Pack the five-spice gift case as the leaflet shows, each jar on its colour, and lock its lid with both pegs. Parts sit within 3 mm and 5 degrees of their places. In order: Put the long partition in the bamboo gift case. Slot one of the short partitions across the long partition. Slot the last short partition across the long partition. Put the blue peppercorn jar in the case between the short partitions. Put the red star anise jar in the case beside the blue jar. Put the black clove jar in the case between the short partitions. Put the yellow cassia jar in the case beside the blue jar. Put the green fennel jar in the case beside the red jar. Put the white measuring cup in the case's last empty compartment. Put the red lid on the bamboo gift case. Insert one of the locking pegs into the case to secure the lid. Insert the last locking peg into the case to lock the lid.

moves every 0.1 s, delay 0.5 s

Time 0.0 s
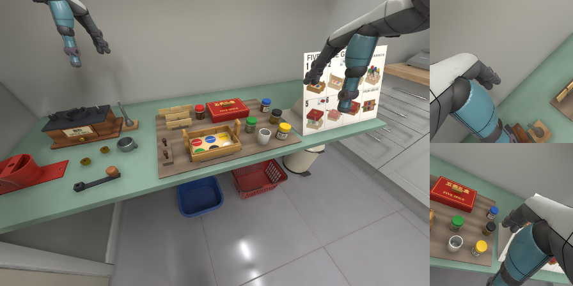C546 R571542335500600500499500600119t521486652i530630654m506630655e665536262 L410531375500600500502500400119t522514652i530370654m506370654e354550282

hold
B500499500
B500495500
B500490500
B500485500
B500481500
B500476500
B500472500
B500468499
B500465499
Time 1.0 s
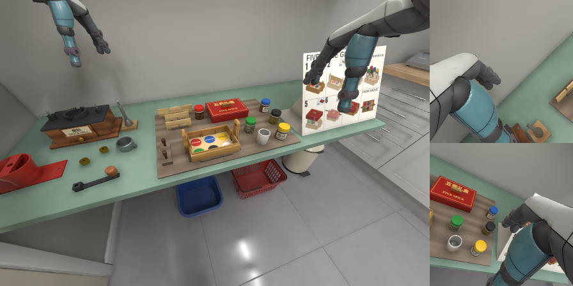C546 R571541335501600500499500600119t521486652i530630654m506630655e666536262 L410531375500600500502500400119t522514652i530370654m506370654e356550282

B500463500
B500461500
B500460500
B500460499
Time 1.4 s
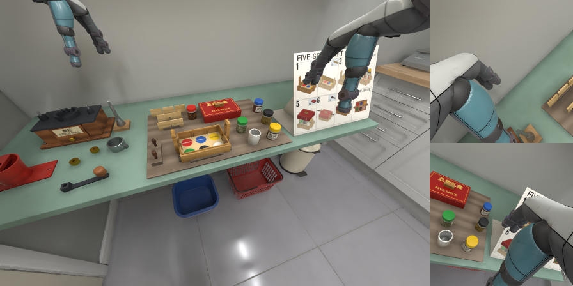C546 R571541335500600500499500600119t521486652i530630654m506630655e665536262 L410531375500600500502500400119t522514652i530370654m506370654e355550282

B500460500
B500461500
B500462500
B500464499
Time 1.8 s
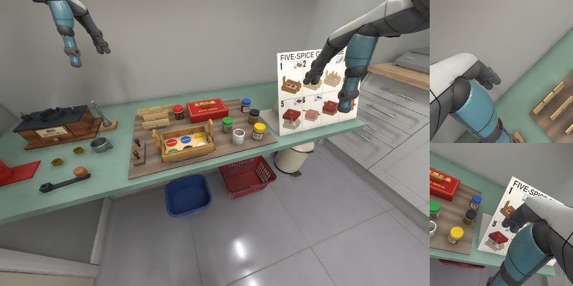C546 R571542335500600500499500600119t521486652i530630654m506630655e665536262 L410531375500600500502500400119t522514652i530370654m506370654e354550282

B500467499
B500470500
B500474500
B500478500
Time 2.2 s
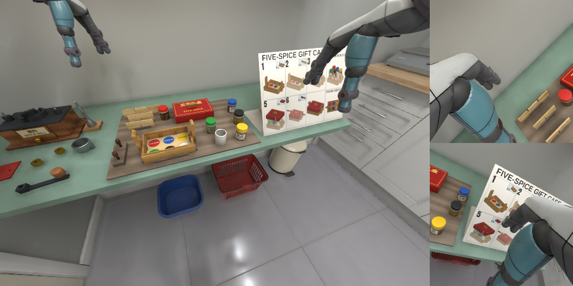C546 R571542335500600500499500600119t521486652i530630654m506630655e667536262 L410531375500600500502500400119t522514652i530370654m506370654e356550282

B500483500
B500487500
B500492500
hold
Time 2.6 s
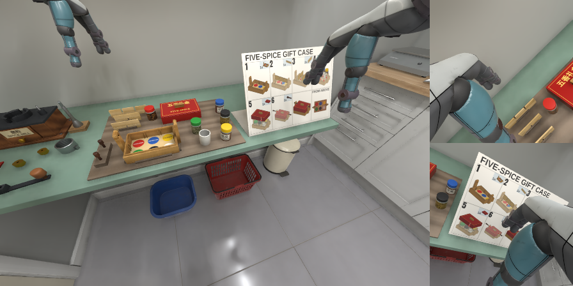C546 R571542335500600500499500600119t521486652i530630654m506630655e666536262 L410531375500600500502500400119t522514652i530370654m506370654e355550282

hold
hold
hold
hold
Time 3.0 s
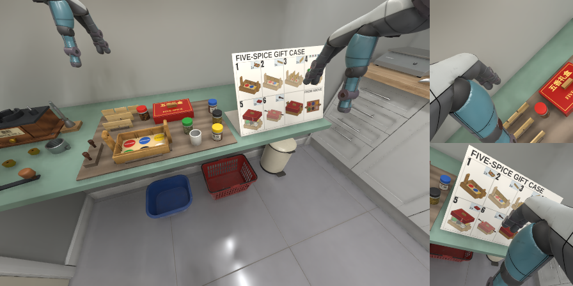C546 R571542335500600500499500600119t521486652i530630654m506630655e664536262 L410531375500600500502500400119t522514652i530370654m506370654e354550282

hold
hold
hold
hold
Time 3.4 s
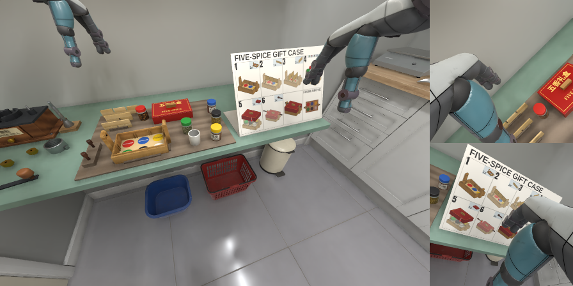C546 R571541335500600500499500600119t521486652i530630654m506630655e665536262 L410531375500600500502500400119t522514652i530370654m506370654e355550282

hold
Li501500500m501500500
Li503500500m502500500
Li503500500m503500500
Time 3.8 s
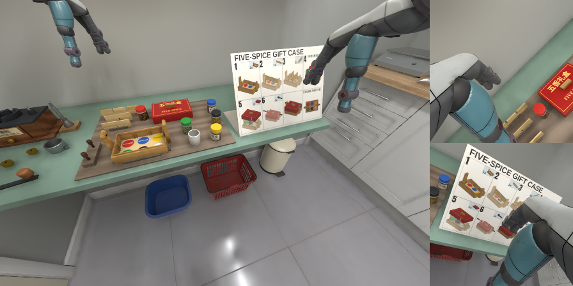C546 R571542335500600500499500600119t521486652i530630654m506630655e665536262 L410531375500600500502500400119t522514652i530370654m506370654e354550282

hold
hold
Li501500500
hold
Li501503501m500501500
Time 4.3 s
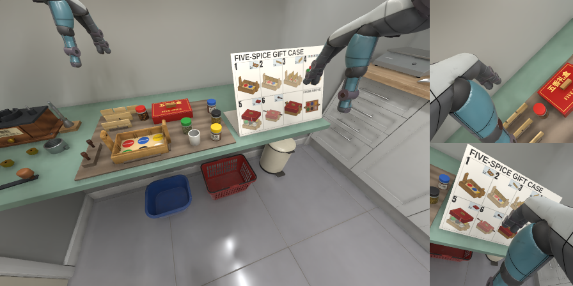C546 R571541335500600500499500600119t521486652i530630654m506630655e665536262 L410531375500600500502500400119t522514652i533371654m508370654e354550282

L499504502t500496501i500507501m500504500
L497509504500498500500t500493501i500510501m500508500
L493519508500496500500t500490501i500510500m500510500
L489529513501495500500t500490500i500510499m500511500
L486540517501493500500t500490500i500510500m500511500
L484547520501492500500t500489500i500510500m500511500
L483550522502491501500t500489500i500511500m500511500
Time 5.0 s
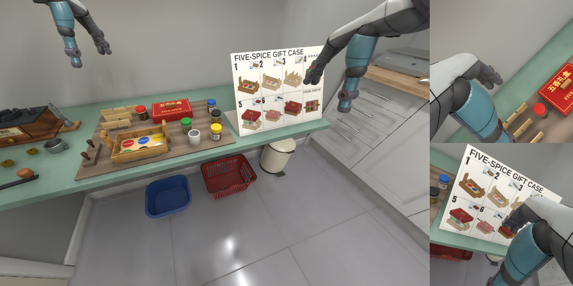C546 R571541335500600500499500600119t521486652i530630654m506630655e665536262 L410532375500600500502500400117t522512653i534376655m509372654e354550282

L482551522502491501500t500489500i500511500m500511500e496517489
L483551521502491501500t500489500i500511500m500511500e497516490
L482550521502491500500t500489500i500511500m500511500e498516491
L484547519502492500500t500489500i500511500m500511500
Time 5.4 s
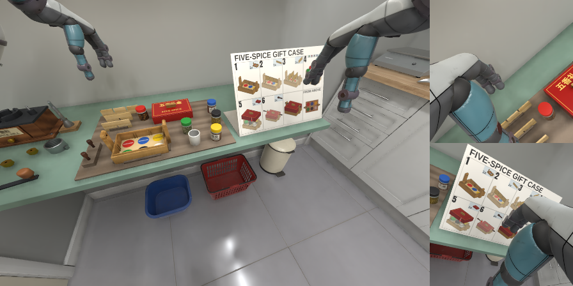C546 R571541335500600500499500600119t521486652i530630654m506630655e665536262 L405544381500600500510500401090t522499653i534389655m509386654e353555279

L487543516501493500500t500491500i500511500m500511500
L492533511501496501500t500491500i500511500m500511500
L496523506501498501500t500491500i500505500m500510500
L499511501t500490500i500504500m500505500
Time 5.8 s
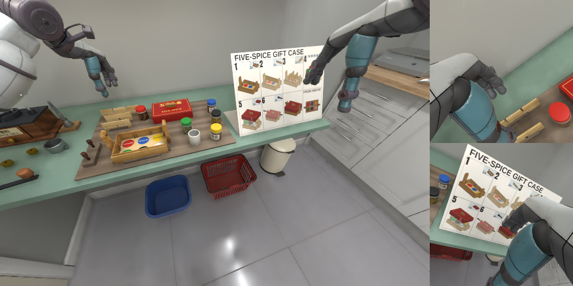C546 R571541335500600500499500600119t521486652i530630654m506630655e665536262 L397567391499600502524503403060t522483653i534405655m509402655e352564275

Lt499500500m500501500
Lt500491498i499507499m500506498
Lt500499500i500501500m500502500
Lt500498500i500501500m500501500
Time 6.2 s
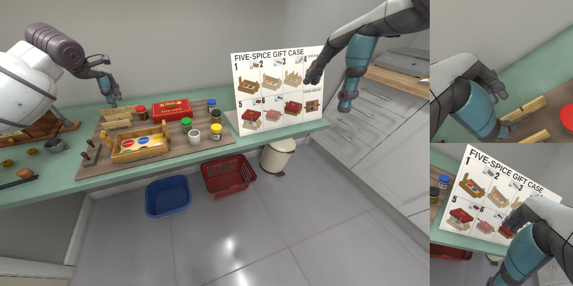C546 R571542335500600500499500600119t521486652i530630654m506630655e665536262 L394580395499600503530503405038t522474653i534417655m509414655e352568274

L500501500t500503501
L500505500t500499500i500504500m500503500
L500511500t500496500i500505500m500504500
L500519501t500495500i500505500m500504500
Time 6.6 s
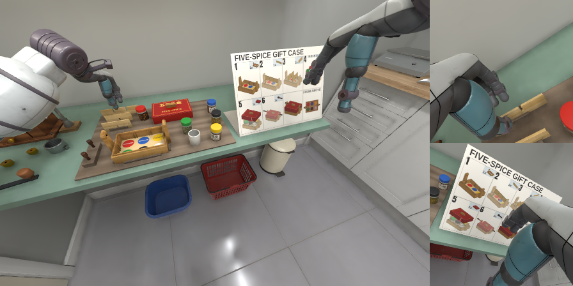C546 R571541335500600500499500600119t521486652i530630654m506630655e665536262 L393582396498600504531504405025t521466653i533422654m509420654e352569273

L500524501t500496500i500505500m500504500
L500521501t500496500i500505500m500504500
L500513500t500496500i500505500m500504500
Lt500496500i500505500m500504500
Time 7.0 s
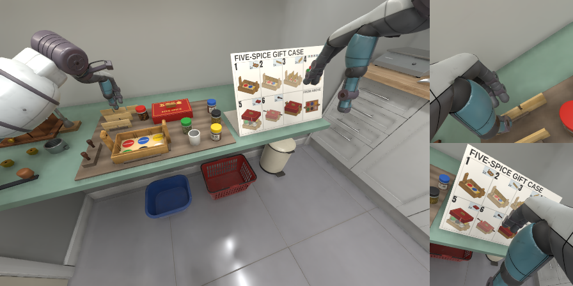C546 R571542335500600500499500600119t521486652i530630654m506630655e665536262 L393583396498600504531504405024t521466653i533423655m509421654e352570273

Lt500496500i500505500m500504500
L500500500t500496500i500505500m500505500
Lt500496500m500505500
Lt499500500i500501499m500505500
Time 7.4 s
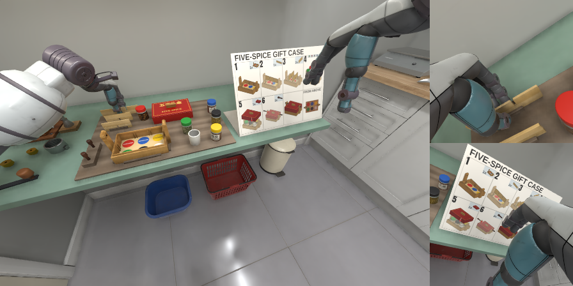C546 R571542335500600500499500600119t521486652i530630654m506630655e665536262 L393591396498600504531504405012t522460653i534429655m509426654e352573271

Lt500495499i499504499m500502499
Lt501488496i498507497m500505497
L501499500t502482494i497511496m499507495
L500493499t502483494m499508495
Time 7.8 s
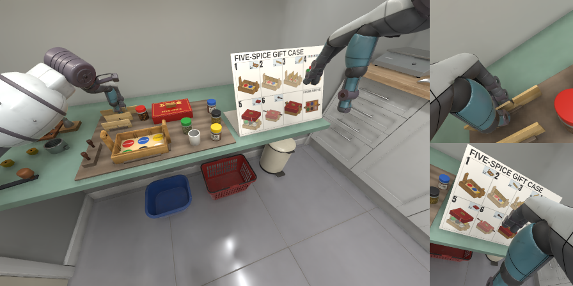C546 R571541335500600500499500600119t521486652i530630654m506630655e665536262 L393592396498600504531504405003t522456653i534434655m509431655e352573271

L501484499i498512495m499509495e499491503
L501468498m500508497
L505458494t502484494m500507497
L513453485i497511496
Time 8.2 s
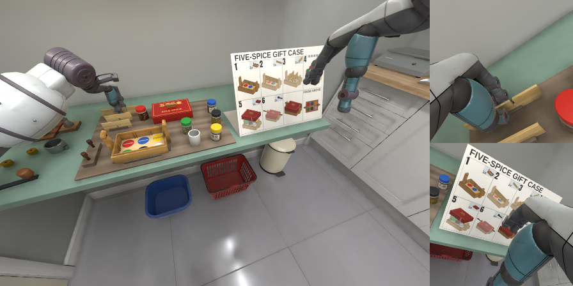C546 R571542335500600500499500600119t521486652i530630654m506630655e665536262 L393592396498600504531504405000t522453653i534434655m509432655e352573271

L522458475
L529470465
L534481458e494493494
L537489454e494495493
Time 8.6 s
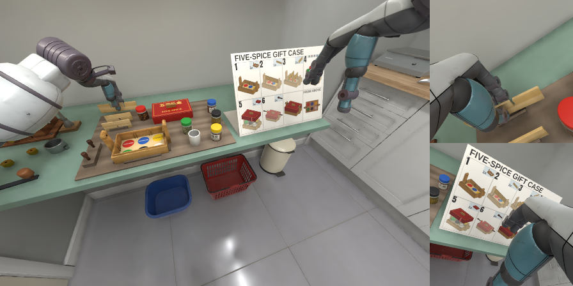C546 R571542335500600500499500600119t521486652i530630654m506630655e665536262 L394584395498600504531504405000t522453653i535436655m509433654e352571272

L538491454e497497496
L539492454e499498499
L539493454
L539494454e501495505
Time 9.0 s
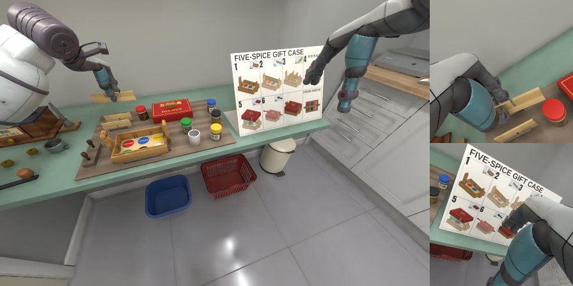C546 R571542335500600500499500600119t521486652i530630654m506630655e665536262 L403569385498600504531505405000t521454653i535436655m510433654e351566273

L538497455e499487504
L536509458e495482499
L530524464e495489495
L519538477e495503491
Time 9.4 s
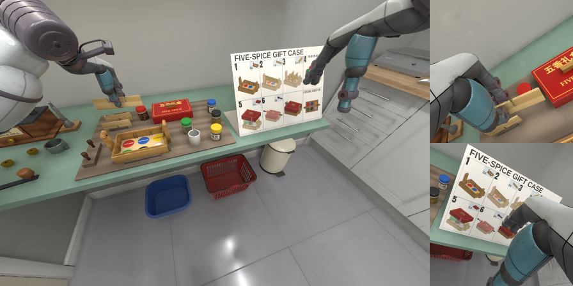C546 R571542335500600500499500600119t521486652i530630654m506630655e665536262 L420565364498600505531505405000t521454653i535436655m510433654e350564271

L509541489e496512489
L502533497
L501520499
L500509500
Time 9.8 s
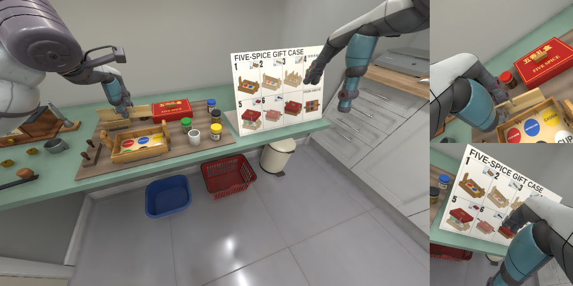C546 R571542335500600500499500600119t521486652i530630654m506630655e665536262 L434568347498600505531505405000t521454653i535436655m510433654e348559271

hold
hold
hold
L500500500500498500500
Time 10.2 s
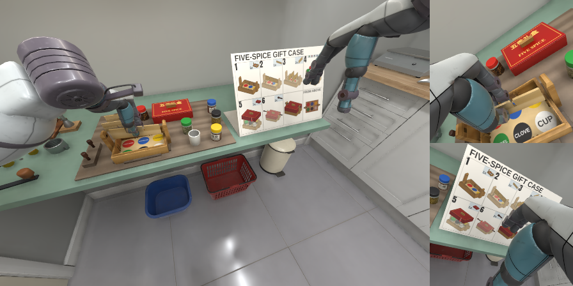C546 R571542335500600500499500600119t521486652i530630654m506630655e665536262 L436580344498600504531504405000t521454652i535436655m510433654e348563268

L500501500501496500500t503483494
L501501500502493500500
L500501500503492501500
L500503500503493501500
L500505500
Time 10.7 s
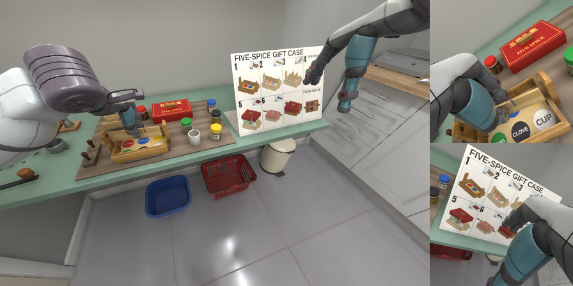C546 R571542335500600500499500600119t521486652i530630654m506630655e665536262 L436581344498600504531504405000t521454653i535436655m510433654e347564267

L500509500
L500511500
L500514500
L500515500
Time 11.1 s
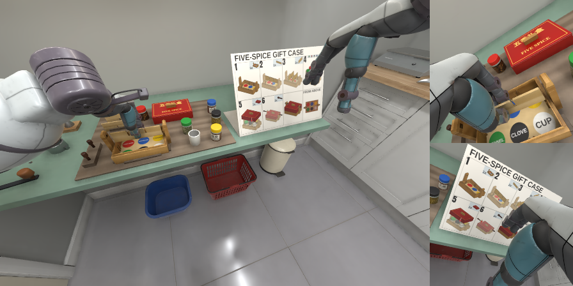C546 R571542335500600500499500600119t521486652i530630654m506630655e665536262 L436582344497600507540507408000t522454653i535436655m510433654e349565270

L500514500
L500512499500499500500t504483494i496511495m499506497
hold
L500503500
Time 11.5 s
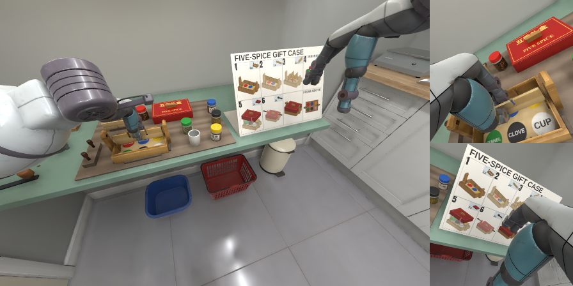C546 R571542335500600500499500600119t521486652i530630654m506630655e665536262 L436585344497600507541508409000t522454653i535436655m510433654e349567269

hold
hold
hold
L500500500t502491498i498506498m499503499
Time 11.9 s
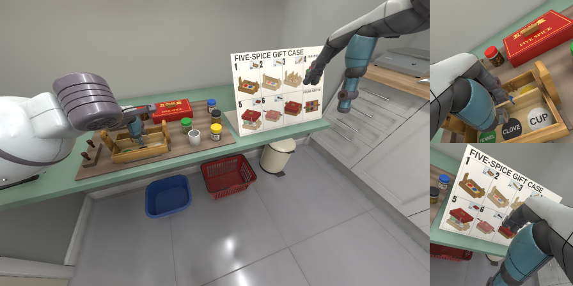C546 R571542335500600500499500600119t521486652i530630654m506630655e665536262 L436591344497600507542508410000t522454653i534436655m510433654e349569268

L500499500t500501500i500501500m500501500
Li500499500m500499500e498495500
hold
Lt500500499i500499500m500499500
L500499500t500501500i500499500m500499500
L500495500t500505500i500494500m500494500
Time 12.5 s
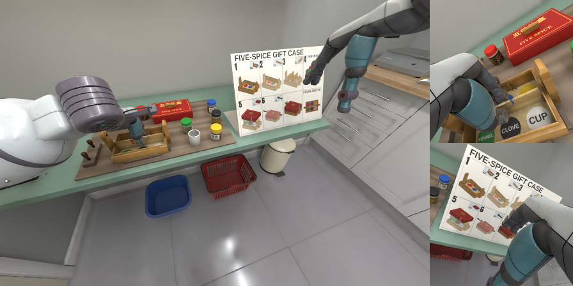C546 R571542335500600500499500600119t521486652i530630654m506630655e665536262 L436591344497600507542508410000t521454653i534436655m509433654e349569268

L500488500t500510500i500488499m500490499
L500476500t500510500i500486500m500489500
L499466501t500506500
L492457505500501500500t500501501
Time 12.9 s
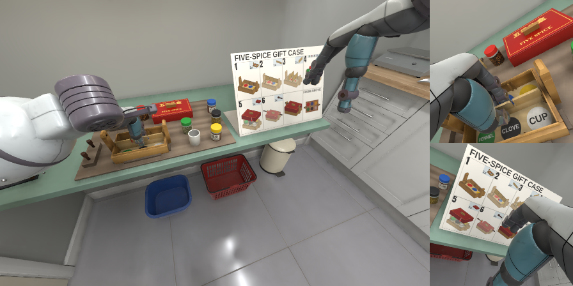C546 R571542335500600500499500600119t521486652i530630654m506630655e665536262 L436591344497600507542508410003t521456653i534434655m509431654e348568268

L483458509499502500500
L470470517499503500500e488481486
L459488523499503499500t500499500
L452503527499504499500
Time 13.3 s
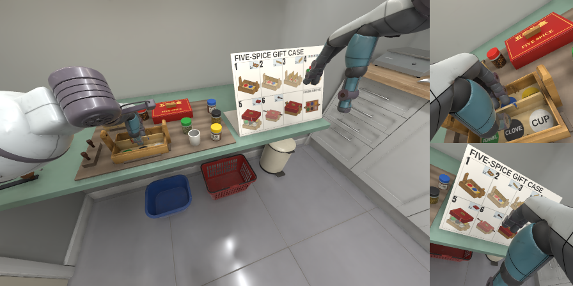C546 R571541335500600500499500600119t521486652i530630654m506630655e665536262 L436584344497600508542508410024t521466653i534422654m509421654e349565270

L451511527499504499500
L453516527499504500500
L455519526500504500500
L460519523500503500500e490496477
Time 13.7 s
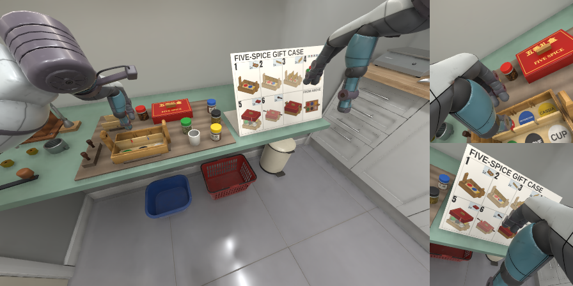C546 R571542335500600500499500600119t521486652i530630654m506630655e665536262 L428570349497600506539507408026t521466654i534419655m509419654e345558266

L465518519500503500500
L475513514
L484510509500501500500
L493505504
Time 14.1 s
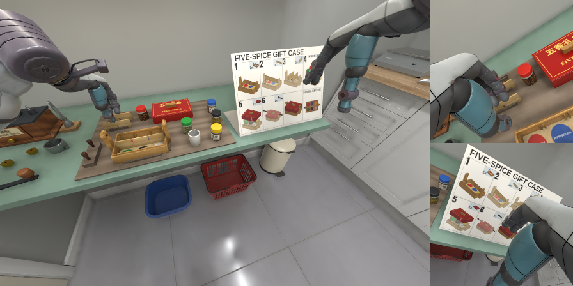C546 R571541335500600500499500600119t521486652i530630654m506630655e665536262 L411573358498600504535504406025t521465653i534419655m509419654e341557257

hold
L500500500
hold
hold
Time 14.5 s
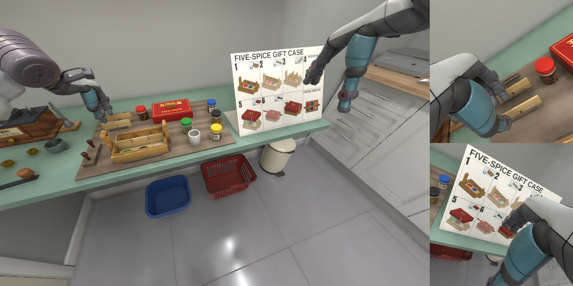C546 R571542335500600500499500600119t521486652i530630654m506630655e665536262 L397580366499600503531503405025t521465653i534419655m509419654e338557251

L500504500t500496500i500504500m500503500
L500510500t500494500i500506500m500505500
L500518500i500506500
L500523500t500495500i500506500m500505500
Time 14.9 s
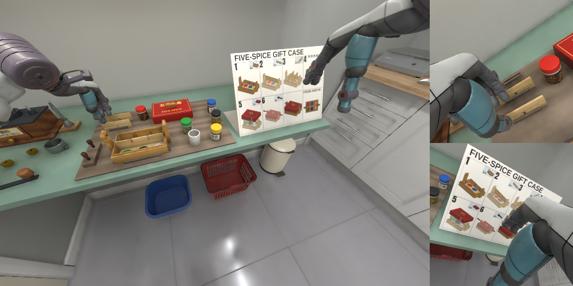C546 R571542335500600500499500600119t521486652i530630654m506630655e665536262 L396581367499600503531504405025t521465653i534419655m509419654e338557250

L500521500t500495500i500506500m500505500
L500514500t500495500i500506500m500505500
L500507500t500495500i500506500m500505500
Lt500495500i500506500m500505500
Lt500495500m500505500
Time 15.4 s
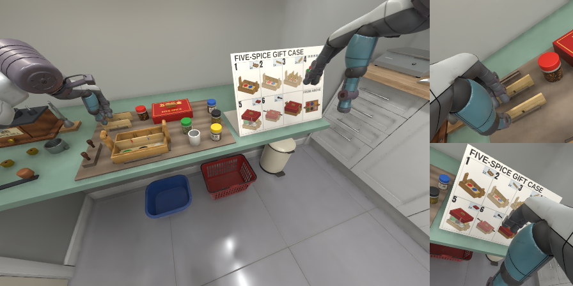C546 R571542335500600500499500600119t521486652i530630654m506630655e665536262 L395584367498600503531504405016t521460653i534424655m509423654e338557249

Lt500500499i499501499m500505500
Lt501492497i498506497m499502498
Lt501485495i498509497m499504497
Lt502478492i498511496m499506496
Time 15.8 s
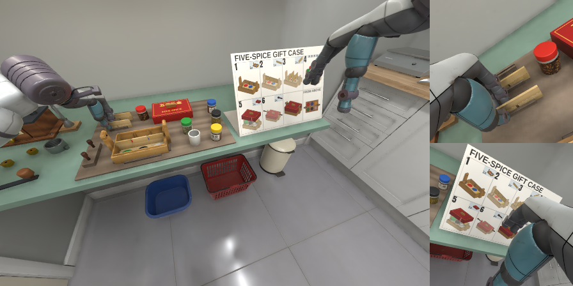C546 R571542335500600500499500600119t521486652i530630654m506630655e665536262 L395591367499600503531504405003t521454654i534432655m509430654e338559248

L500499500t502480493
L500494500m499507496
L501487500
L502474500500502500500i497511496m499507497
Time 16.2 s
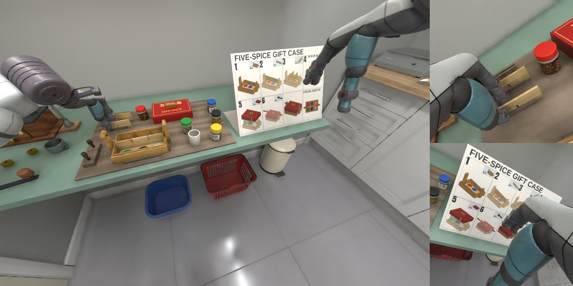C546 R571542335500600500499500600119t521486652i530630654m506630655e665536262 L395591367499600503531504405000t521454653i534434655m509433654e338559248

L505464499500505500500e499490504
L510461496500510500500
L515467494500516500500
L519479494500519500500
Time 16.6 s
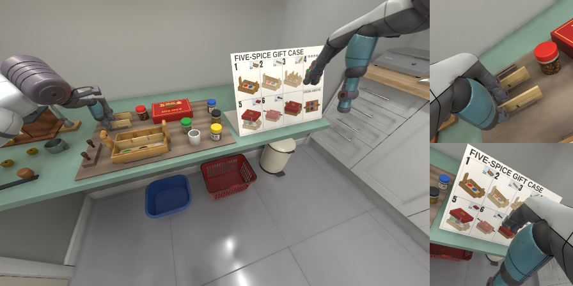C546 R571542335500600500499500600119t521486652i530630654m506630655e665536262 L395589367499600503531504405000t521452653i535434655m509433654e338559248

L519489494500520500500
L520495493500520499500
L519496493500520499500
L520496493500520499500
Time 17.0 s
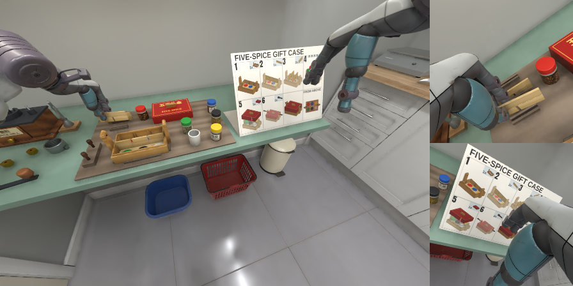C546 R571541335500600500499500600119t521486652i530630654m506630655e665536262 L398576366499600504522504402000t521452653i534434655m509432654e338555250

L520497494500520500500
L520499494500520500500
L519500494500519499500
L519501494499519499500e502501505
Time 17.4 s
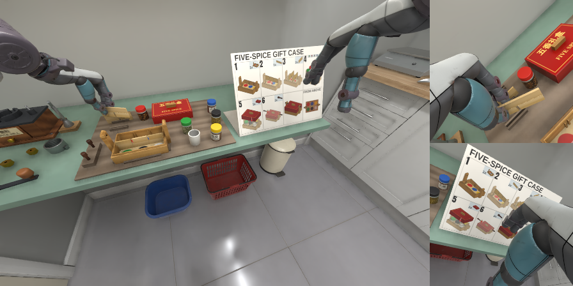C546 R571541335500600500499500600119t521486652i530630654m506630655e665536262 L406571364500600504494504400000t521452653i534434655m509432654e337554249

L519501493499520499500
L520503493500520500500
L520504494500520500500
L520506494500520500500
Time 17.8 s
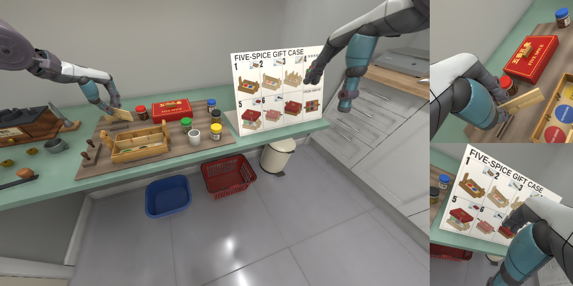C546 R571541335500600500499500600119t521486652i530630654m506630655e665536262 L413570362500600504470504405000t521452653i534434655m509432654e338555250

L519506494500520499500
L519508494499519499500
L520508494499519499500
L520509494499520500500
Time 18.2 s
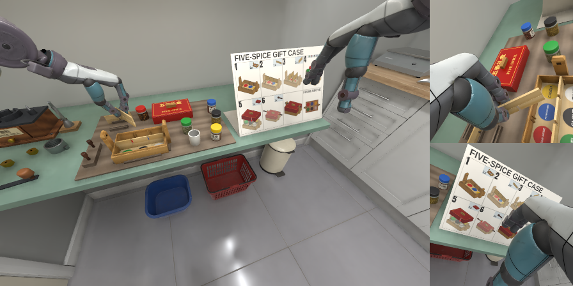C546 R571542335500600500499500600119t521486652i530630654m506630655e665536262 L422571358501600504442504419000t521452653i534434655m509432654e339557253

L520508494500520500500e508507515
L519508494500518500500
L516507494500516500500
L512505496499512500500
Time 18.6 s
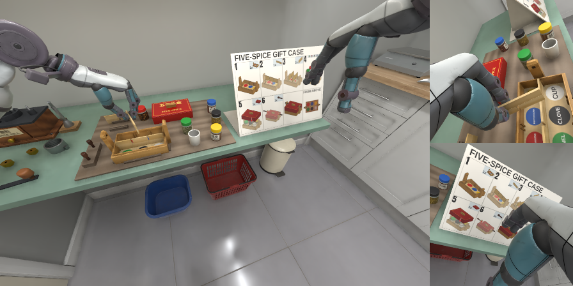C546 R571542335500600500499500600119t521486652i530630654m506630655e665536262 L430574356503600503422504437000t521452653i534434655m509432654e342561258

L508503498500508500500
L504502499500504500500
hold
hold
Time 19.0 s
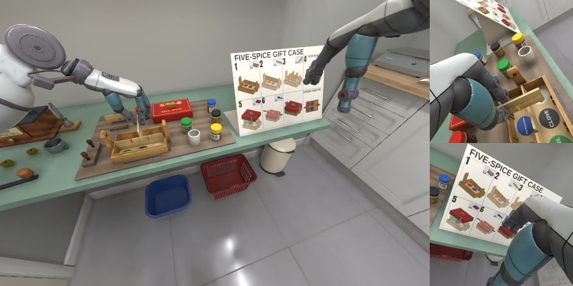C546 R571542335500600500499500600119t521486652i530630654m506630655e665536262 L438577353504600502408504460000t521452653i534434655m509432654e346564264

L500500500499497499500
L500501500499495499500
L499502500500494499500
L499504500500494499500
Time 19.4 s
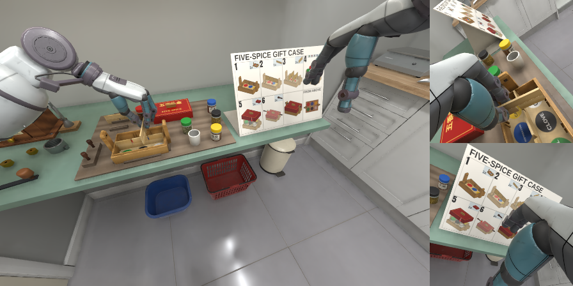C546 R571541335500600500499500600119t521486652i530630654m506630655e665536262 L441578352504600502405504470000t521452653i534434655m509432654e347565266

L500506500
L500508500500498499500
L500511500
L500512500
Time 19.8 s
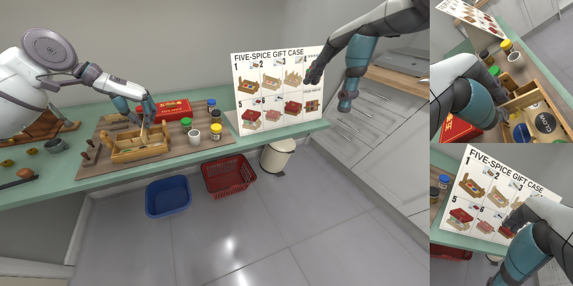C546 R571541335500600500499500600119t521486652i530630654m506630655e665536262 L441578352505600501406505467000t521452653i534434655m509432654e347565266

L500514500
L500515500
L500515500m499509496
L500513500
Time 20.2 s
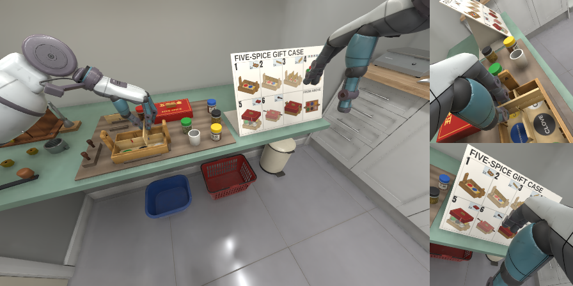C546 R571541335500600500499500600119t521486652i530630654m506630655e665536262 L441581352506600501408506461000t521452653i534434655m509432654e346565264

L500507500
L500503500
hold
hold
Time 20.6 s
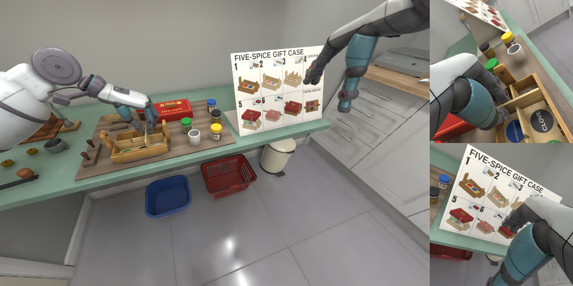C546 R571541335500600500499500600119t521486652i530630654m506630655e665536262 L441587352506600501408506461000t521452653i534434655m509432654e345568262

L500500500t502490497i498505498m500504498
L500499500t500501500i500501500m500501500
Li500499500m500499500
hold
Lt500500499i500499500m500499500
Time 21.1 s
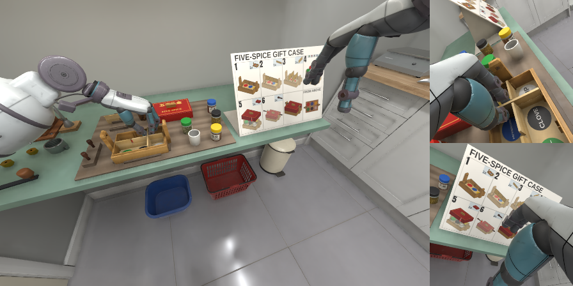C546 R571541335500600500499500600119t521486652i530630654m506630655e665536262 L441589352506600501408506461000t521452653i534434655m509432654e345568261

L500499500i500499500m500499500
L500495500t500504500i500494500m500495500
L500487500t501509500i500487500m500491500
L500475500t501511500i500486500m500489500
L499464501500499500500t500507500i499492499m500493500e501486509
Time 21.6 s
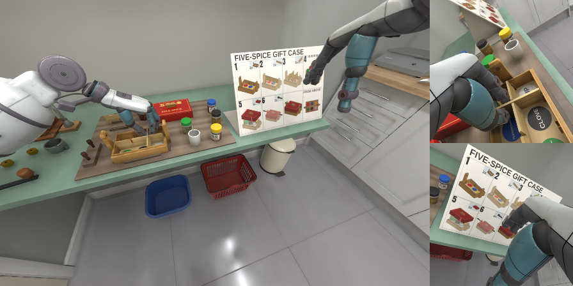C546 R571541335500600500499500600119t521486652i530630654m506630655e665536262 L441589352506600501408506461002t521455653i534433655m509431655e345568261

L494458504500494500500t500503500
L487459507500489500500
L481473510500485500500
L478490512500482500500
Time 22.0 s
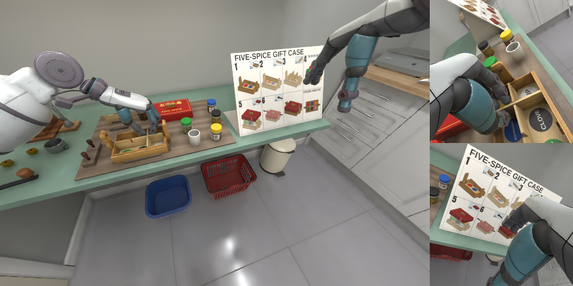C546 R571541335500600500499500600119t521486652i530630654m506630655e665536262 L441586352506600501408506461015t521460653i534424655m509424654e345568262

L477502513500480500500
L477505512500480501500
L478507512500481501500
L478507512500481501500
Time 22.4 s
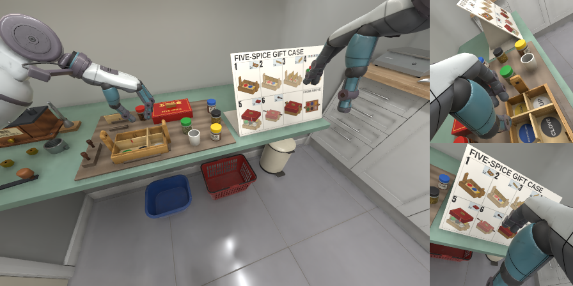C546 R571542335500600500499500600119t521486652i530630654m506630655e665536262 L436569355506600502414506450025t521465653i533419654m509419654e344561264

L478507513500481500500
L477506513500480500500
L477506512500480501500
L478506512501481501500e496495492
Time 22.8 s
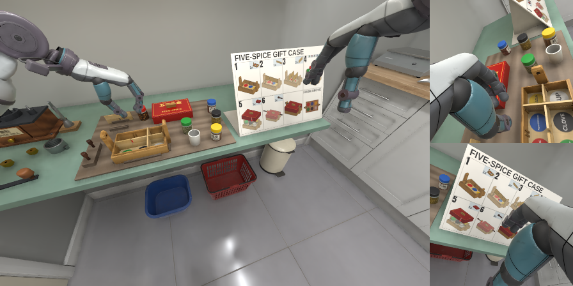C546 R571541335500600500499500600119t521486652i530630654m506630655e665536262 L428570359504600503428505430025t521465653i533419654m509419654e342559259

L478506512501481501500e497495494
L478506513500480501500
L478507513500480501500
L478507513500481500500
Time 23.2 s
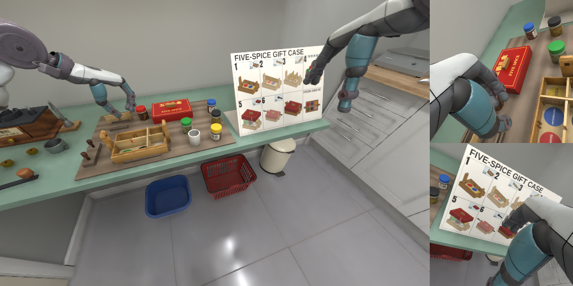C546 R571541335500600500499500600119t521486652i530630654m506630655e665536262 L418573365503600503453504412025t521465653i533419654m509419654e340558255

L477507513500481501500
L477506513500480501500
L478506513500480501500
L478506512500481501500
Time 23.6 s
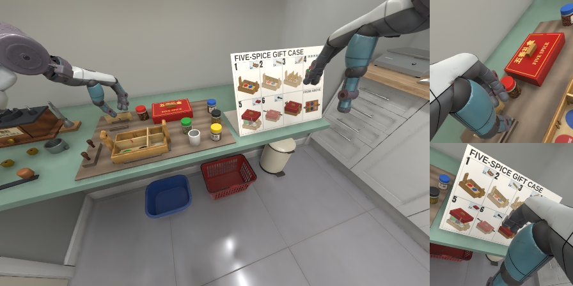C546 R571542335500600500499500600119t521486652i530630654m506630655e665536262 L409576370502600504479504402025t521465653i533419654m509419654e339557254

L480506512500482501500
L482506511500484501500
L487504508500488501500
L492503505500493501500
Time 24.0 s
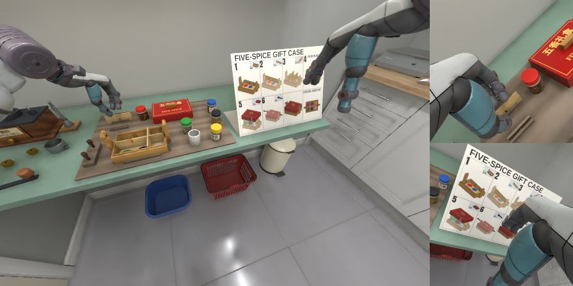C546 R571542335500600500499500600119t521486652i530630654m506630655e665536262 L400578376501600504506504400025t521465653i533419654m509419654e340558255

L497501502500497501500
hold
hold
hold
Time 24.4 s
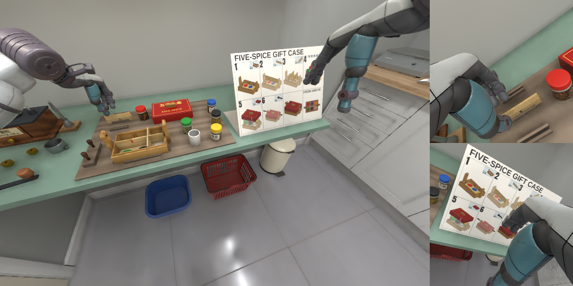C546 R571542335500600500499500600119t521486652i530630654m506630655e665536262 L392581380499600504528504404025t521465653i533419654m509419654e342559258

L500504500t500497500i500502500m500503500
L500510500t500495500i500504500m500505500e498500496
L500518500e498501495
L500522500t500496500i500504500m500505500e499503496
L500521500t500497500i500504500m500505500
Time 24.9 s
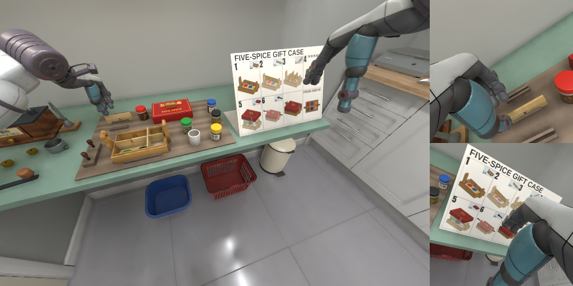C546 R571542335500600500499500600119t521486652i530630654m506630655e665536262 L391581380498600504530504405025t521465653i533419654m509419654e342560259

L500515500t500497500i500504500m500505500
Lt500497500i500504500m500505500
Lt500496500i500504500m500505500
Li500504500m500505500
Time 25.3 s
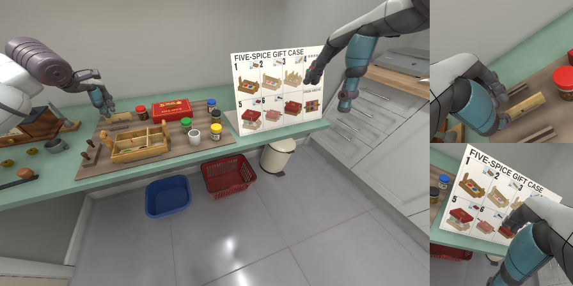C546 R571541335500600500499500600119t521486652i530630654m506630655e665536262 L391587381498600503530504405016t522460653i533423654m509424655e342560257

L500500500t500496500i500504500m500505500
Lt500496500i500504500
Lt500501500i500505500m500500499
Lt500497499i500501499m500503498
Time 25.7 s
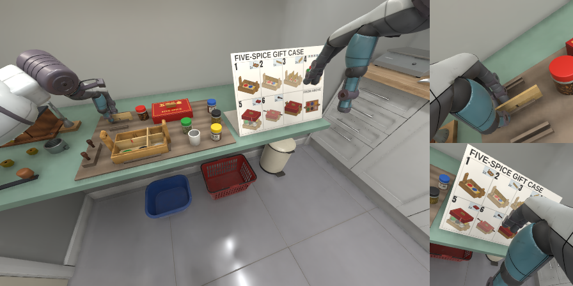C546 R571541335500600500499500600119t521486652i530630654m506630655e665536262 L391591380498600503530504405007t522457653i533428654m509431655e341561257

L500500500t501489496i499503498m500506496
L500495500t502482494i498505497m499509496
L500487500t502481494i498507498m499509496
L501473499500501500500
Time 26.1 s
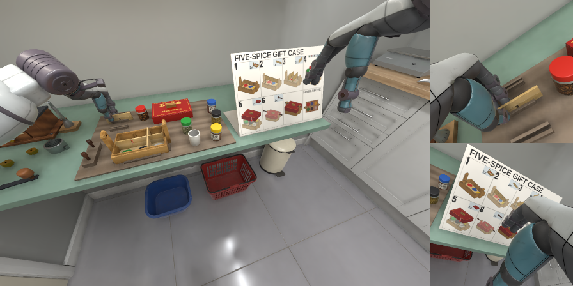C546 R571541335500600500499500600119t521486652i530630654m506630655e665536262 L391590381498600504530504405001t522455654i534432655m509433655e341561257

L503463496500504500500t501483494i499507497m499510495
L508462492500510500500t501484494
L513468489500516500500
L515479487500519500500
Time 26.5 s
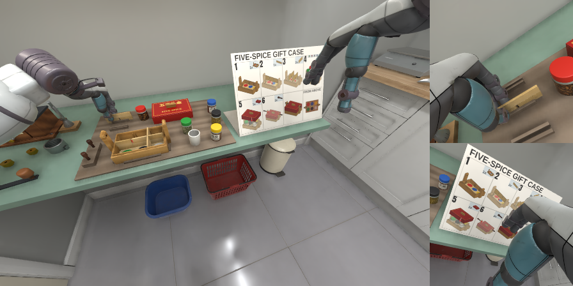C546 R571541335500600500499500600119t521486652i530630654m506630655e665536262 L391589380498600504530504405000t522453653i533433654m509434654e342561257

L515488486500519500500e494491489
L516494486500520499500
L516496486500520499500
L516497486499520499500
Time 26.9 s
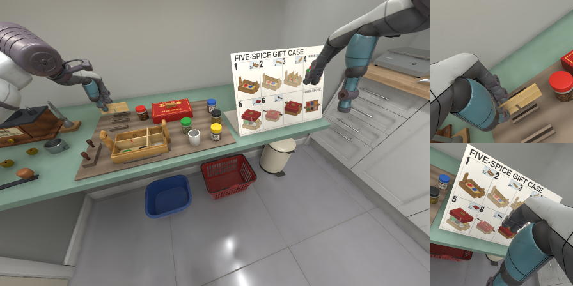C546 R571542335500600500499500600119t521486652i530630654m506630655e665536262 L393576378499600504521504402000t522452653i533433654m509434654e341558258

L516498486499520499500
L516499486500520499500
L516500486500520500500
L516501486500520500500
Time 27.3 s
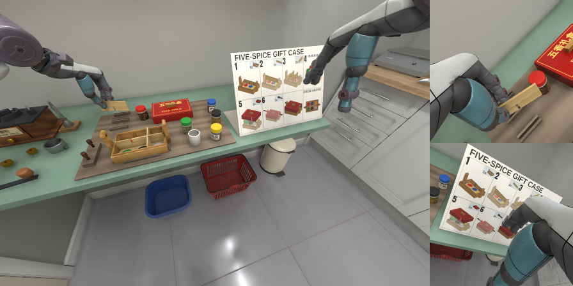C546 R571541335500600500499500600119t521486652i530630654m506630655e665536262 L401570372500600504491504401000t522452653i533433654m509434654e339555253

L516502486499520499500
L516504486499520499500
L516505486499520499500e499500498
L516506486500520500500
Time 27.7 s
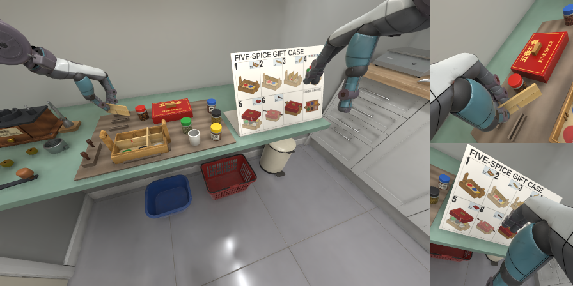C546 R571541335500600500499500600119t521486652i530630654m506630655e665536262 L407570366501600504464504407000t522452653i533433654m509434654e338554250

L516507486500520500500
L517508486499520500500
L516509487499519499500
L516509487499519499500
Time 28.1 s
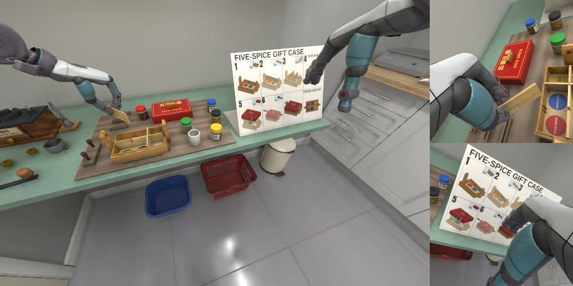C546 R571541335500600500499500600119t521486652i530630654m506630655e665536262 L414571361502600504439504421000t522452653i533433654m509434654e338555250

L515509487499519500500
L515508487500519500500
L514507488500517500500
L510505491499512500500
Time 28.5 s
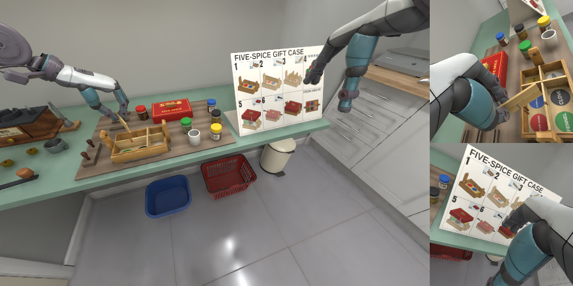C546 R571541335500600500499500600119t521486652i530630654m506630655e665536262 L420574355503600503420504440000t522452653i533433654m509434654e338557251

L506503495499508500500
L503502498
hold
hold
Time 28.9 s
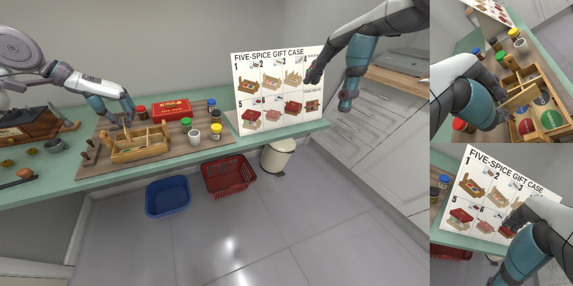C546 R571541335500600500499500600119t521486652i530630654m506630655e665536262 L426577350503600503407504463000t522452653i533433654m509434654e340560254

hold
L500500500500502499500
L499501500500504498500
L499503500500504498500
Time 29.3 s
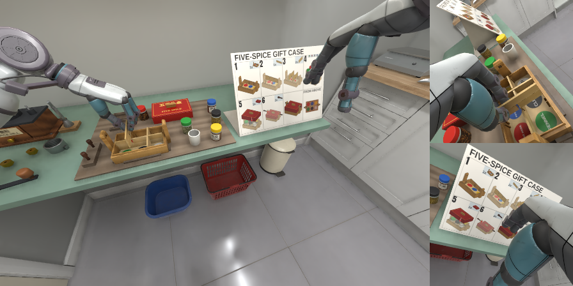C546 R571541335500600500499500600119t521486652i530630654m506630655e665536262 L428578348504600502405504469000t522452653i533433654m509434654e341561256

L499504500501504498500
L500506500
L500508500
L500511499
L500513500e499499497
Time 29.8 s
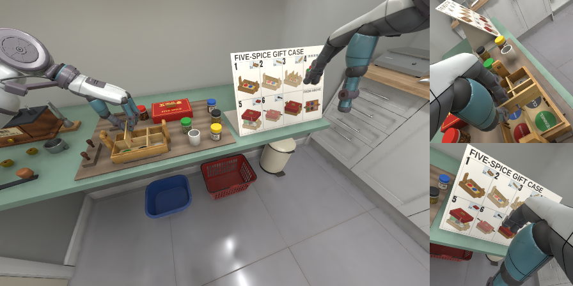C546 R571541335500600500499500600119t521486652i530630654m506630655e665536262 L428578348506600502404506473000t522452653i533433654m509434654e341562256

L500514500
L500514500
L500514500
L500512500
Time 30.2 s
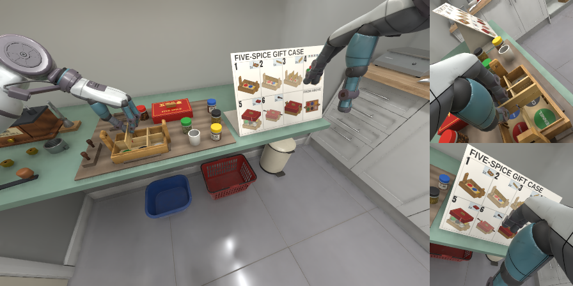C546 R571541335500600500499500600119t521486652i530630654m506630655e665536262 L428582348507600502403507475000t522452653i533433654m509434654e341563255

L500507500
hold
hold
Lt501488496i499506498m499507497
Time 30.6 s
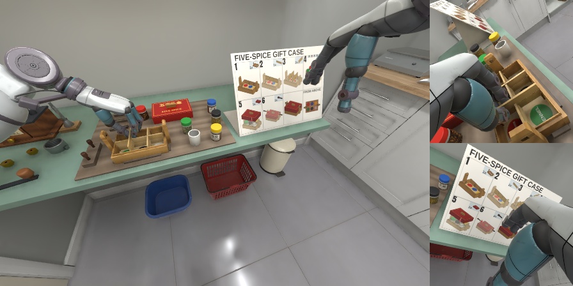C546 R571541335500600500499500600119t521486652i530630654m506630655e665536262 L428587348507600502403507475000t522452653i533433654m509434654e341563254

L500499500t500496499i500502499m500502499
Lt500501500i500499500m500499500
hold
Lt500501500i500499500m500499500
L500499500i500499500
L500494500t500502500i500497500m500497500
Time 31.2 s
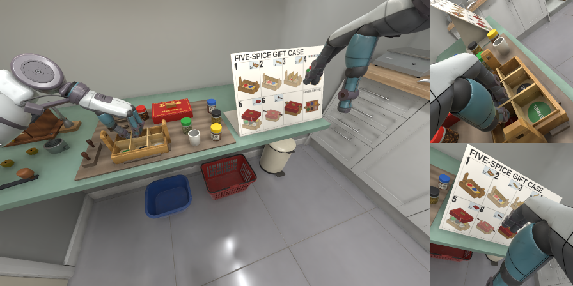C546 R571541335500600500499500600119t521486652i530630654m506630655e665536262 L428589348507600502403507475000t522453653i533433654m509434654e340564253

L500487500t500507500i500493500m500492500
L501473501t499509500i500492500m500490500
L502463502t499506500
L508459506499498500500t500502500
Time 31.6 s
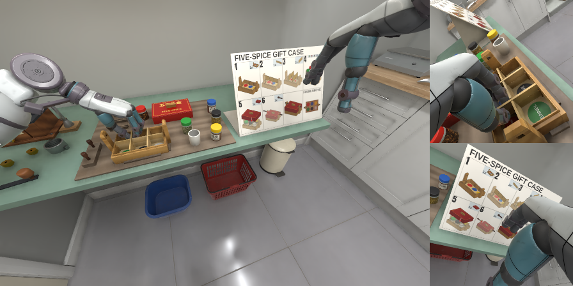C546 R571541335500600500499500600119t521486652i530630654m506630655e665536262 L428589348507600502403507475003t522455653i534431654m509432655e340564253

L514464510499496500500e509493524
L516476512500495501500
L512488510500496501500
L507496505
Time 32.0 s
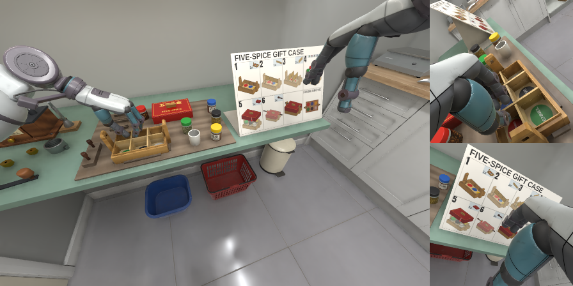C546 R571541335500600500499500600119t521486652i530630654m506630655e665536262 L428582348507600502403507475017t522462653i534424654m510424655e341562256

L502499502
hold
L500500500
hold
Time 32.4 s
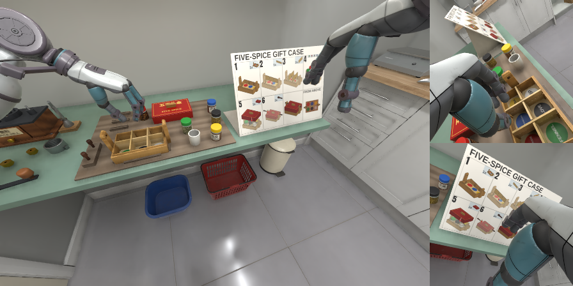C546 R571541335500600500499500600119t521486652i530630654m506630655e665536262 L433569352506600502405506470020t522462653i534422654m510422655e345560264

Lt500501500i500497501m499501499
Lt499512503i498485504m498509493
Lt499530503i495469503m498522471
Lt500540501i492458499m499523452
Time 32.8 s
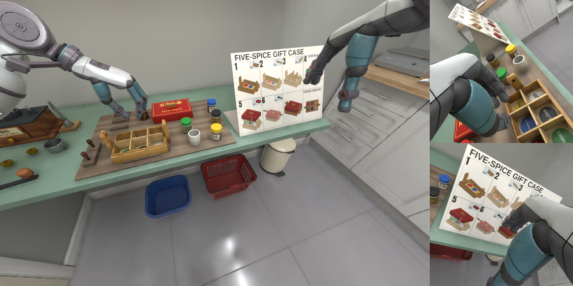C546 R571541335500600500499500600119t521486652i530630654m506630655e665536262 L434568353506600502405506469020t522462653i534422654m510422655e345560265

Lt501539496i494465495m501511454
Li493479495m501502473
Lt500512497i495493497m501501489
Lm500501493
hold
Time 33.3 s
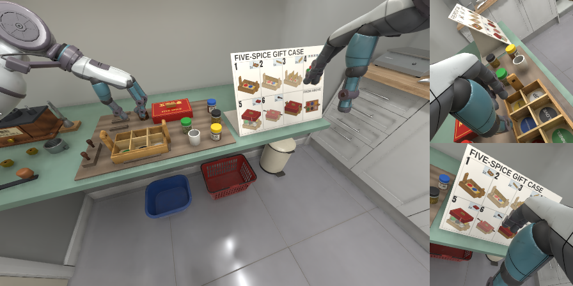C546 R571541335500600500499500600119t521486652i530630654m506630655e665536262 L434568353506600502405506469042t521482656i531399658m507439635e345560265

L502500502500499500500t500492501i500502501
L507501506500498500500t500489501i500506502m500499499
L516502512500495500500t500487501i500509502
L526504520499492501500t500489500i500511501
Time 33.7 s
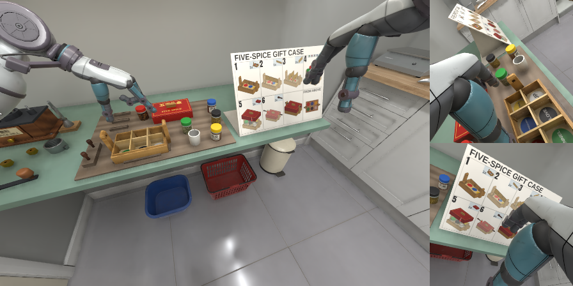C546 R571541335500600500499500600119t521486652i530630654m506630655e665536262 L434568353506600502405506469084t521513652i522372653m508446598e345560265

L535505527499490501500t500489500i500511500
L542505533500488501500t500489500i500510500
L545506535500486501500t500489500i500510500e528502539
L546506536500486501500t500494500i500510500
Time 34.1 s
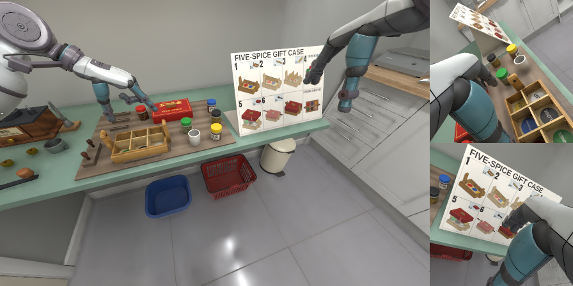C546 R571541335500600500499500600119t521486652i530630654m506630655e665536262 L435568354506600502405506468076t521507653i522373654m508446593e346561266

L546505536500486501500t500496500i500510500
L547505536500486501500t500497500i500504500
L547506536501486501500t500497500i500504500
L547506536501486501500t500497500
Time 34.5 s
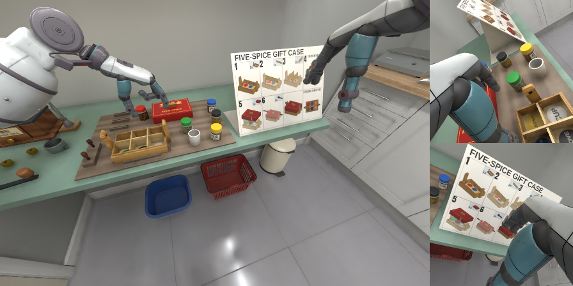C546 R571541335500600500499500600119t521486652i530630654m506630655e665536262 L448570364505600501410505456056t522493653i522388655m508445593e354563278

L546506536501486501500t500497500i500505500m500500499e541496534
L546506536500486502500t499500500i500501500m501500500e543494533
L544505534500487502500t500497500i500503500e543494530
L541505531501488501500t500499500i500499500e540495526
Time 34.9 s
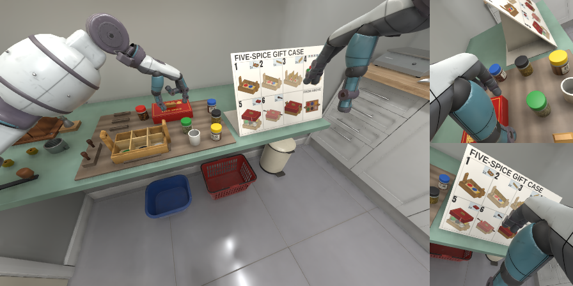C546 R571541335500600500499500600119t521486652i530630654m506630655e665536262 L466573378503600500420502439043t522486653i522399655m508445593e367564294

L532504525501490501500
L521503517501493501500t500501500m499500500
L511501509
hold
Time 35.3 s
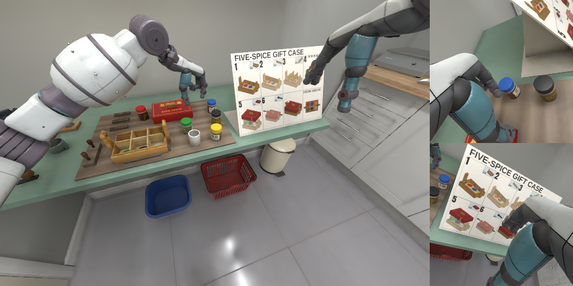C546 R571542335500600500500500600119t521486652i530630654m506630655e665536262 L487576394501600499435500424039t521483653i522402655m509445593e389562311

L500500501
hold
hold
L500504500t500498500i499502500
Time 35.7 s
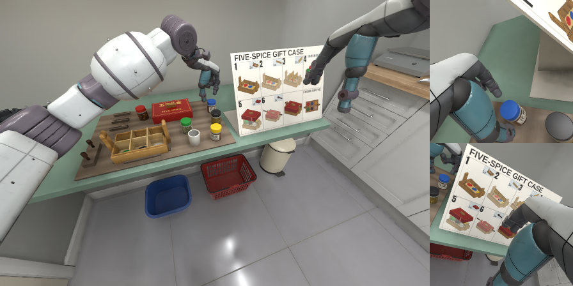C546 R571542335500600500499500600119t521486652i530630654m506630655e665536262 L498577403499600499444498417038t521482653i522402655m509445593e398561317

L500507500t500495500i500505500
L500513499i500505500
L501516499t500495500i500506500
L501516499t500496500i500506500
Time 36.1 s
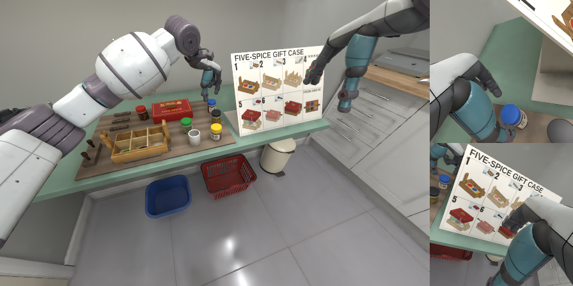C546 R571542335500600500499500600119t521486652i530630654m506630655e665536262 L499577404499600500445499417038t521482653i522402655m508445593e399561317

L501511500t500496500i500506500
Lt500496500i501507500
L500502500t500496500i501507500
Lt500496500i501507500
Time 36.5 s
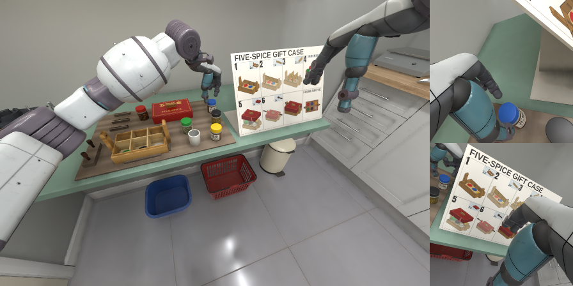C546 R571542335500600500499500600119t521486652i530630654m506630655e665536262 L499582403499600500445499417031t521478653i522407655m508446593e399563317

Lt501500500i500502500
Lt501495499i501506498m500500499
Lt501489498i501511497m500500496
Lt501485497i502514496
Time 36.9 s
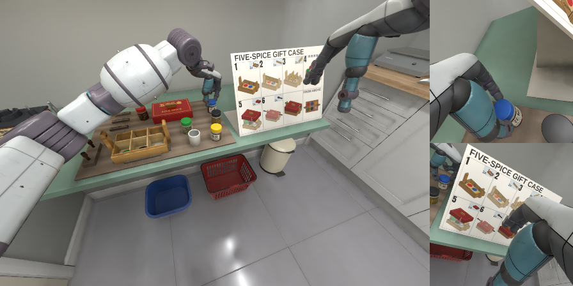C546 R571542335500600500499500600119t521486652i530630654m506630655e665536262 L499585403499600500445499417024t521474653i522413655m508446593e399565316

L500499500m500500496
L498495498t501485497i502514497m500500496
L495490495500499500500m500500496
L486485488500498500500m500500496
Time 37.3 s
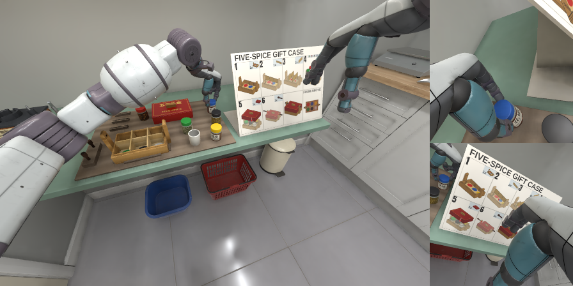C546 R571542335500600500499500600119t521486652i530630654m506630655e665536262 L499585403499600500445499417021t522473653i523417655m508445592e399565316

L476482481500497500500
L468477475500497500500m500500496e468491484
L463474471500497500500e465489481
L461473468500497500500m500500496e463488478
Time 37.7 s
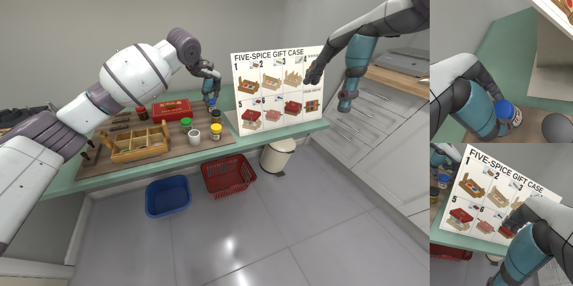C546 R571542335500600500499500600119t521486652i530630654m506630655e665536262 L499583402499600500445499416020t522472653i523417655m508445586e398564316

L461475467499496500500e465490477
L460479467499496500500m500499498e464491474
L459483467499496500500e463491471
L457489466499496500500
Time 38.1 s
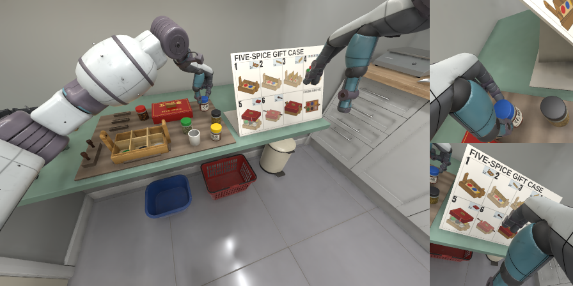C546 R571541335500600500499500600119t521486652i530630654m506630655e665536262 L489576395499600500448500414020t522472653i523417655m508445582e390562312

L456494464499496500500
L456500464499496500500
L457505465499495500500
L457510465499495500500
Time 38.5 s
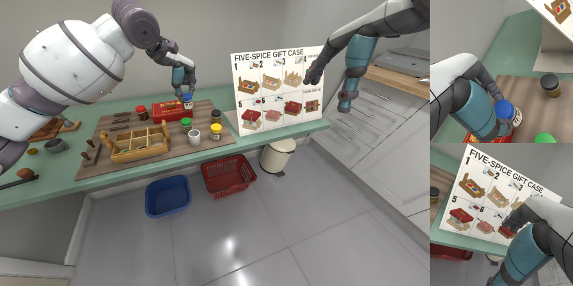C546 R571542335500600500499500600119t521486652i530630654m506630655e665536262 L471566380499600501454500411021t522472653i523417655m508444579e371558299

L458513466498496500500
L462512469499497500500e470493451
L468511474499497500500e475491456
L477508481
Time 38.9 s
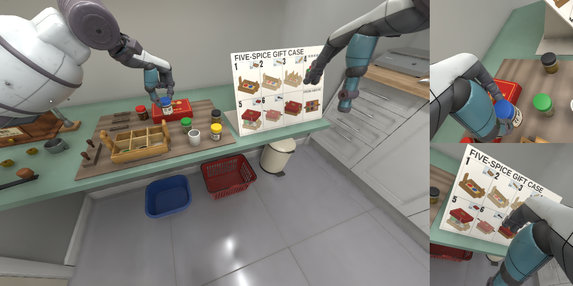C546 R571541335500600500499500600119t521486652i530630654m506630655e665536262 L454565366500600501459501409021t522472653i523417655m508444579e356557283

L486505489499498500500
L494502495
hold
hold
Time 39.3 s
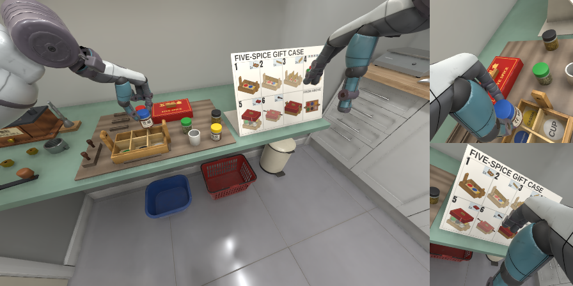C546 R571541335500600500499500600119t521486652i530630654m506630655e665536262 L438570354500600500464500407021t522472653i523417655m508444579e344555264

hold
L500505500
L499512501
L499521501
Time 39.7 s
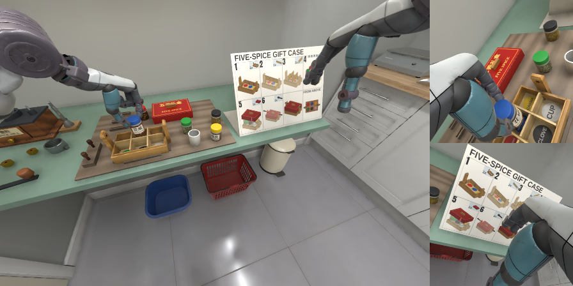C546 R571542335500600500499500600119t521486652i530630654m506630655e665536262 L434572351500600500466500406021t522472653i523417655m508444579e341554258

L500525500
L500523499
L500515500
L500507500
hold
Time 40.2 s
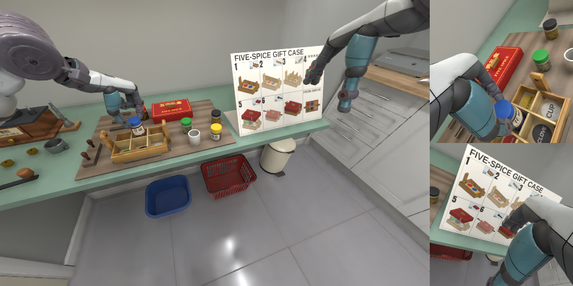C546 R571542335500600500499500600119t521486652i530630654m506630655e665536262 L434575351500600500466499406021t522472653i523417655m508444579e341555257

hold
hold
L500500500500498500500t500493499i501507499
L500500500500497500500t499500500i500501500
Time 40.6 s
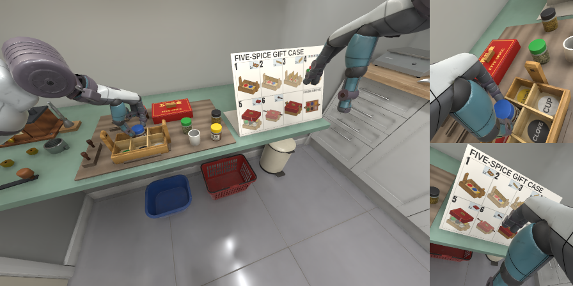C546 R571541335500600500499500600119t521486652i530630654m506630655e665536262 L434583351500600500466500406021t522472653i523417655m508444579e340557255

Lt500501500i500499500
L500500500500499500500
Lt501501500i500499500
L500499500
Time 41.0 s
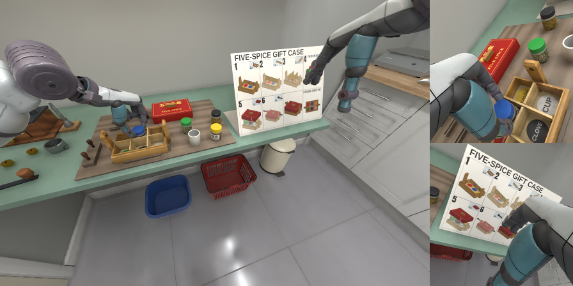C546 R571542335500600500499500600119t521486652i530630654m506630655e665536262 L434583351500600500466500406021t522472653i523417655m508444579e340557255

L500495500t500505500i499495500m500500501
L500489501t500508500i499490500m500501506
L499479503t500510500i499488499m500502509
L498471507500499500500t500506500m500502509
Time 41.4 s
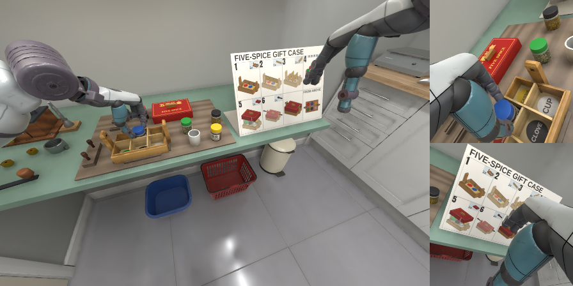C546 R571542335500600500499500600119t521486652i530630654m506630655e665536262 L434583351500600500468500405024t521474653i523415655m508444579e340557255

L494470520500496500500t500502500m500500507e507493519
L489477534500493500500t500499500i500499500m500499505e510495524
L485490545500491500500
L483502549500490500500m500500502
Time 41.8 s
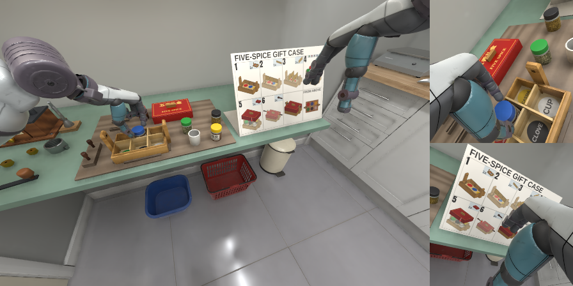C546 R571542335500600500499500600119t521486652i530630654m506630655e665536262 L434581351500600500468500405030t521478653i522410655m508445581e340557256

L483510549500490501500
L484514547500490501500
L486515541501491501500
L488515535501493501500e510504514
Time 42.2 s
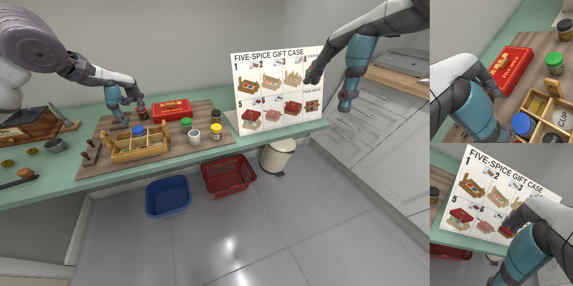C546 R571541335500600500499500600119t521486652i530630654m506630655e665536262 L431569360500600500475500403039t522483653i521402654m508446591e344555265

L491511524501495501500
L494507515501497501500
L498504507
L499502502501499500500
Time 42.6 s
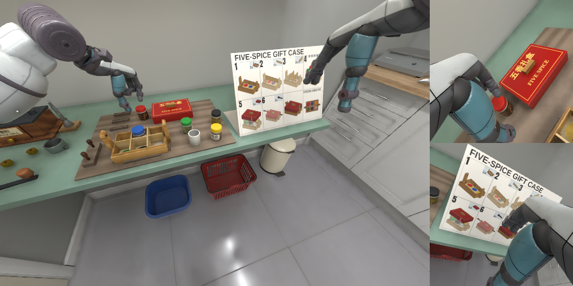C546 R571541335500600500499500600119t521486652i530630654m506630655e665536262 L425573380500600498488498401038t522482653i521402654m508446593e351558275

L500501500
hold
hold
L500503500t500497500i500503500
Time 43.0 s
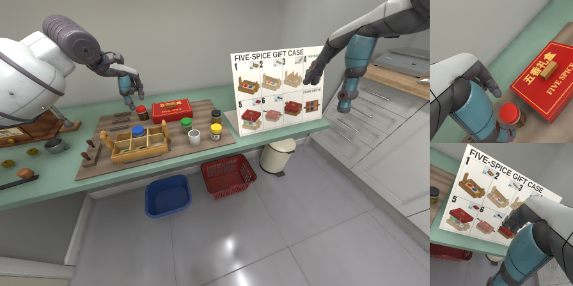C546 R571542335500600500499500600119t521486652i530630654m506630655e665536262 L422577388500600499494499400038t522482653i521402654m508446593e353559277

L500507500t500495500i500505500
L500514501
L501518501t500496500i500505500
L501516501t500496500i501505500
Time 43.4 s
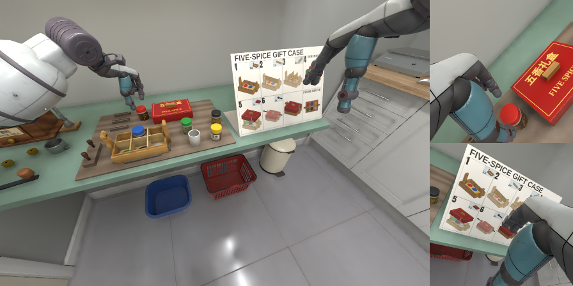C546 R571542335500600500499500600119t521486652i530630654m506630655e665536262 L421577389500600499495499400038t522482653i521402654m508446593e353560278

L501511500
Lt500496500i501504500
Lt500496500i500504500
Lt500496500i500504500
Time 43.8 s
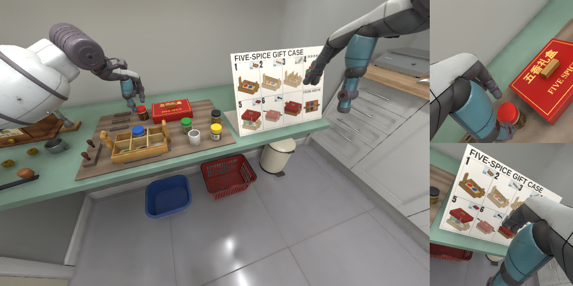C546 R571542335500600500499500600119t521486652i530630654m506630655e665536262 L422582389500600499495499400031t522478653i522407654m508446593e353562277

Lt500496500i500504500
Lt500495500i500504500
Lt500498500i500502500
Lt500493498i500507498m500500498
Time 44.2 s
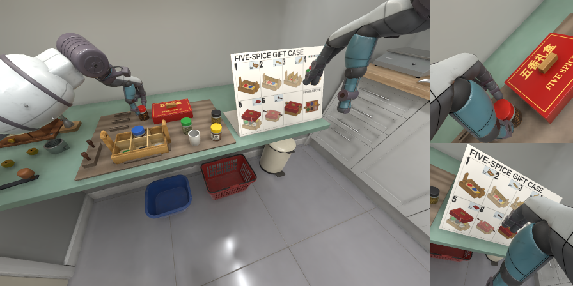C546 R571542335500600500499500600119t521486652i530630654m506630655e665536262 L422585389500600499495499400024t522474653i523412655m508446593e352563276

Lt501488497i502512497m500501496
L500496497t501486497i502513497
L500489492t501486497i502513497m500500496
L500481480m500500496
L500476468m500500496
L499472457m500500496e482484476
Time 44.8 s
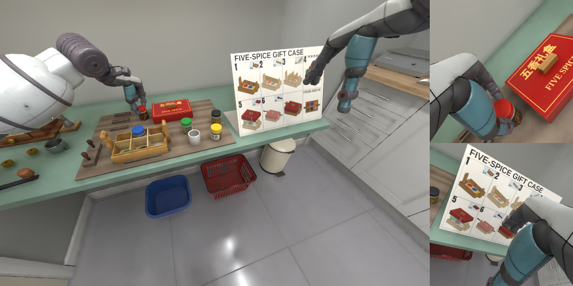C546 R571542335500600500499500600119t521486652i530630654m506630655e665536262 L422585389500600499495499400020t522471653i522415654m508446592e352563276

L499472450e481482472
L499478445m500500496e480484467
L500486444e480486463
L499494446m500499497
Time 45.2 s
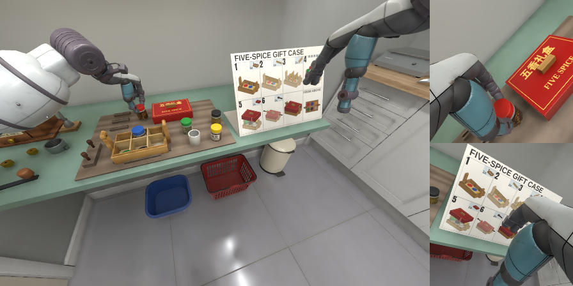C546 R571542335500600500499500600119t521486652i530630654m506630655e665536262 L422580384500600500495500400019t522470653i523415654m509446586e350560272

L499499453
L500505467
L500508482m500499499
L500507494
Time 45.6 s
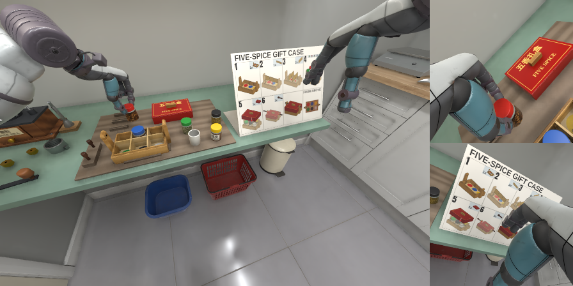C546 R571541335500600500499500600119t521486652i530630654m506630655e665536262 L422570364499600501495500400019t522470653i523415654m509446582e341553260

L500503499
hold
hold
hold
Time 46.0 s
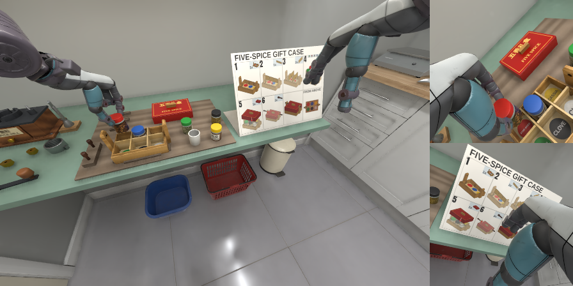C546 R571541335500600500499500600119t521486652i530630654m506630655e665536262 L421570348499600500495500400019t522470653i523415654m509445580e337551249

L500505499
L500512499500500501500
L500521499
L500526500
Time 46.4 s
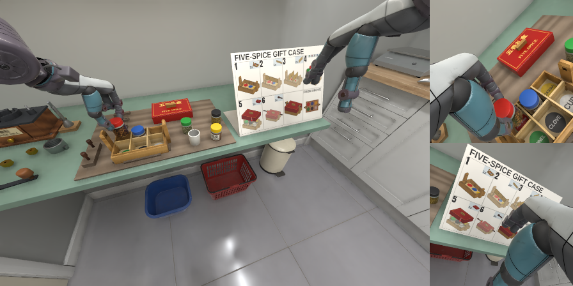C546 R571541335500600500499500600119t521486652i530630654m506630655e665536262 L421571346500600499495499400020t522470653i523415654m509445579e337550248

L500523500
L500516500
L500507499
hold
L500500500
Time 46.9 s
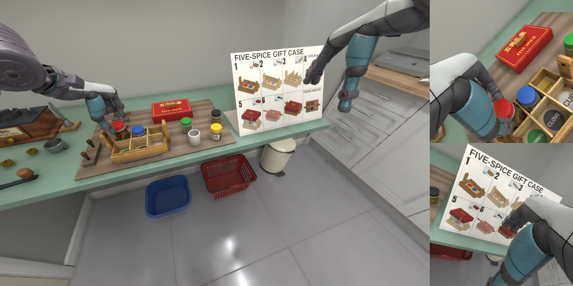C546 R571541335500600500499500600119t521486652i530630654m506630655e665536262 L421577346499600499495499400020t522470653i523415654m509445579e336552246

hold
hold
L500500500500502500500t501493499i501507499
L500500500500503500500t501500500i500500501
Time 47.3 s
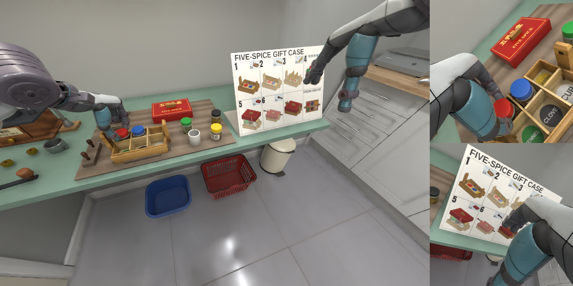C546 R571541335500600500499500600119t521486652i530630654m506630655e665536262 L421583346499600499495499400020t522470653i523415654m509445579e336553245

Lt500501500i500499500
L499500500500501500500
Lt500501500i500499499
L500499500
L501495500t499505500i499495500m500500501
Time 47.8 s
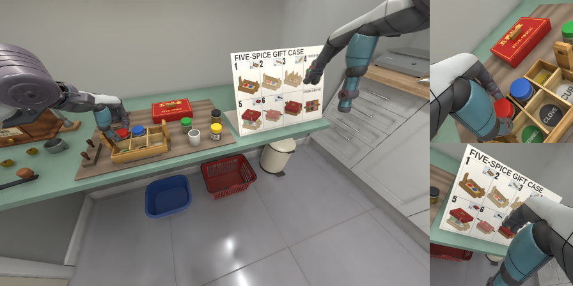C546 R571541335500600500499500600119t521486652i530630654m506630655e665536262 L421583346499600500493499400020t522470653i523415655m509445579e336553245

L501488500t499509500i499492500m500501506
L503476501t499510500i499490500m500500507e502494509
L507466503t500506500m500500507
L521463509m500500507
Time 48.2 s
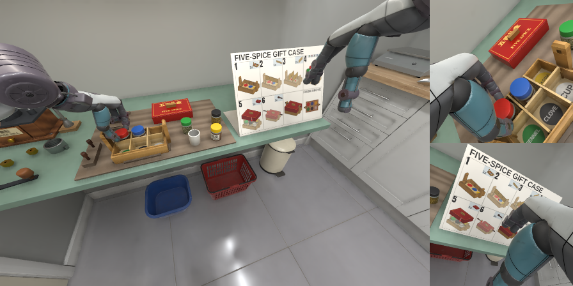C546 R571541335500600500499500600119t521486652i530630654m506630655e665536262 L421583346499600500492499400023t522472653i523413654m509445579e336553244

L535469515500501500500m500501506
L546482520m500500505
L551495522e531509559
L553502522500501500500m500500501
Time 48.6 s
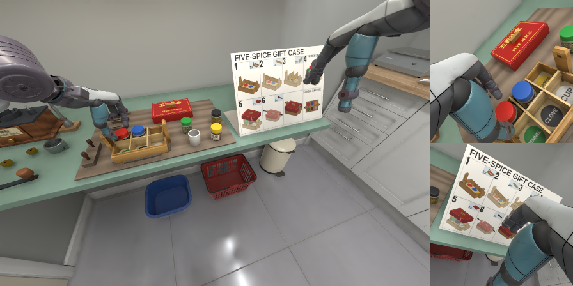C546 R571541335500600500499500600119t521486652i530630654m506630655e665536262 L422578346499600500492499400034t521480653i522405654m509445584e336552246

L552503522
L552505521
L552507522500501500500
L552508522e539505542
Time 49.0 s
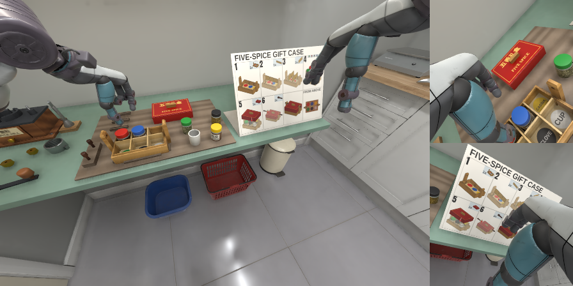C546 R571541335500600500499500600119t521486652i530630654m506630655e665536262 L436566352499600500491500400038t521482653i521402654m509446592e347554270

L552508522501501500500e540503539
L552509521501501500500e540504536
L552511521e543506534
L551512521e541506530
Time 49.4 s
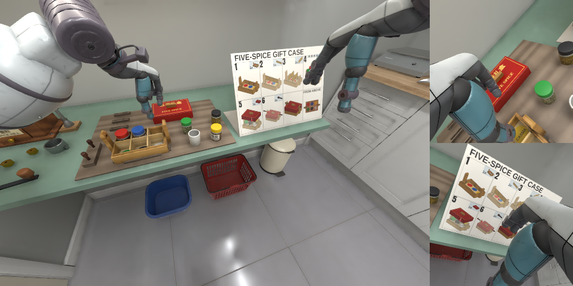C546 R571541335500600500499500600119t521486652i530630654m506630655e665536262 L457568361499600499490499401038t522482653i521402654m509446593e362558290

L550511521501501499500e541505527
L545510519e539505523
L539509516e533504518
L528506511
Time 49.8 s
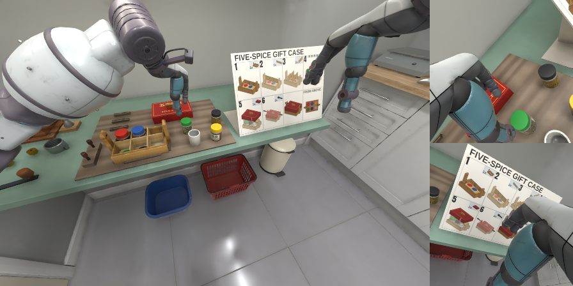C546 R571541335500600500499500600119t521486652i530630654m506630655e665536262 L478571370499600499489499401038t522482653i521402654m509446593e379560305

L517505507501501500500
L507502504
L502501501
hold
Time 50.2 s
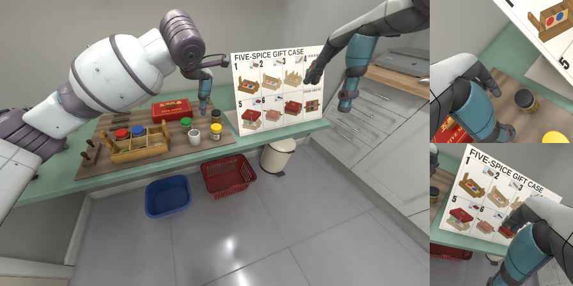C546 R571541335500600500499500600119t521486652i530630654m506630655e665536262 L498576378499600499488499401038t522482653i521402654m509446593e395561315

hold
hold
L500503500t500497500i500503500
L500507500t500495500i500505500
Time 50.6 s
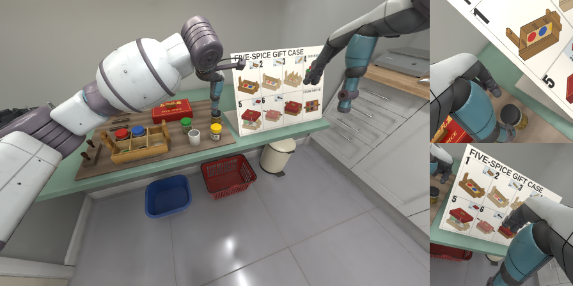C546 R571542335500600500499500600119t521486652i530630654m506630655e665536262 L504577380499600499487499401038t522482653i521402654m509446593e399562317

L500513500
L500516500t500496500i500504500
L500515499t500496500i501504500
L501511499i501504500
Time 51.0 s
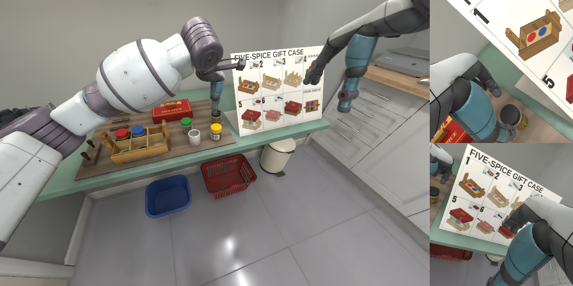C546 R571542335500600500499500600119t521486652i530630654m506630655e665536262 L504577380499600500487500401038t522482653i521402654m509446593e399562317

Lt500496500i500504500
L501502500t500496500i500504500
Lt500496500
Lt500496500i500504500
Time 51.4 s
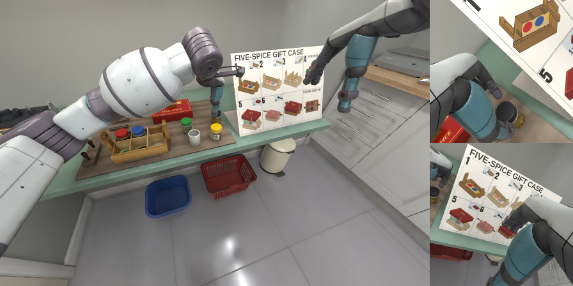C546 R571542335500600500499500600119t521486652i530630654m506630655e665536262 L504583380499600500487500401029t521476653i522408654m509446593e399565316

Lt500496500
Lt500501500i500500501
Lt500496499i500504499m500500499
L499499500t500490498i501509498m500500496
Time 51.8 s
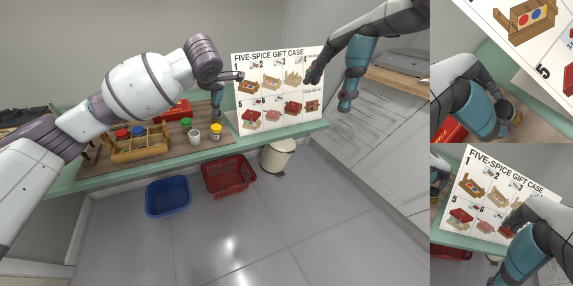C546 R571542335500600500499500600119t521486652i530630654m506630655e665536262 L504585380499600500487500401024t522473653i522412654m509446593e399566316

L499494499t501485497i502513497
L496488498m500500496
L487479492500501500500t501486497i502513497m500500496e486488496
L476474485500503500500m500500496
L467468478500504500500m500500496
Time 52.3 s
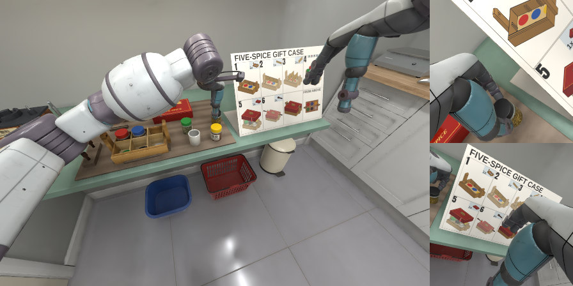C546 R571542335500600500499500600119t521486652i530630654m506630655e665536262 L504585380499600500487500401021t522471653i522414655m509446592e399566316

L462467474499505500500m500500496
L459466474499505500500
L458468473499506500500m500500496e460485475
L456472472499506500500e459486471
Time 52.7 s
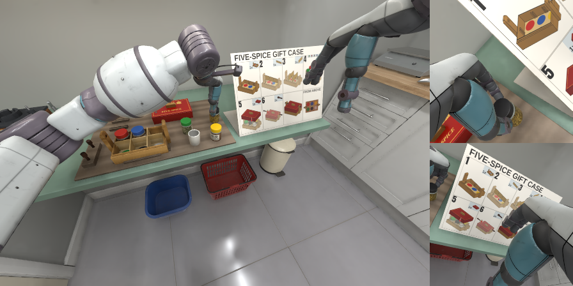C546 R571542335500600500499500600119t521486652i530630654m506630655e665536262 L499578377499600500485500401019t521469653i523414654m509446586e393562314

L454476471499506500500e458489467
L453483470499506500500t502486497m500499498e459493463
L451490468499506500500e455496455
L450498468499507500500
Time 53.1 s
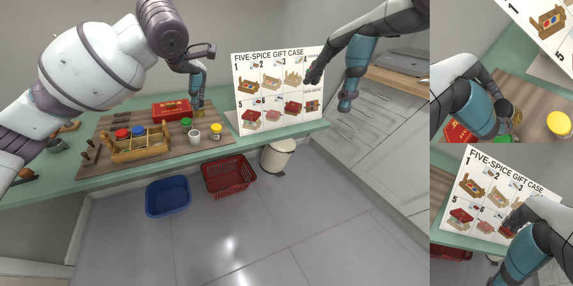C546 R571542335500600500499500600119t521486652i530630654m506630655e665536262 L486566368499600500479500402019t521469653i523414654m509446582e383559308

L450504468499507500500
L451510469499506500500
L453515470499506500500
L463524476499505500500
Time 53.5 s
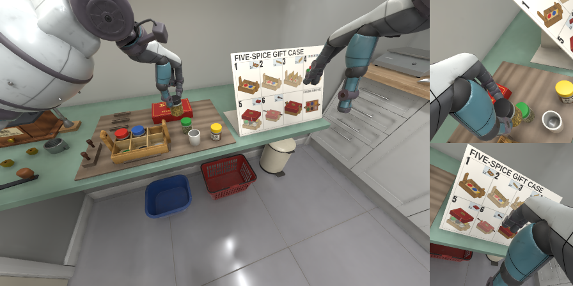C546 R571541335500600500499500600119t521486652i530630654m506630655e665536262 L465557355500600501470500405019t521469653i523414654m509445578e362554291

L474530483499503500500
L487528492499502500500e487498469
L495519498
L500509500
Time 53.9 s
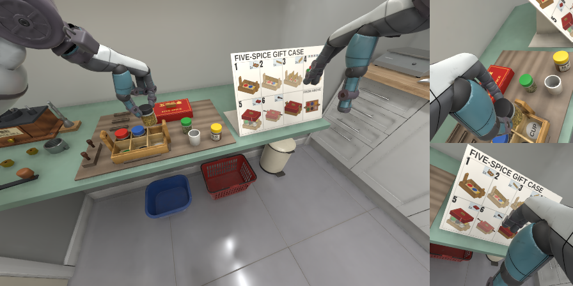C546 R571541335500600500499500600119t521486652i530630654m506630655e665536262 L446560342499600501461500408019t522469653i523414654m509445578e345554267

L500504500
hold
hold
hold
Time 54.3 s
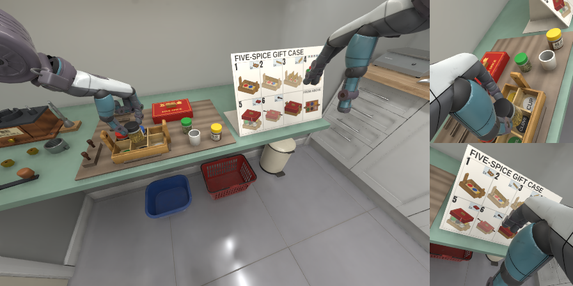C546 R571542335500600500499500600119t521486652i530630654m506630655e665536262 L439571338500600500458500409019t521469653i523414654m509445578e339554252

L500505499
L499512498
L499521498
L499525499
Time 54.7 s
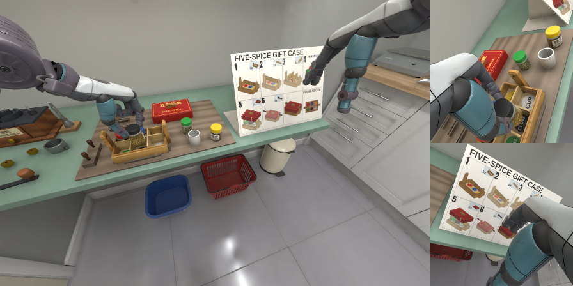C546 R571542335500600500499500600119t521486652i530630654m506630655e665536262 L439572338500600500458500409019t522469653i523414654m509445578e338554252

L500523500
L501516500
L501507500
hold
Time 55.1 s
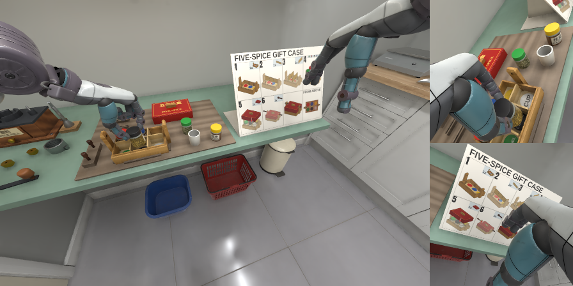C546 R571542335500600500499500600119t521486652i530630654m506630655e665536262 L438576337499600500458500409019t521469653i523414654m509445578e338555250

hold
L500500500
hold
L500500500500499500500t501493499i501507499
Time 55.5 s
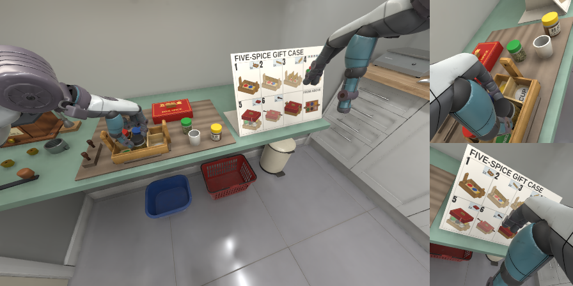C546 R571542335500600500499500600119t521486652i530630654m506630655e665536262 L438583337499600500458500409019t522469653i523414654m509445578e337556248

L500500500500498500500t501500500i500501500
L500500500500497500500t500501500i500499500
hold
Lt500501500i500499500
Li500499500
L500497500t499505500i499495500m500500501
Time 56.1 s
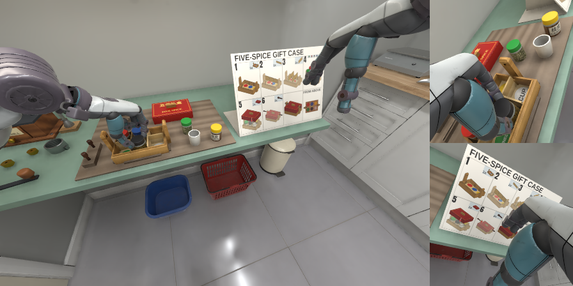C546 R571542335500600500499500600119t521486652i530630654m506630655e665536262 L438583337500600500459500409020t522469653i523414655m509445578e337556248

L500491500t500510500i499491500m500501507
L500479500t500510500i499491500m500502509
L501466500m500502509
L511459503m500500507
L526460507m500499505e518498545
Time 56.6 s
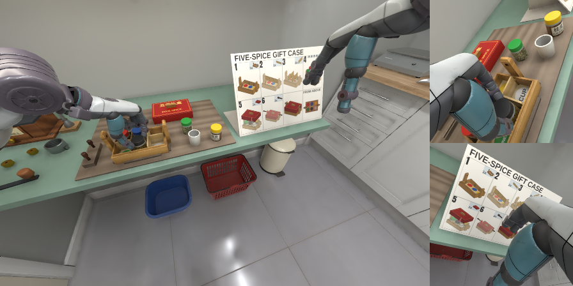C546 R571542335500600500499500600119t521486652i530630654m506630655e665536262 L438583337500600500461500408023t522472653i522412655m509445578e337556248

L541474512m500499504e527503558
L551492515500501501500e533508561
L556507516e537513559
L557513516500501500500e539514554
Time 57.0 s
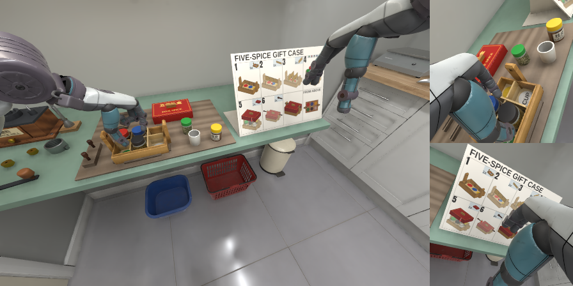C546 R571542335500600500499500600119t521486652i530630654m506630655e665536262 L438576337500600500461500408036t522481653i521403655m509447587e338555251

L556514516e541514550
L556514516e542513546
L556514516500501500500e544511543
L556514516e545510540
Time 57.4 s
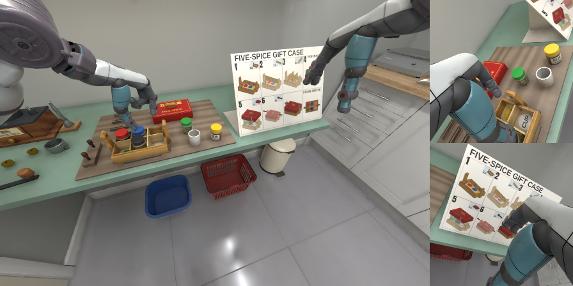C546 R571542335500600500500500600119t521486652i530630654m506630655e665536262 L455565342499600500460500408038t522482653i521402655m509446593e352558277

L553514515501501500500e542510534
L549513513e540508529
L539509511
L527507507
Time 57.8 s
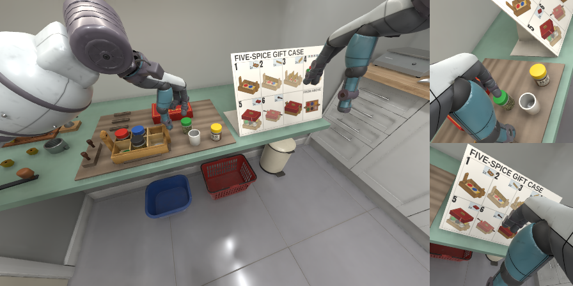C546 R571541335500600500499500600119t521486652i530630654m506630655e665536262 L475570348499600499460499408038t522482653i521402655m509446593e365561292

L514504504
hold
hold
hold
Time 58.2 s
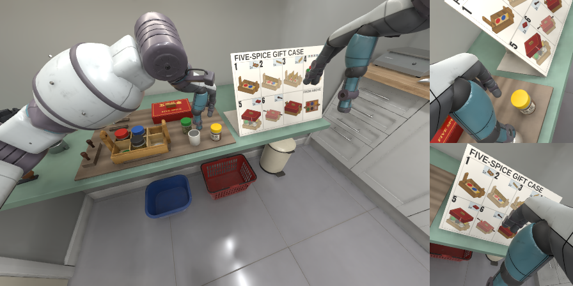C546 R571542335500600500499500600119t521486652i530630654m506630655e665536262 L499576354499600499459499409038t522482653i521402655m509446593e386565309

hold
L500503500t500498500i500502500
L500507500t499495500i500505500
L500513499
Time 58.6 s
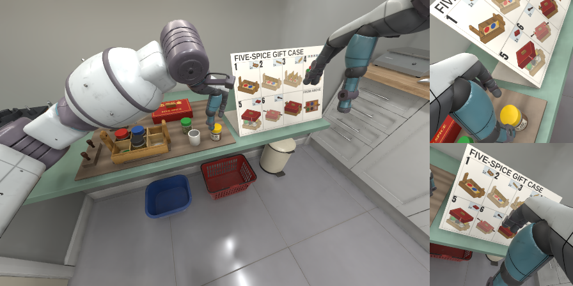C546 R571542335500600500499500600119t521486652i530630654m506630655e665536262 L504577356499600500459499409038t522482653i521402655m509446593e389566311

L500517499t500495500i501505500
L501516499t500496500i500505500
L500511500t500496500i500505500
L500505499t500496500i500505500
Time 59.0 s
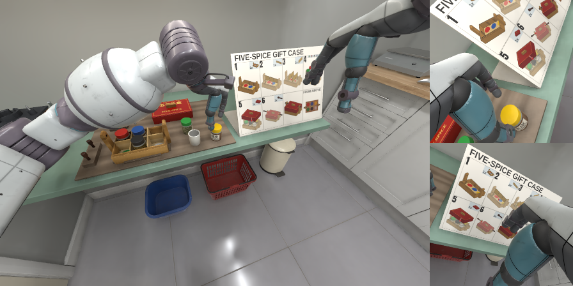C546 R571542335500600500499500600119t521486652i530630654m506630655e665536262 L504578356499600500459500409038t522482653i521402655m509446593e389566310

Lt501496500i501505500
Lt501496500i501505500
Lt500496500i500505500
Lt500498500i500502500
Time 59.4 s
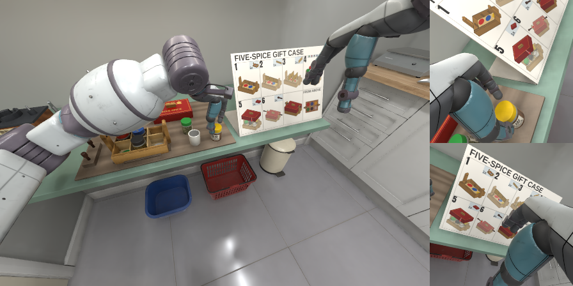C546 R571542335500600500499500600119t521486652i530630654m506630655e665536262 L504583356499600500459500409029t521476653i522408655m509446593e388570309

Lt501493498i501507498m500500498
Lt501488497i502512497m500501496
Lt501486497i502513497
L500494500t501486497i502513497m500500496
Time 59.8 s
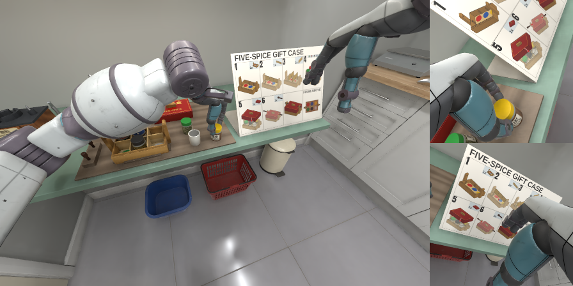C546 R571542335500600500499500600119t521486652i530630654m506630655e665536262 L504585355499600500459500409022t521472653i523414655m509446593e388570309

L498486500m500500496
L492474500m500500496e495484502
L483466500m500500496e487481498
L469462500e478479491
L458464499m500500496e471481484
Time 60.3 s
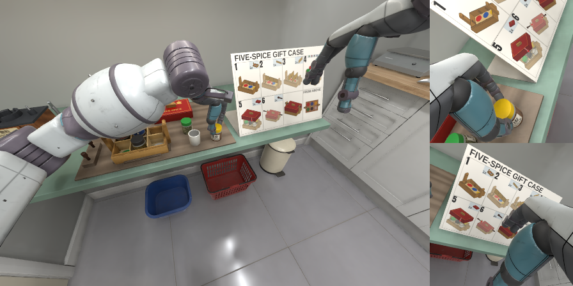C546 R571542335500600500499500600119t521486652i530630654m506630655e665536262 L504585355499600500459500409019t522471653i523416654m509447589e388570309

L451466499e464482478
L450468499m500499497
L448472500
L447476500
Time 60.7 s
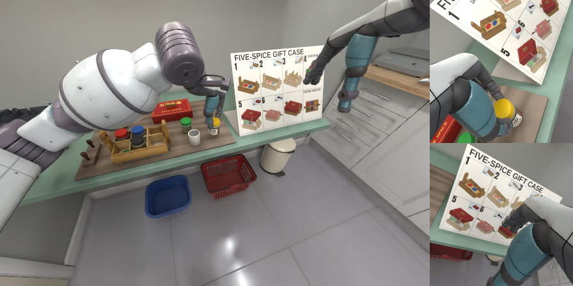C546 R571542335500600500499500600119t521486652i530630654m506630655e665536262 L501576355499600500459500409019t522470653i523416655m509446585e386565309

L444483499m500499498
L443490499e464494461
L446505500e465499458
L453520500e468505457
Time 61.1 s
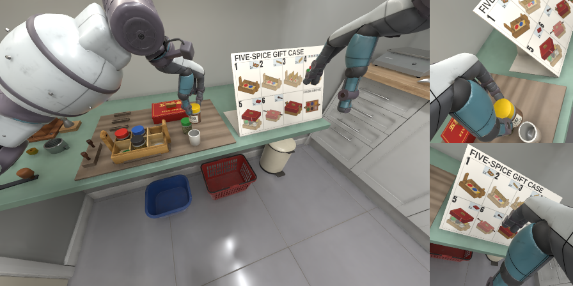C546 R571541335500600500499500600119t521486652i530630654m506630655e665536262 L481560355499600500459500409019t522470653i523416655m509446580e370557298

L470535500
L486539500
L497533500
L500521500500500500500
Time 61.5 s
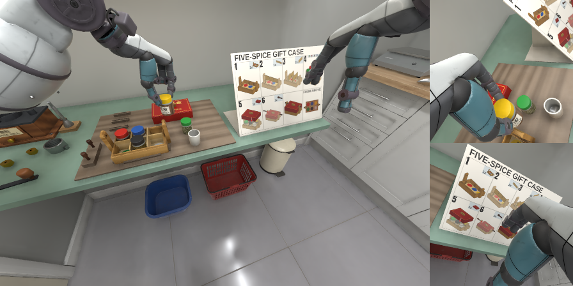C546 R571542335500600500499500600119t521486652i530630654m506630655e665536262 L461555355499600500459500409020t522470653i523416655m509444579e359555288

L500509500
hold
L500500500
hold
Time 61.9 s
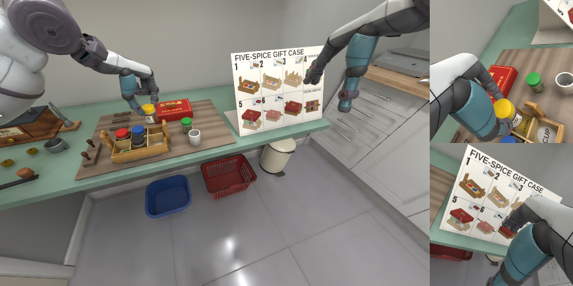C546 R571541335500600500499500600119t521486652i530630654m506630655e665536262 L447568355499600500459500409020t522470653i523416655m509444578e349559272

hold
L500505500
L499511499
L499521499
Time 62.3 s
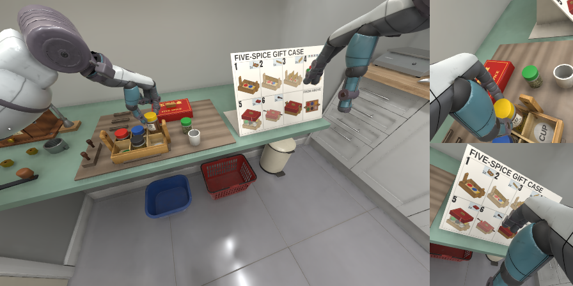C546 R571541335500600500499500600119t521486652i530630654m506630655e665536262 L447571355500600500459500409020t522470653i523416655m509444578e349560271

L499526499501500500500
L500523500
L500516500
L501507500
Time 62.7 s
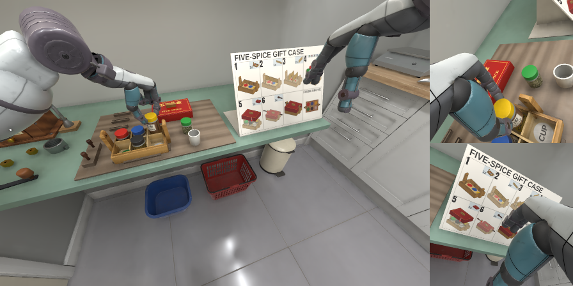C546 R571541335500600500499500600119t521486652i530630654m506630655e665536262 L447574355499600500459500409020t522470653i523416655m509444578e349561271

hold
L500500500
hold
hold
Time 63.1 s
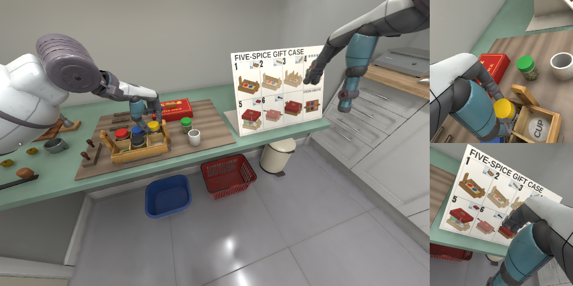C546 R571541335500600500499500600119t521486652i530630654m506630655e665536262 L447582355499600501459500409020t522470653i523416655m509444578e348564268

L500500500500502500500t501493499i501507499
L500500500500503500500t500501500i500501500
Li500499500
L500500500500501500500
Lt500501500i500499500
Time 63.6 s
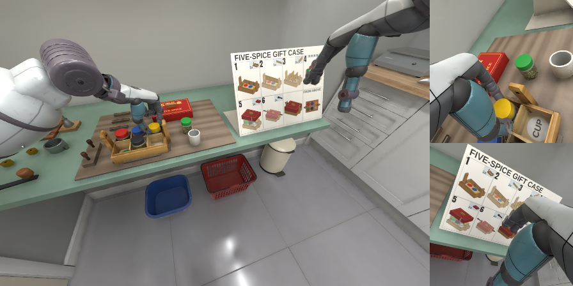C546 R571541335500600500499500600119t521486652i530630654m506630655e665536262 L447583355499600501459500409020t522470653i523416655m509444578e348565267

L500499500i500499500
L500494500t500505500i499495500m500500501e501496502
L500487500t500508500i499491500m500501507e501492504
L503474501t500509500i499490500m500502509e503489510
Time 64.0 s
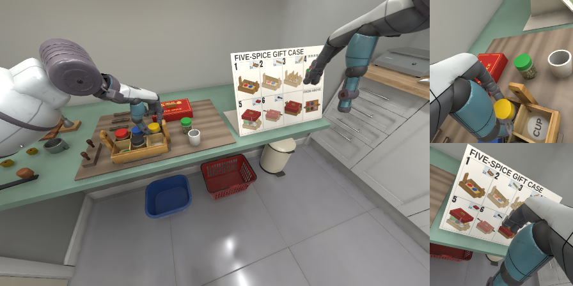C546 R571541335500600500499500600119t521486652i530630654m506630655e665536262 L447583355499600501456500410023t522472653i523414655m509444578e347565267

L508466503t500506500i499493500m500502509
L523465509500499500500m500500507
L538475515m500499505
L550489520499499500500m500499504
L552502521499499500500
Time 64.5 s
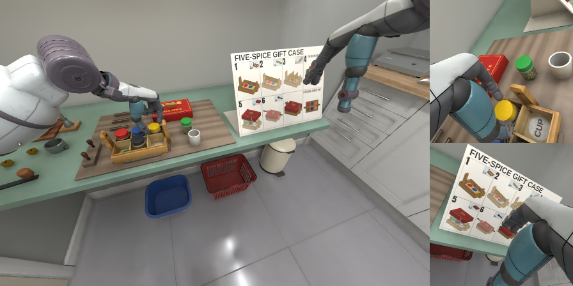C546 R571542335500600500499500600119t521486652i530630654m506630655e665536262 L447581355499600501456500410029t521477653i522409655m509445580e347563268

L544515518500498500500e532508534
L533523513
L518523506
L507518502
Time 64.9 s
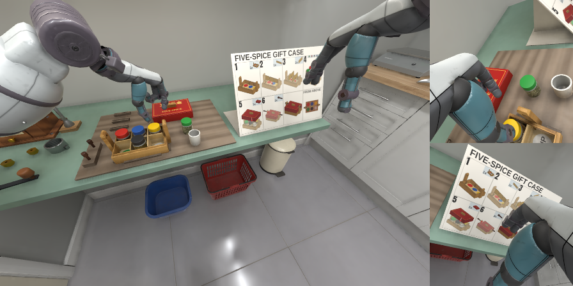C546 R571541335500600500499500600119t521486652i530630654m506630655e665536262 L455568358500600501457501410038t521482653i521402655m509446591e355561280

L501509500
L500503500
L500500500500500500500
hold
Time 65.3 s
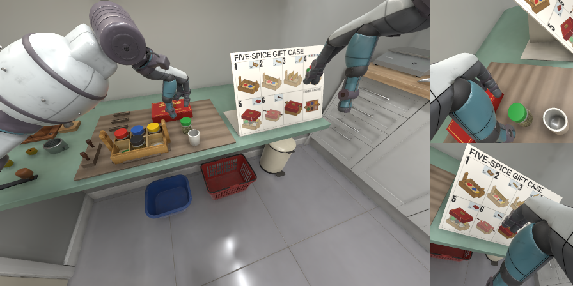C546 R571541335500600500499500600119t521486652i530630654m506630655e665536262 L474573365499600499458499409038t521483653i521402655m509446593e369565295

hold
L499503500t500496500i500504500
L500507500t500495500i500505500
L500513499t500495500i500505500
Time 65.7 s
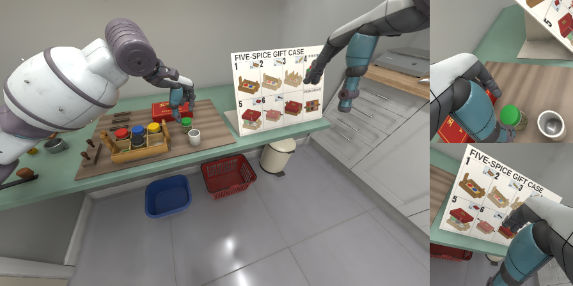C546 R571541335500600500499500600119t521486652i530630654m506630655e665536262 L475577365500600500458500409038t521483653i521402655m509446593e369566295

L500517499t500496500i501506500
L500516499t500497500i501506500
L500510500t500497500i501506500
L500505500t500497500i500506500
Lt500496500i500506500
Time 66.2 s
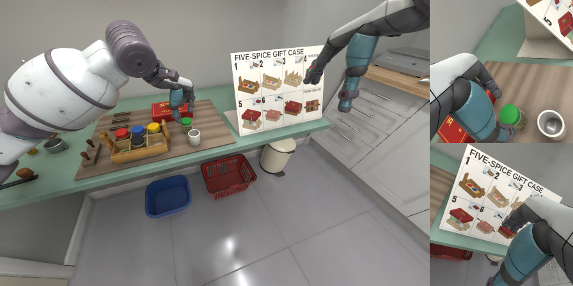C546 R571541335500600500499500600119t521486652i530630654m506630655e665536262 L475578366500600500458500409034t521480653i521405655m509446593e369567294

Lt500496500i501506500
Lt500496500i500501500
Lt500498500i500504499
Lt500492499i501509498m500500497
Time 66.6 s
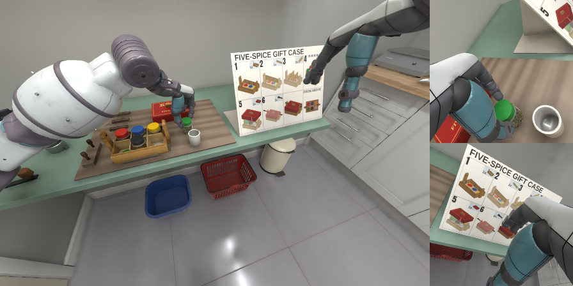C546 R571541335500600500499500600119t521486652i530630654m506630655e665536262 L475584365500600500458500409026t521475653i523413655m509446593e368570293

Lt501487497i502515496m500501496
L500499500t501486497
L500494500t501485497i502515496m500500496
L500486500m500500496
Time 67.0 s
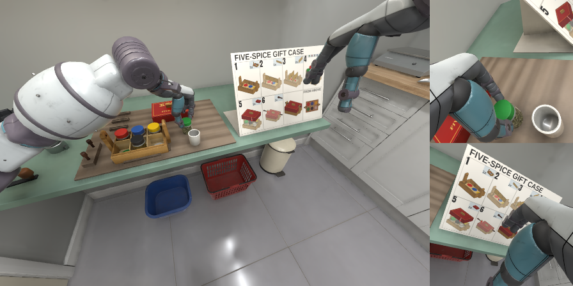C546 R571541335500600500499500600119t521486652i530630654m506630655e665536262 L475584365500600500458500409022t521473653i523416655m509446593e368570293

L499472499m500500496e501484506
L496459497m500500496
L488450492
L479451486t502485497m500500496
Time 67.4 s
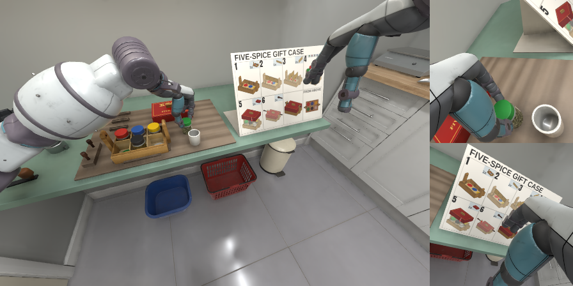C546 R571541335500600500499500600119t521486652i530630654m506630655e665536262 L475584365500600500458500409020t521472653i523418655m509446589e368570293

L468457480
L461465475m500499497
L455476471e467484464
L452485469e463487455
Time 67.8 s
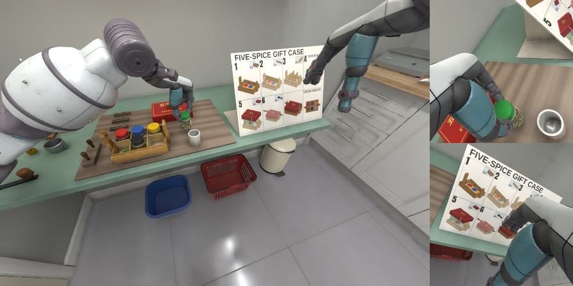C546 R571541335500600500499500600119t521486652i530630654m506630655e665536262 L474574365500600500458500409020t521472653i523418655m509446584e368565295

L450499468e461492445
L451511469m500499499e462495438
L453523470
L456528472
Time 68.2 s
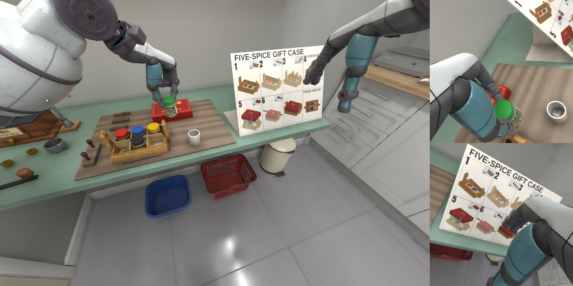C546 R571542335500600500499500600119t521486652i530630654m506630655e665536262 L463557358500600500458500409020t521472653i523418655m509446580e361557289

L462531475
L469528480
L481524487
L491518495
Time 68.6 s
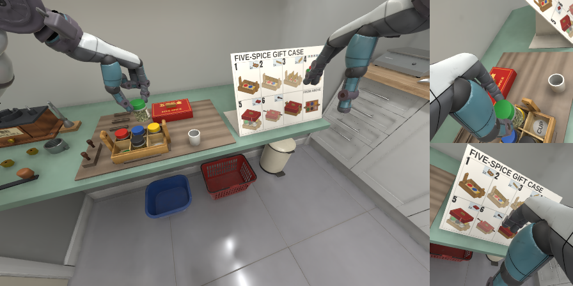C546 R571542335500600500499500600119t521486652i530630654m506630655e665536262 L441556344500600501458500409021t522472653i523418655m509444579e342553261

L498510500
L500504501
hold
hold
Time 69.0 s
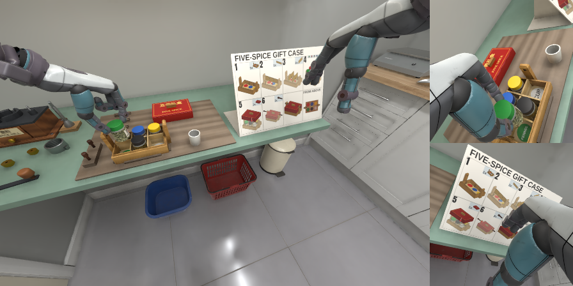C546 R571542335500600500499500600119t521486652i530630654m506630655e665536262 L427568334500600500458500409021t522472653i523418655m509444579e334549238

hold
L500505500
L500512501
L500521501
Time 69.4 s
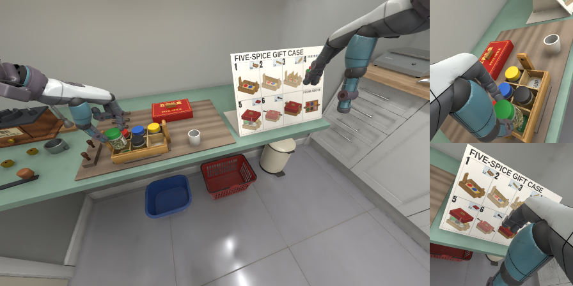C546 R571542335500600500499500600119t521486652i530630654m506630655e665536262 L426572334500600500458500409021t522472653i523418655m509444579e333548236

L500525500
L500522500
L500514500
L500507500
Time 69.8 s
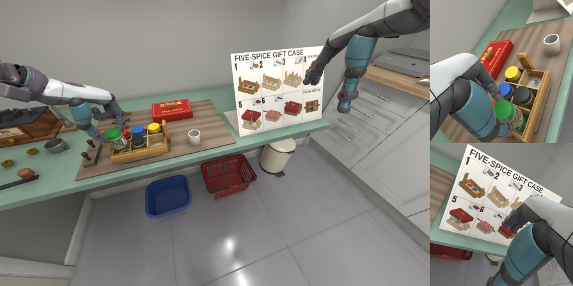C546 R571542335500600500499500600119t521486652i530630654m506630655e665536262 L426573334500600500458500409021t522472653i523418655m509444579e333549236

hold
hold
hold
L500500500500498500500t501492499i501507499
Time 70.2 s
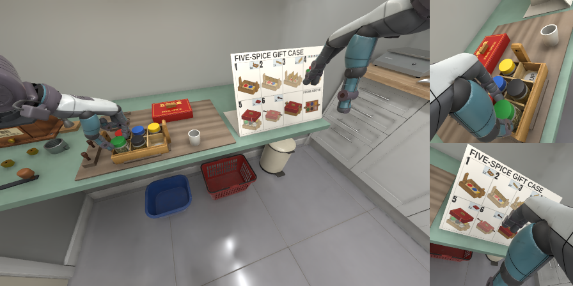C546 R571542335500600500499500600119t521486652i530630654m506630655e665536262 L426581334499600500458499409021t522472653i523418655m509444579e333549234

L500500500500497500500t499500500i500501500
Lt500501500i500499500
L500500500500499500500t500501500
Lt500501500i500499500
L500499500
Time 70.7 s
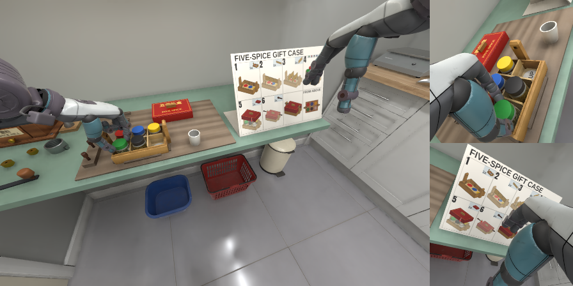C546 R571542335500600500499500600119t521486652i530630654m506630655e665536262 L426583334500600500458500409021t522472653i523418655m509444579e333549233

L500494500t500505500i499495500m500500501
L500488500500501500500t500507500i498489499m500501506
L500483500500502500500t500506500i499491500m500502509
L500484500500503500500t500502500m500502509
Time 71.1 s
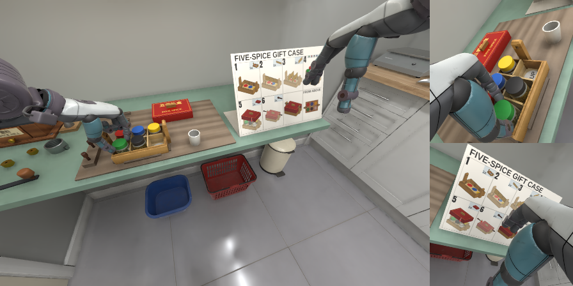C546 R571542335500600500499500600119t521486652i530630654m506630655e665536262 L426583334500600500461500408024t521474653i523416655m509444579e333549233

L500490500t500499500i500499500m500500507
L500496500m500500505
hold
hold
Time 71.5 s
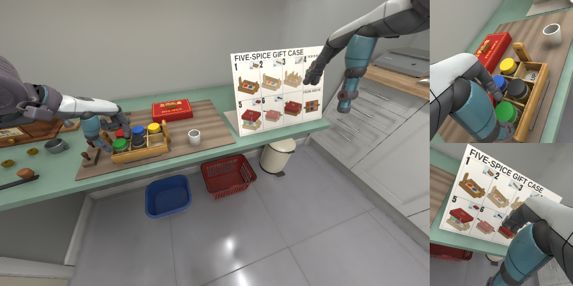C546 R571542335500600500499500600119t521486652i530630654m506630655e665536262 L426579334500600500460500408034t521480653i521406655m509445584e333549234

Lm500500501
L503499501500499500500t500496500i500504500
L508497502500498499500t500493500i501507500
L519492503501497499500t500490500i501510500
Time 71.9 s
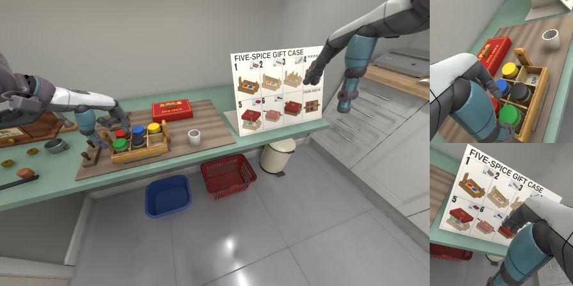C546 R571542335500600500499500600119t521486652i530630654m506630655e665536262 L426576334500600500458500409033t521479653i521406655m509446592e333549235

L531487505503495499500t500489500i501510500e510511534
L543483507504492499500t500490500i500505500
L551482509504491498500t500497500i500505500
L557487509504490498500t500497500i500503500
L558494510505490498500t500498499i500504499
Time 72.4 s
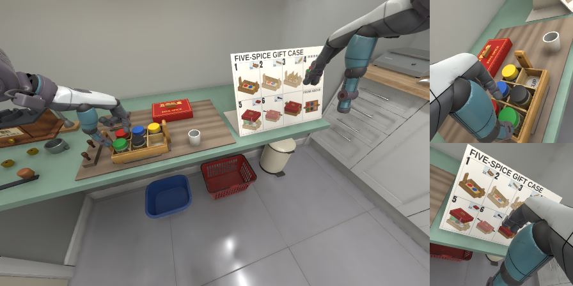C546 R571542335500600500499500600119t521486652i530630654m506630655e665536262 L429575335501600500461500408024t521473653i522412655m509446593e334551239

L558503510505489498500t500499500i500501500e542518567
L557513509505490498500t500499500i500501500e545518560
L554518508505490499500t501494499i501506499m500500498e546519554
L549519507504491499500t500499500i500501500m499500500e545520546
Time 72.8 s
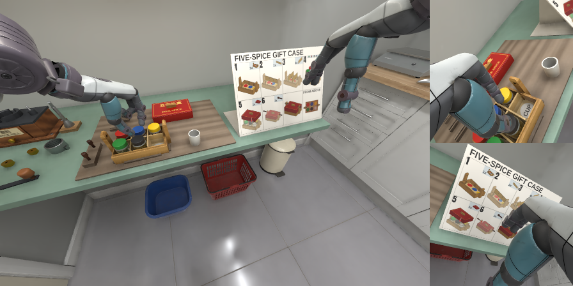C546 R571542335500600500499500600119t521486652i530630654m506630655e665536262 L448568338503600506472506404012t521465653i523419655m509446593e343558262

L537518506503493499500i500499500e535517532
L522516503502496499500
L508511501
L502506500
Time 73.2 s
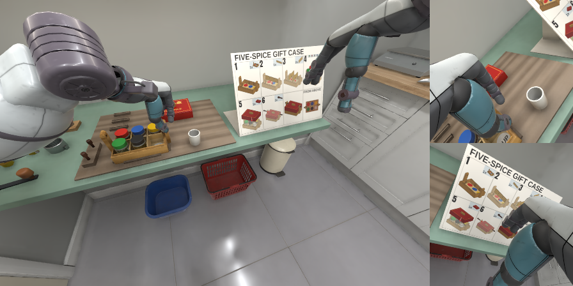C546 R571541335500600500499500600119t521486652i530630654m506630655e665536262 L471572342504599513487513402008t522463653i523422654m509446592e361566286

hold
L500500500
hold
Lt500499500
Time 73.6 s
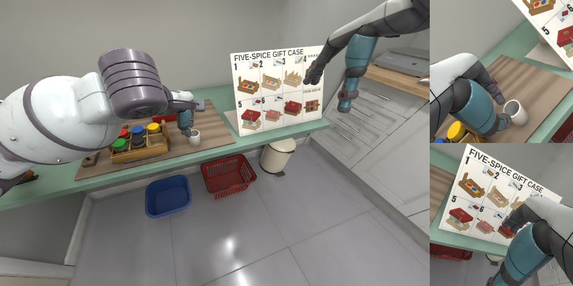C546 R571542335500600500499500600119t521486652i530630654m506630655e665536262 L482578343504599516494516402008t522463653i524421654m508446593e371571295

L500503500t500496500i500503500
L500507500
L500514500t500496500i500503500
L500518501t499496500i500503500
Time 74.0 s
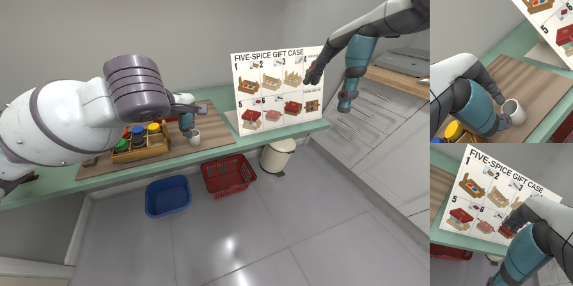C546 R571542335500600500499500600119t521486652i530630654m506630655e665536262 L482579344505599516493516402009t522463653i524421654m508446593e371572295

L500516500i500503500
L500511500t500496500i501503500
Lt500496500i500504500
L500502500t500496500
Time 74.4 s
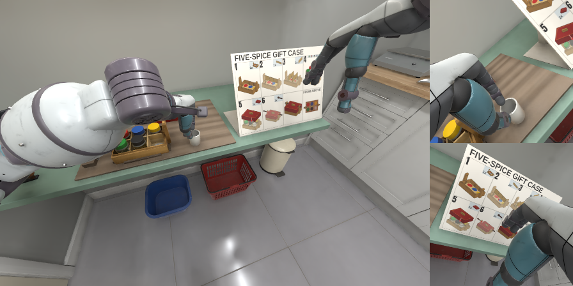C546 R571542335500600500499500600119t521486652i530630654m506630655e665536262 L482581344505599516493517402003t522459653i524424654m508446593e371573294

Lt500496500i500504500
Lt500496500i500504500
Lt500496500i500504500
Lt500498499i500501499
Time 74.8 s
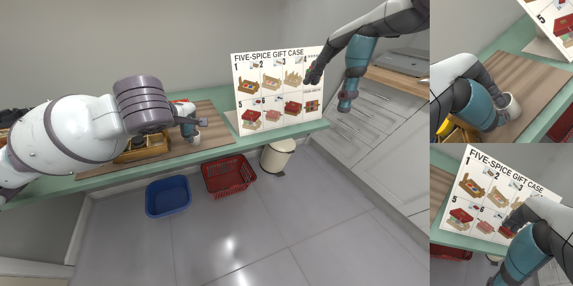C546 R571542335500600500499500600119t521486652i530630654m506630655e665536262 L482586344505599516493516402000t521455653i524427655m508446593e370576293

Lt501494498i501505498m501500498
Lt501490496i502509496m501500496
L499495500t501490496i502511496
L497488499500498500500m500500496
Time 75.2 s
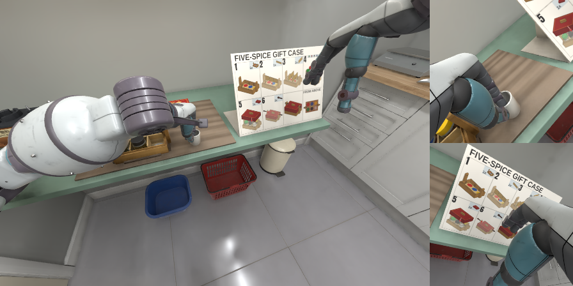C546 R571542335500600500499500600119t521486652i530630654m506630655e665536262 L482586344505599516493516402000t521451654i524431655m508446593e370576292

L491477498500495500500m500500496e500485506
L485468496500491500500m500500496e500480508
L479458495500488500500t501490497m500500496e501475510
L477453493500486500500e498463510
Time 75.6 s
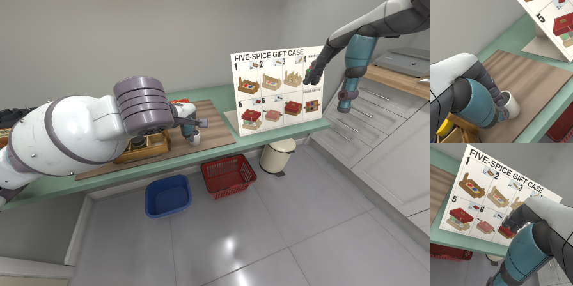C546 R571542335500600500499500600119t521486652i530630654m506630655e665536262 L482586344505599516493516402000t521450653i525432654m509446589e370576292

L474453493500485501500m500500496e491444506
L472458493500483501500e485434499
L469472492500482501500e481440490
L468486492500481500500m500499498e482453485
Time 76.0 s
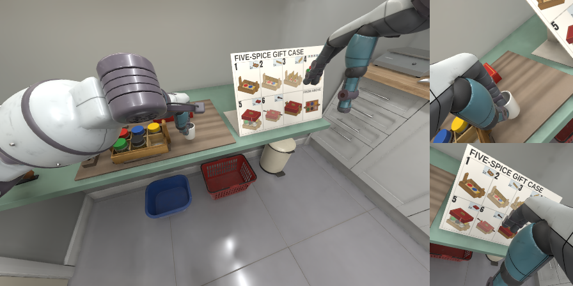C546 R571542335500600500499500600119t521486652i530630654m506630655e665536262 L478576343503599517502517401000t521450652i525432654m509446585e370571294

L467506492499481500500e482466481
L470520493499482500500e484473481
L478532495499487501500e485481483
L488535497500493501500e491486488
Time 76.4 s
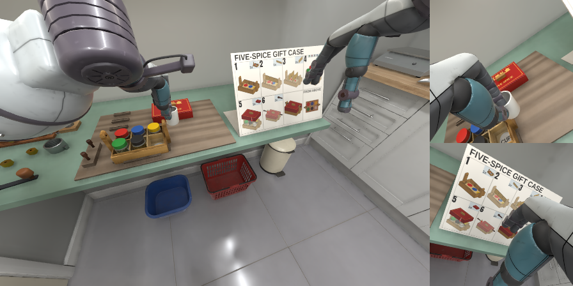C546 R571541335500600500499500600119t521486652i530630654m506630655e665536262 L465558340499598518526517405000t521450653i525432654m509446581e365546295

L496529499e495491493
L499520500e497495496
L500508500e499496498
L500503500e501499500
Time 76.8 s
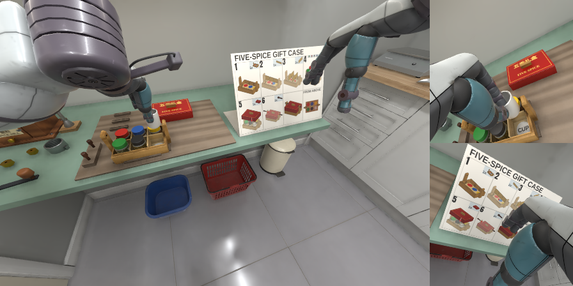C546 R571541335500600500499500600119t521486652i530630654m506630655e665536262 L453564337495599516548517414000t521450653i525432654m509445579e358535287

hold
L500500500
hold
L500501499
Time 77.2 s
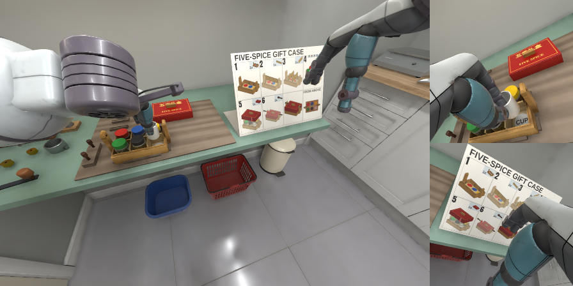C546 R571541335500600500499500600119t521486652i530630654m506630655e665536262 L452573337494598516550517415000t521450653i525432654m509445579e356532285

L501502499502500499500e499496498
L501508499503500499500e499493497
L500517499e498498497
L500523499501500500500e498505499
L500524499e501510501
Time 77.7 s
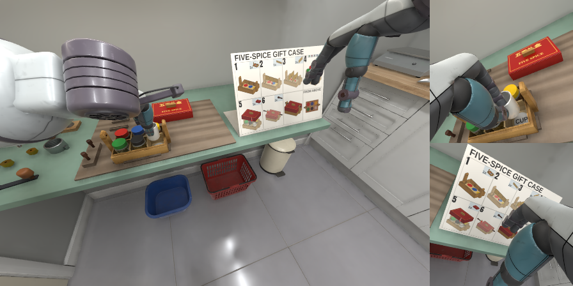C546 R571541335500600500499500600119t521486652i530630654m506630655e665536262 L452573337494598516550517415000t521450653i525432654m509445579e356532285

L500518500e499508500
L500512500
L500506500
hold
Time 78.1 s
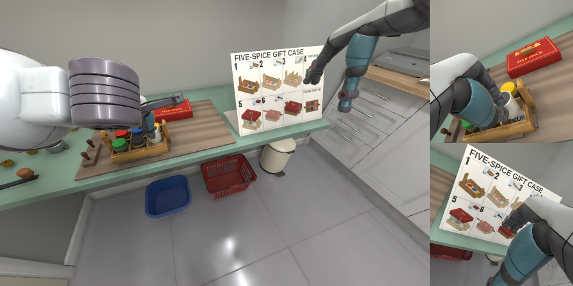C546 R571541335500600500499500600119t521486652i530630654m506630655e665536262 L452579336495598519550519415000t521450653i525432654m509445579e355532284

hold
hold
L500500501500502500500t501495499i501505499
L500500501500503500500t499500500i500501500
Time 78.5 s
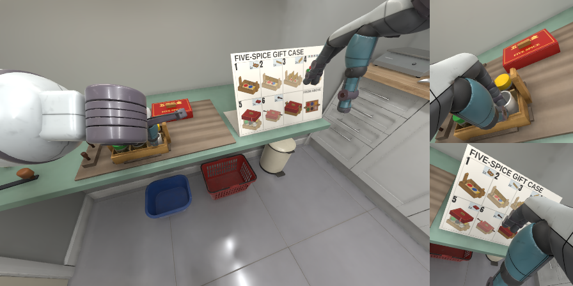C546 R571542335500600500499500600119t521486652i530630654m506630655e665536262 L452585336495598519550519415000t521450653i525432654m509445579e355535284

Lt500501500i500499500
hold
Lt500501499i500499499
Lt500501500i500499500
Lt500506500i499495500m500500501
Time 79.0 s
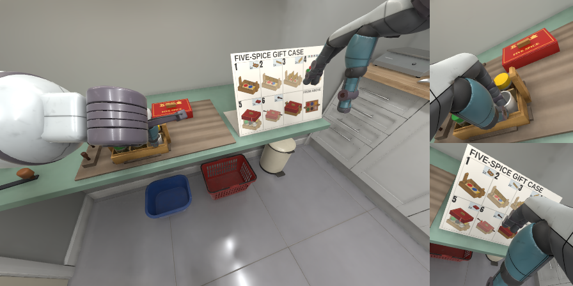C546 R571542335500600500499500600119t521486652i530630654m506630655e665536262 L452585336495598519549519415000t521450653i525431655m509445579e355535283

Lt500511500i498490500m500501506
Lt500513500i498488500m500501505
L500499500t500513500i498487500m500500509
L500494500t500512501i498488501
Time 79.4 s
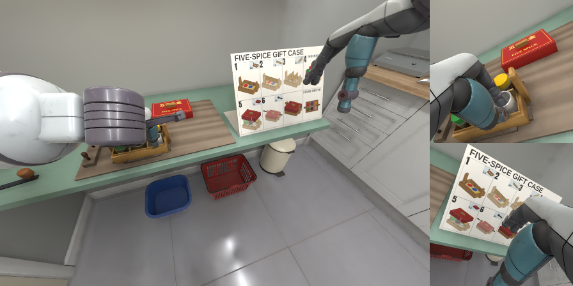C546 R571542335500600500499500600119t521486652i530630654m506630655e665536262 L452585336496598519548519414000t521452653i525430654m509445579e355535283

L499487500500501500500t501512500i499488500m500500506
L499474501500502500500t500512500i499489500
Re500501500 L500464504500504500500t500510500i499491500m499500503e497481494
L500463512499510501500i500495500
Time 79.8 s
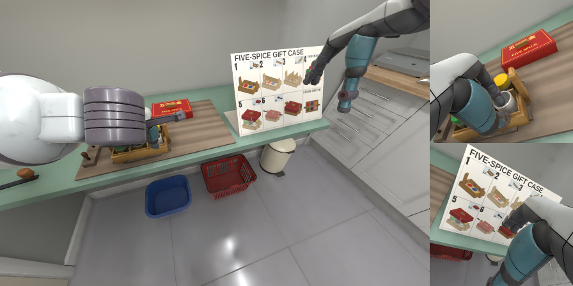C546 R571542335500600500499500600119t521486652i530630654m506630655e665536262 L452585336496598519548519414010t521463653i523419654m509446584e355535283

L500472520498516502500i500499500
L499487524498519502500
L499497526498520501500
L498504526498520501500
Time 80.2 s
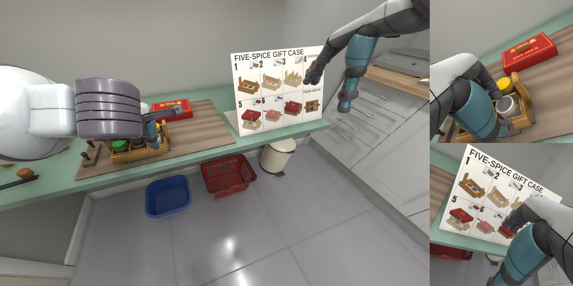C546 R571542335500600500499500600119t521486652i530630654m506630655e665536262 L452580337496598520546519414029t521476653i522406655m509446591e354533282

L499505526498520500500
L500505525499520500500e491503486
L500505525499521501500e493503489
L499505525499521501500e495504492
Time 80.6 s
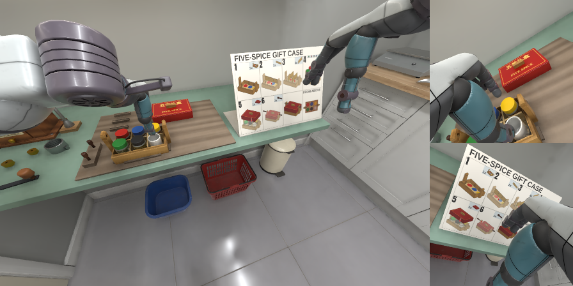C546 R571542335500600500499500600119t521486652i530630654m506630655e665537262 L452568345497598518526518405038t521482653i521402655m508446593e350529276

L499505526498520501500
L500506526498520500500
L501505527498520500500
L500505526499520501500
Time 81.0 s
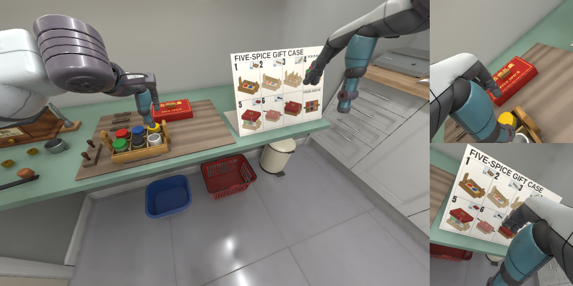C546 R571542335500600500499500600119t521486652i530630654m506630655e665536262 L452570354500599515499515401038t521482653i521402655m508446593e347530271

L500505526499520501500
L499505525498520501500e507500511
L499505526498520501500
L500504526498520501500
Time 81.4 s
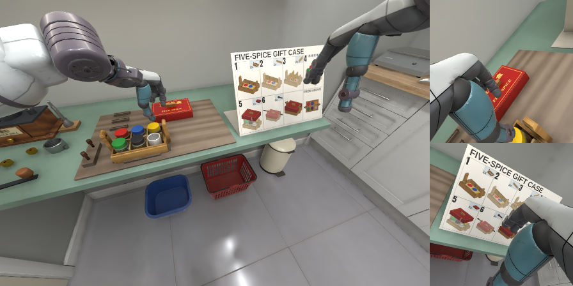C546 R571541335500600500499500600119t521486652i530630654m506630655e665536262 L452571363501599512474512404038t521482653i521402655m508446593e347531271

L500507525498520501500
L501505526498520501500
L500504526499520502500
L500504526499520502500
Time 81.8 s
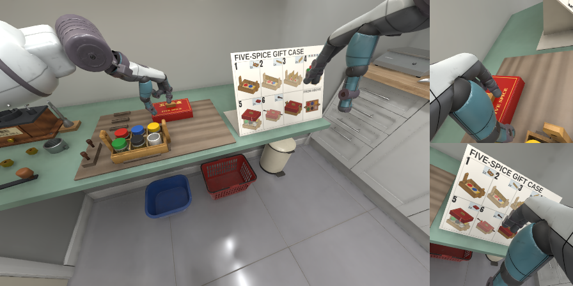C546 R571542335500600500499500600119t521486652i530630654m506630655e665536262 L452574375502600508445508417038t521482653i521402655m508446593e350533276

L500505525498519502500e523504528
L500504524498518502500e523503526
L500504522498517502500e523503524
L501501516499513501500
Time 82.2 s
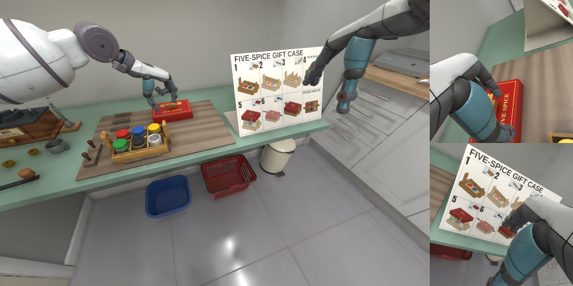C546 R571542335500600500499500600119t521486652i530630654m506630655e665537262 L453576384503600505427505432038t521482653i521402655m508446593e354535283

L501502510499508501500
hold
hold
L499500500501500500500
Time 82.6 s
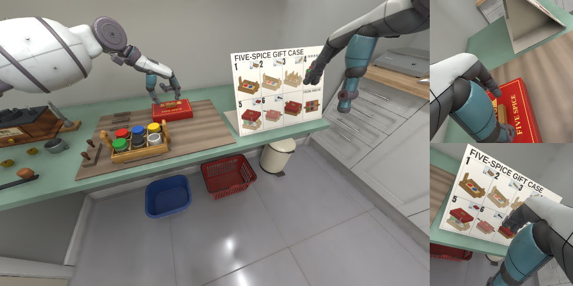C546 R571542335500600500499500600119t521486652i530630654m506630655e665536262 L452577394501600501411502454038t521482653i521402655m508446593e363537293

L500500500
hold
L500499498500499500500t500496500i500504500
L499498495500496500500t500492500i500507500
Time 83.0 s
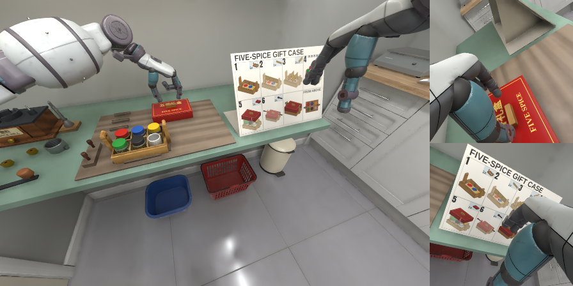C546 R571542335500600500499500600119t521486652i530630654m506630655e665536262 L453578398500600500406500467038t521482653i521402655m508446593e369538299

L499496490501492500500t501489500i501510500
L499494483501488499500t500489500i501511500
L500492477502484498500t500490500i501511500
L499491473502481498500t500498500i500501500e475489472
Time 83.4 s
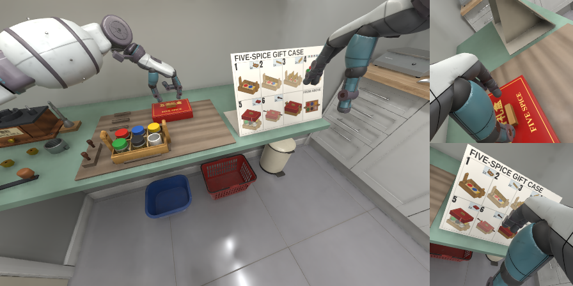C546 R571542335500600500499500600119t521486652i530630654m506630655e665536262 L453578398500600500406500467038t521482653i521402655m508446593e369538299

L499492472502480498500t500498499i500505499m500500499
L499493472502480498500t500501500i500502500m501500500
L500494472502480498500t500497500i500504500
L500495472501480498500i500503500m500500501
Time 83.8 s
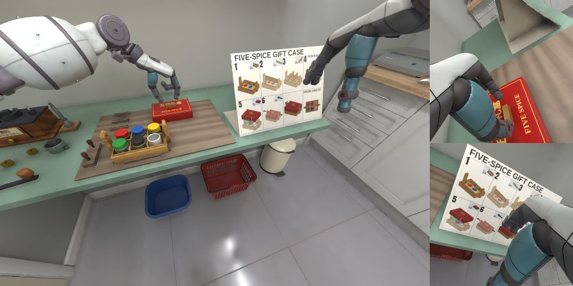C546 R571542335500600500499500600119t521486652i530630654m506630655e665536262 L452576395500600501409501457023t522472653i522411655m508446593e365537295

L499496472501480499500t500496500
L499497473502480499500i500504499m499500500
L500497473502480499500t500500501i500501500e490495483
L500499472502479498500t500499500e492494485
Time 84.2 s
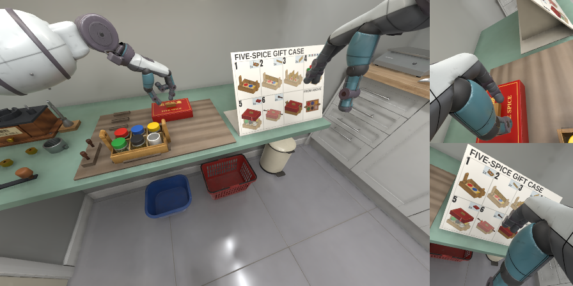C546 R571541335500600500499500600119t521486652i530630654m506630655e665536262 L452572383502600505427505432016t521468653i523418655m509446592e353532280

L500500472501479498500t500495498i500504499m500500498
L499502472501480499500t500499500i500500501m501500500
L499501473501480499500
L500503473502480499500i500497501m500500501
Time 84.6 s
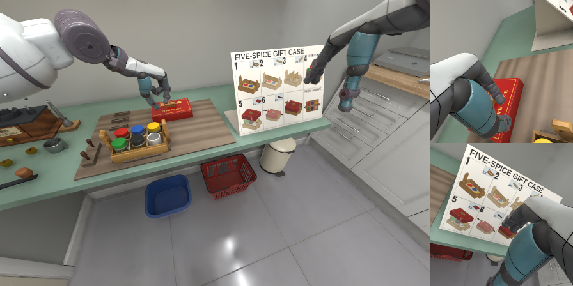C546 R571541335500600500499500600119t521486652i530630654m506630655e665536262 L452570373502600508446508416011t522464653i523421654m508446593e349531274

L500505472502480499500
L500505472501480499500e502497504
L500506473501479499500e504497508
L500507473501479499500e507496512
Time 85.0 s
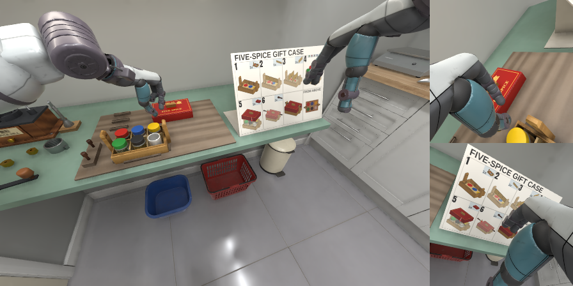C546 R571541335500600500499500600119t521486652i530630654m506630655e665536262 L451571360502599512475512404008t522462653i523422655m509446592e345530268

L500509474501480499500
L501509475500482500500
L501508479500485500500
L500506486500489500500
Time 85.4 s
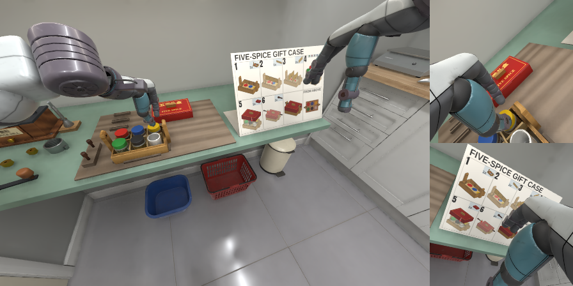C546 R571541335500600500499500600119t521486652i530630654m506630655e665536262 L451572349501599515503515401010t521464654i524420655m508446593e346530269

L500504493500494501500
L500502497499497501500
hold
hold
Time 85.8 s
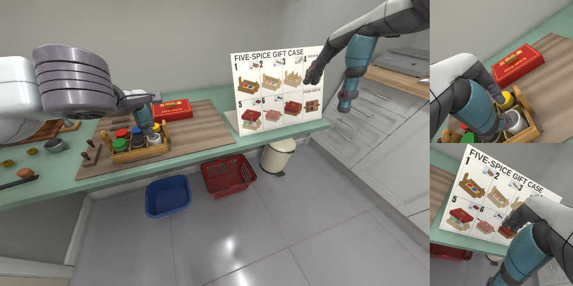C546 R571542335500600500499500600119t521486652i530630654m506630655e665536262 L451575340499599517527517405010t521464654i524420655m508446593e348530273

hold
L500503500
L500508500
L500514501
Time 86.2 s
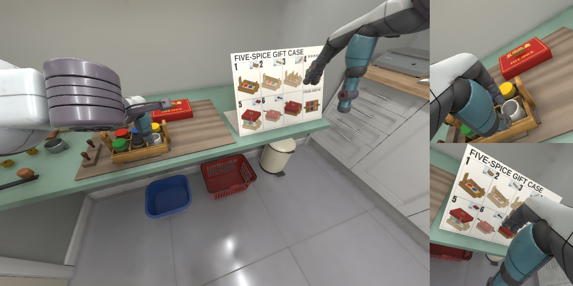C546 R571542335500600500499500600119t521486652i530630654m506630655e665536262 L451577336497598517537517409010t521464654i524420655m508446593e350530276

L500517501e499504500
L500515501e499504500
L500510501
L500506500
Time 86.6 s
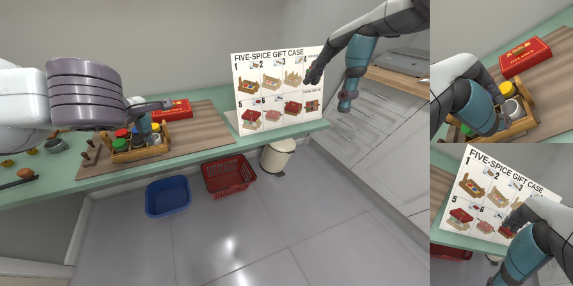C546 R571542335500600500499500600119t521486652i530630654m506630655e665536262 L451578336497598517537517409010t521464654i524420655m508446593e350531277

hold
hold
hold
hold
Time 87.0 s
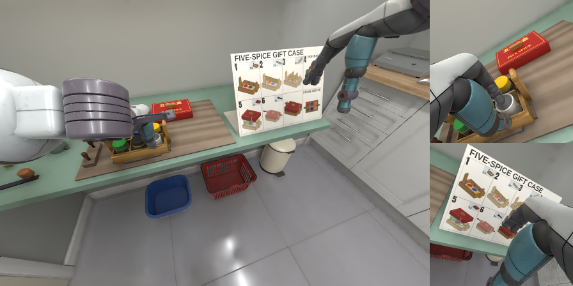C546 R571542335500600500499500600119t521486652i530630654m506630655e665536262 L451584336497599517537517409010t521464654i524420655m508446593e350532277

Lt500496500i500503500
Lt500493500i500506500
Li500506500
Lt500494500i501506500
Lt500494500i501506500
Lt500495500i501506500
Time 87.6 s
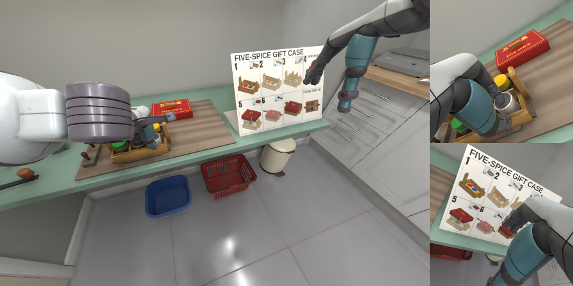C546 R571542335500600500499500600119t521486652i530630654m506630655e665536262 L451584337497598517537517409009t521463654i524421655m508446593e350533277

Lt500494500i501506500
Lt500498499i500503499
Lt501494498i501506498m500500499
Lt501490496i502510496m500501496
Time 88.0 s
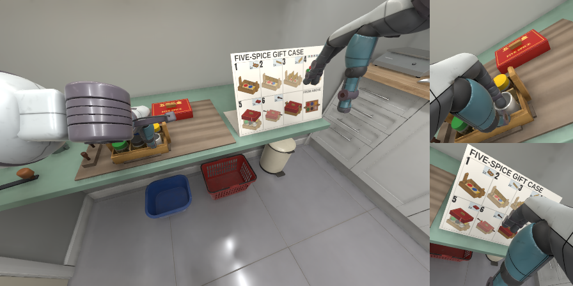C546 R571542335500600500499500600119t521486652i530630654m506630655e665536262 L451584337497598517537517409000t521455654i524428655m508446593e350533277

L500499500t501488496i502512496
L500495500m500500496
L501488499500498500500m500500496
L503480499500493500500m500500496
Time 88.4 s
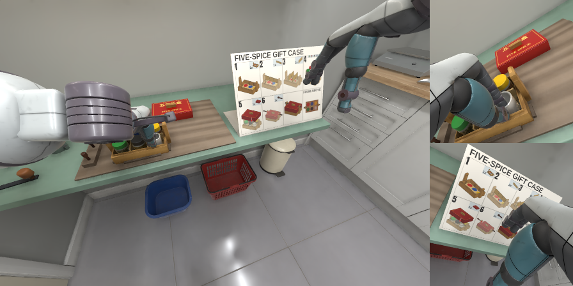C546 R571542335500600500499500600119t521486652i530630654m506630655e665536262 L451584337497598517537517409000t522452654i525432655m508446592e350533277

L504474500500489500500m500500496
L504476502500490500500m500500496e515484518
L503483502500493501500
L501492500m501500496
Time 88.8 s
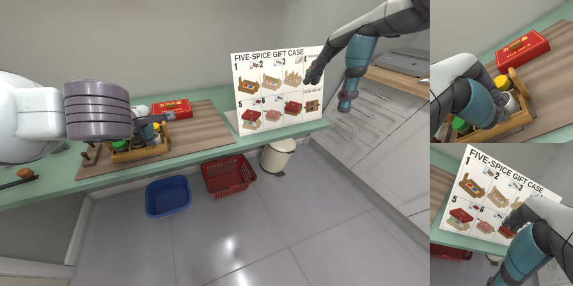C546 R571542335500600500499500600119t521486652i530630654m506630655e665536262 L451582336497598517538517409000t521451653i525433655m508446587e351532277

hold
hold
Lm500498499
hold
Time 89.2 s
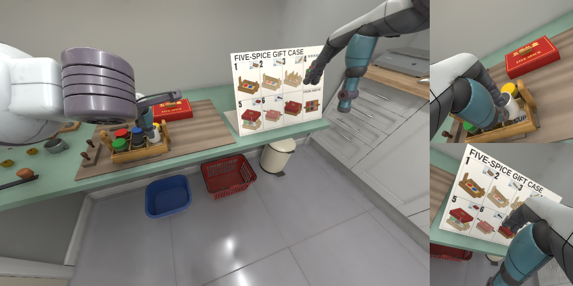C546 R571542335500600500499500600119t521486652i530630654m506630655e665536262 L452574337495598517548517414000t521451653i525433655m508446583e354528282

hold
L501502500502500499500
L501508500
L500518500502500500500
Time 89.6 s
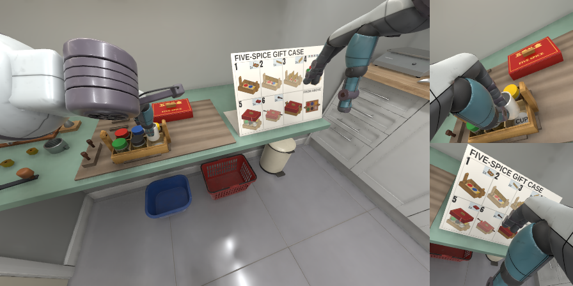C546 R571541335500600500499500600119t521486652i530630654m506630655e665536262 L452573336494598516550517415000t521451653i525433655m509445579e356526284

L500523500
L500524500501500500500e500510501
L500518500
L499512499
L500506499
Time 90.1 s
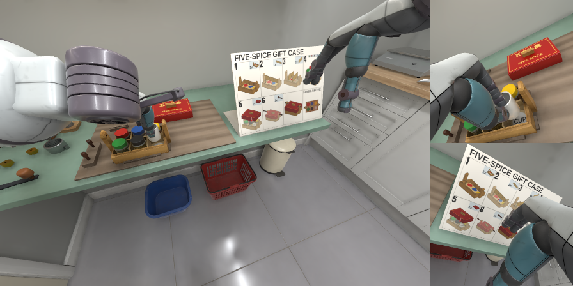C546 R571541335500600500499500600119t521486652i530630654m506630655e665536262 L452576337495598519550519415000t521451653i525433655m509444579e356529284

L500503500
hold
hold
hold
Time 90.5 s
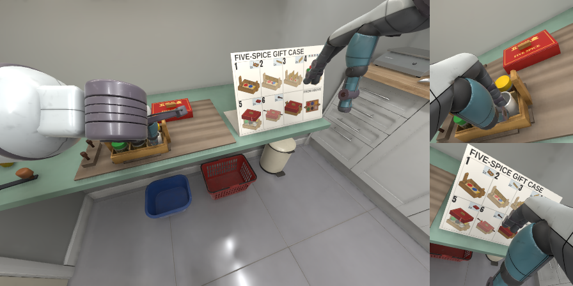C546 R571541335500600500499500600119t521486652i530630654m506630655e665536262 L452583336495598519550519416000t521451653i525433655m509444579e356532284

L500500500500498500500t501494498i501506498
L501500500500497500500t501500500i500501500
Lt500501500i500499500
hold
Lt500501500i500499500
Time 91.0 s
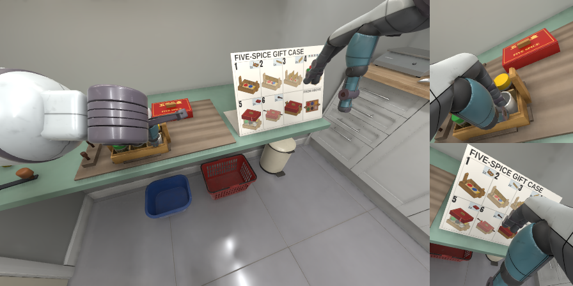C546 R571541335500600500499500600119t521486652i530630654m506630655e665536262 L452584337495598519550519416000t521451653i525433655m509444579e356533284

Lt500501500i500499500
Lt500505500i499495500m500500501
Lt501510500i499491499m500501506
Lt500508500m500502509
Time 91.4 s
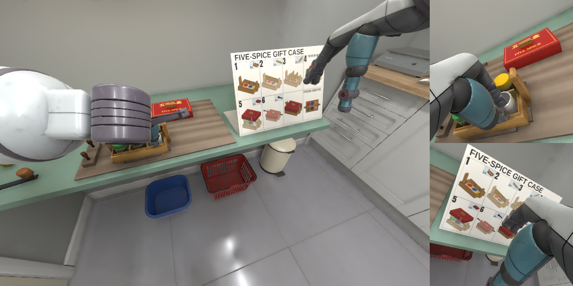C546 R571541335500600500499500600119t521486652i530630654m506630655e665536262 L453584336494598519552519417000t521453653i525432655m509444579e357533286

L500499500t500504500i499495500m499501508
L500495500m499499505
L500490500m500500503
L500482500m500500503
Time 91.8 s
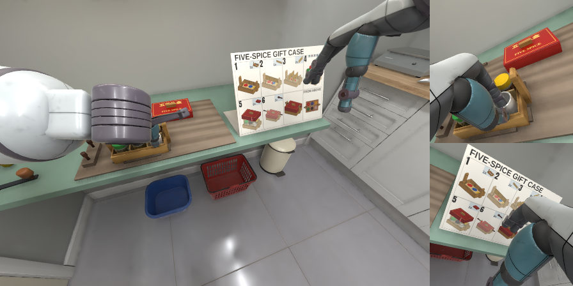C546 R571541335500600500499500600119t521486652i530630654m506630655e665536262 L453584337494598519552519417000t521456653i524429655m509444580e357533286

L500477500500501500500
L499478500500502500500m500500503e498488495
L499485500500502500500m500500502e498489495
L499493500
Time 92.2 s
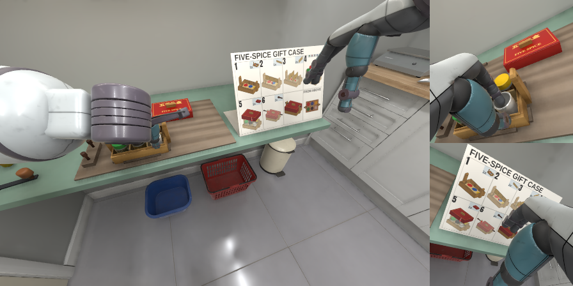C546 R571541335500600500499500600119t521486652i530630654m506630655e665536262 L453583337494598519552520417007t521462653i523422655m508445589e357532286

L500498500500501500500
L500500500
hold
hold
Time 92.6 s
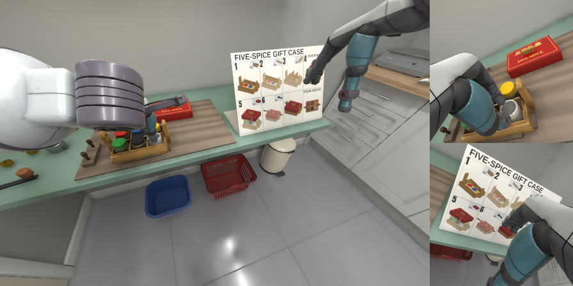C546 R571541335500600500499500600119t521486652i530630654m506630655e665536262 L453576337494598519551520416007t521461653i523422655m509446592e356529285

L500499503500502500500t500503500i500497500
L500499507499505500500t500507500i499494500
L499498513499510501500t500510500i499491500
L499497518499515501500t500511500i498489500
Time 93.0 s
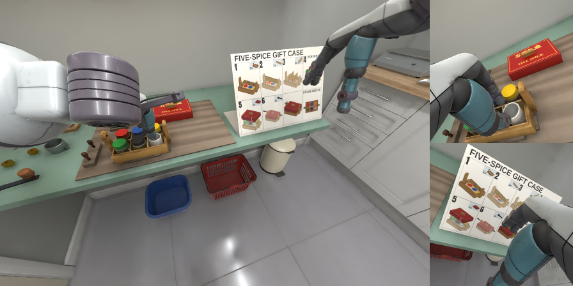C546 R571542335500600500499500600119t521486652i530630654m506630655e665537262 L452575337495598520550520415007t521461653i523422655m509446593e356528284

L499496522499518501500t500511500i498489500
L499496524498520501500t500511500i499489500
L500496525498521501500t500508500i499492499
L500497526498521501500e489500484
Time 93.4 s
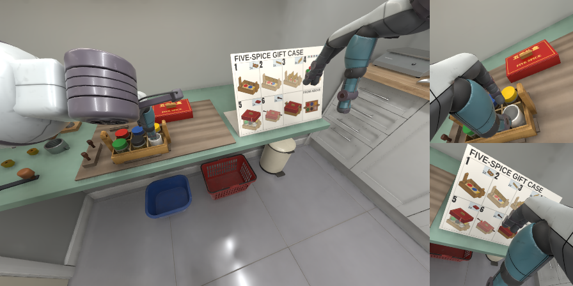C546 R571542335500600500499500600119t521486652i530630654m506630655e665537262 L452574339495598519544519412016t521467653i523417655m509446593e354528282

L499498526499521501500i500498500
L499498526499521500500
L499499525498520500500
L499499526498520500500
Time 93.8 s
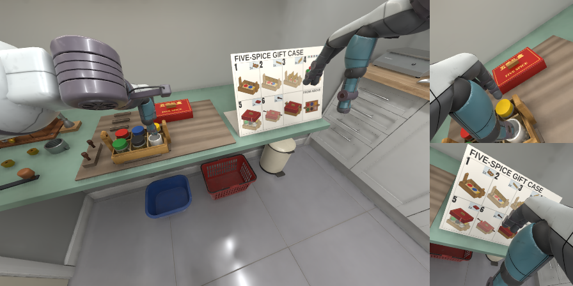C546 R571542335500600500499500600119t521486652i530630654m506630655e665537262 L452573347497599517522517404033t521479653i521405655m509446593e351529277

L500500526499521501500
L500500526499521501500e500500501
L500501526498520501500e502500505
Re500498499 L499501526498520500500e504500508
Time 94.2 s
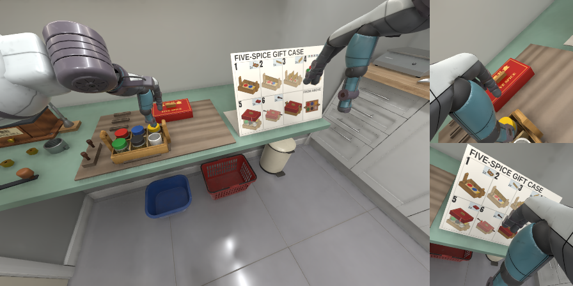C546 R571541335500600500499500600119t521486652i530630654m506630655e665536262 L453572357500599514493514401038t521482653i521401655m509446593e347529272

L499503526498520501500
L500502526498520501500
L501504525498520501500
L500504526498521501500
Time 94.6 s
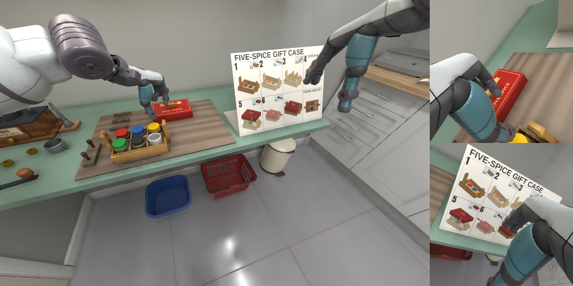C546 R571541335500600500499500600119t521486652i530630654m506630655e665536262 L453572367501599511466511407038t521482653i521402655m509446593e347530272

L500505526498521501500
L500505526498520501500e517505523
L500505525498520501500e519504524
L500505525499520502500
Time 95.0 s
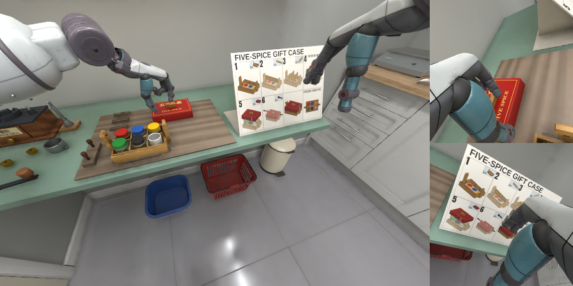C546 R571541335500600500499500600119t521486652i530630654m506630655e665536262 L453573379502600507438507422038t521482653i521402655m509446593e351531278

L500507524499519502500
L500507522498517502500
L500505516498513501500
L501503510499508501500
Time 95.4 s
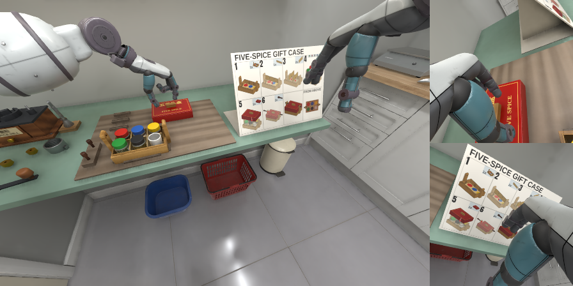C546 R571541335500600500499500600119t521486652i530630654m506630655e665536262 L453575387502600503420504440038t521482653i521402655m509446593e356533285

L500500504500504501500
hold
hold
hold
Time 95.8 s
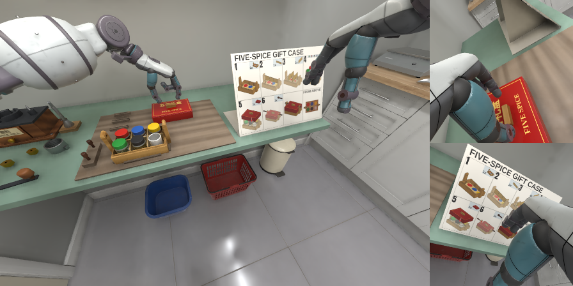C546 R571542335500600500499500600119t521486652i530630654m506630655e665536262 L453578397501600500407501464038t521482653i521402655m509446593e367536297

hold
L500504500t500496500i500504500
L500507500t500494500i500506500
L500514500
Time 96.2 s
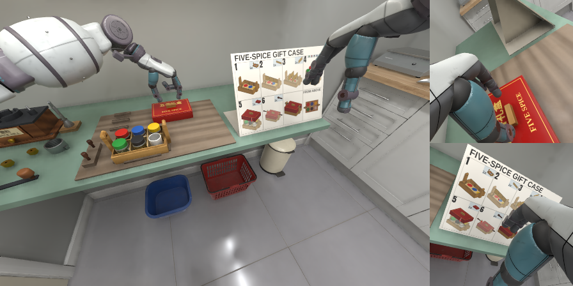C546 R571542335500600500499500600119t521486652i530630654m506630655e665536262 L453578398500600500406500467038t521482653i521402655m509446593e369537299

L501517500t500496500i500506500e499505499
L501517500t500496500i501506500e499504499
L500510500i501506500
L500505500t500496500i501506500
Lt500496500i500501500
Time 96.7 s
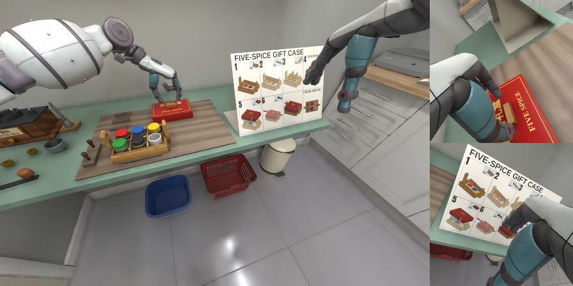C546 R571542335500600500499500600119t521486652i530630654m506630655e665536262 L453580398500600500406500467031t521477653i521406655m509446593e369538299

Lt501492498i501509498m500500499
Lt502484497i502517496m500501496
Lt502477494i503524493
Lm500500496
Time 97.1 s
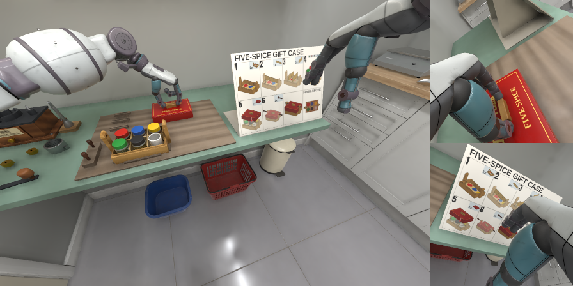C546 R571542335500600500499500600119t521486652i530630654m506630655e665536262 L453585398500600500406500467025t521474653i522412655m509446593e369539299

Lt502476494i504524493m500500496
L500500500i504523494m500500496
L500495499m500500496
L499488496
L496478487m500500496
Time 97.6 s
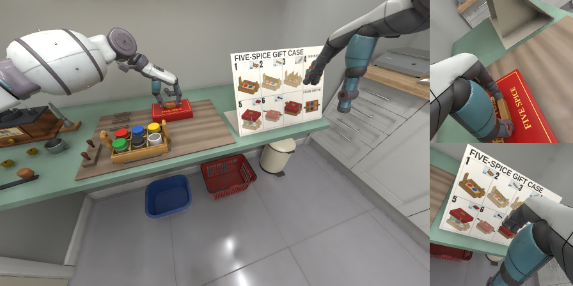C546 R571542335500600500499500600119t521486652i530630654m506630655e665536262 L453585398500600500406500467022t521473653i522414654m509446589e369539299

L493471477
L490464467i503524493m500500496e479485478
L488463461e476484473
L487462457m500499498e475486470
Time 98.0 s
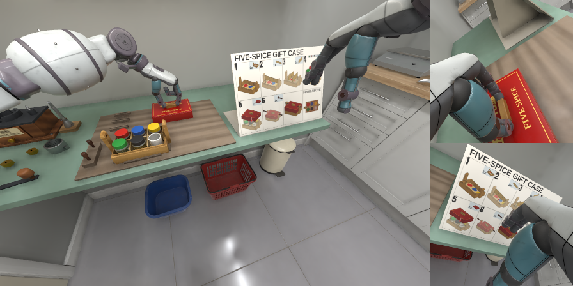C546 R571542335500600500499500600119t521486652i530630654m506630655e665536262 L453585398500600500406500467022t521472653i523414655m509446585e369539299

L487465455e476488469
L486471452e474490464
L485477449e475495463
L484486447e473499458
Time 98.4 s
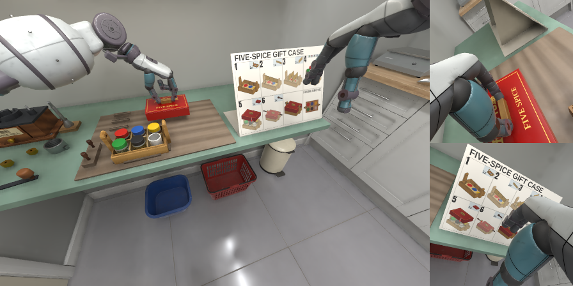C546 R571541335500600500499500600119t521486652i530630654m506630655e665536262 L450572388500600500406500467022t521472653i523414655m509446580e360533290

L484492447e475501457
L485499450499499500500e478503458
L488503458e482505463
L492508473
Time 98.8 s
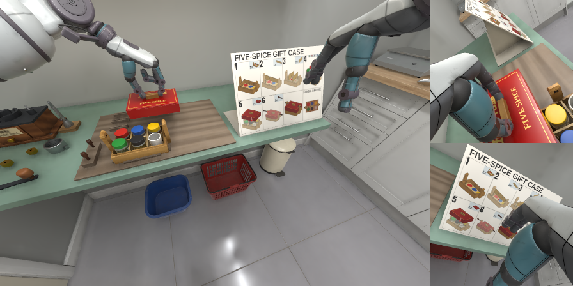C546 R571541335500600500499500600119t521486652i530630654m506630655e665536262 L445560372500600501406500467022t521472653i523414655m509445579e353530280

L496511488
L499509498
hold
hold
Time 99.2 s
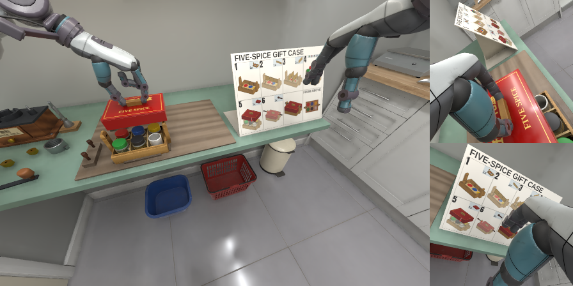C546 R571542335500600500499500600119t521486652i530630654m506630655e665536262 L439557352500600501406500466022t521472653i523414655m509445579e343530263

hold
L500502499499500499500
L499507500499499499500
L499512500
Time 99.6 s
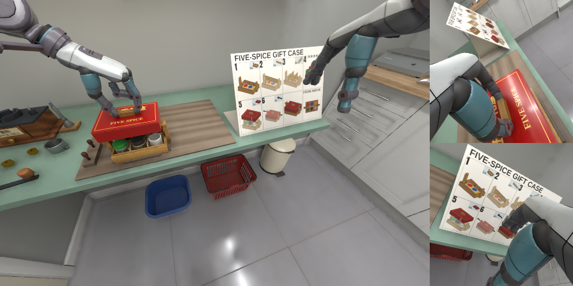C546 R571542335500600500499500600119t521486652i530630654m506630655e665536262 L437560344500600501406500466022t521472653i523414655m509445579e340532257

L499517500t503477495m500499500
L500523500
L500528500
L500526500
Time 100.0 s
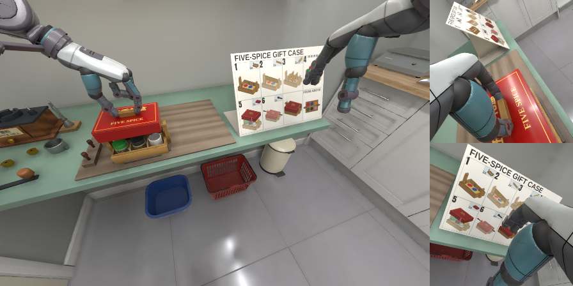C546 R571542335500600500499500600119t521486652i530630654m506630655e665536262 L437561344500600500406500466022t521472653i523414655m509445579e340532257

L500519500e498502496
L500512500
L500507500
L500504500
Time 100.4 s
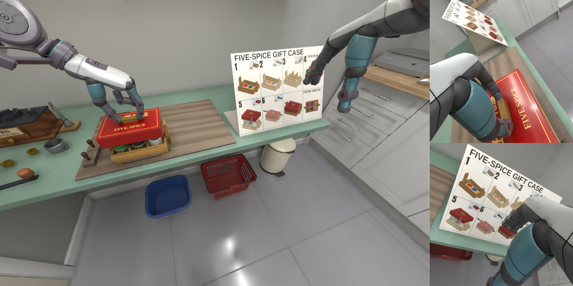C546 R571542335500600500499500600119t521486652i530630654m506630655e665536262 L436567344501600499406501465022t521472653i523414655m509444579e339534256

hold
hold
Lt502482496i502518496
Lt501494499i501506499
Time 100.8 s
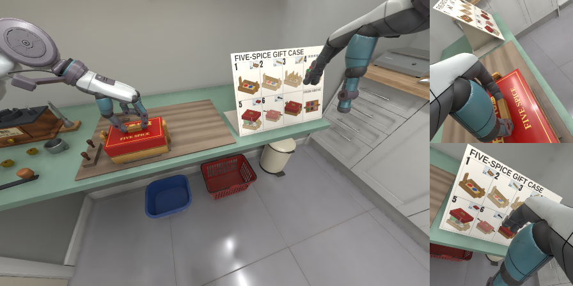C546 R571542335500600500499500600119t521486652i530630654m506630655e665536262 L436576344501600499406500465023t521472653i523414655m509444579e338536254

Lt500501500i500499500
hold
Lt500501500
L500499500i500499500
L500493500t500503500i500498500
L500487500t500506500i499493500m500501504
L500484500m500500507
L500485500t500502500i499496500m500500507
L500490500m500500508
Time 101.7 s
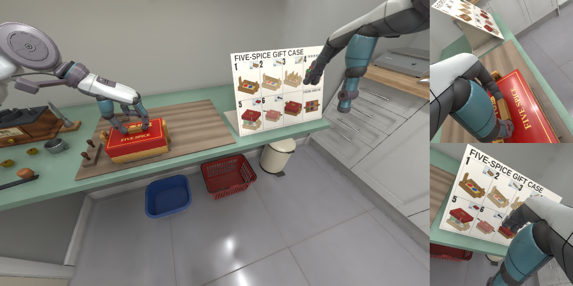C546 R571542335500600500499500600119t521486652i530630654m506630655e665536262 L436577344501600499406501465026t521474653i523412655m509444579e338536254

Lm500501506
Lm500501505
Lm500500503
hold
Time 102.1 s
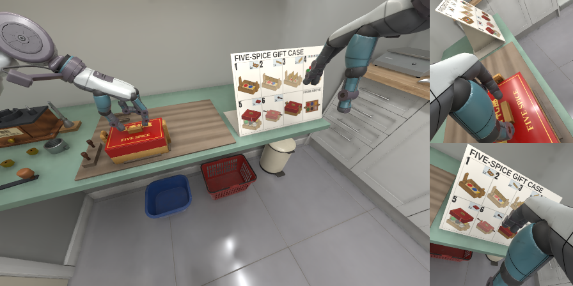C546 R571542335500600500499500600119t521486652i530630654m506630655e665536262 L436572344501600499406501465034t521480653i522406655m509445584e339535255

L500499499500499500500t500496500i500504500
L498498498501497501500t500493500i500506500
L494495496502493502500t500490500
L491491494503489503500t500496500i501506500
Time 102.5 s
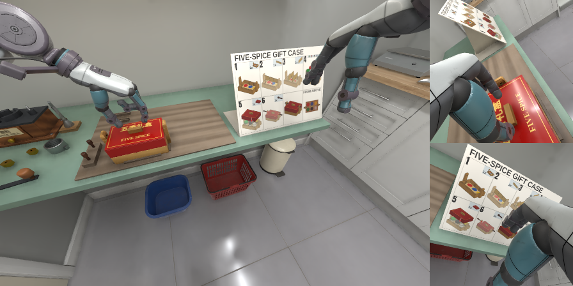C546 R571542335500600500499500600119t521486652i530630654m506630655e665536262 L436570344501600499406501465033t521479653i521405655m509446591e339535255

L488489492504486504500t500497500i501506500
L486489491505483506500i500503500
L485491491505482507500t501491498i501509498m500500498
L485492491505482506500t500498500i500501500m500500501
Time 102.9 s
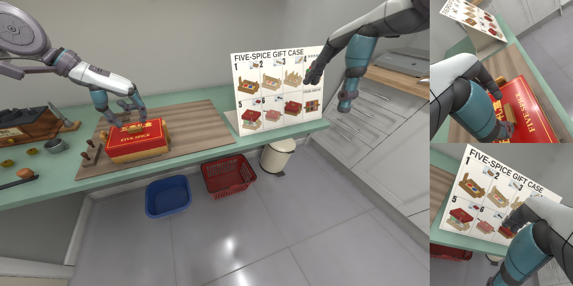C546 R571542335500600500499500600119t521486652i530630654m506630655e665536262 L435569344499600500408500461025t521473653i522410655m509445592e338535253

L485494491505482506500t500497499i500505499m500501500
L485496491505482506500t499503501i499497501m500500501
L485498491505482506500
L485500491505482507500t500502501
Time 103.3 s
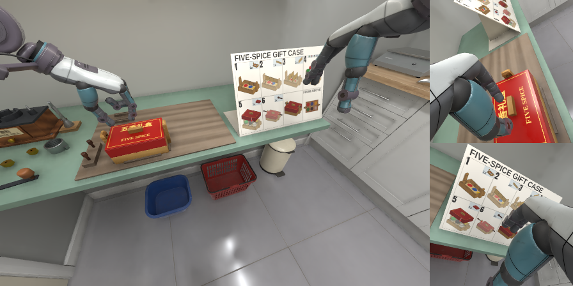C546 R571542335500600500499500600119t521486652i530630654m506630655e665536262 L430565341491599506419496441018t521469653i523416655m509445592e335533246

L485502492505482507500i500499500
L486504492505482507500e499498493
L486506492504482506500e500497496
L486508492504482507500
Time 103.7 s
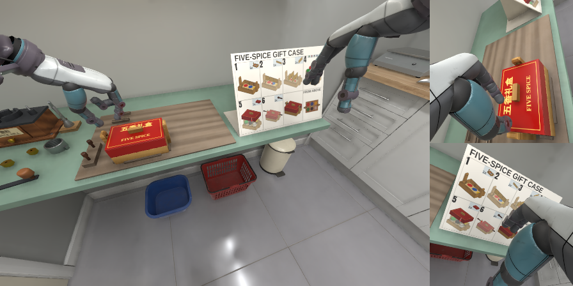C546 R571542335500600500499500600119t521486652i530630654m506630655e665536262 L424563338483598509434495425015t521467653i523418655m509446592e334533240

L485510492505482507500
L485512492505482507500
L485514492505482506500
L486516492504482507500
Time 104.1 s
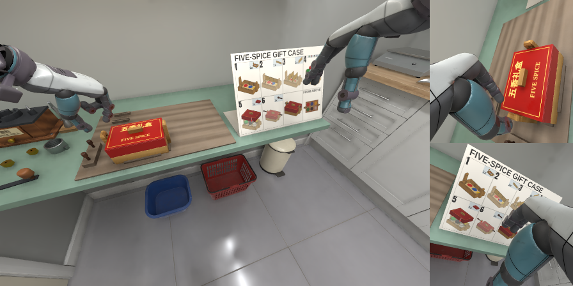C546 R571542335500600500499500600119t521486652i530630654m506630655e665536262 L417564334471595509459497409017t521469653i523416655m509446593e333533236

L486517492504482507500
L486519492504482507500
L485520493505483507500
L486521493504484506500
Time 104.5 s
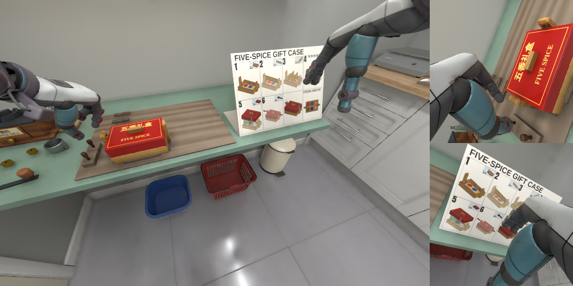C546 R571541335500600500499500600119t521486652i530630654m506630655e665536262 L411568331462592508480500402017t521469654i523416655m509446593e333533235

L489518495503487505500
L493514497501491504500
L496508499500495503500
hold
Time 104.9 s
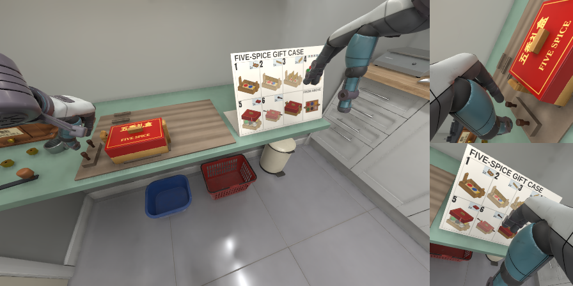C546 R571542335500600500499500600119t521486652i530630654m506630655e665536262 L403576327452588502508507401017t521469654i523416655m509446593e334536239

hold
L500500500500500500500
hold
L500501500t500497500i500502500
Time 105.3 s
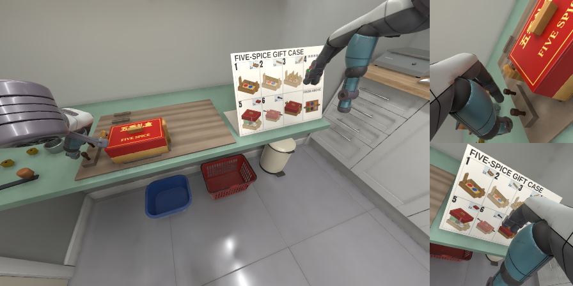C546 R571542335500600500499500600119t521486652i530630654m506630655e665536262 L400581325448585498521511403017t521469654i523416655m509446593e335537243

L500506500t500494500i500505500
L500511500t500494500e500499500
L500514500t500494500i501505500
L500512500t500495500i501505500
L501509500t500495500i501505500
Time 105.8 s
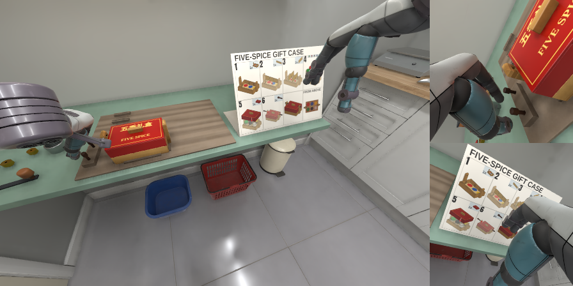C546 R571542335500600500499500600119t521486652i530630654m506630655e665536262 L400581326447585498522511403017t521468654i523416655m509446593e335537243

Lt500495500i501505500
L500500500t499495500i500505500
Lt500497500i500505500
Lt501494498i501506498m500500499
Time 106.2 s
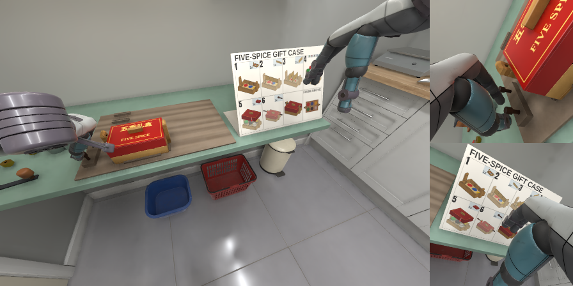C546 R571541335500600500499500600119t521486652i530630654m506630655e665536262 L400585326447585498522511403008t522462654i523422655m509446593e335537243

Lt502487495i502512495m500500496
Lt502481493i503516493
Lt502482494m500500496
Lm500500496
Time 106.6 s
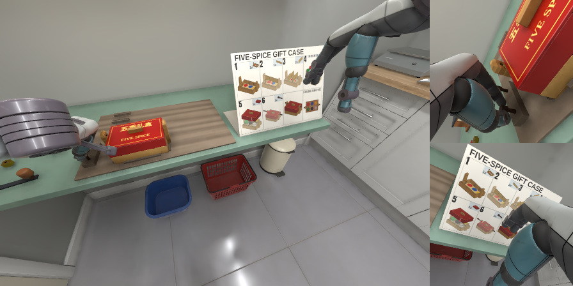C546 R571541335500600500499500600119t521486652i530630654m506630655e665536262 L400587326447585498522511403001t521457654i524427656m509446593e335538243

L500499500m500500496
L500494500m500500496
L500487500500500499500
L500473499501499497500m500500496
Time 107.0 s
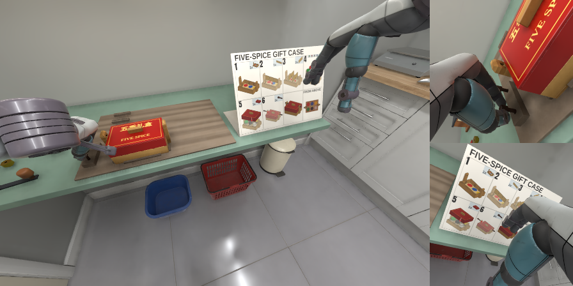C546 R571541335500600500499500600119t521486652i530630654m506630655e665536262 L400587325447585498522511403000t521456653i524428654m509445589e335538243

L499463500501498494500
L497467501501497488500m500500496
L495478502501496483500
L495489502502496480500
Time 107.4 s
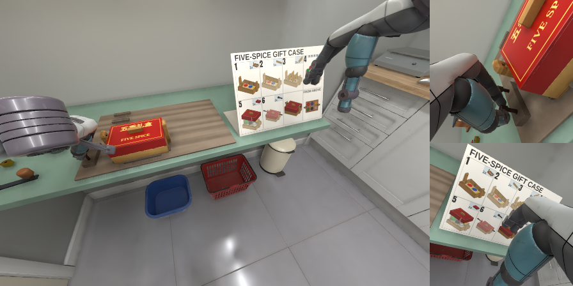C546 R571541335500600500499500600119t521486652i530630654m506630655e665536262 L400585325447585498522511403000t521456653i524428654m509445584e335538243

L495495502502496480500
L495499502502495480500
L495500503502495480500
L495500503502496480500
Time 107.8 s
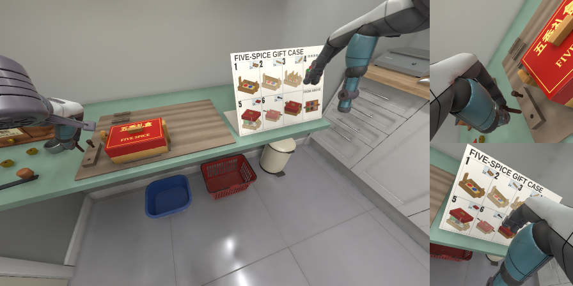C546 R571542335500600500499500600119t521486652i530630654m506630655e665536262 L399573326461592497527509404000t521456653i524428654m509445580e333535237

L495501502502496480500
L495502502502496480500
L495503502502495480500
L495503502503495480500
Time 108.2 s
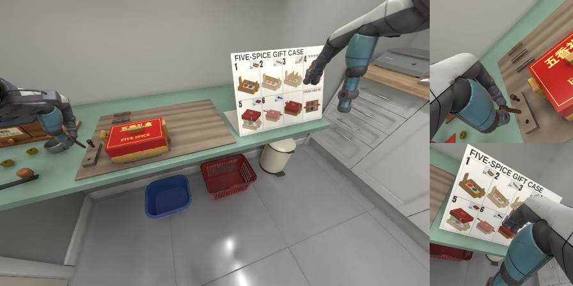C546 R571541335500600500499500600119t521486652i530630654m506630655e665536262 L399572327488599498535502406000t521456653i524428654m509445579e331536225

L495504502503495480500
Re499500500 L495505502502496480500e501507472
L495507502502496480500e501507474
L495507502502496480500e501507476
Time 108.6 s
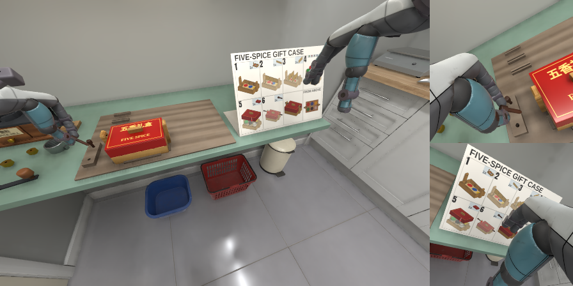C546 R571541335500600500499500600119t521486652i530630654m506630655e665536262 L398572328515599500540494408000t521456653i524428654m509445579e330538213

L495508501502495480500
L496508501502495480500
L496509501502495480500
L496509502503496481500
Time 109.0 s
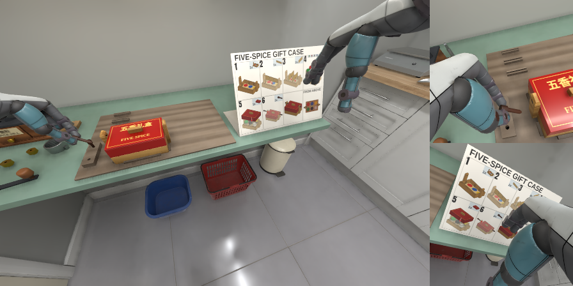C546 R571541335500600500499500600119t521486652i530630654m506630655e665536262 L398574329542591505543485411000t521456653i524428654m509445579e330539203

L496510502502496481500
L496509502502496481500
L498508502502496483500e502506488
L502506502501497488500
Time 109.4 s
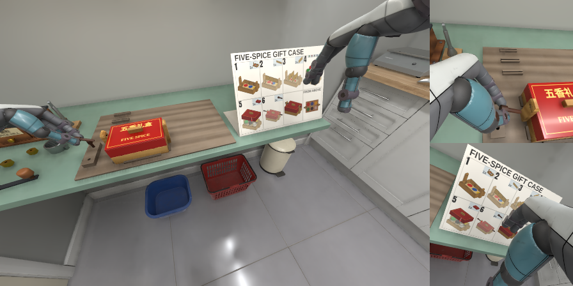C546 R571541335500600500499500600119t521486652i530630654m506630655e665536262 L397576330564576510543475413000t521456653i524428654m509445579e331541194

L506503502501498493500
hold
hold
hold
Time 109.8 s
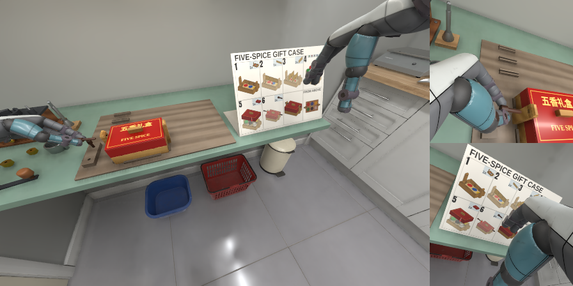C546 R571541335500600500499500600119t521486652i530630654m506630655e665535262 L396579331581557516540467415000t521456653i524428654m509445579e332542188

hold
L501500501
L503500501500499501500
L505500500499498501500t503482494i502515495m500499499
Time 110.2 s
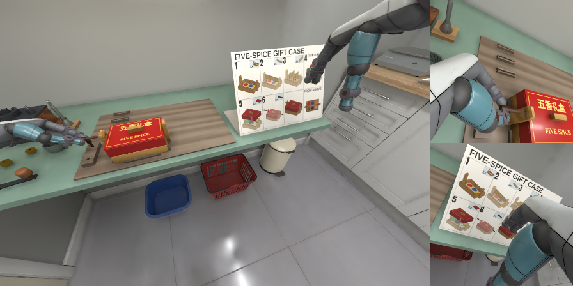C546 R571541335500600500499500600119t521486652i530630654m506630655e665535262 L398579331584552518540465415000t521456653i524428654m509445579e332542188

L506500500499497501500
L506500500500498501500
L505500501500499501500
L504501501
L504501501
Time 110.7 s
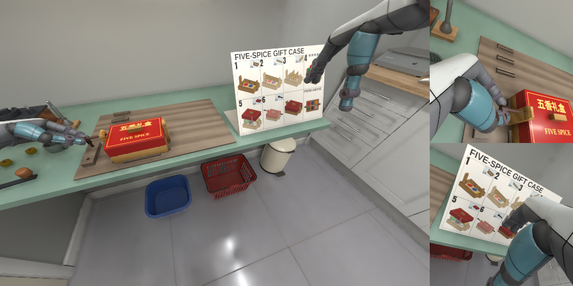C546 R571541335500600500499500600119t521486652i530630654m506630655e665535262 L399579331583552519541465416000t521456653i524428654m509445579e332542188

L504500501
L504499501
L504500502
L505500502
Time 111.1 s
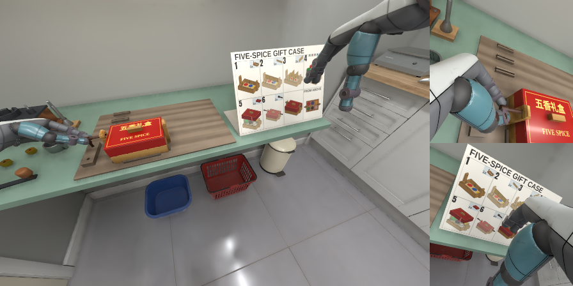C546 R571541335500600500499500600119t521486652i530630654m506630655e665535262 L401579332582553520543465417000t521455653i524428655m509444578e332542188

L506500502
L506500502
L506500502
L506500502
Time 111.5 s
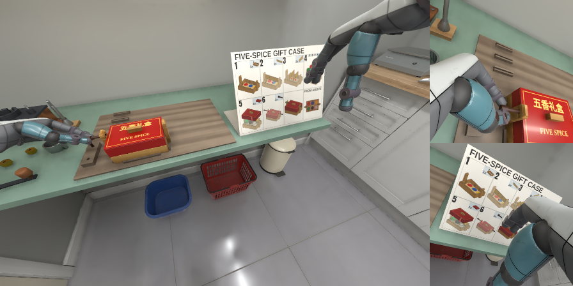C546 R571541335500600500499500600119t521486652i530630654m506630655e665535262 L403579332582553520543465417000t521455653i524428655m509444578e332541190

L506500502
L506500502
L505500502
L505500502
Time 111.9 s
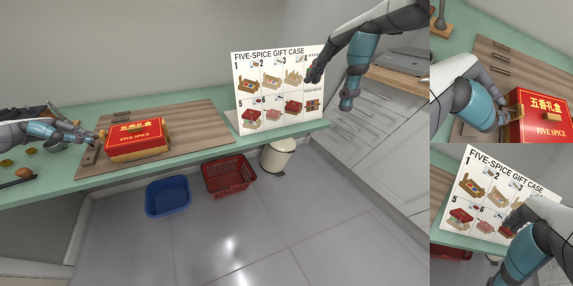C546 R571541335500600500499500600119t521486652i530630654m506630655e665535262 L405579333582553520543465417000t521455653i524428655m509444578e332541192

L504500501
L504500501
hold
hold
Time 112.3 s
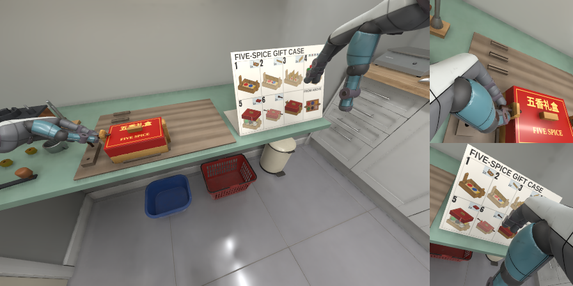C546 R571541335500600500499500600119t521486652i530630654m506630655e665535262 L407579334582553520543465417000t521455653i524428655m509444578e331541193

hold
L502501501t502492498i501508498
Lt499500500i500501500
Lt500501500i500499500
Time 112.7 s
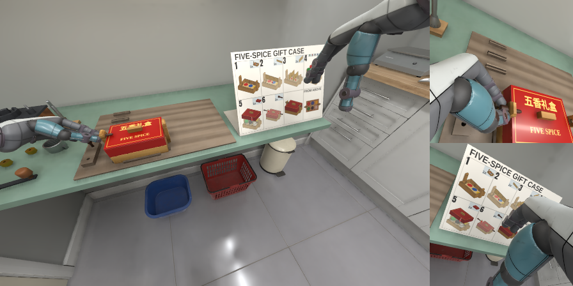C546 R571541335500600500499500600119t521486652i530630654m506630655e665535262 L409579334582553520543465417000t521455653i524427655m509444578e331541194

hold
Lt501501500i500499500
Lt501501500
Lt501506500i499495499m500500501
L501500500t502512500i499490499m500500502
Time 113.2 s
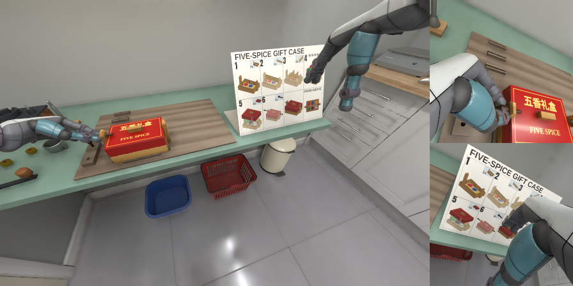C546 R571541335500600500499500600119t521486652i530630654m506630655e665535262 L409579334582553520543465417000t520456653i524426655m509444578e331541195

L497498499t502514500m500501509
L490496496t502512500i499495500m500500507
L478493493501501500500t500503501i500499501m500500507e502504484
L469490492503503501500t500498501m500500506e503505480
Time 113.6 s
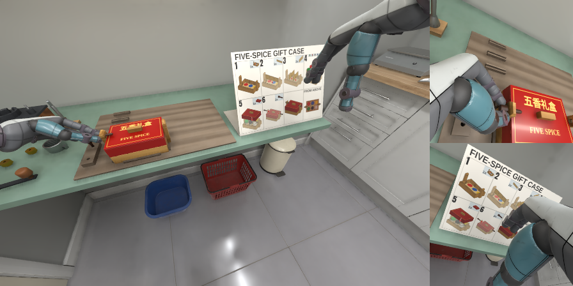C546 R571541335500600500499500600119t521486652i530630654m506630655e665535262 L409579334582553520543465417002t520457653i524425655m509444578e331541195

L471491498507508501500t499496500m500502505e503505487
L479496505510512502500m499501504e501504499
L487503512512514502500e499505509
L490508514513514503500m500499502e498505512
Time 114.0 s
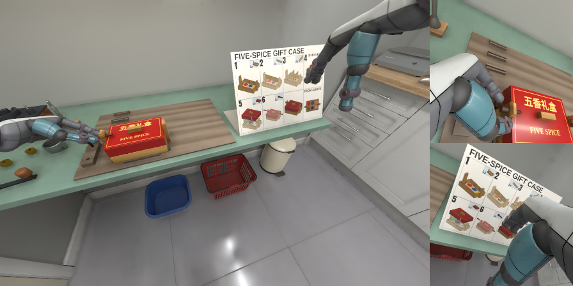C546 R571541335500600500499500600119t521486652i530630654m506630655e665535262 L406578333582554520543465417021t522472653i523416654m509445586e332541191

L492513513512513502500e498505514
L493515511511511502500
L495511508508508502500
L496508505505505501500
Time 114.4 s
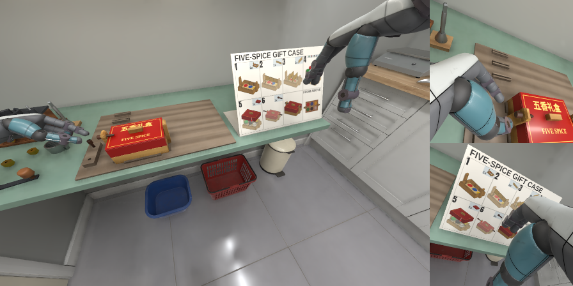C546 R571541335500600500499500600119t521486652i530630654m506630655e665536262 L396576334583553516533475409017t521468653i523416655m509446592e332544190

L499503502502503501500
L500502501501501500500
hold
hold
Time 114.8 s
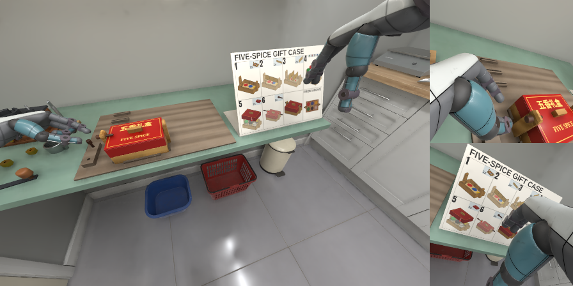C546 R571541335500600500499500600119t521486652i530630654m506630655e665535262 L394580338584554510518490402017t521468653i523416655m509445593e331545194

hold
L500505500t500497500i500504500
L500511500t500496500i500506500
L500515500t500496500i500506500
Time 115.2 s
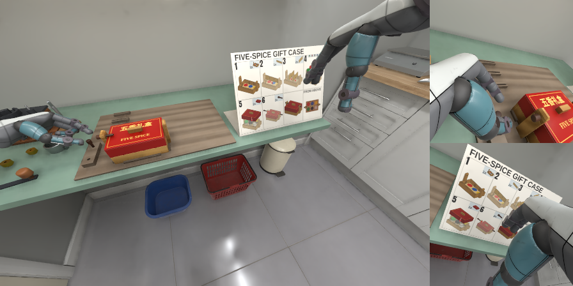C546 R571541335500600500499500600119t521486652i530630654m506630655e665535262 L393582339584554508513494401017t521468653i523416655m509445593e331545196

L500513500t500496500i501506500
L500508500t500497500i501506500
L500503500t500497500i501506500
Lt500497500i501506500
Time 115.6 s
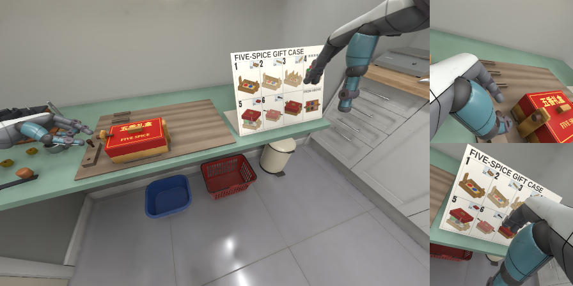C546 R571541335500600500499500600119t521486652i530630654m506630655e665535262 L393583339584554509514495401015t521467653i523418655m509445593e331545196

Lt500496500i501506500
Lt500496500i501506500
Lt500498499i500504498
Lt500491497i501510496m500500497
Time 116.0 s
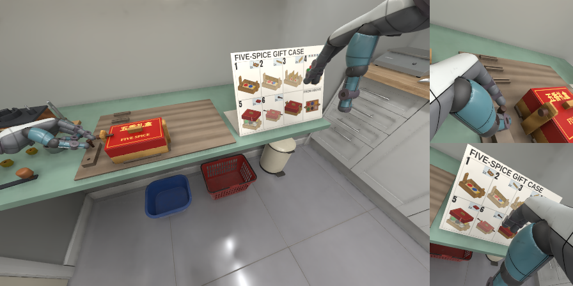C546 R571541335500600500499500600119t521486652i530630654m506630655e665535262 L393588339584554509514495401006t522462653i524426655m509445593e331545197

Lt501484495i502516493m500501496
Lt502483495i503517494
L500499500t502483495m500500496
L500494500m500500496
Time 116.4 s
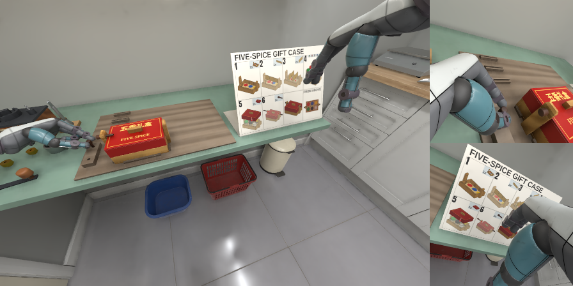C546 R571541335500600500499500600119t521486652i530630654m506630655e665535262 L393588339584554509514495401002t522460653i525430656m509445593e331545197

L500487500m500500496
L501474500m500500496
L502462501499500501500
L509451502498501504500m500500496e500499505
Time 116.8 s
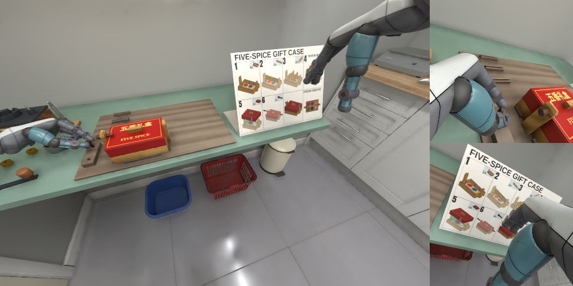C546 R571541335500600500499500600119t521486652i530630654m506630655e665535262 L393588339584554509514495401000t521459653i525431655m509446589e331545197

L517448504497501508500
L528452507496500513500t503483495m500500497
L537461509495500516500
L542469510494500518500m500499498
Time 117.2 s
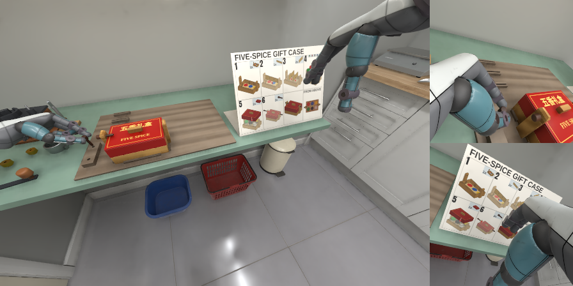C546 R571541335500600500499500600119t521486652i530630654m506630655e665535262 L393581339584554509514495401000t521459653i525431655m509446584e331545196

L543475511494500519500
L542478511494500519500
L543479510494500519500
L543483510494500519500e512472565
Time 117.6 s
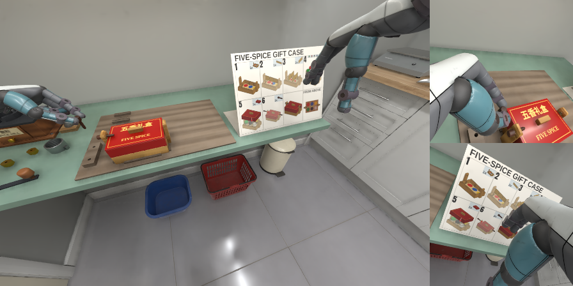C546 R571542335500600500499500600119t521486652i530630654m506630655e665536262 L402560341574567505514491401000t521459653i525431655m509446580e330541205

L544488510493500520500e516469567
L543493510493501520500e522467568
L543498510493501520500e526467566
L543503511494500519500e532467565
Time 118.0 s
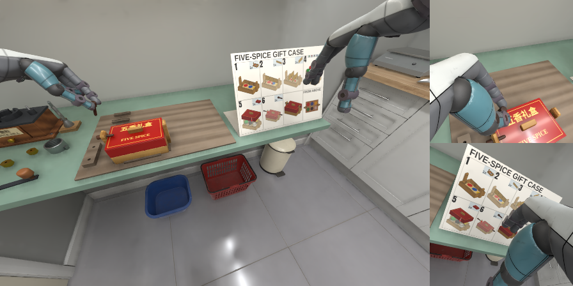C546 R571541335500600500499500600119t521486652i530630654m506630655e665536262 L416553345557582499517488402000t521459653i525431655m509445579e331536221

L544509510494500519500e537468564
L544513510494500519500e543469563
L544518510493500520500e548471562
L543524510493500520500e554476561
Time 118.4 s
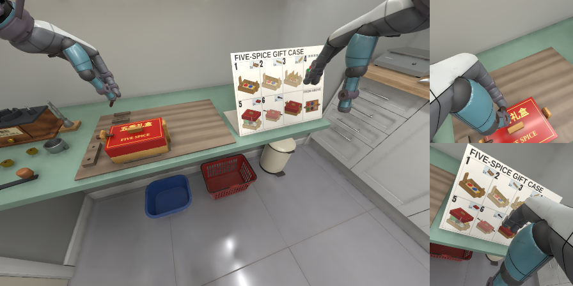C546 R571541335500600500500500600119t521486652i530630654m506630655e665536262 L433548348533594491521484404000t521459653i525431655m509445579e337524247

L543528511494501519500e558481558
L543531511494501519500
L543533510494500519500
L543534510494500519500e571491549
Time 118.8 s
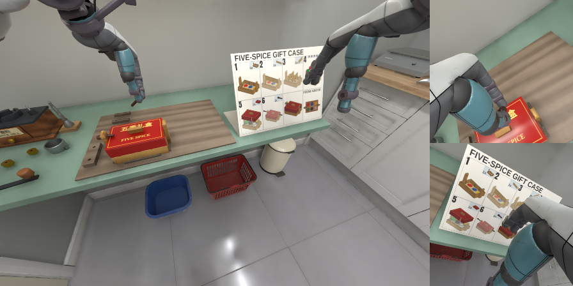C546 R571542335500600500500500600119t521486652i530630654m506630655e665536262 L451554352504598482526481405000t521459653i525431655m509445579e356509279

L540534509494500519500e574483540
L524531504495500517500e560482526
L507525498496500514500e540484513
L492514495498501508500e515486501
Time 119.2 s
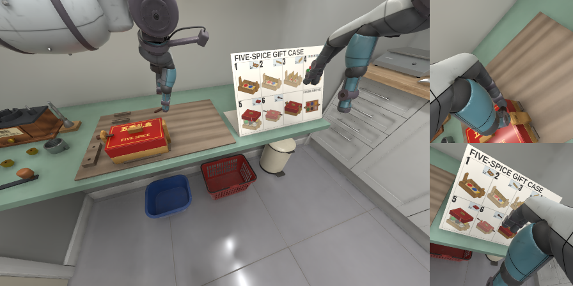C546 R571541335501600500500500600119t521486652i530630654m506630655e665536262 L467565356478594473531480407000t521459653i525431655m509445579e381503302

L487505495e501487495
L490500497e494492494
hold
hold
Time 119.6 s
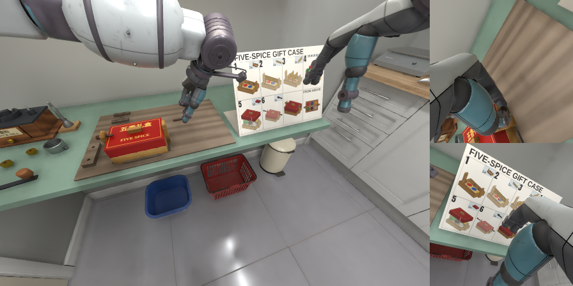C546 R571542335500600499500501600119t521486652i530630654m506630655e664535262 L476577358457583466536481409000t521459653i525431655m509445579e405496313

L501500501
hold
L498499500500499500500
L497499500500497499500
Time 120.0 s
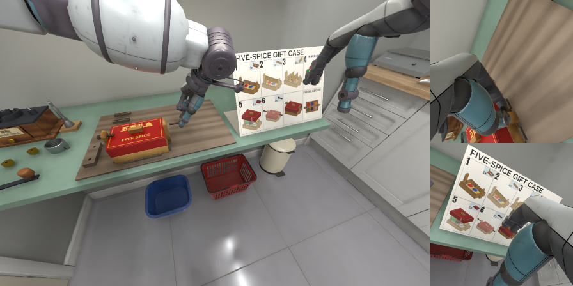C546 R571541335500600500499500600119t521486652i530630654m506630655e665536262 L473579356454582466536482408000t521459653i525431655m509445579e405493312

L496499500500496499500
L495500500500497499500
L495500500501498499500
L495500499
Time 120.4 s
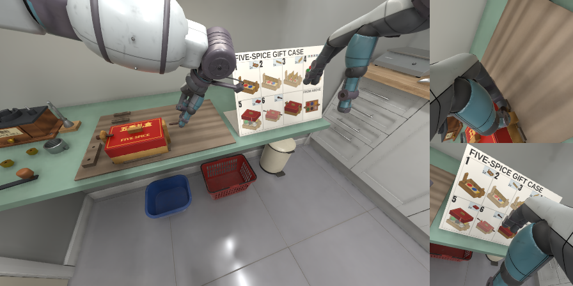C546 R571542335500600500499500600119t521486652i530630654m506630655e665536262 L473579357454582466536482409000t521459653i525431655m509445579e405493312

L496499499
L496500499
L496500499t504484495m500499500
L496500498
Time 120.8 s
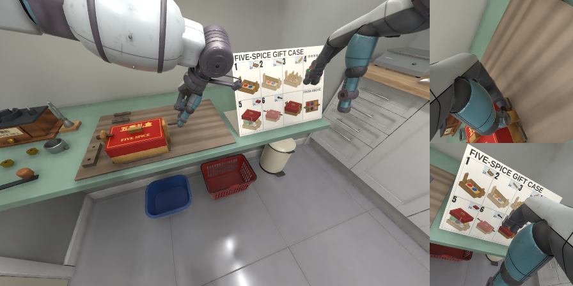C546 R571542335500600500499500600119t521486652i530630654m506630655e665536262 L472579356457583464539481410000t521459653i525431655m509445579e404494311

L495500498
L495500498
L494500498
L494500498
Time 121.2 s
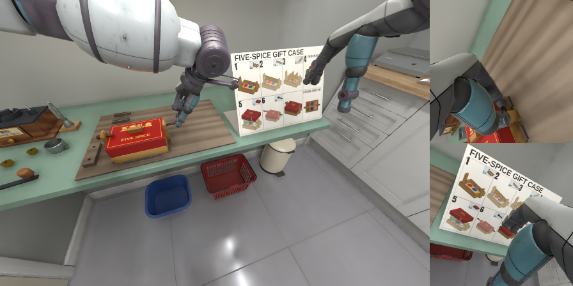C546 R571542335500600500499500600119t521486652i530630654m506630655e665536262 L470579356458583464540482410001t522459653i525431655m509445579e401494310

L494500498
L495500498
L495500499
L495500499
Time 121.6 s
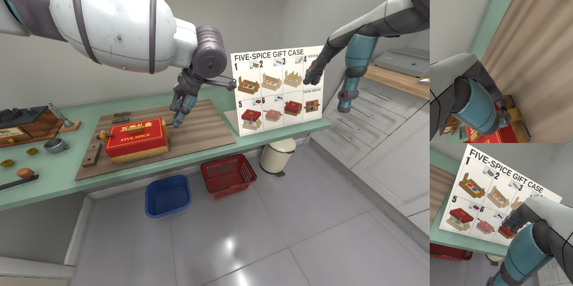C546 R571542335500600500499500600119t521486652i530630654m506630655e665536262 L468579355457583464540482410001t522459653i525431655m509444579e399494309

L495500498e497497497
L495500498
L495500498
L496500499
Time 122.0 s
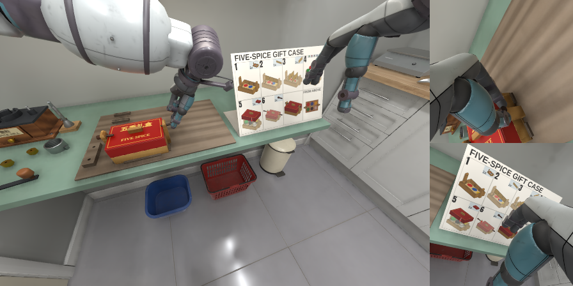C546 R571542335500600500499500600119t521486652i530630654m506630655e665536262 L466579355457583464540482410001t522459653i525431655m509444579e398494309

L497500499
hold
L500500500
hold
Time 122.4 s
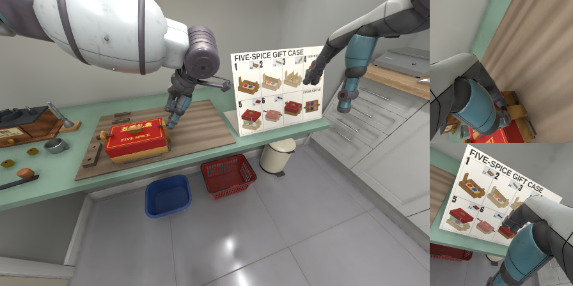C546 R571542335500600500499500600119t521486652i530630654m506630655e665536262 L463579354457583464540482410001t523459653i525431655m509444579e396494307

hold
hold
hold
hold
Lt501486496i502515495m500500499
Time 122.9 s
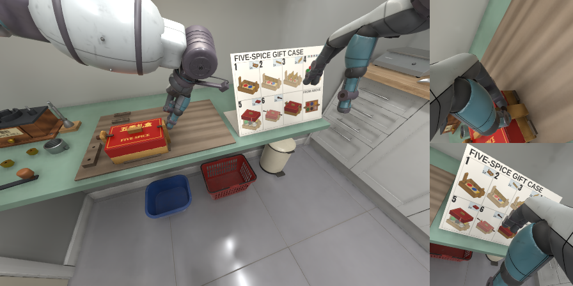C546 R571542335500600500499500600119t521486652i530630654m506630655e665536262 L463579354458583464540482410001t523459653i525431655m509444579e395494307

Lt501489497i502511496
L499501499t501488496i502512495
L498500499t501487496i502513495
L498500499
Lt502485496i502515495
L498500499t502484495i502517494
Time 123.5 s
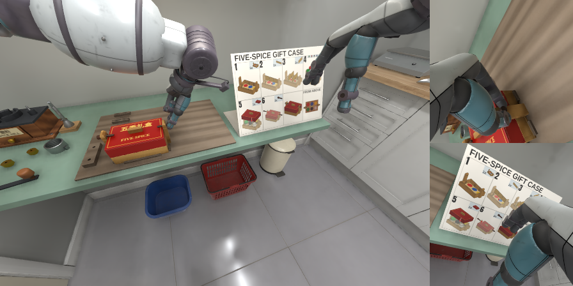C546 R571542335500600500499500600119t521486652i530630654m506630655e665536262 L463579354457583464540482410001t522459653i525431655m509444578e395494307

Li503517494
L499500500
hold
hold
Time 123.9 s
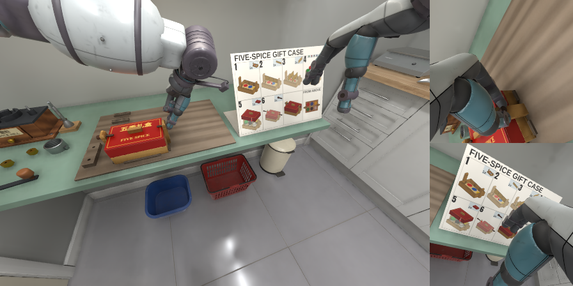C546 R571542335500600500499500600119t521486652i530630654m506630655e665536262 L463579354458583464540482410001t522459653i525431655m509444578e395494307

hold
hold
hold
Lt502487496i501513495
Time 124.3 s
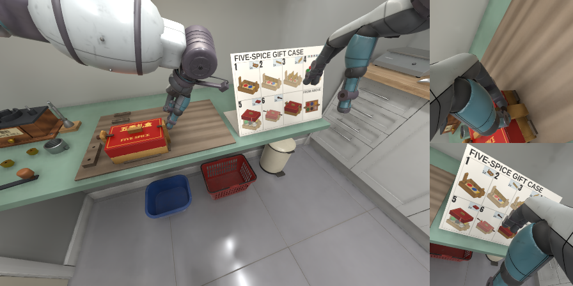C546 R571542335500600500499500600119t521486652i530630654m506630655e665536262 L463579354458583464540482410001t522459653i526431655m509444578e395494307

Lt500495499i500505499
Lt500501500i501500500
L498500499i501499500
hold
Lt500500499i499499500
Lt500502500i499498500
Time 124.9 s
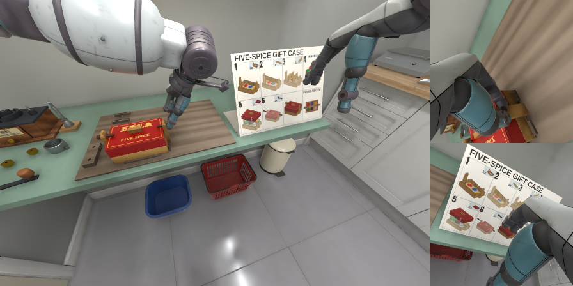C546 R571542335500600500499500600119t521486652i530630654m506630655e665536262 L463579354457583464540482410001t522459653i525431655m509444578e395494307

L501500501t500507500i498491499m500501504
L504499502t500511501i498484499m500501507
L508498504t500508500i498487499m500500507
L517495506t500503500i499494500m500500508
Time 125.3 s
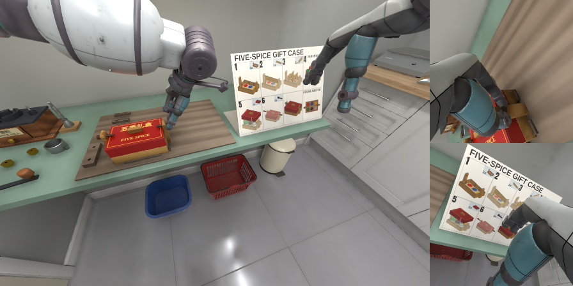C546 R571542335500600500499500600119t521486652i530630654m506630655e665536262 L463579354458583464540482410004t522461653i526429655m509444578e395494307

L523494506t500499500m500500507
L523496495t500498500m500501506
L516501483e510496503
L505502481m500500502
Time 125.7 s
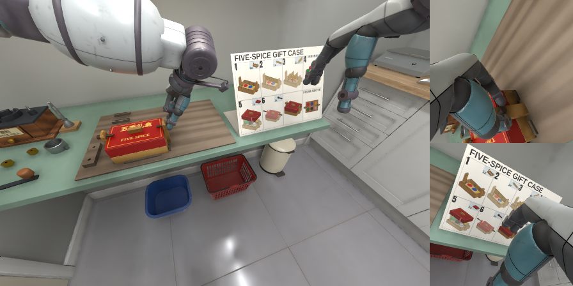C546 R571542335500600500499500600119t521486652i530630654m506630655e665536262 L464579354458583464540482410017t522469653i524418654m509445583e396494308

L497501487
hold
L498500499
hold
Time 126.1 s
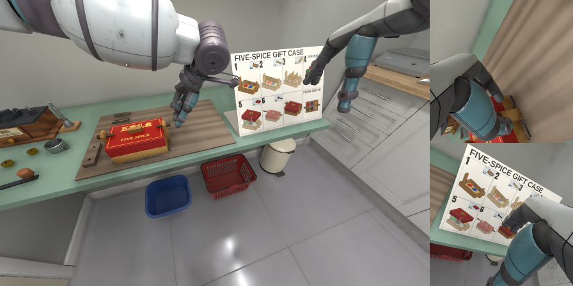C546 R571542335500600500499500600119t521486652i530630654m506630655e665536262 L471577354457583464540482410018t522469653i523415655m509446591e402493310

hold
hold
L500495500t500504500i499495500
L500488500t500508500i499492500
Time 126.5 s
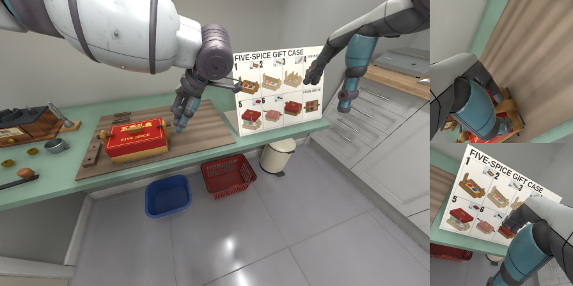C546 R571541335500600500499500600119t521486652i530630654m506630655e665536262 L472577349457583465540482410018t522469653i523415655m509445593e401492310

L502476501t500511500i499489500
L505466502t500510500i499491500e503483493
L509460503i499494500e508481494
L511462503e511481495
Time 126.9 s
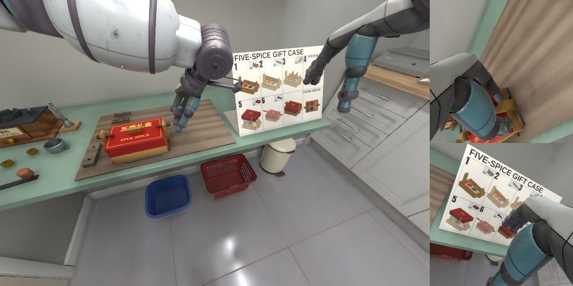C546 R571542335500600500499500600119t521486652i530630654m506630655e665536262 L471577349457583464540482410018t522469653i523415655m509445593e401492309

L510472503
L506482502
L503493502
L501498501
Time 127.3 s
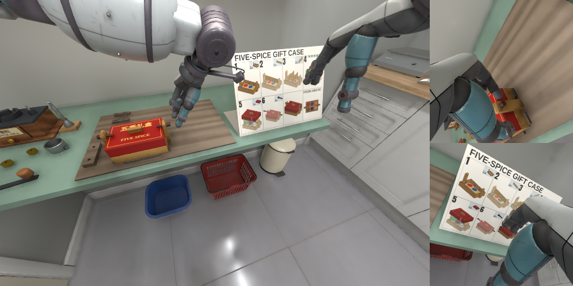C546 R571542335500600500499500600119t521486652i530630654m506630655e665536262 L472569350458583464540482410033t522479653i522405655m509445593e401489308

L500500500
hold
hold
hold
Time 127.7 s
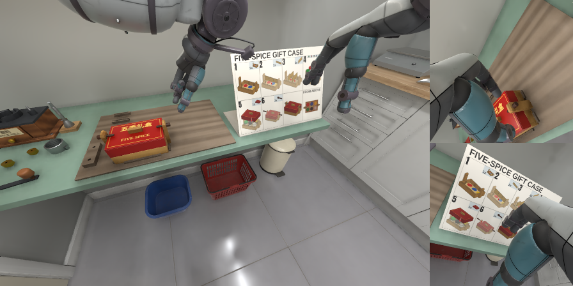C546 R571542335500600500499500600119t521486652i530630654m506630655e665536262 L476556351458583464540482410038t521482653i521402655m509445593e404483306

hold
hold
hold
hold
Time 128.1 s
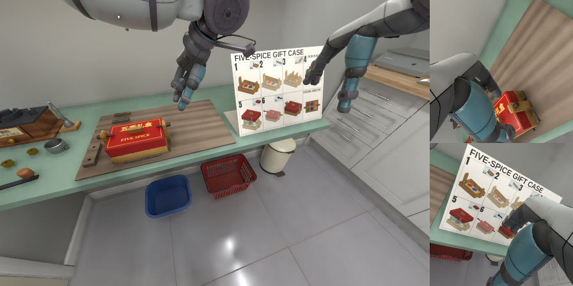C546 R571542335500600500499500600119t521486652i530630654m506630655e665536262 L476556351458583464540482410038t521482653i521402655m509445593e405483306

hold
hold
hold
hold
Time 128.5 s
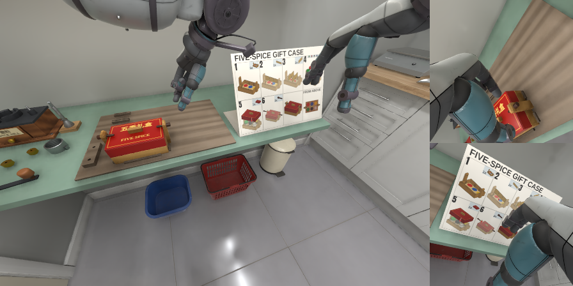C546 R571542335500600500499500600119t521486652i530630654m506630655e665536262 L476556351458583464540482410038t521482653i521402655m509445593e405483306

done
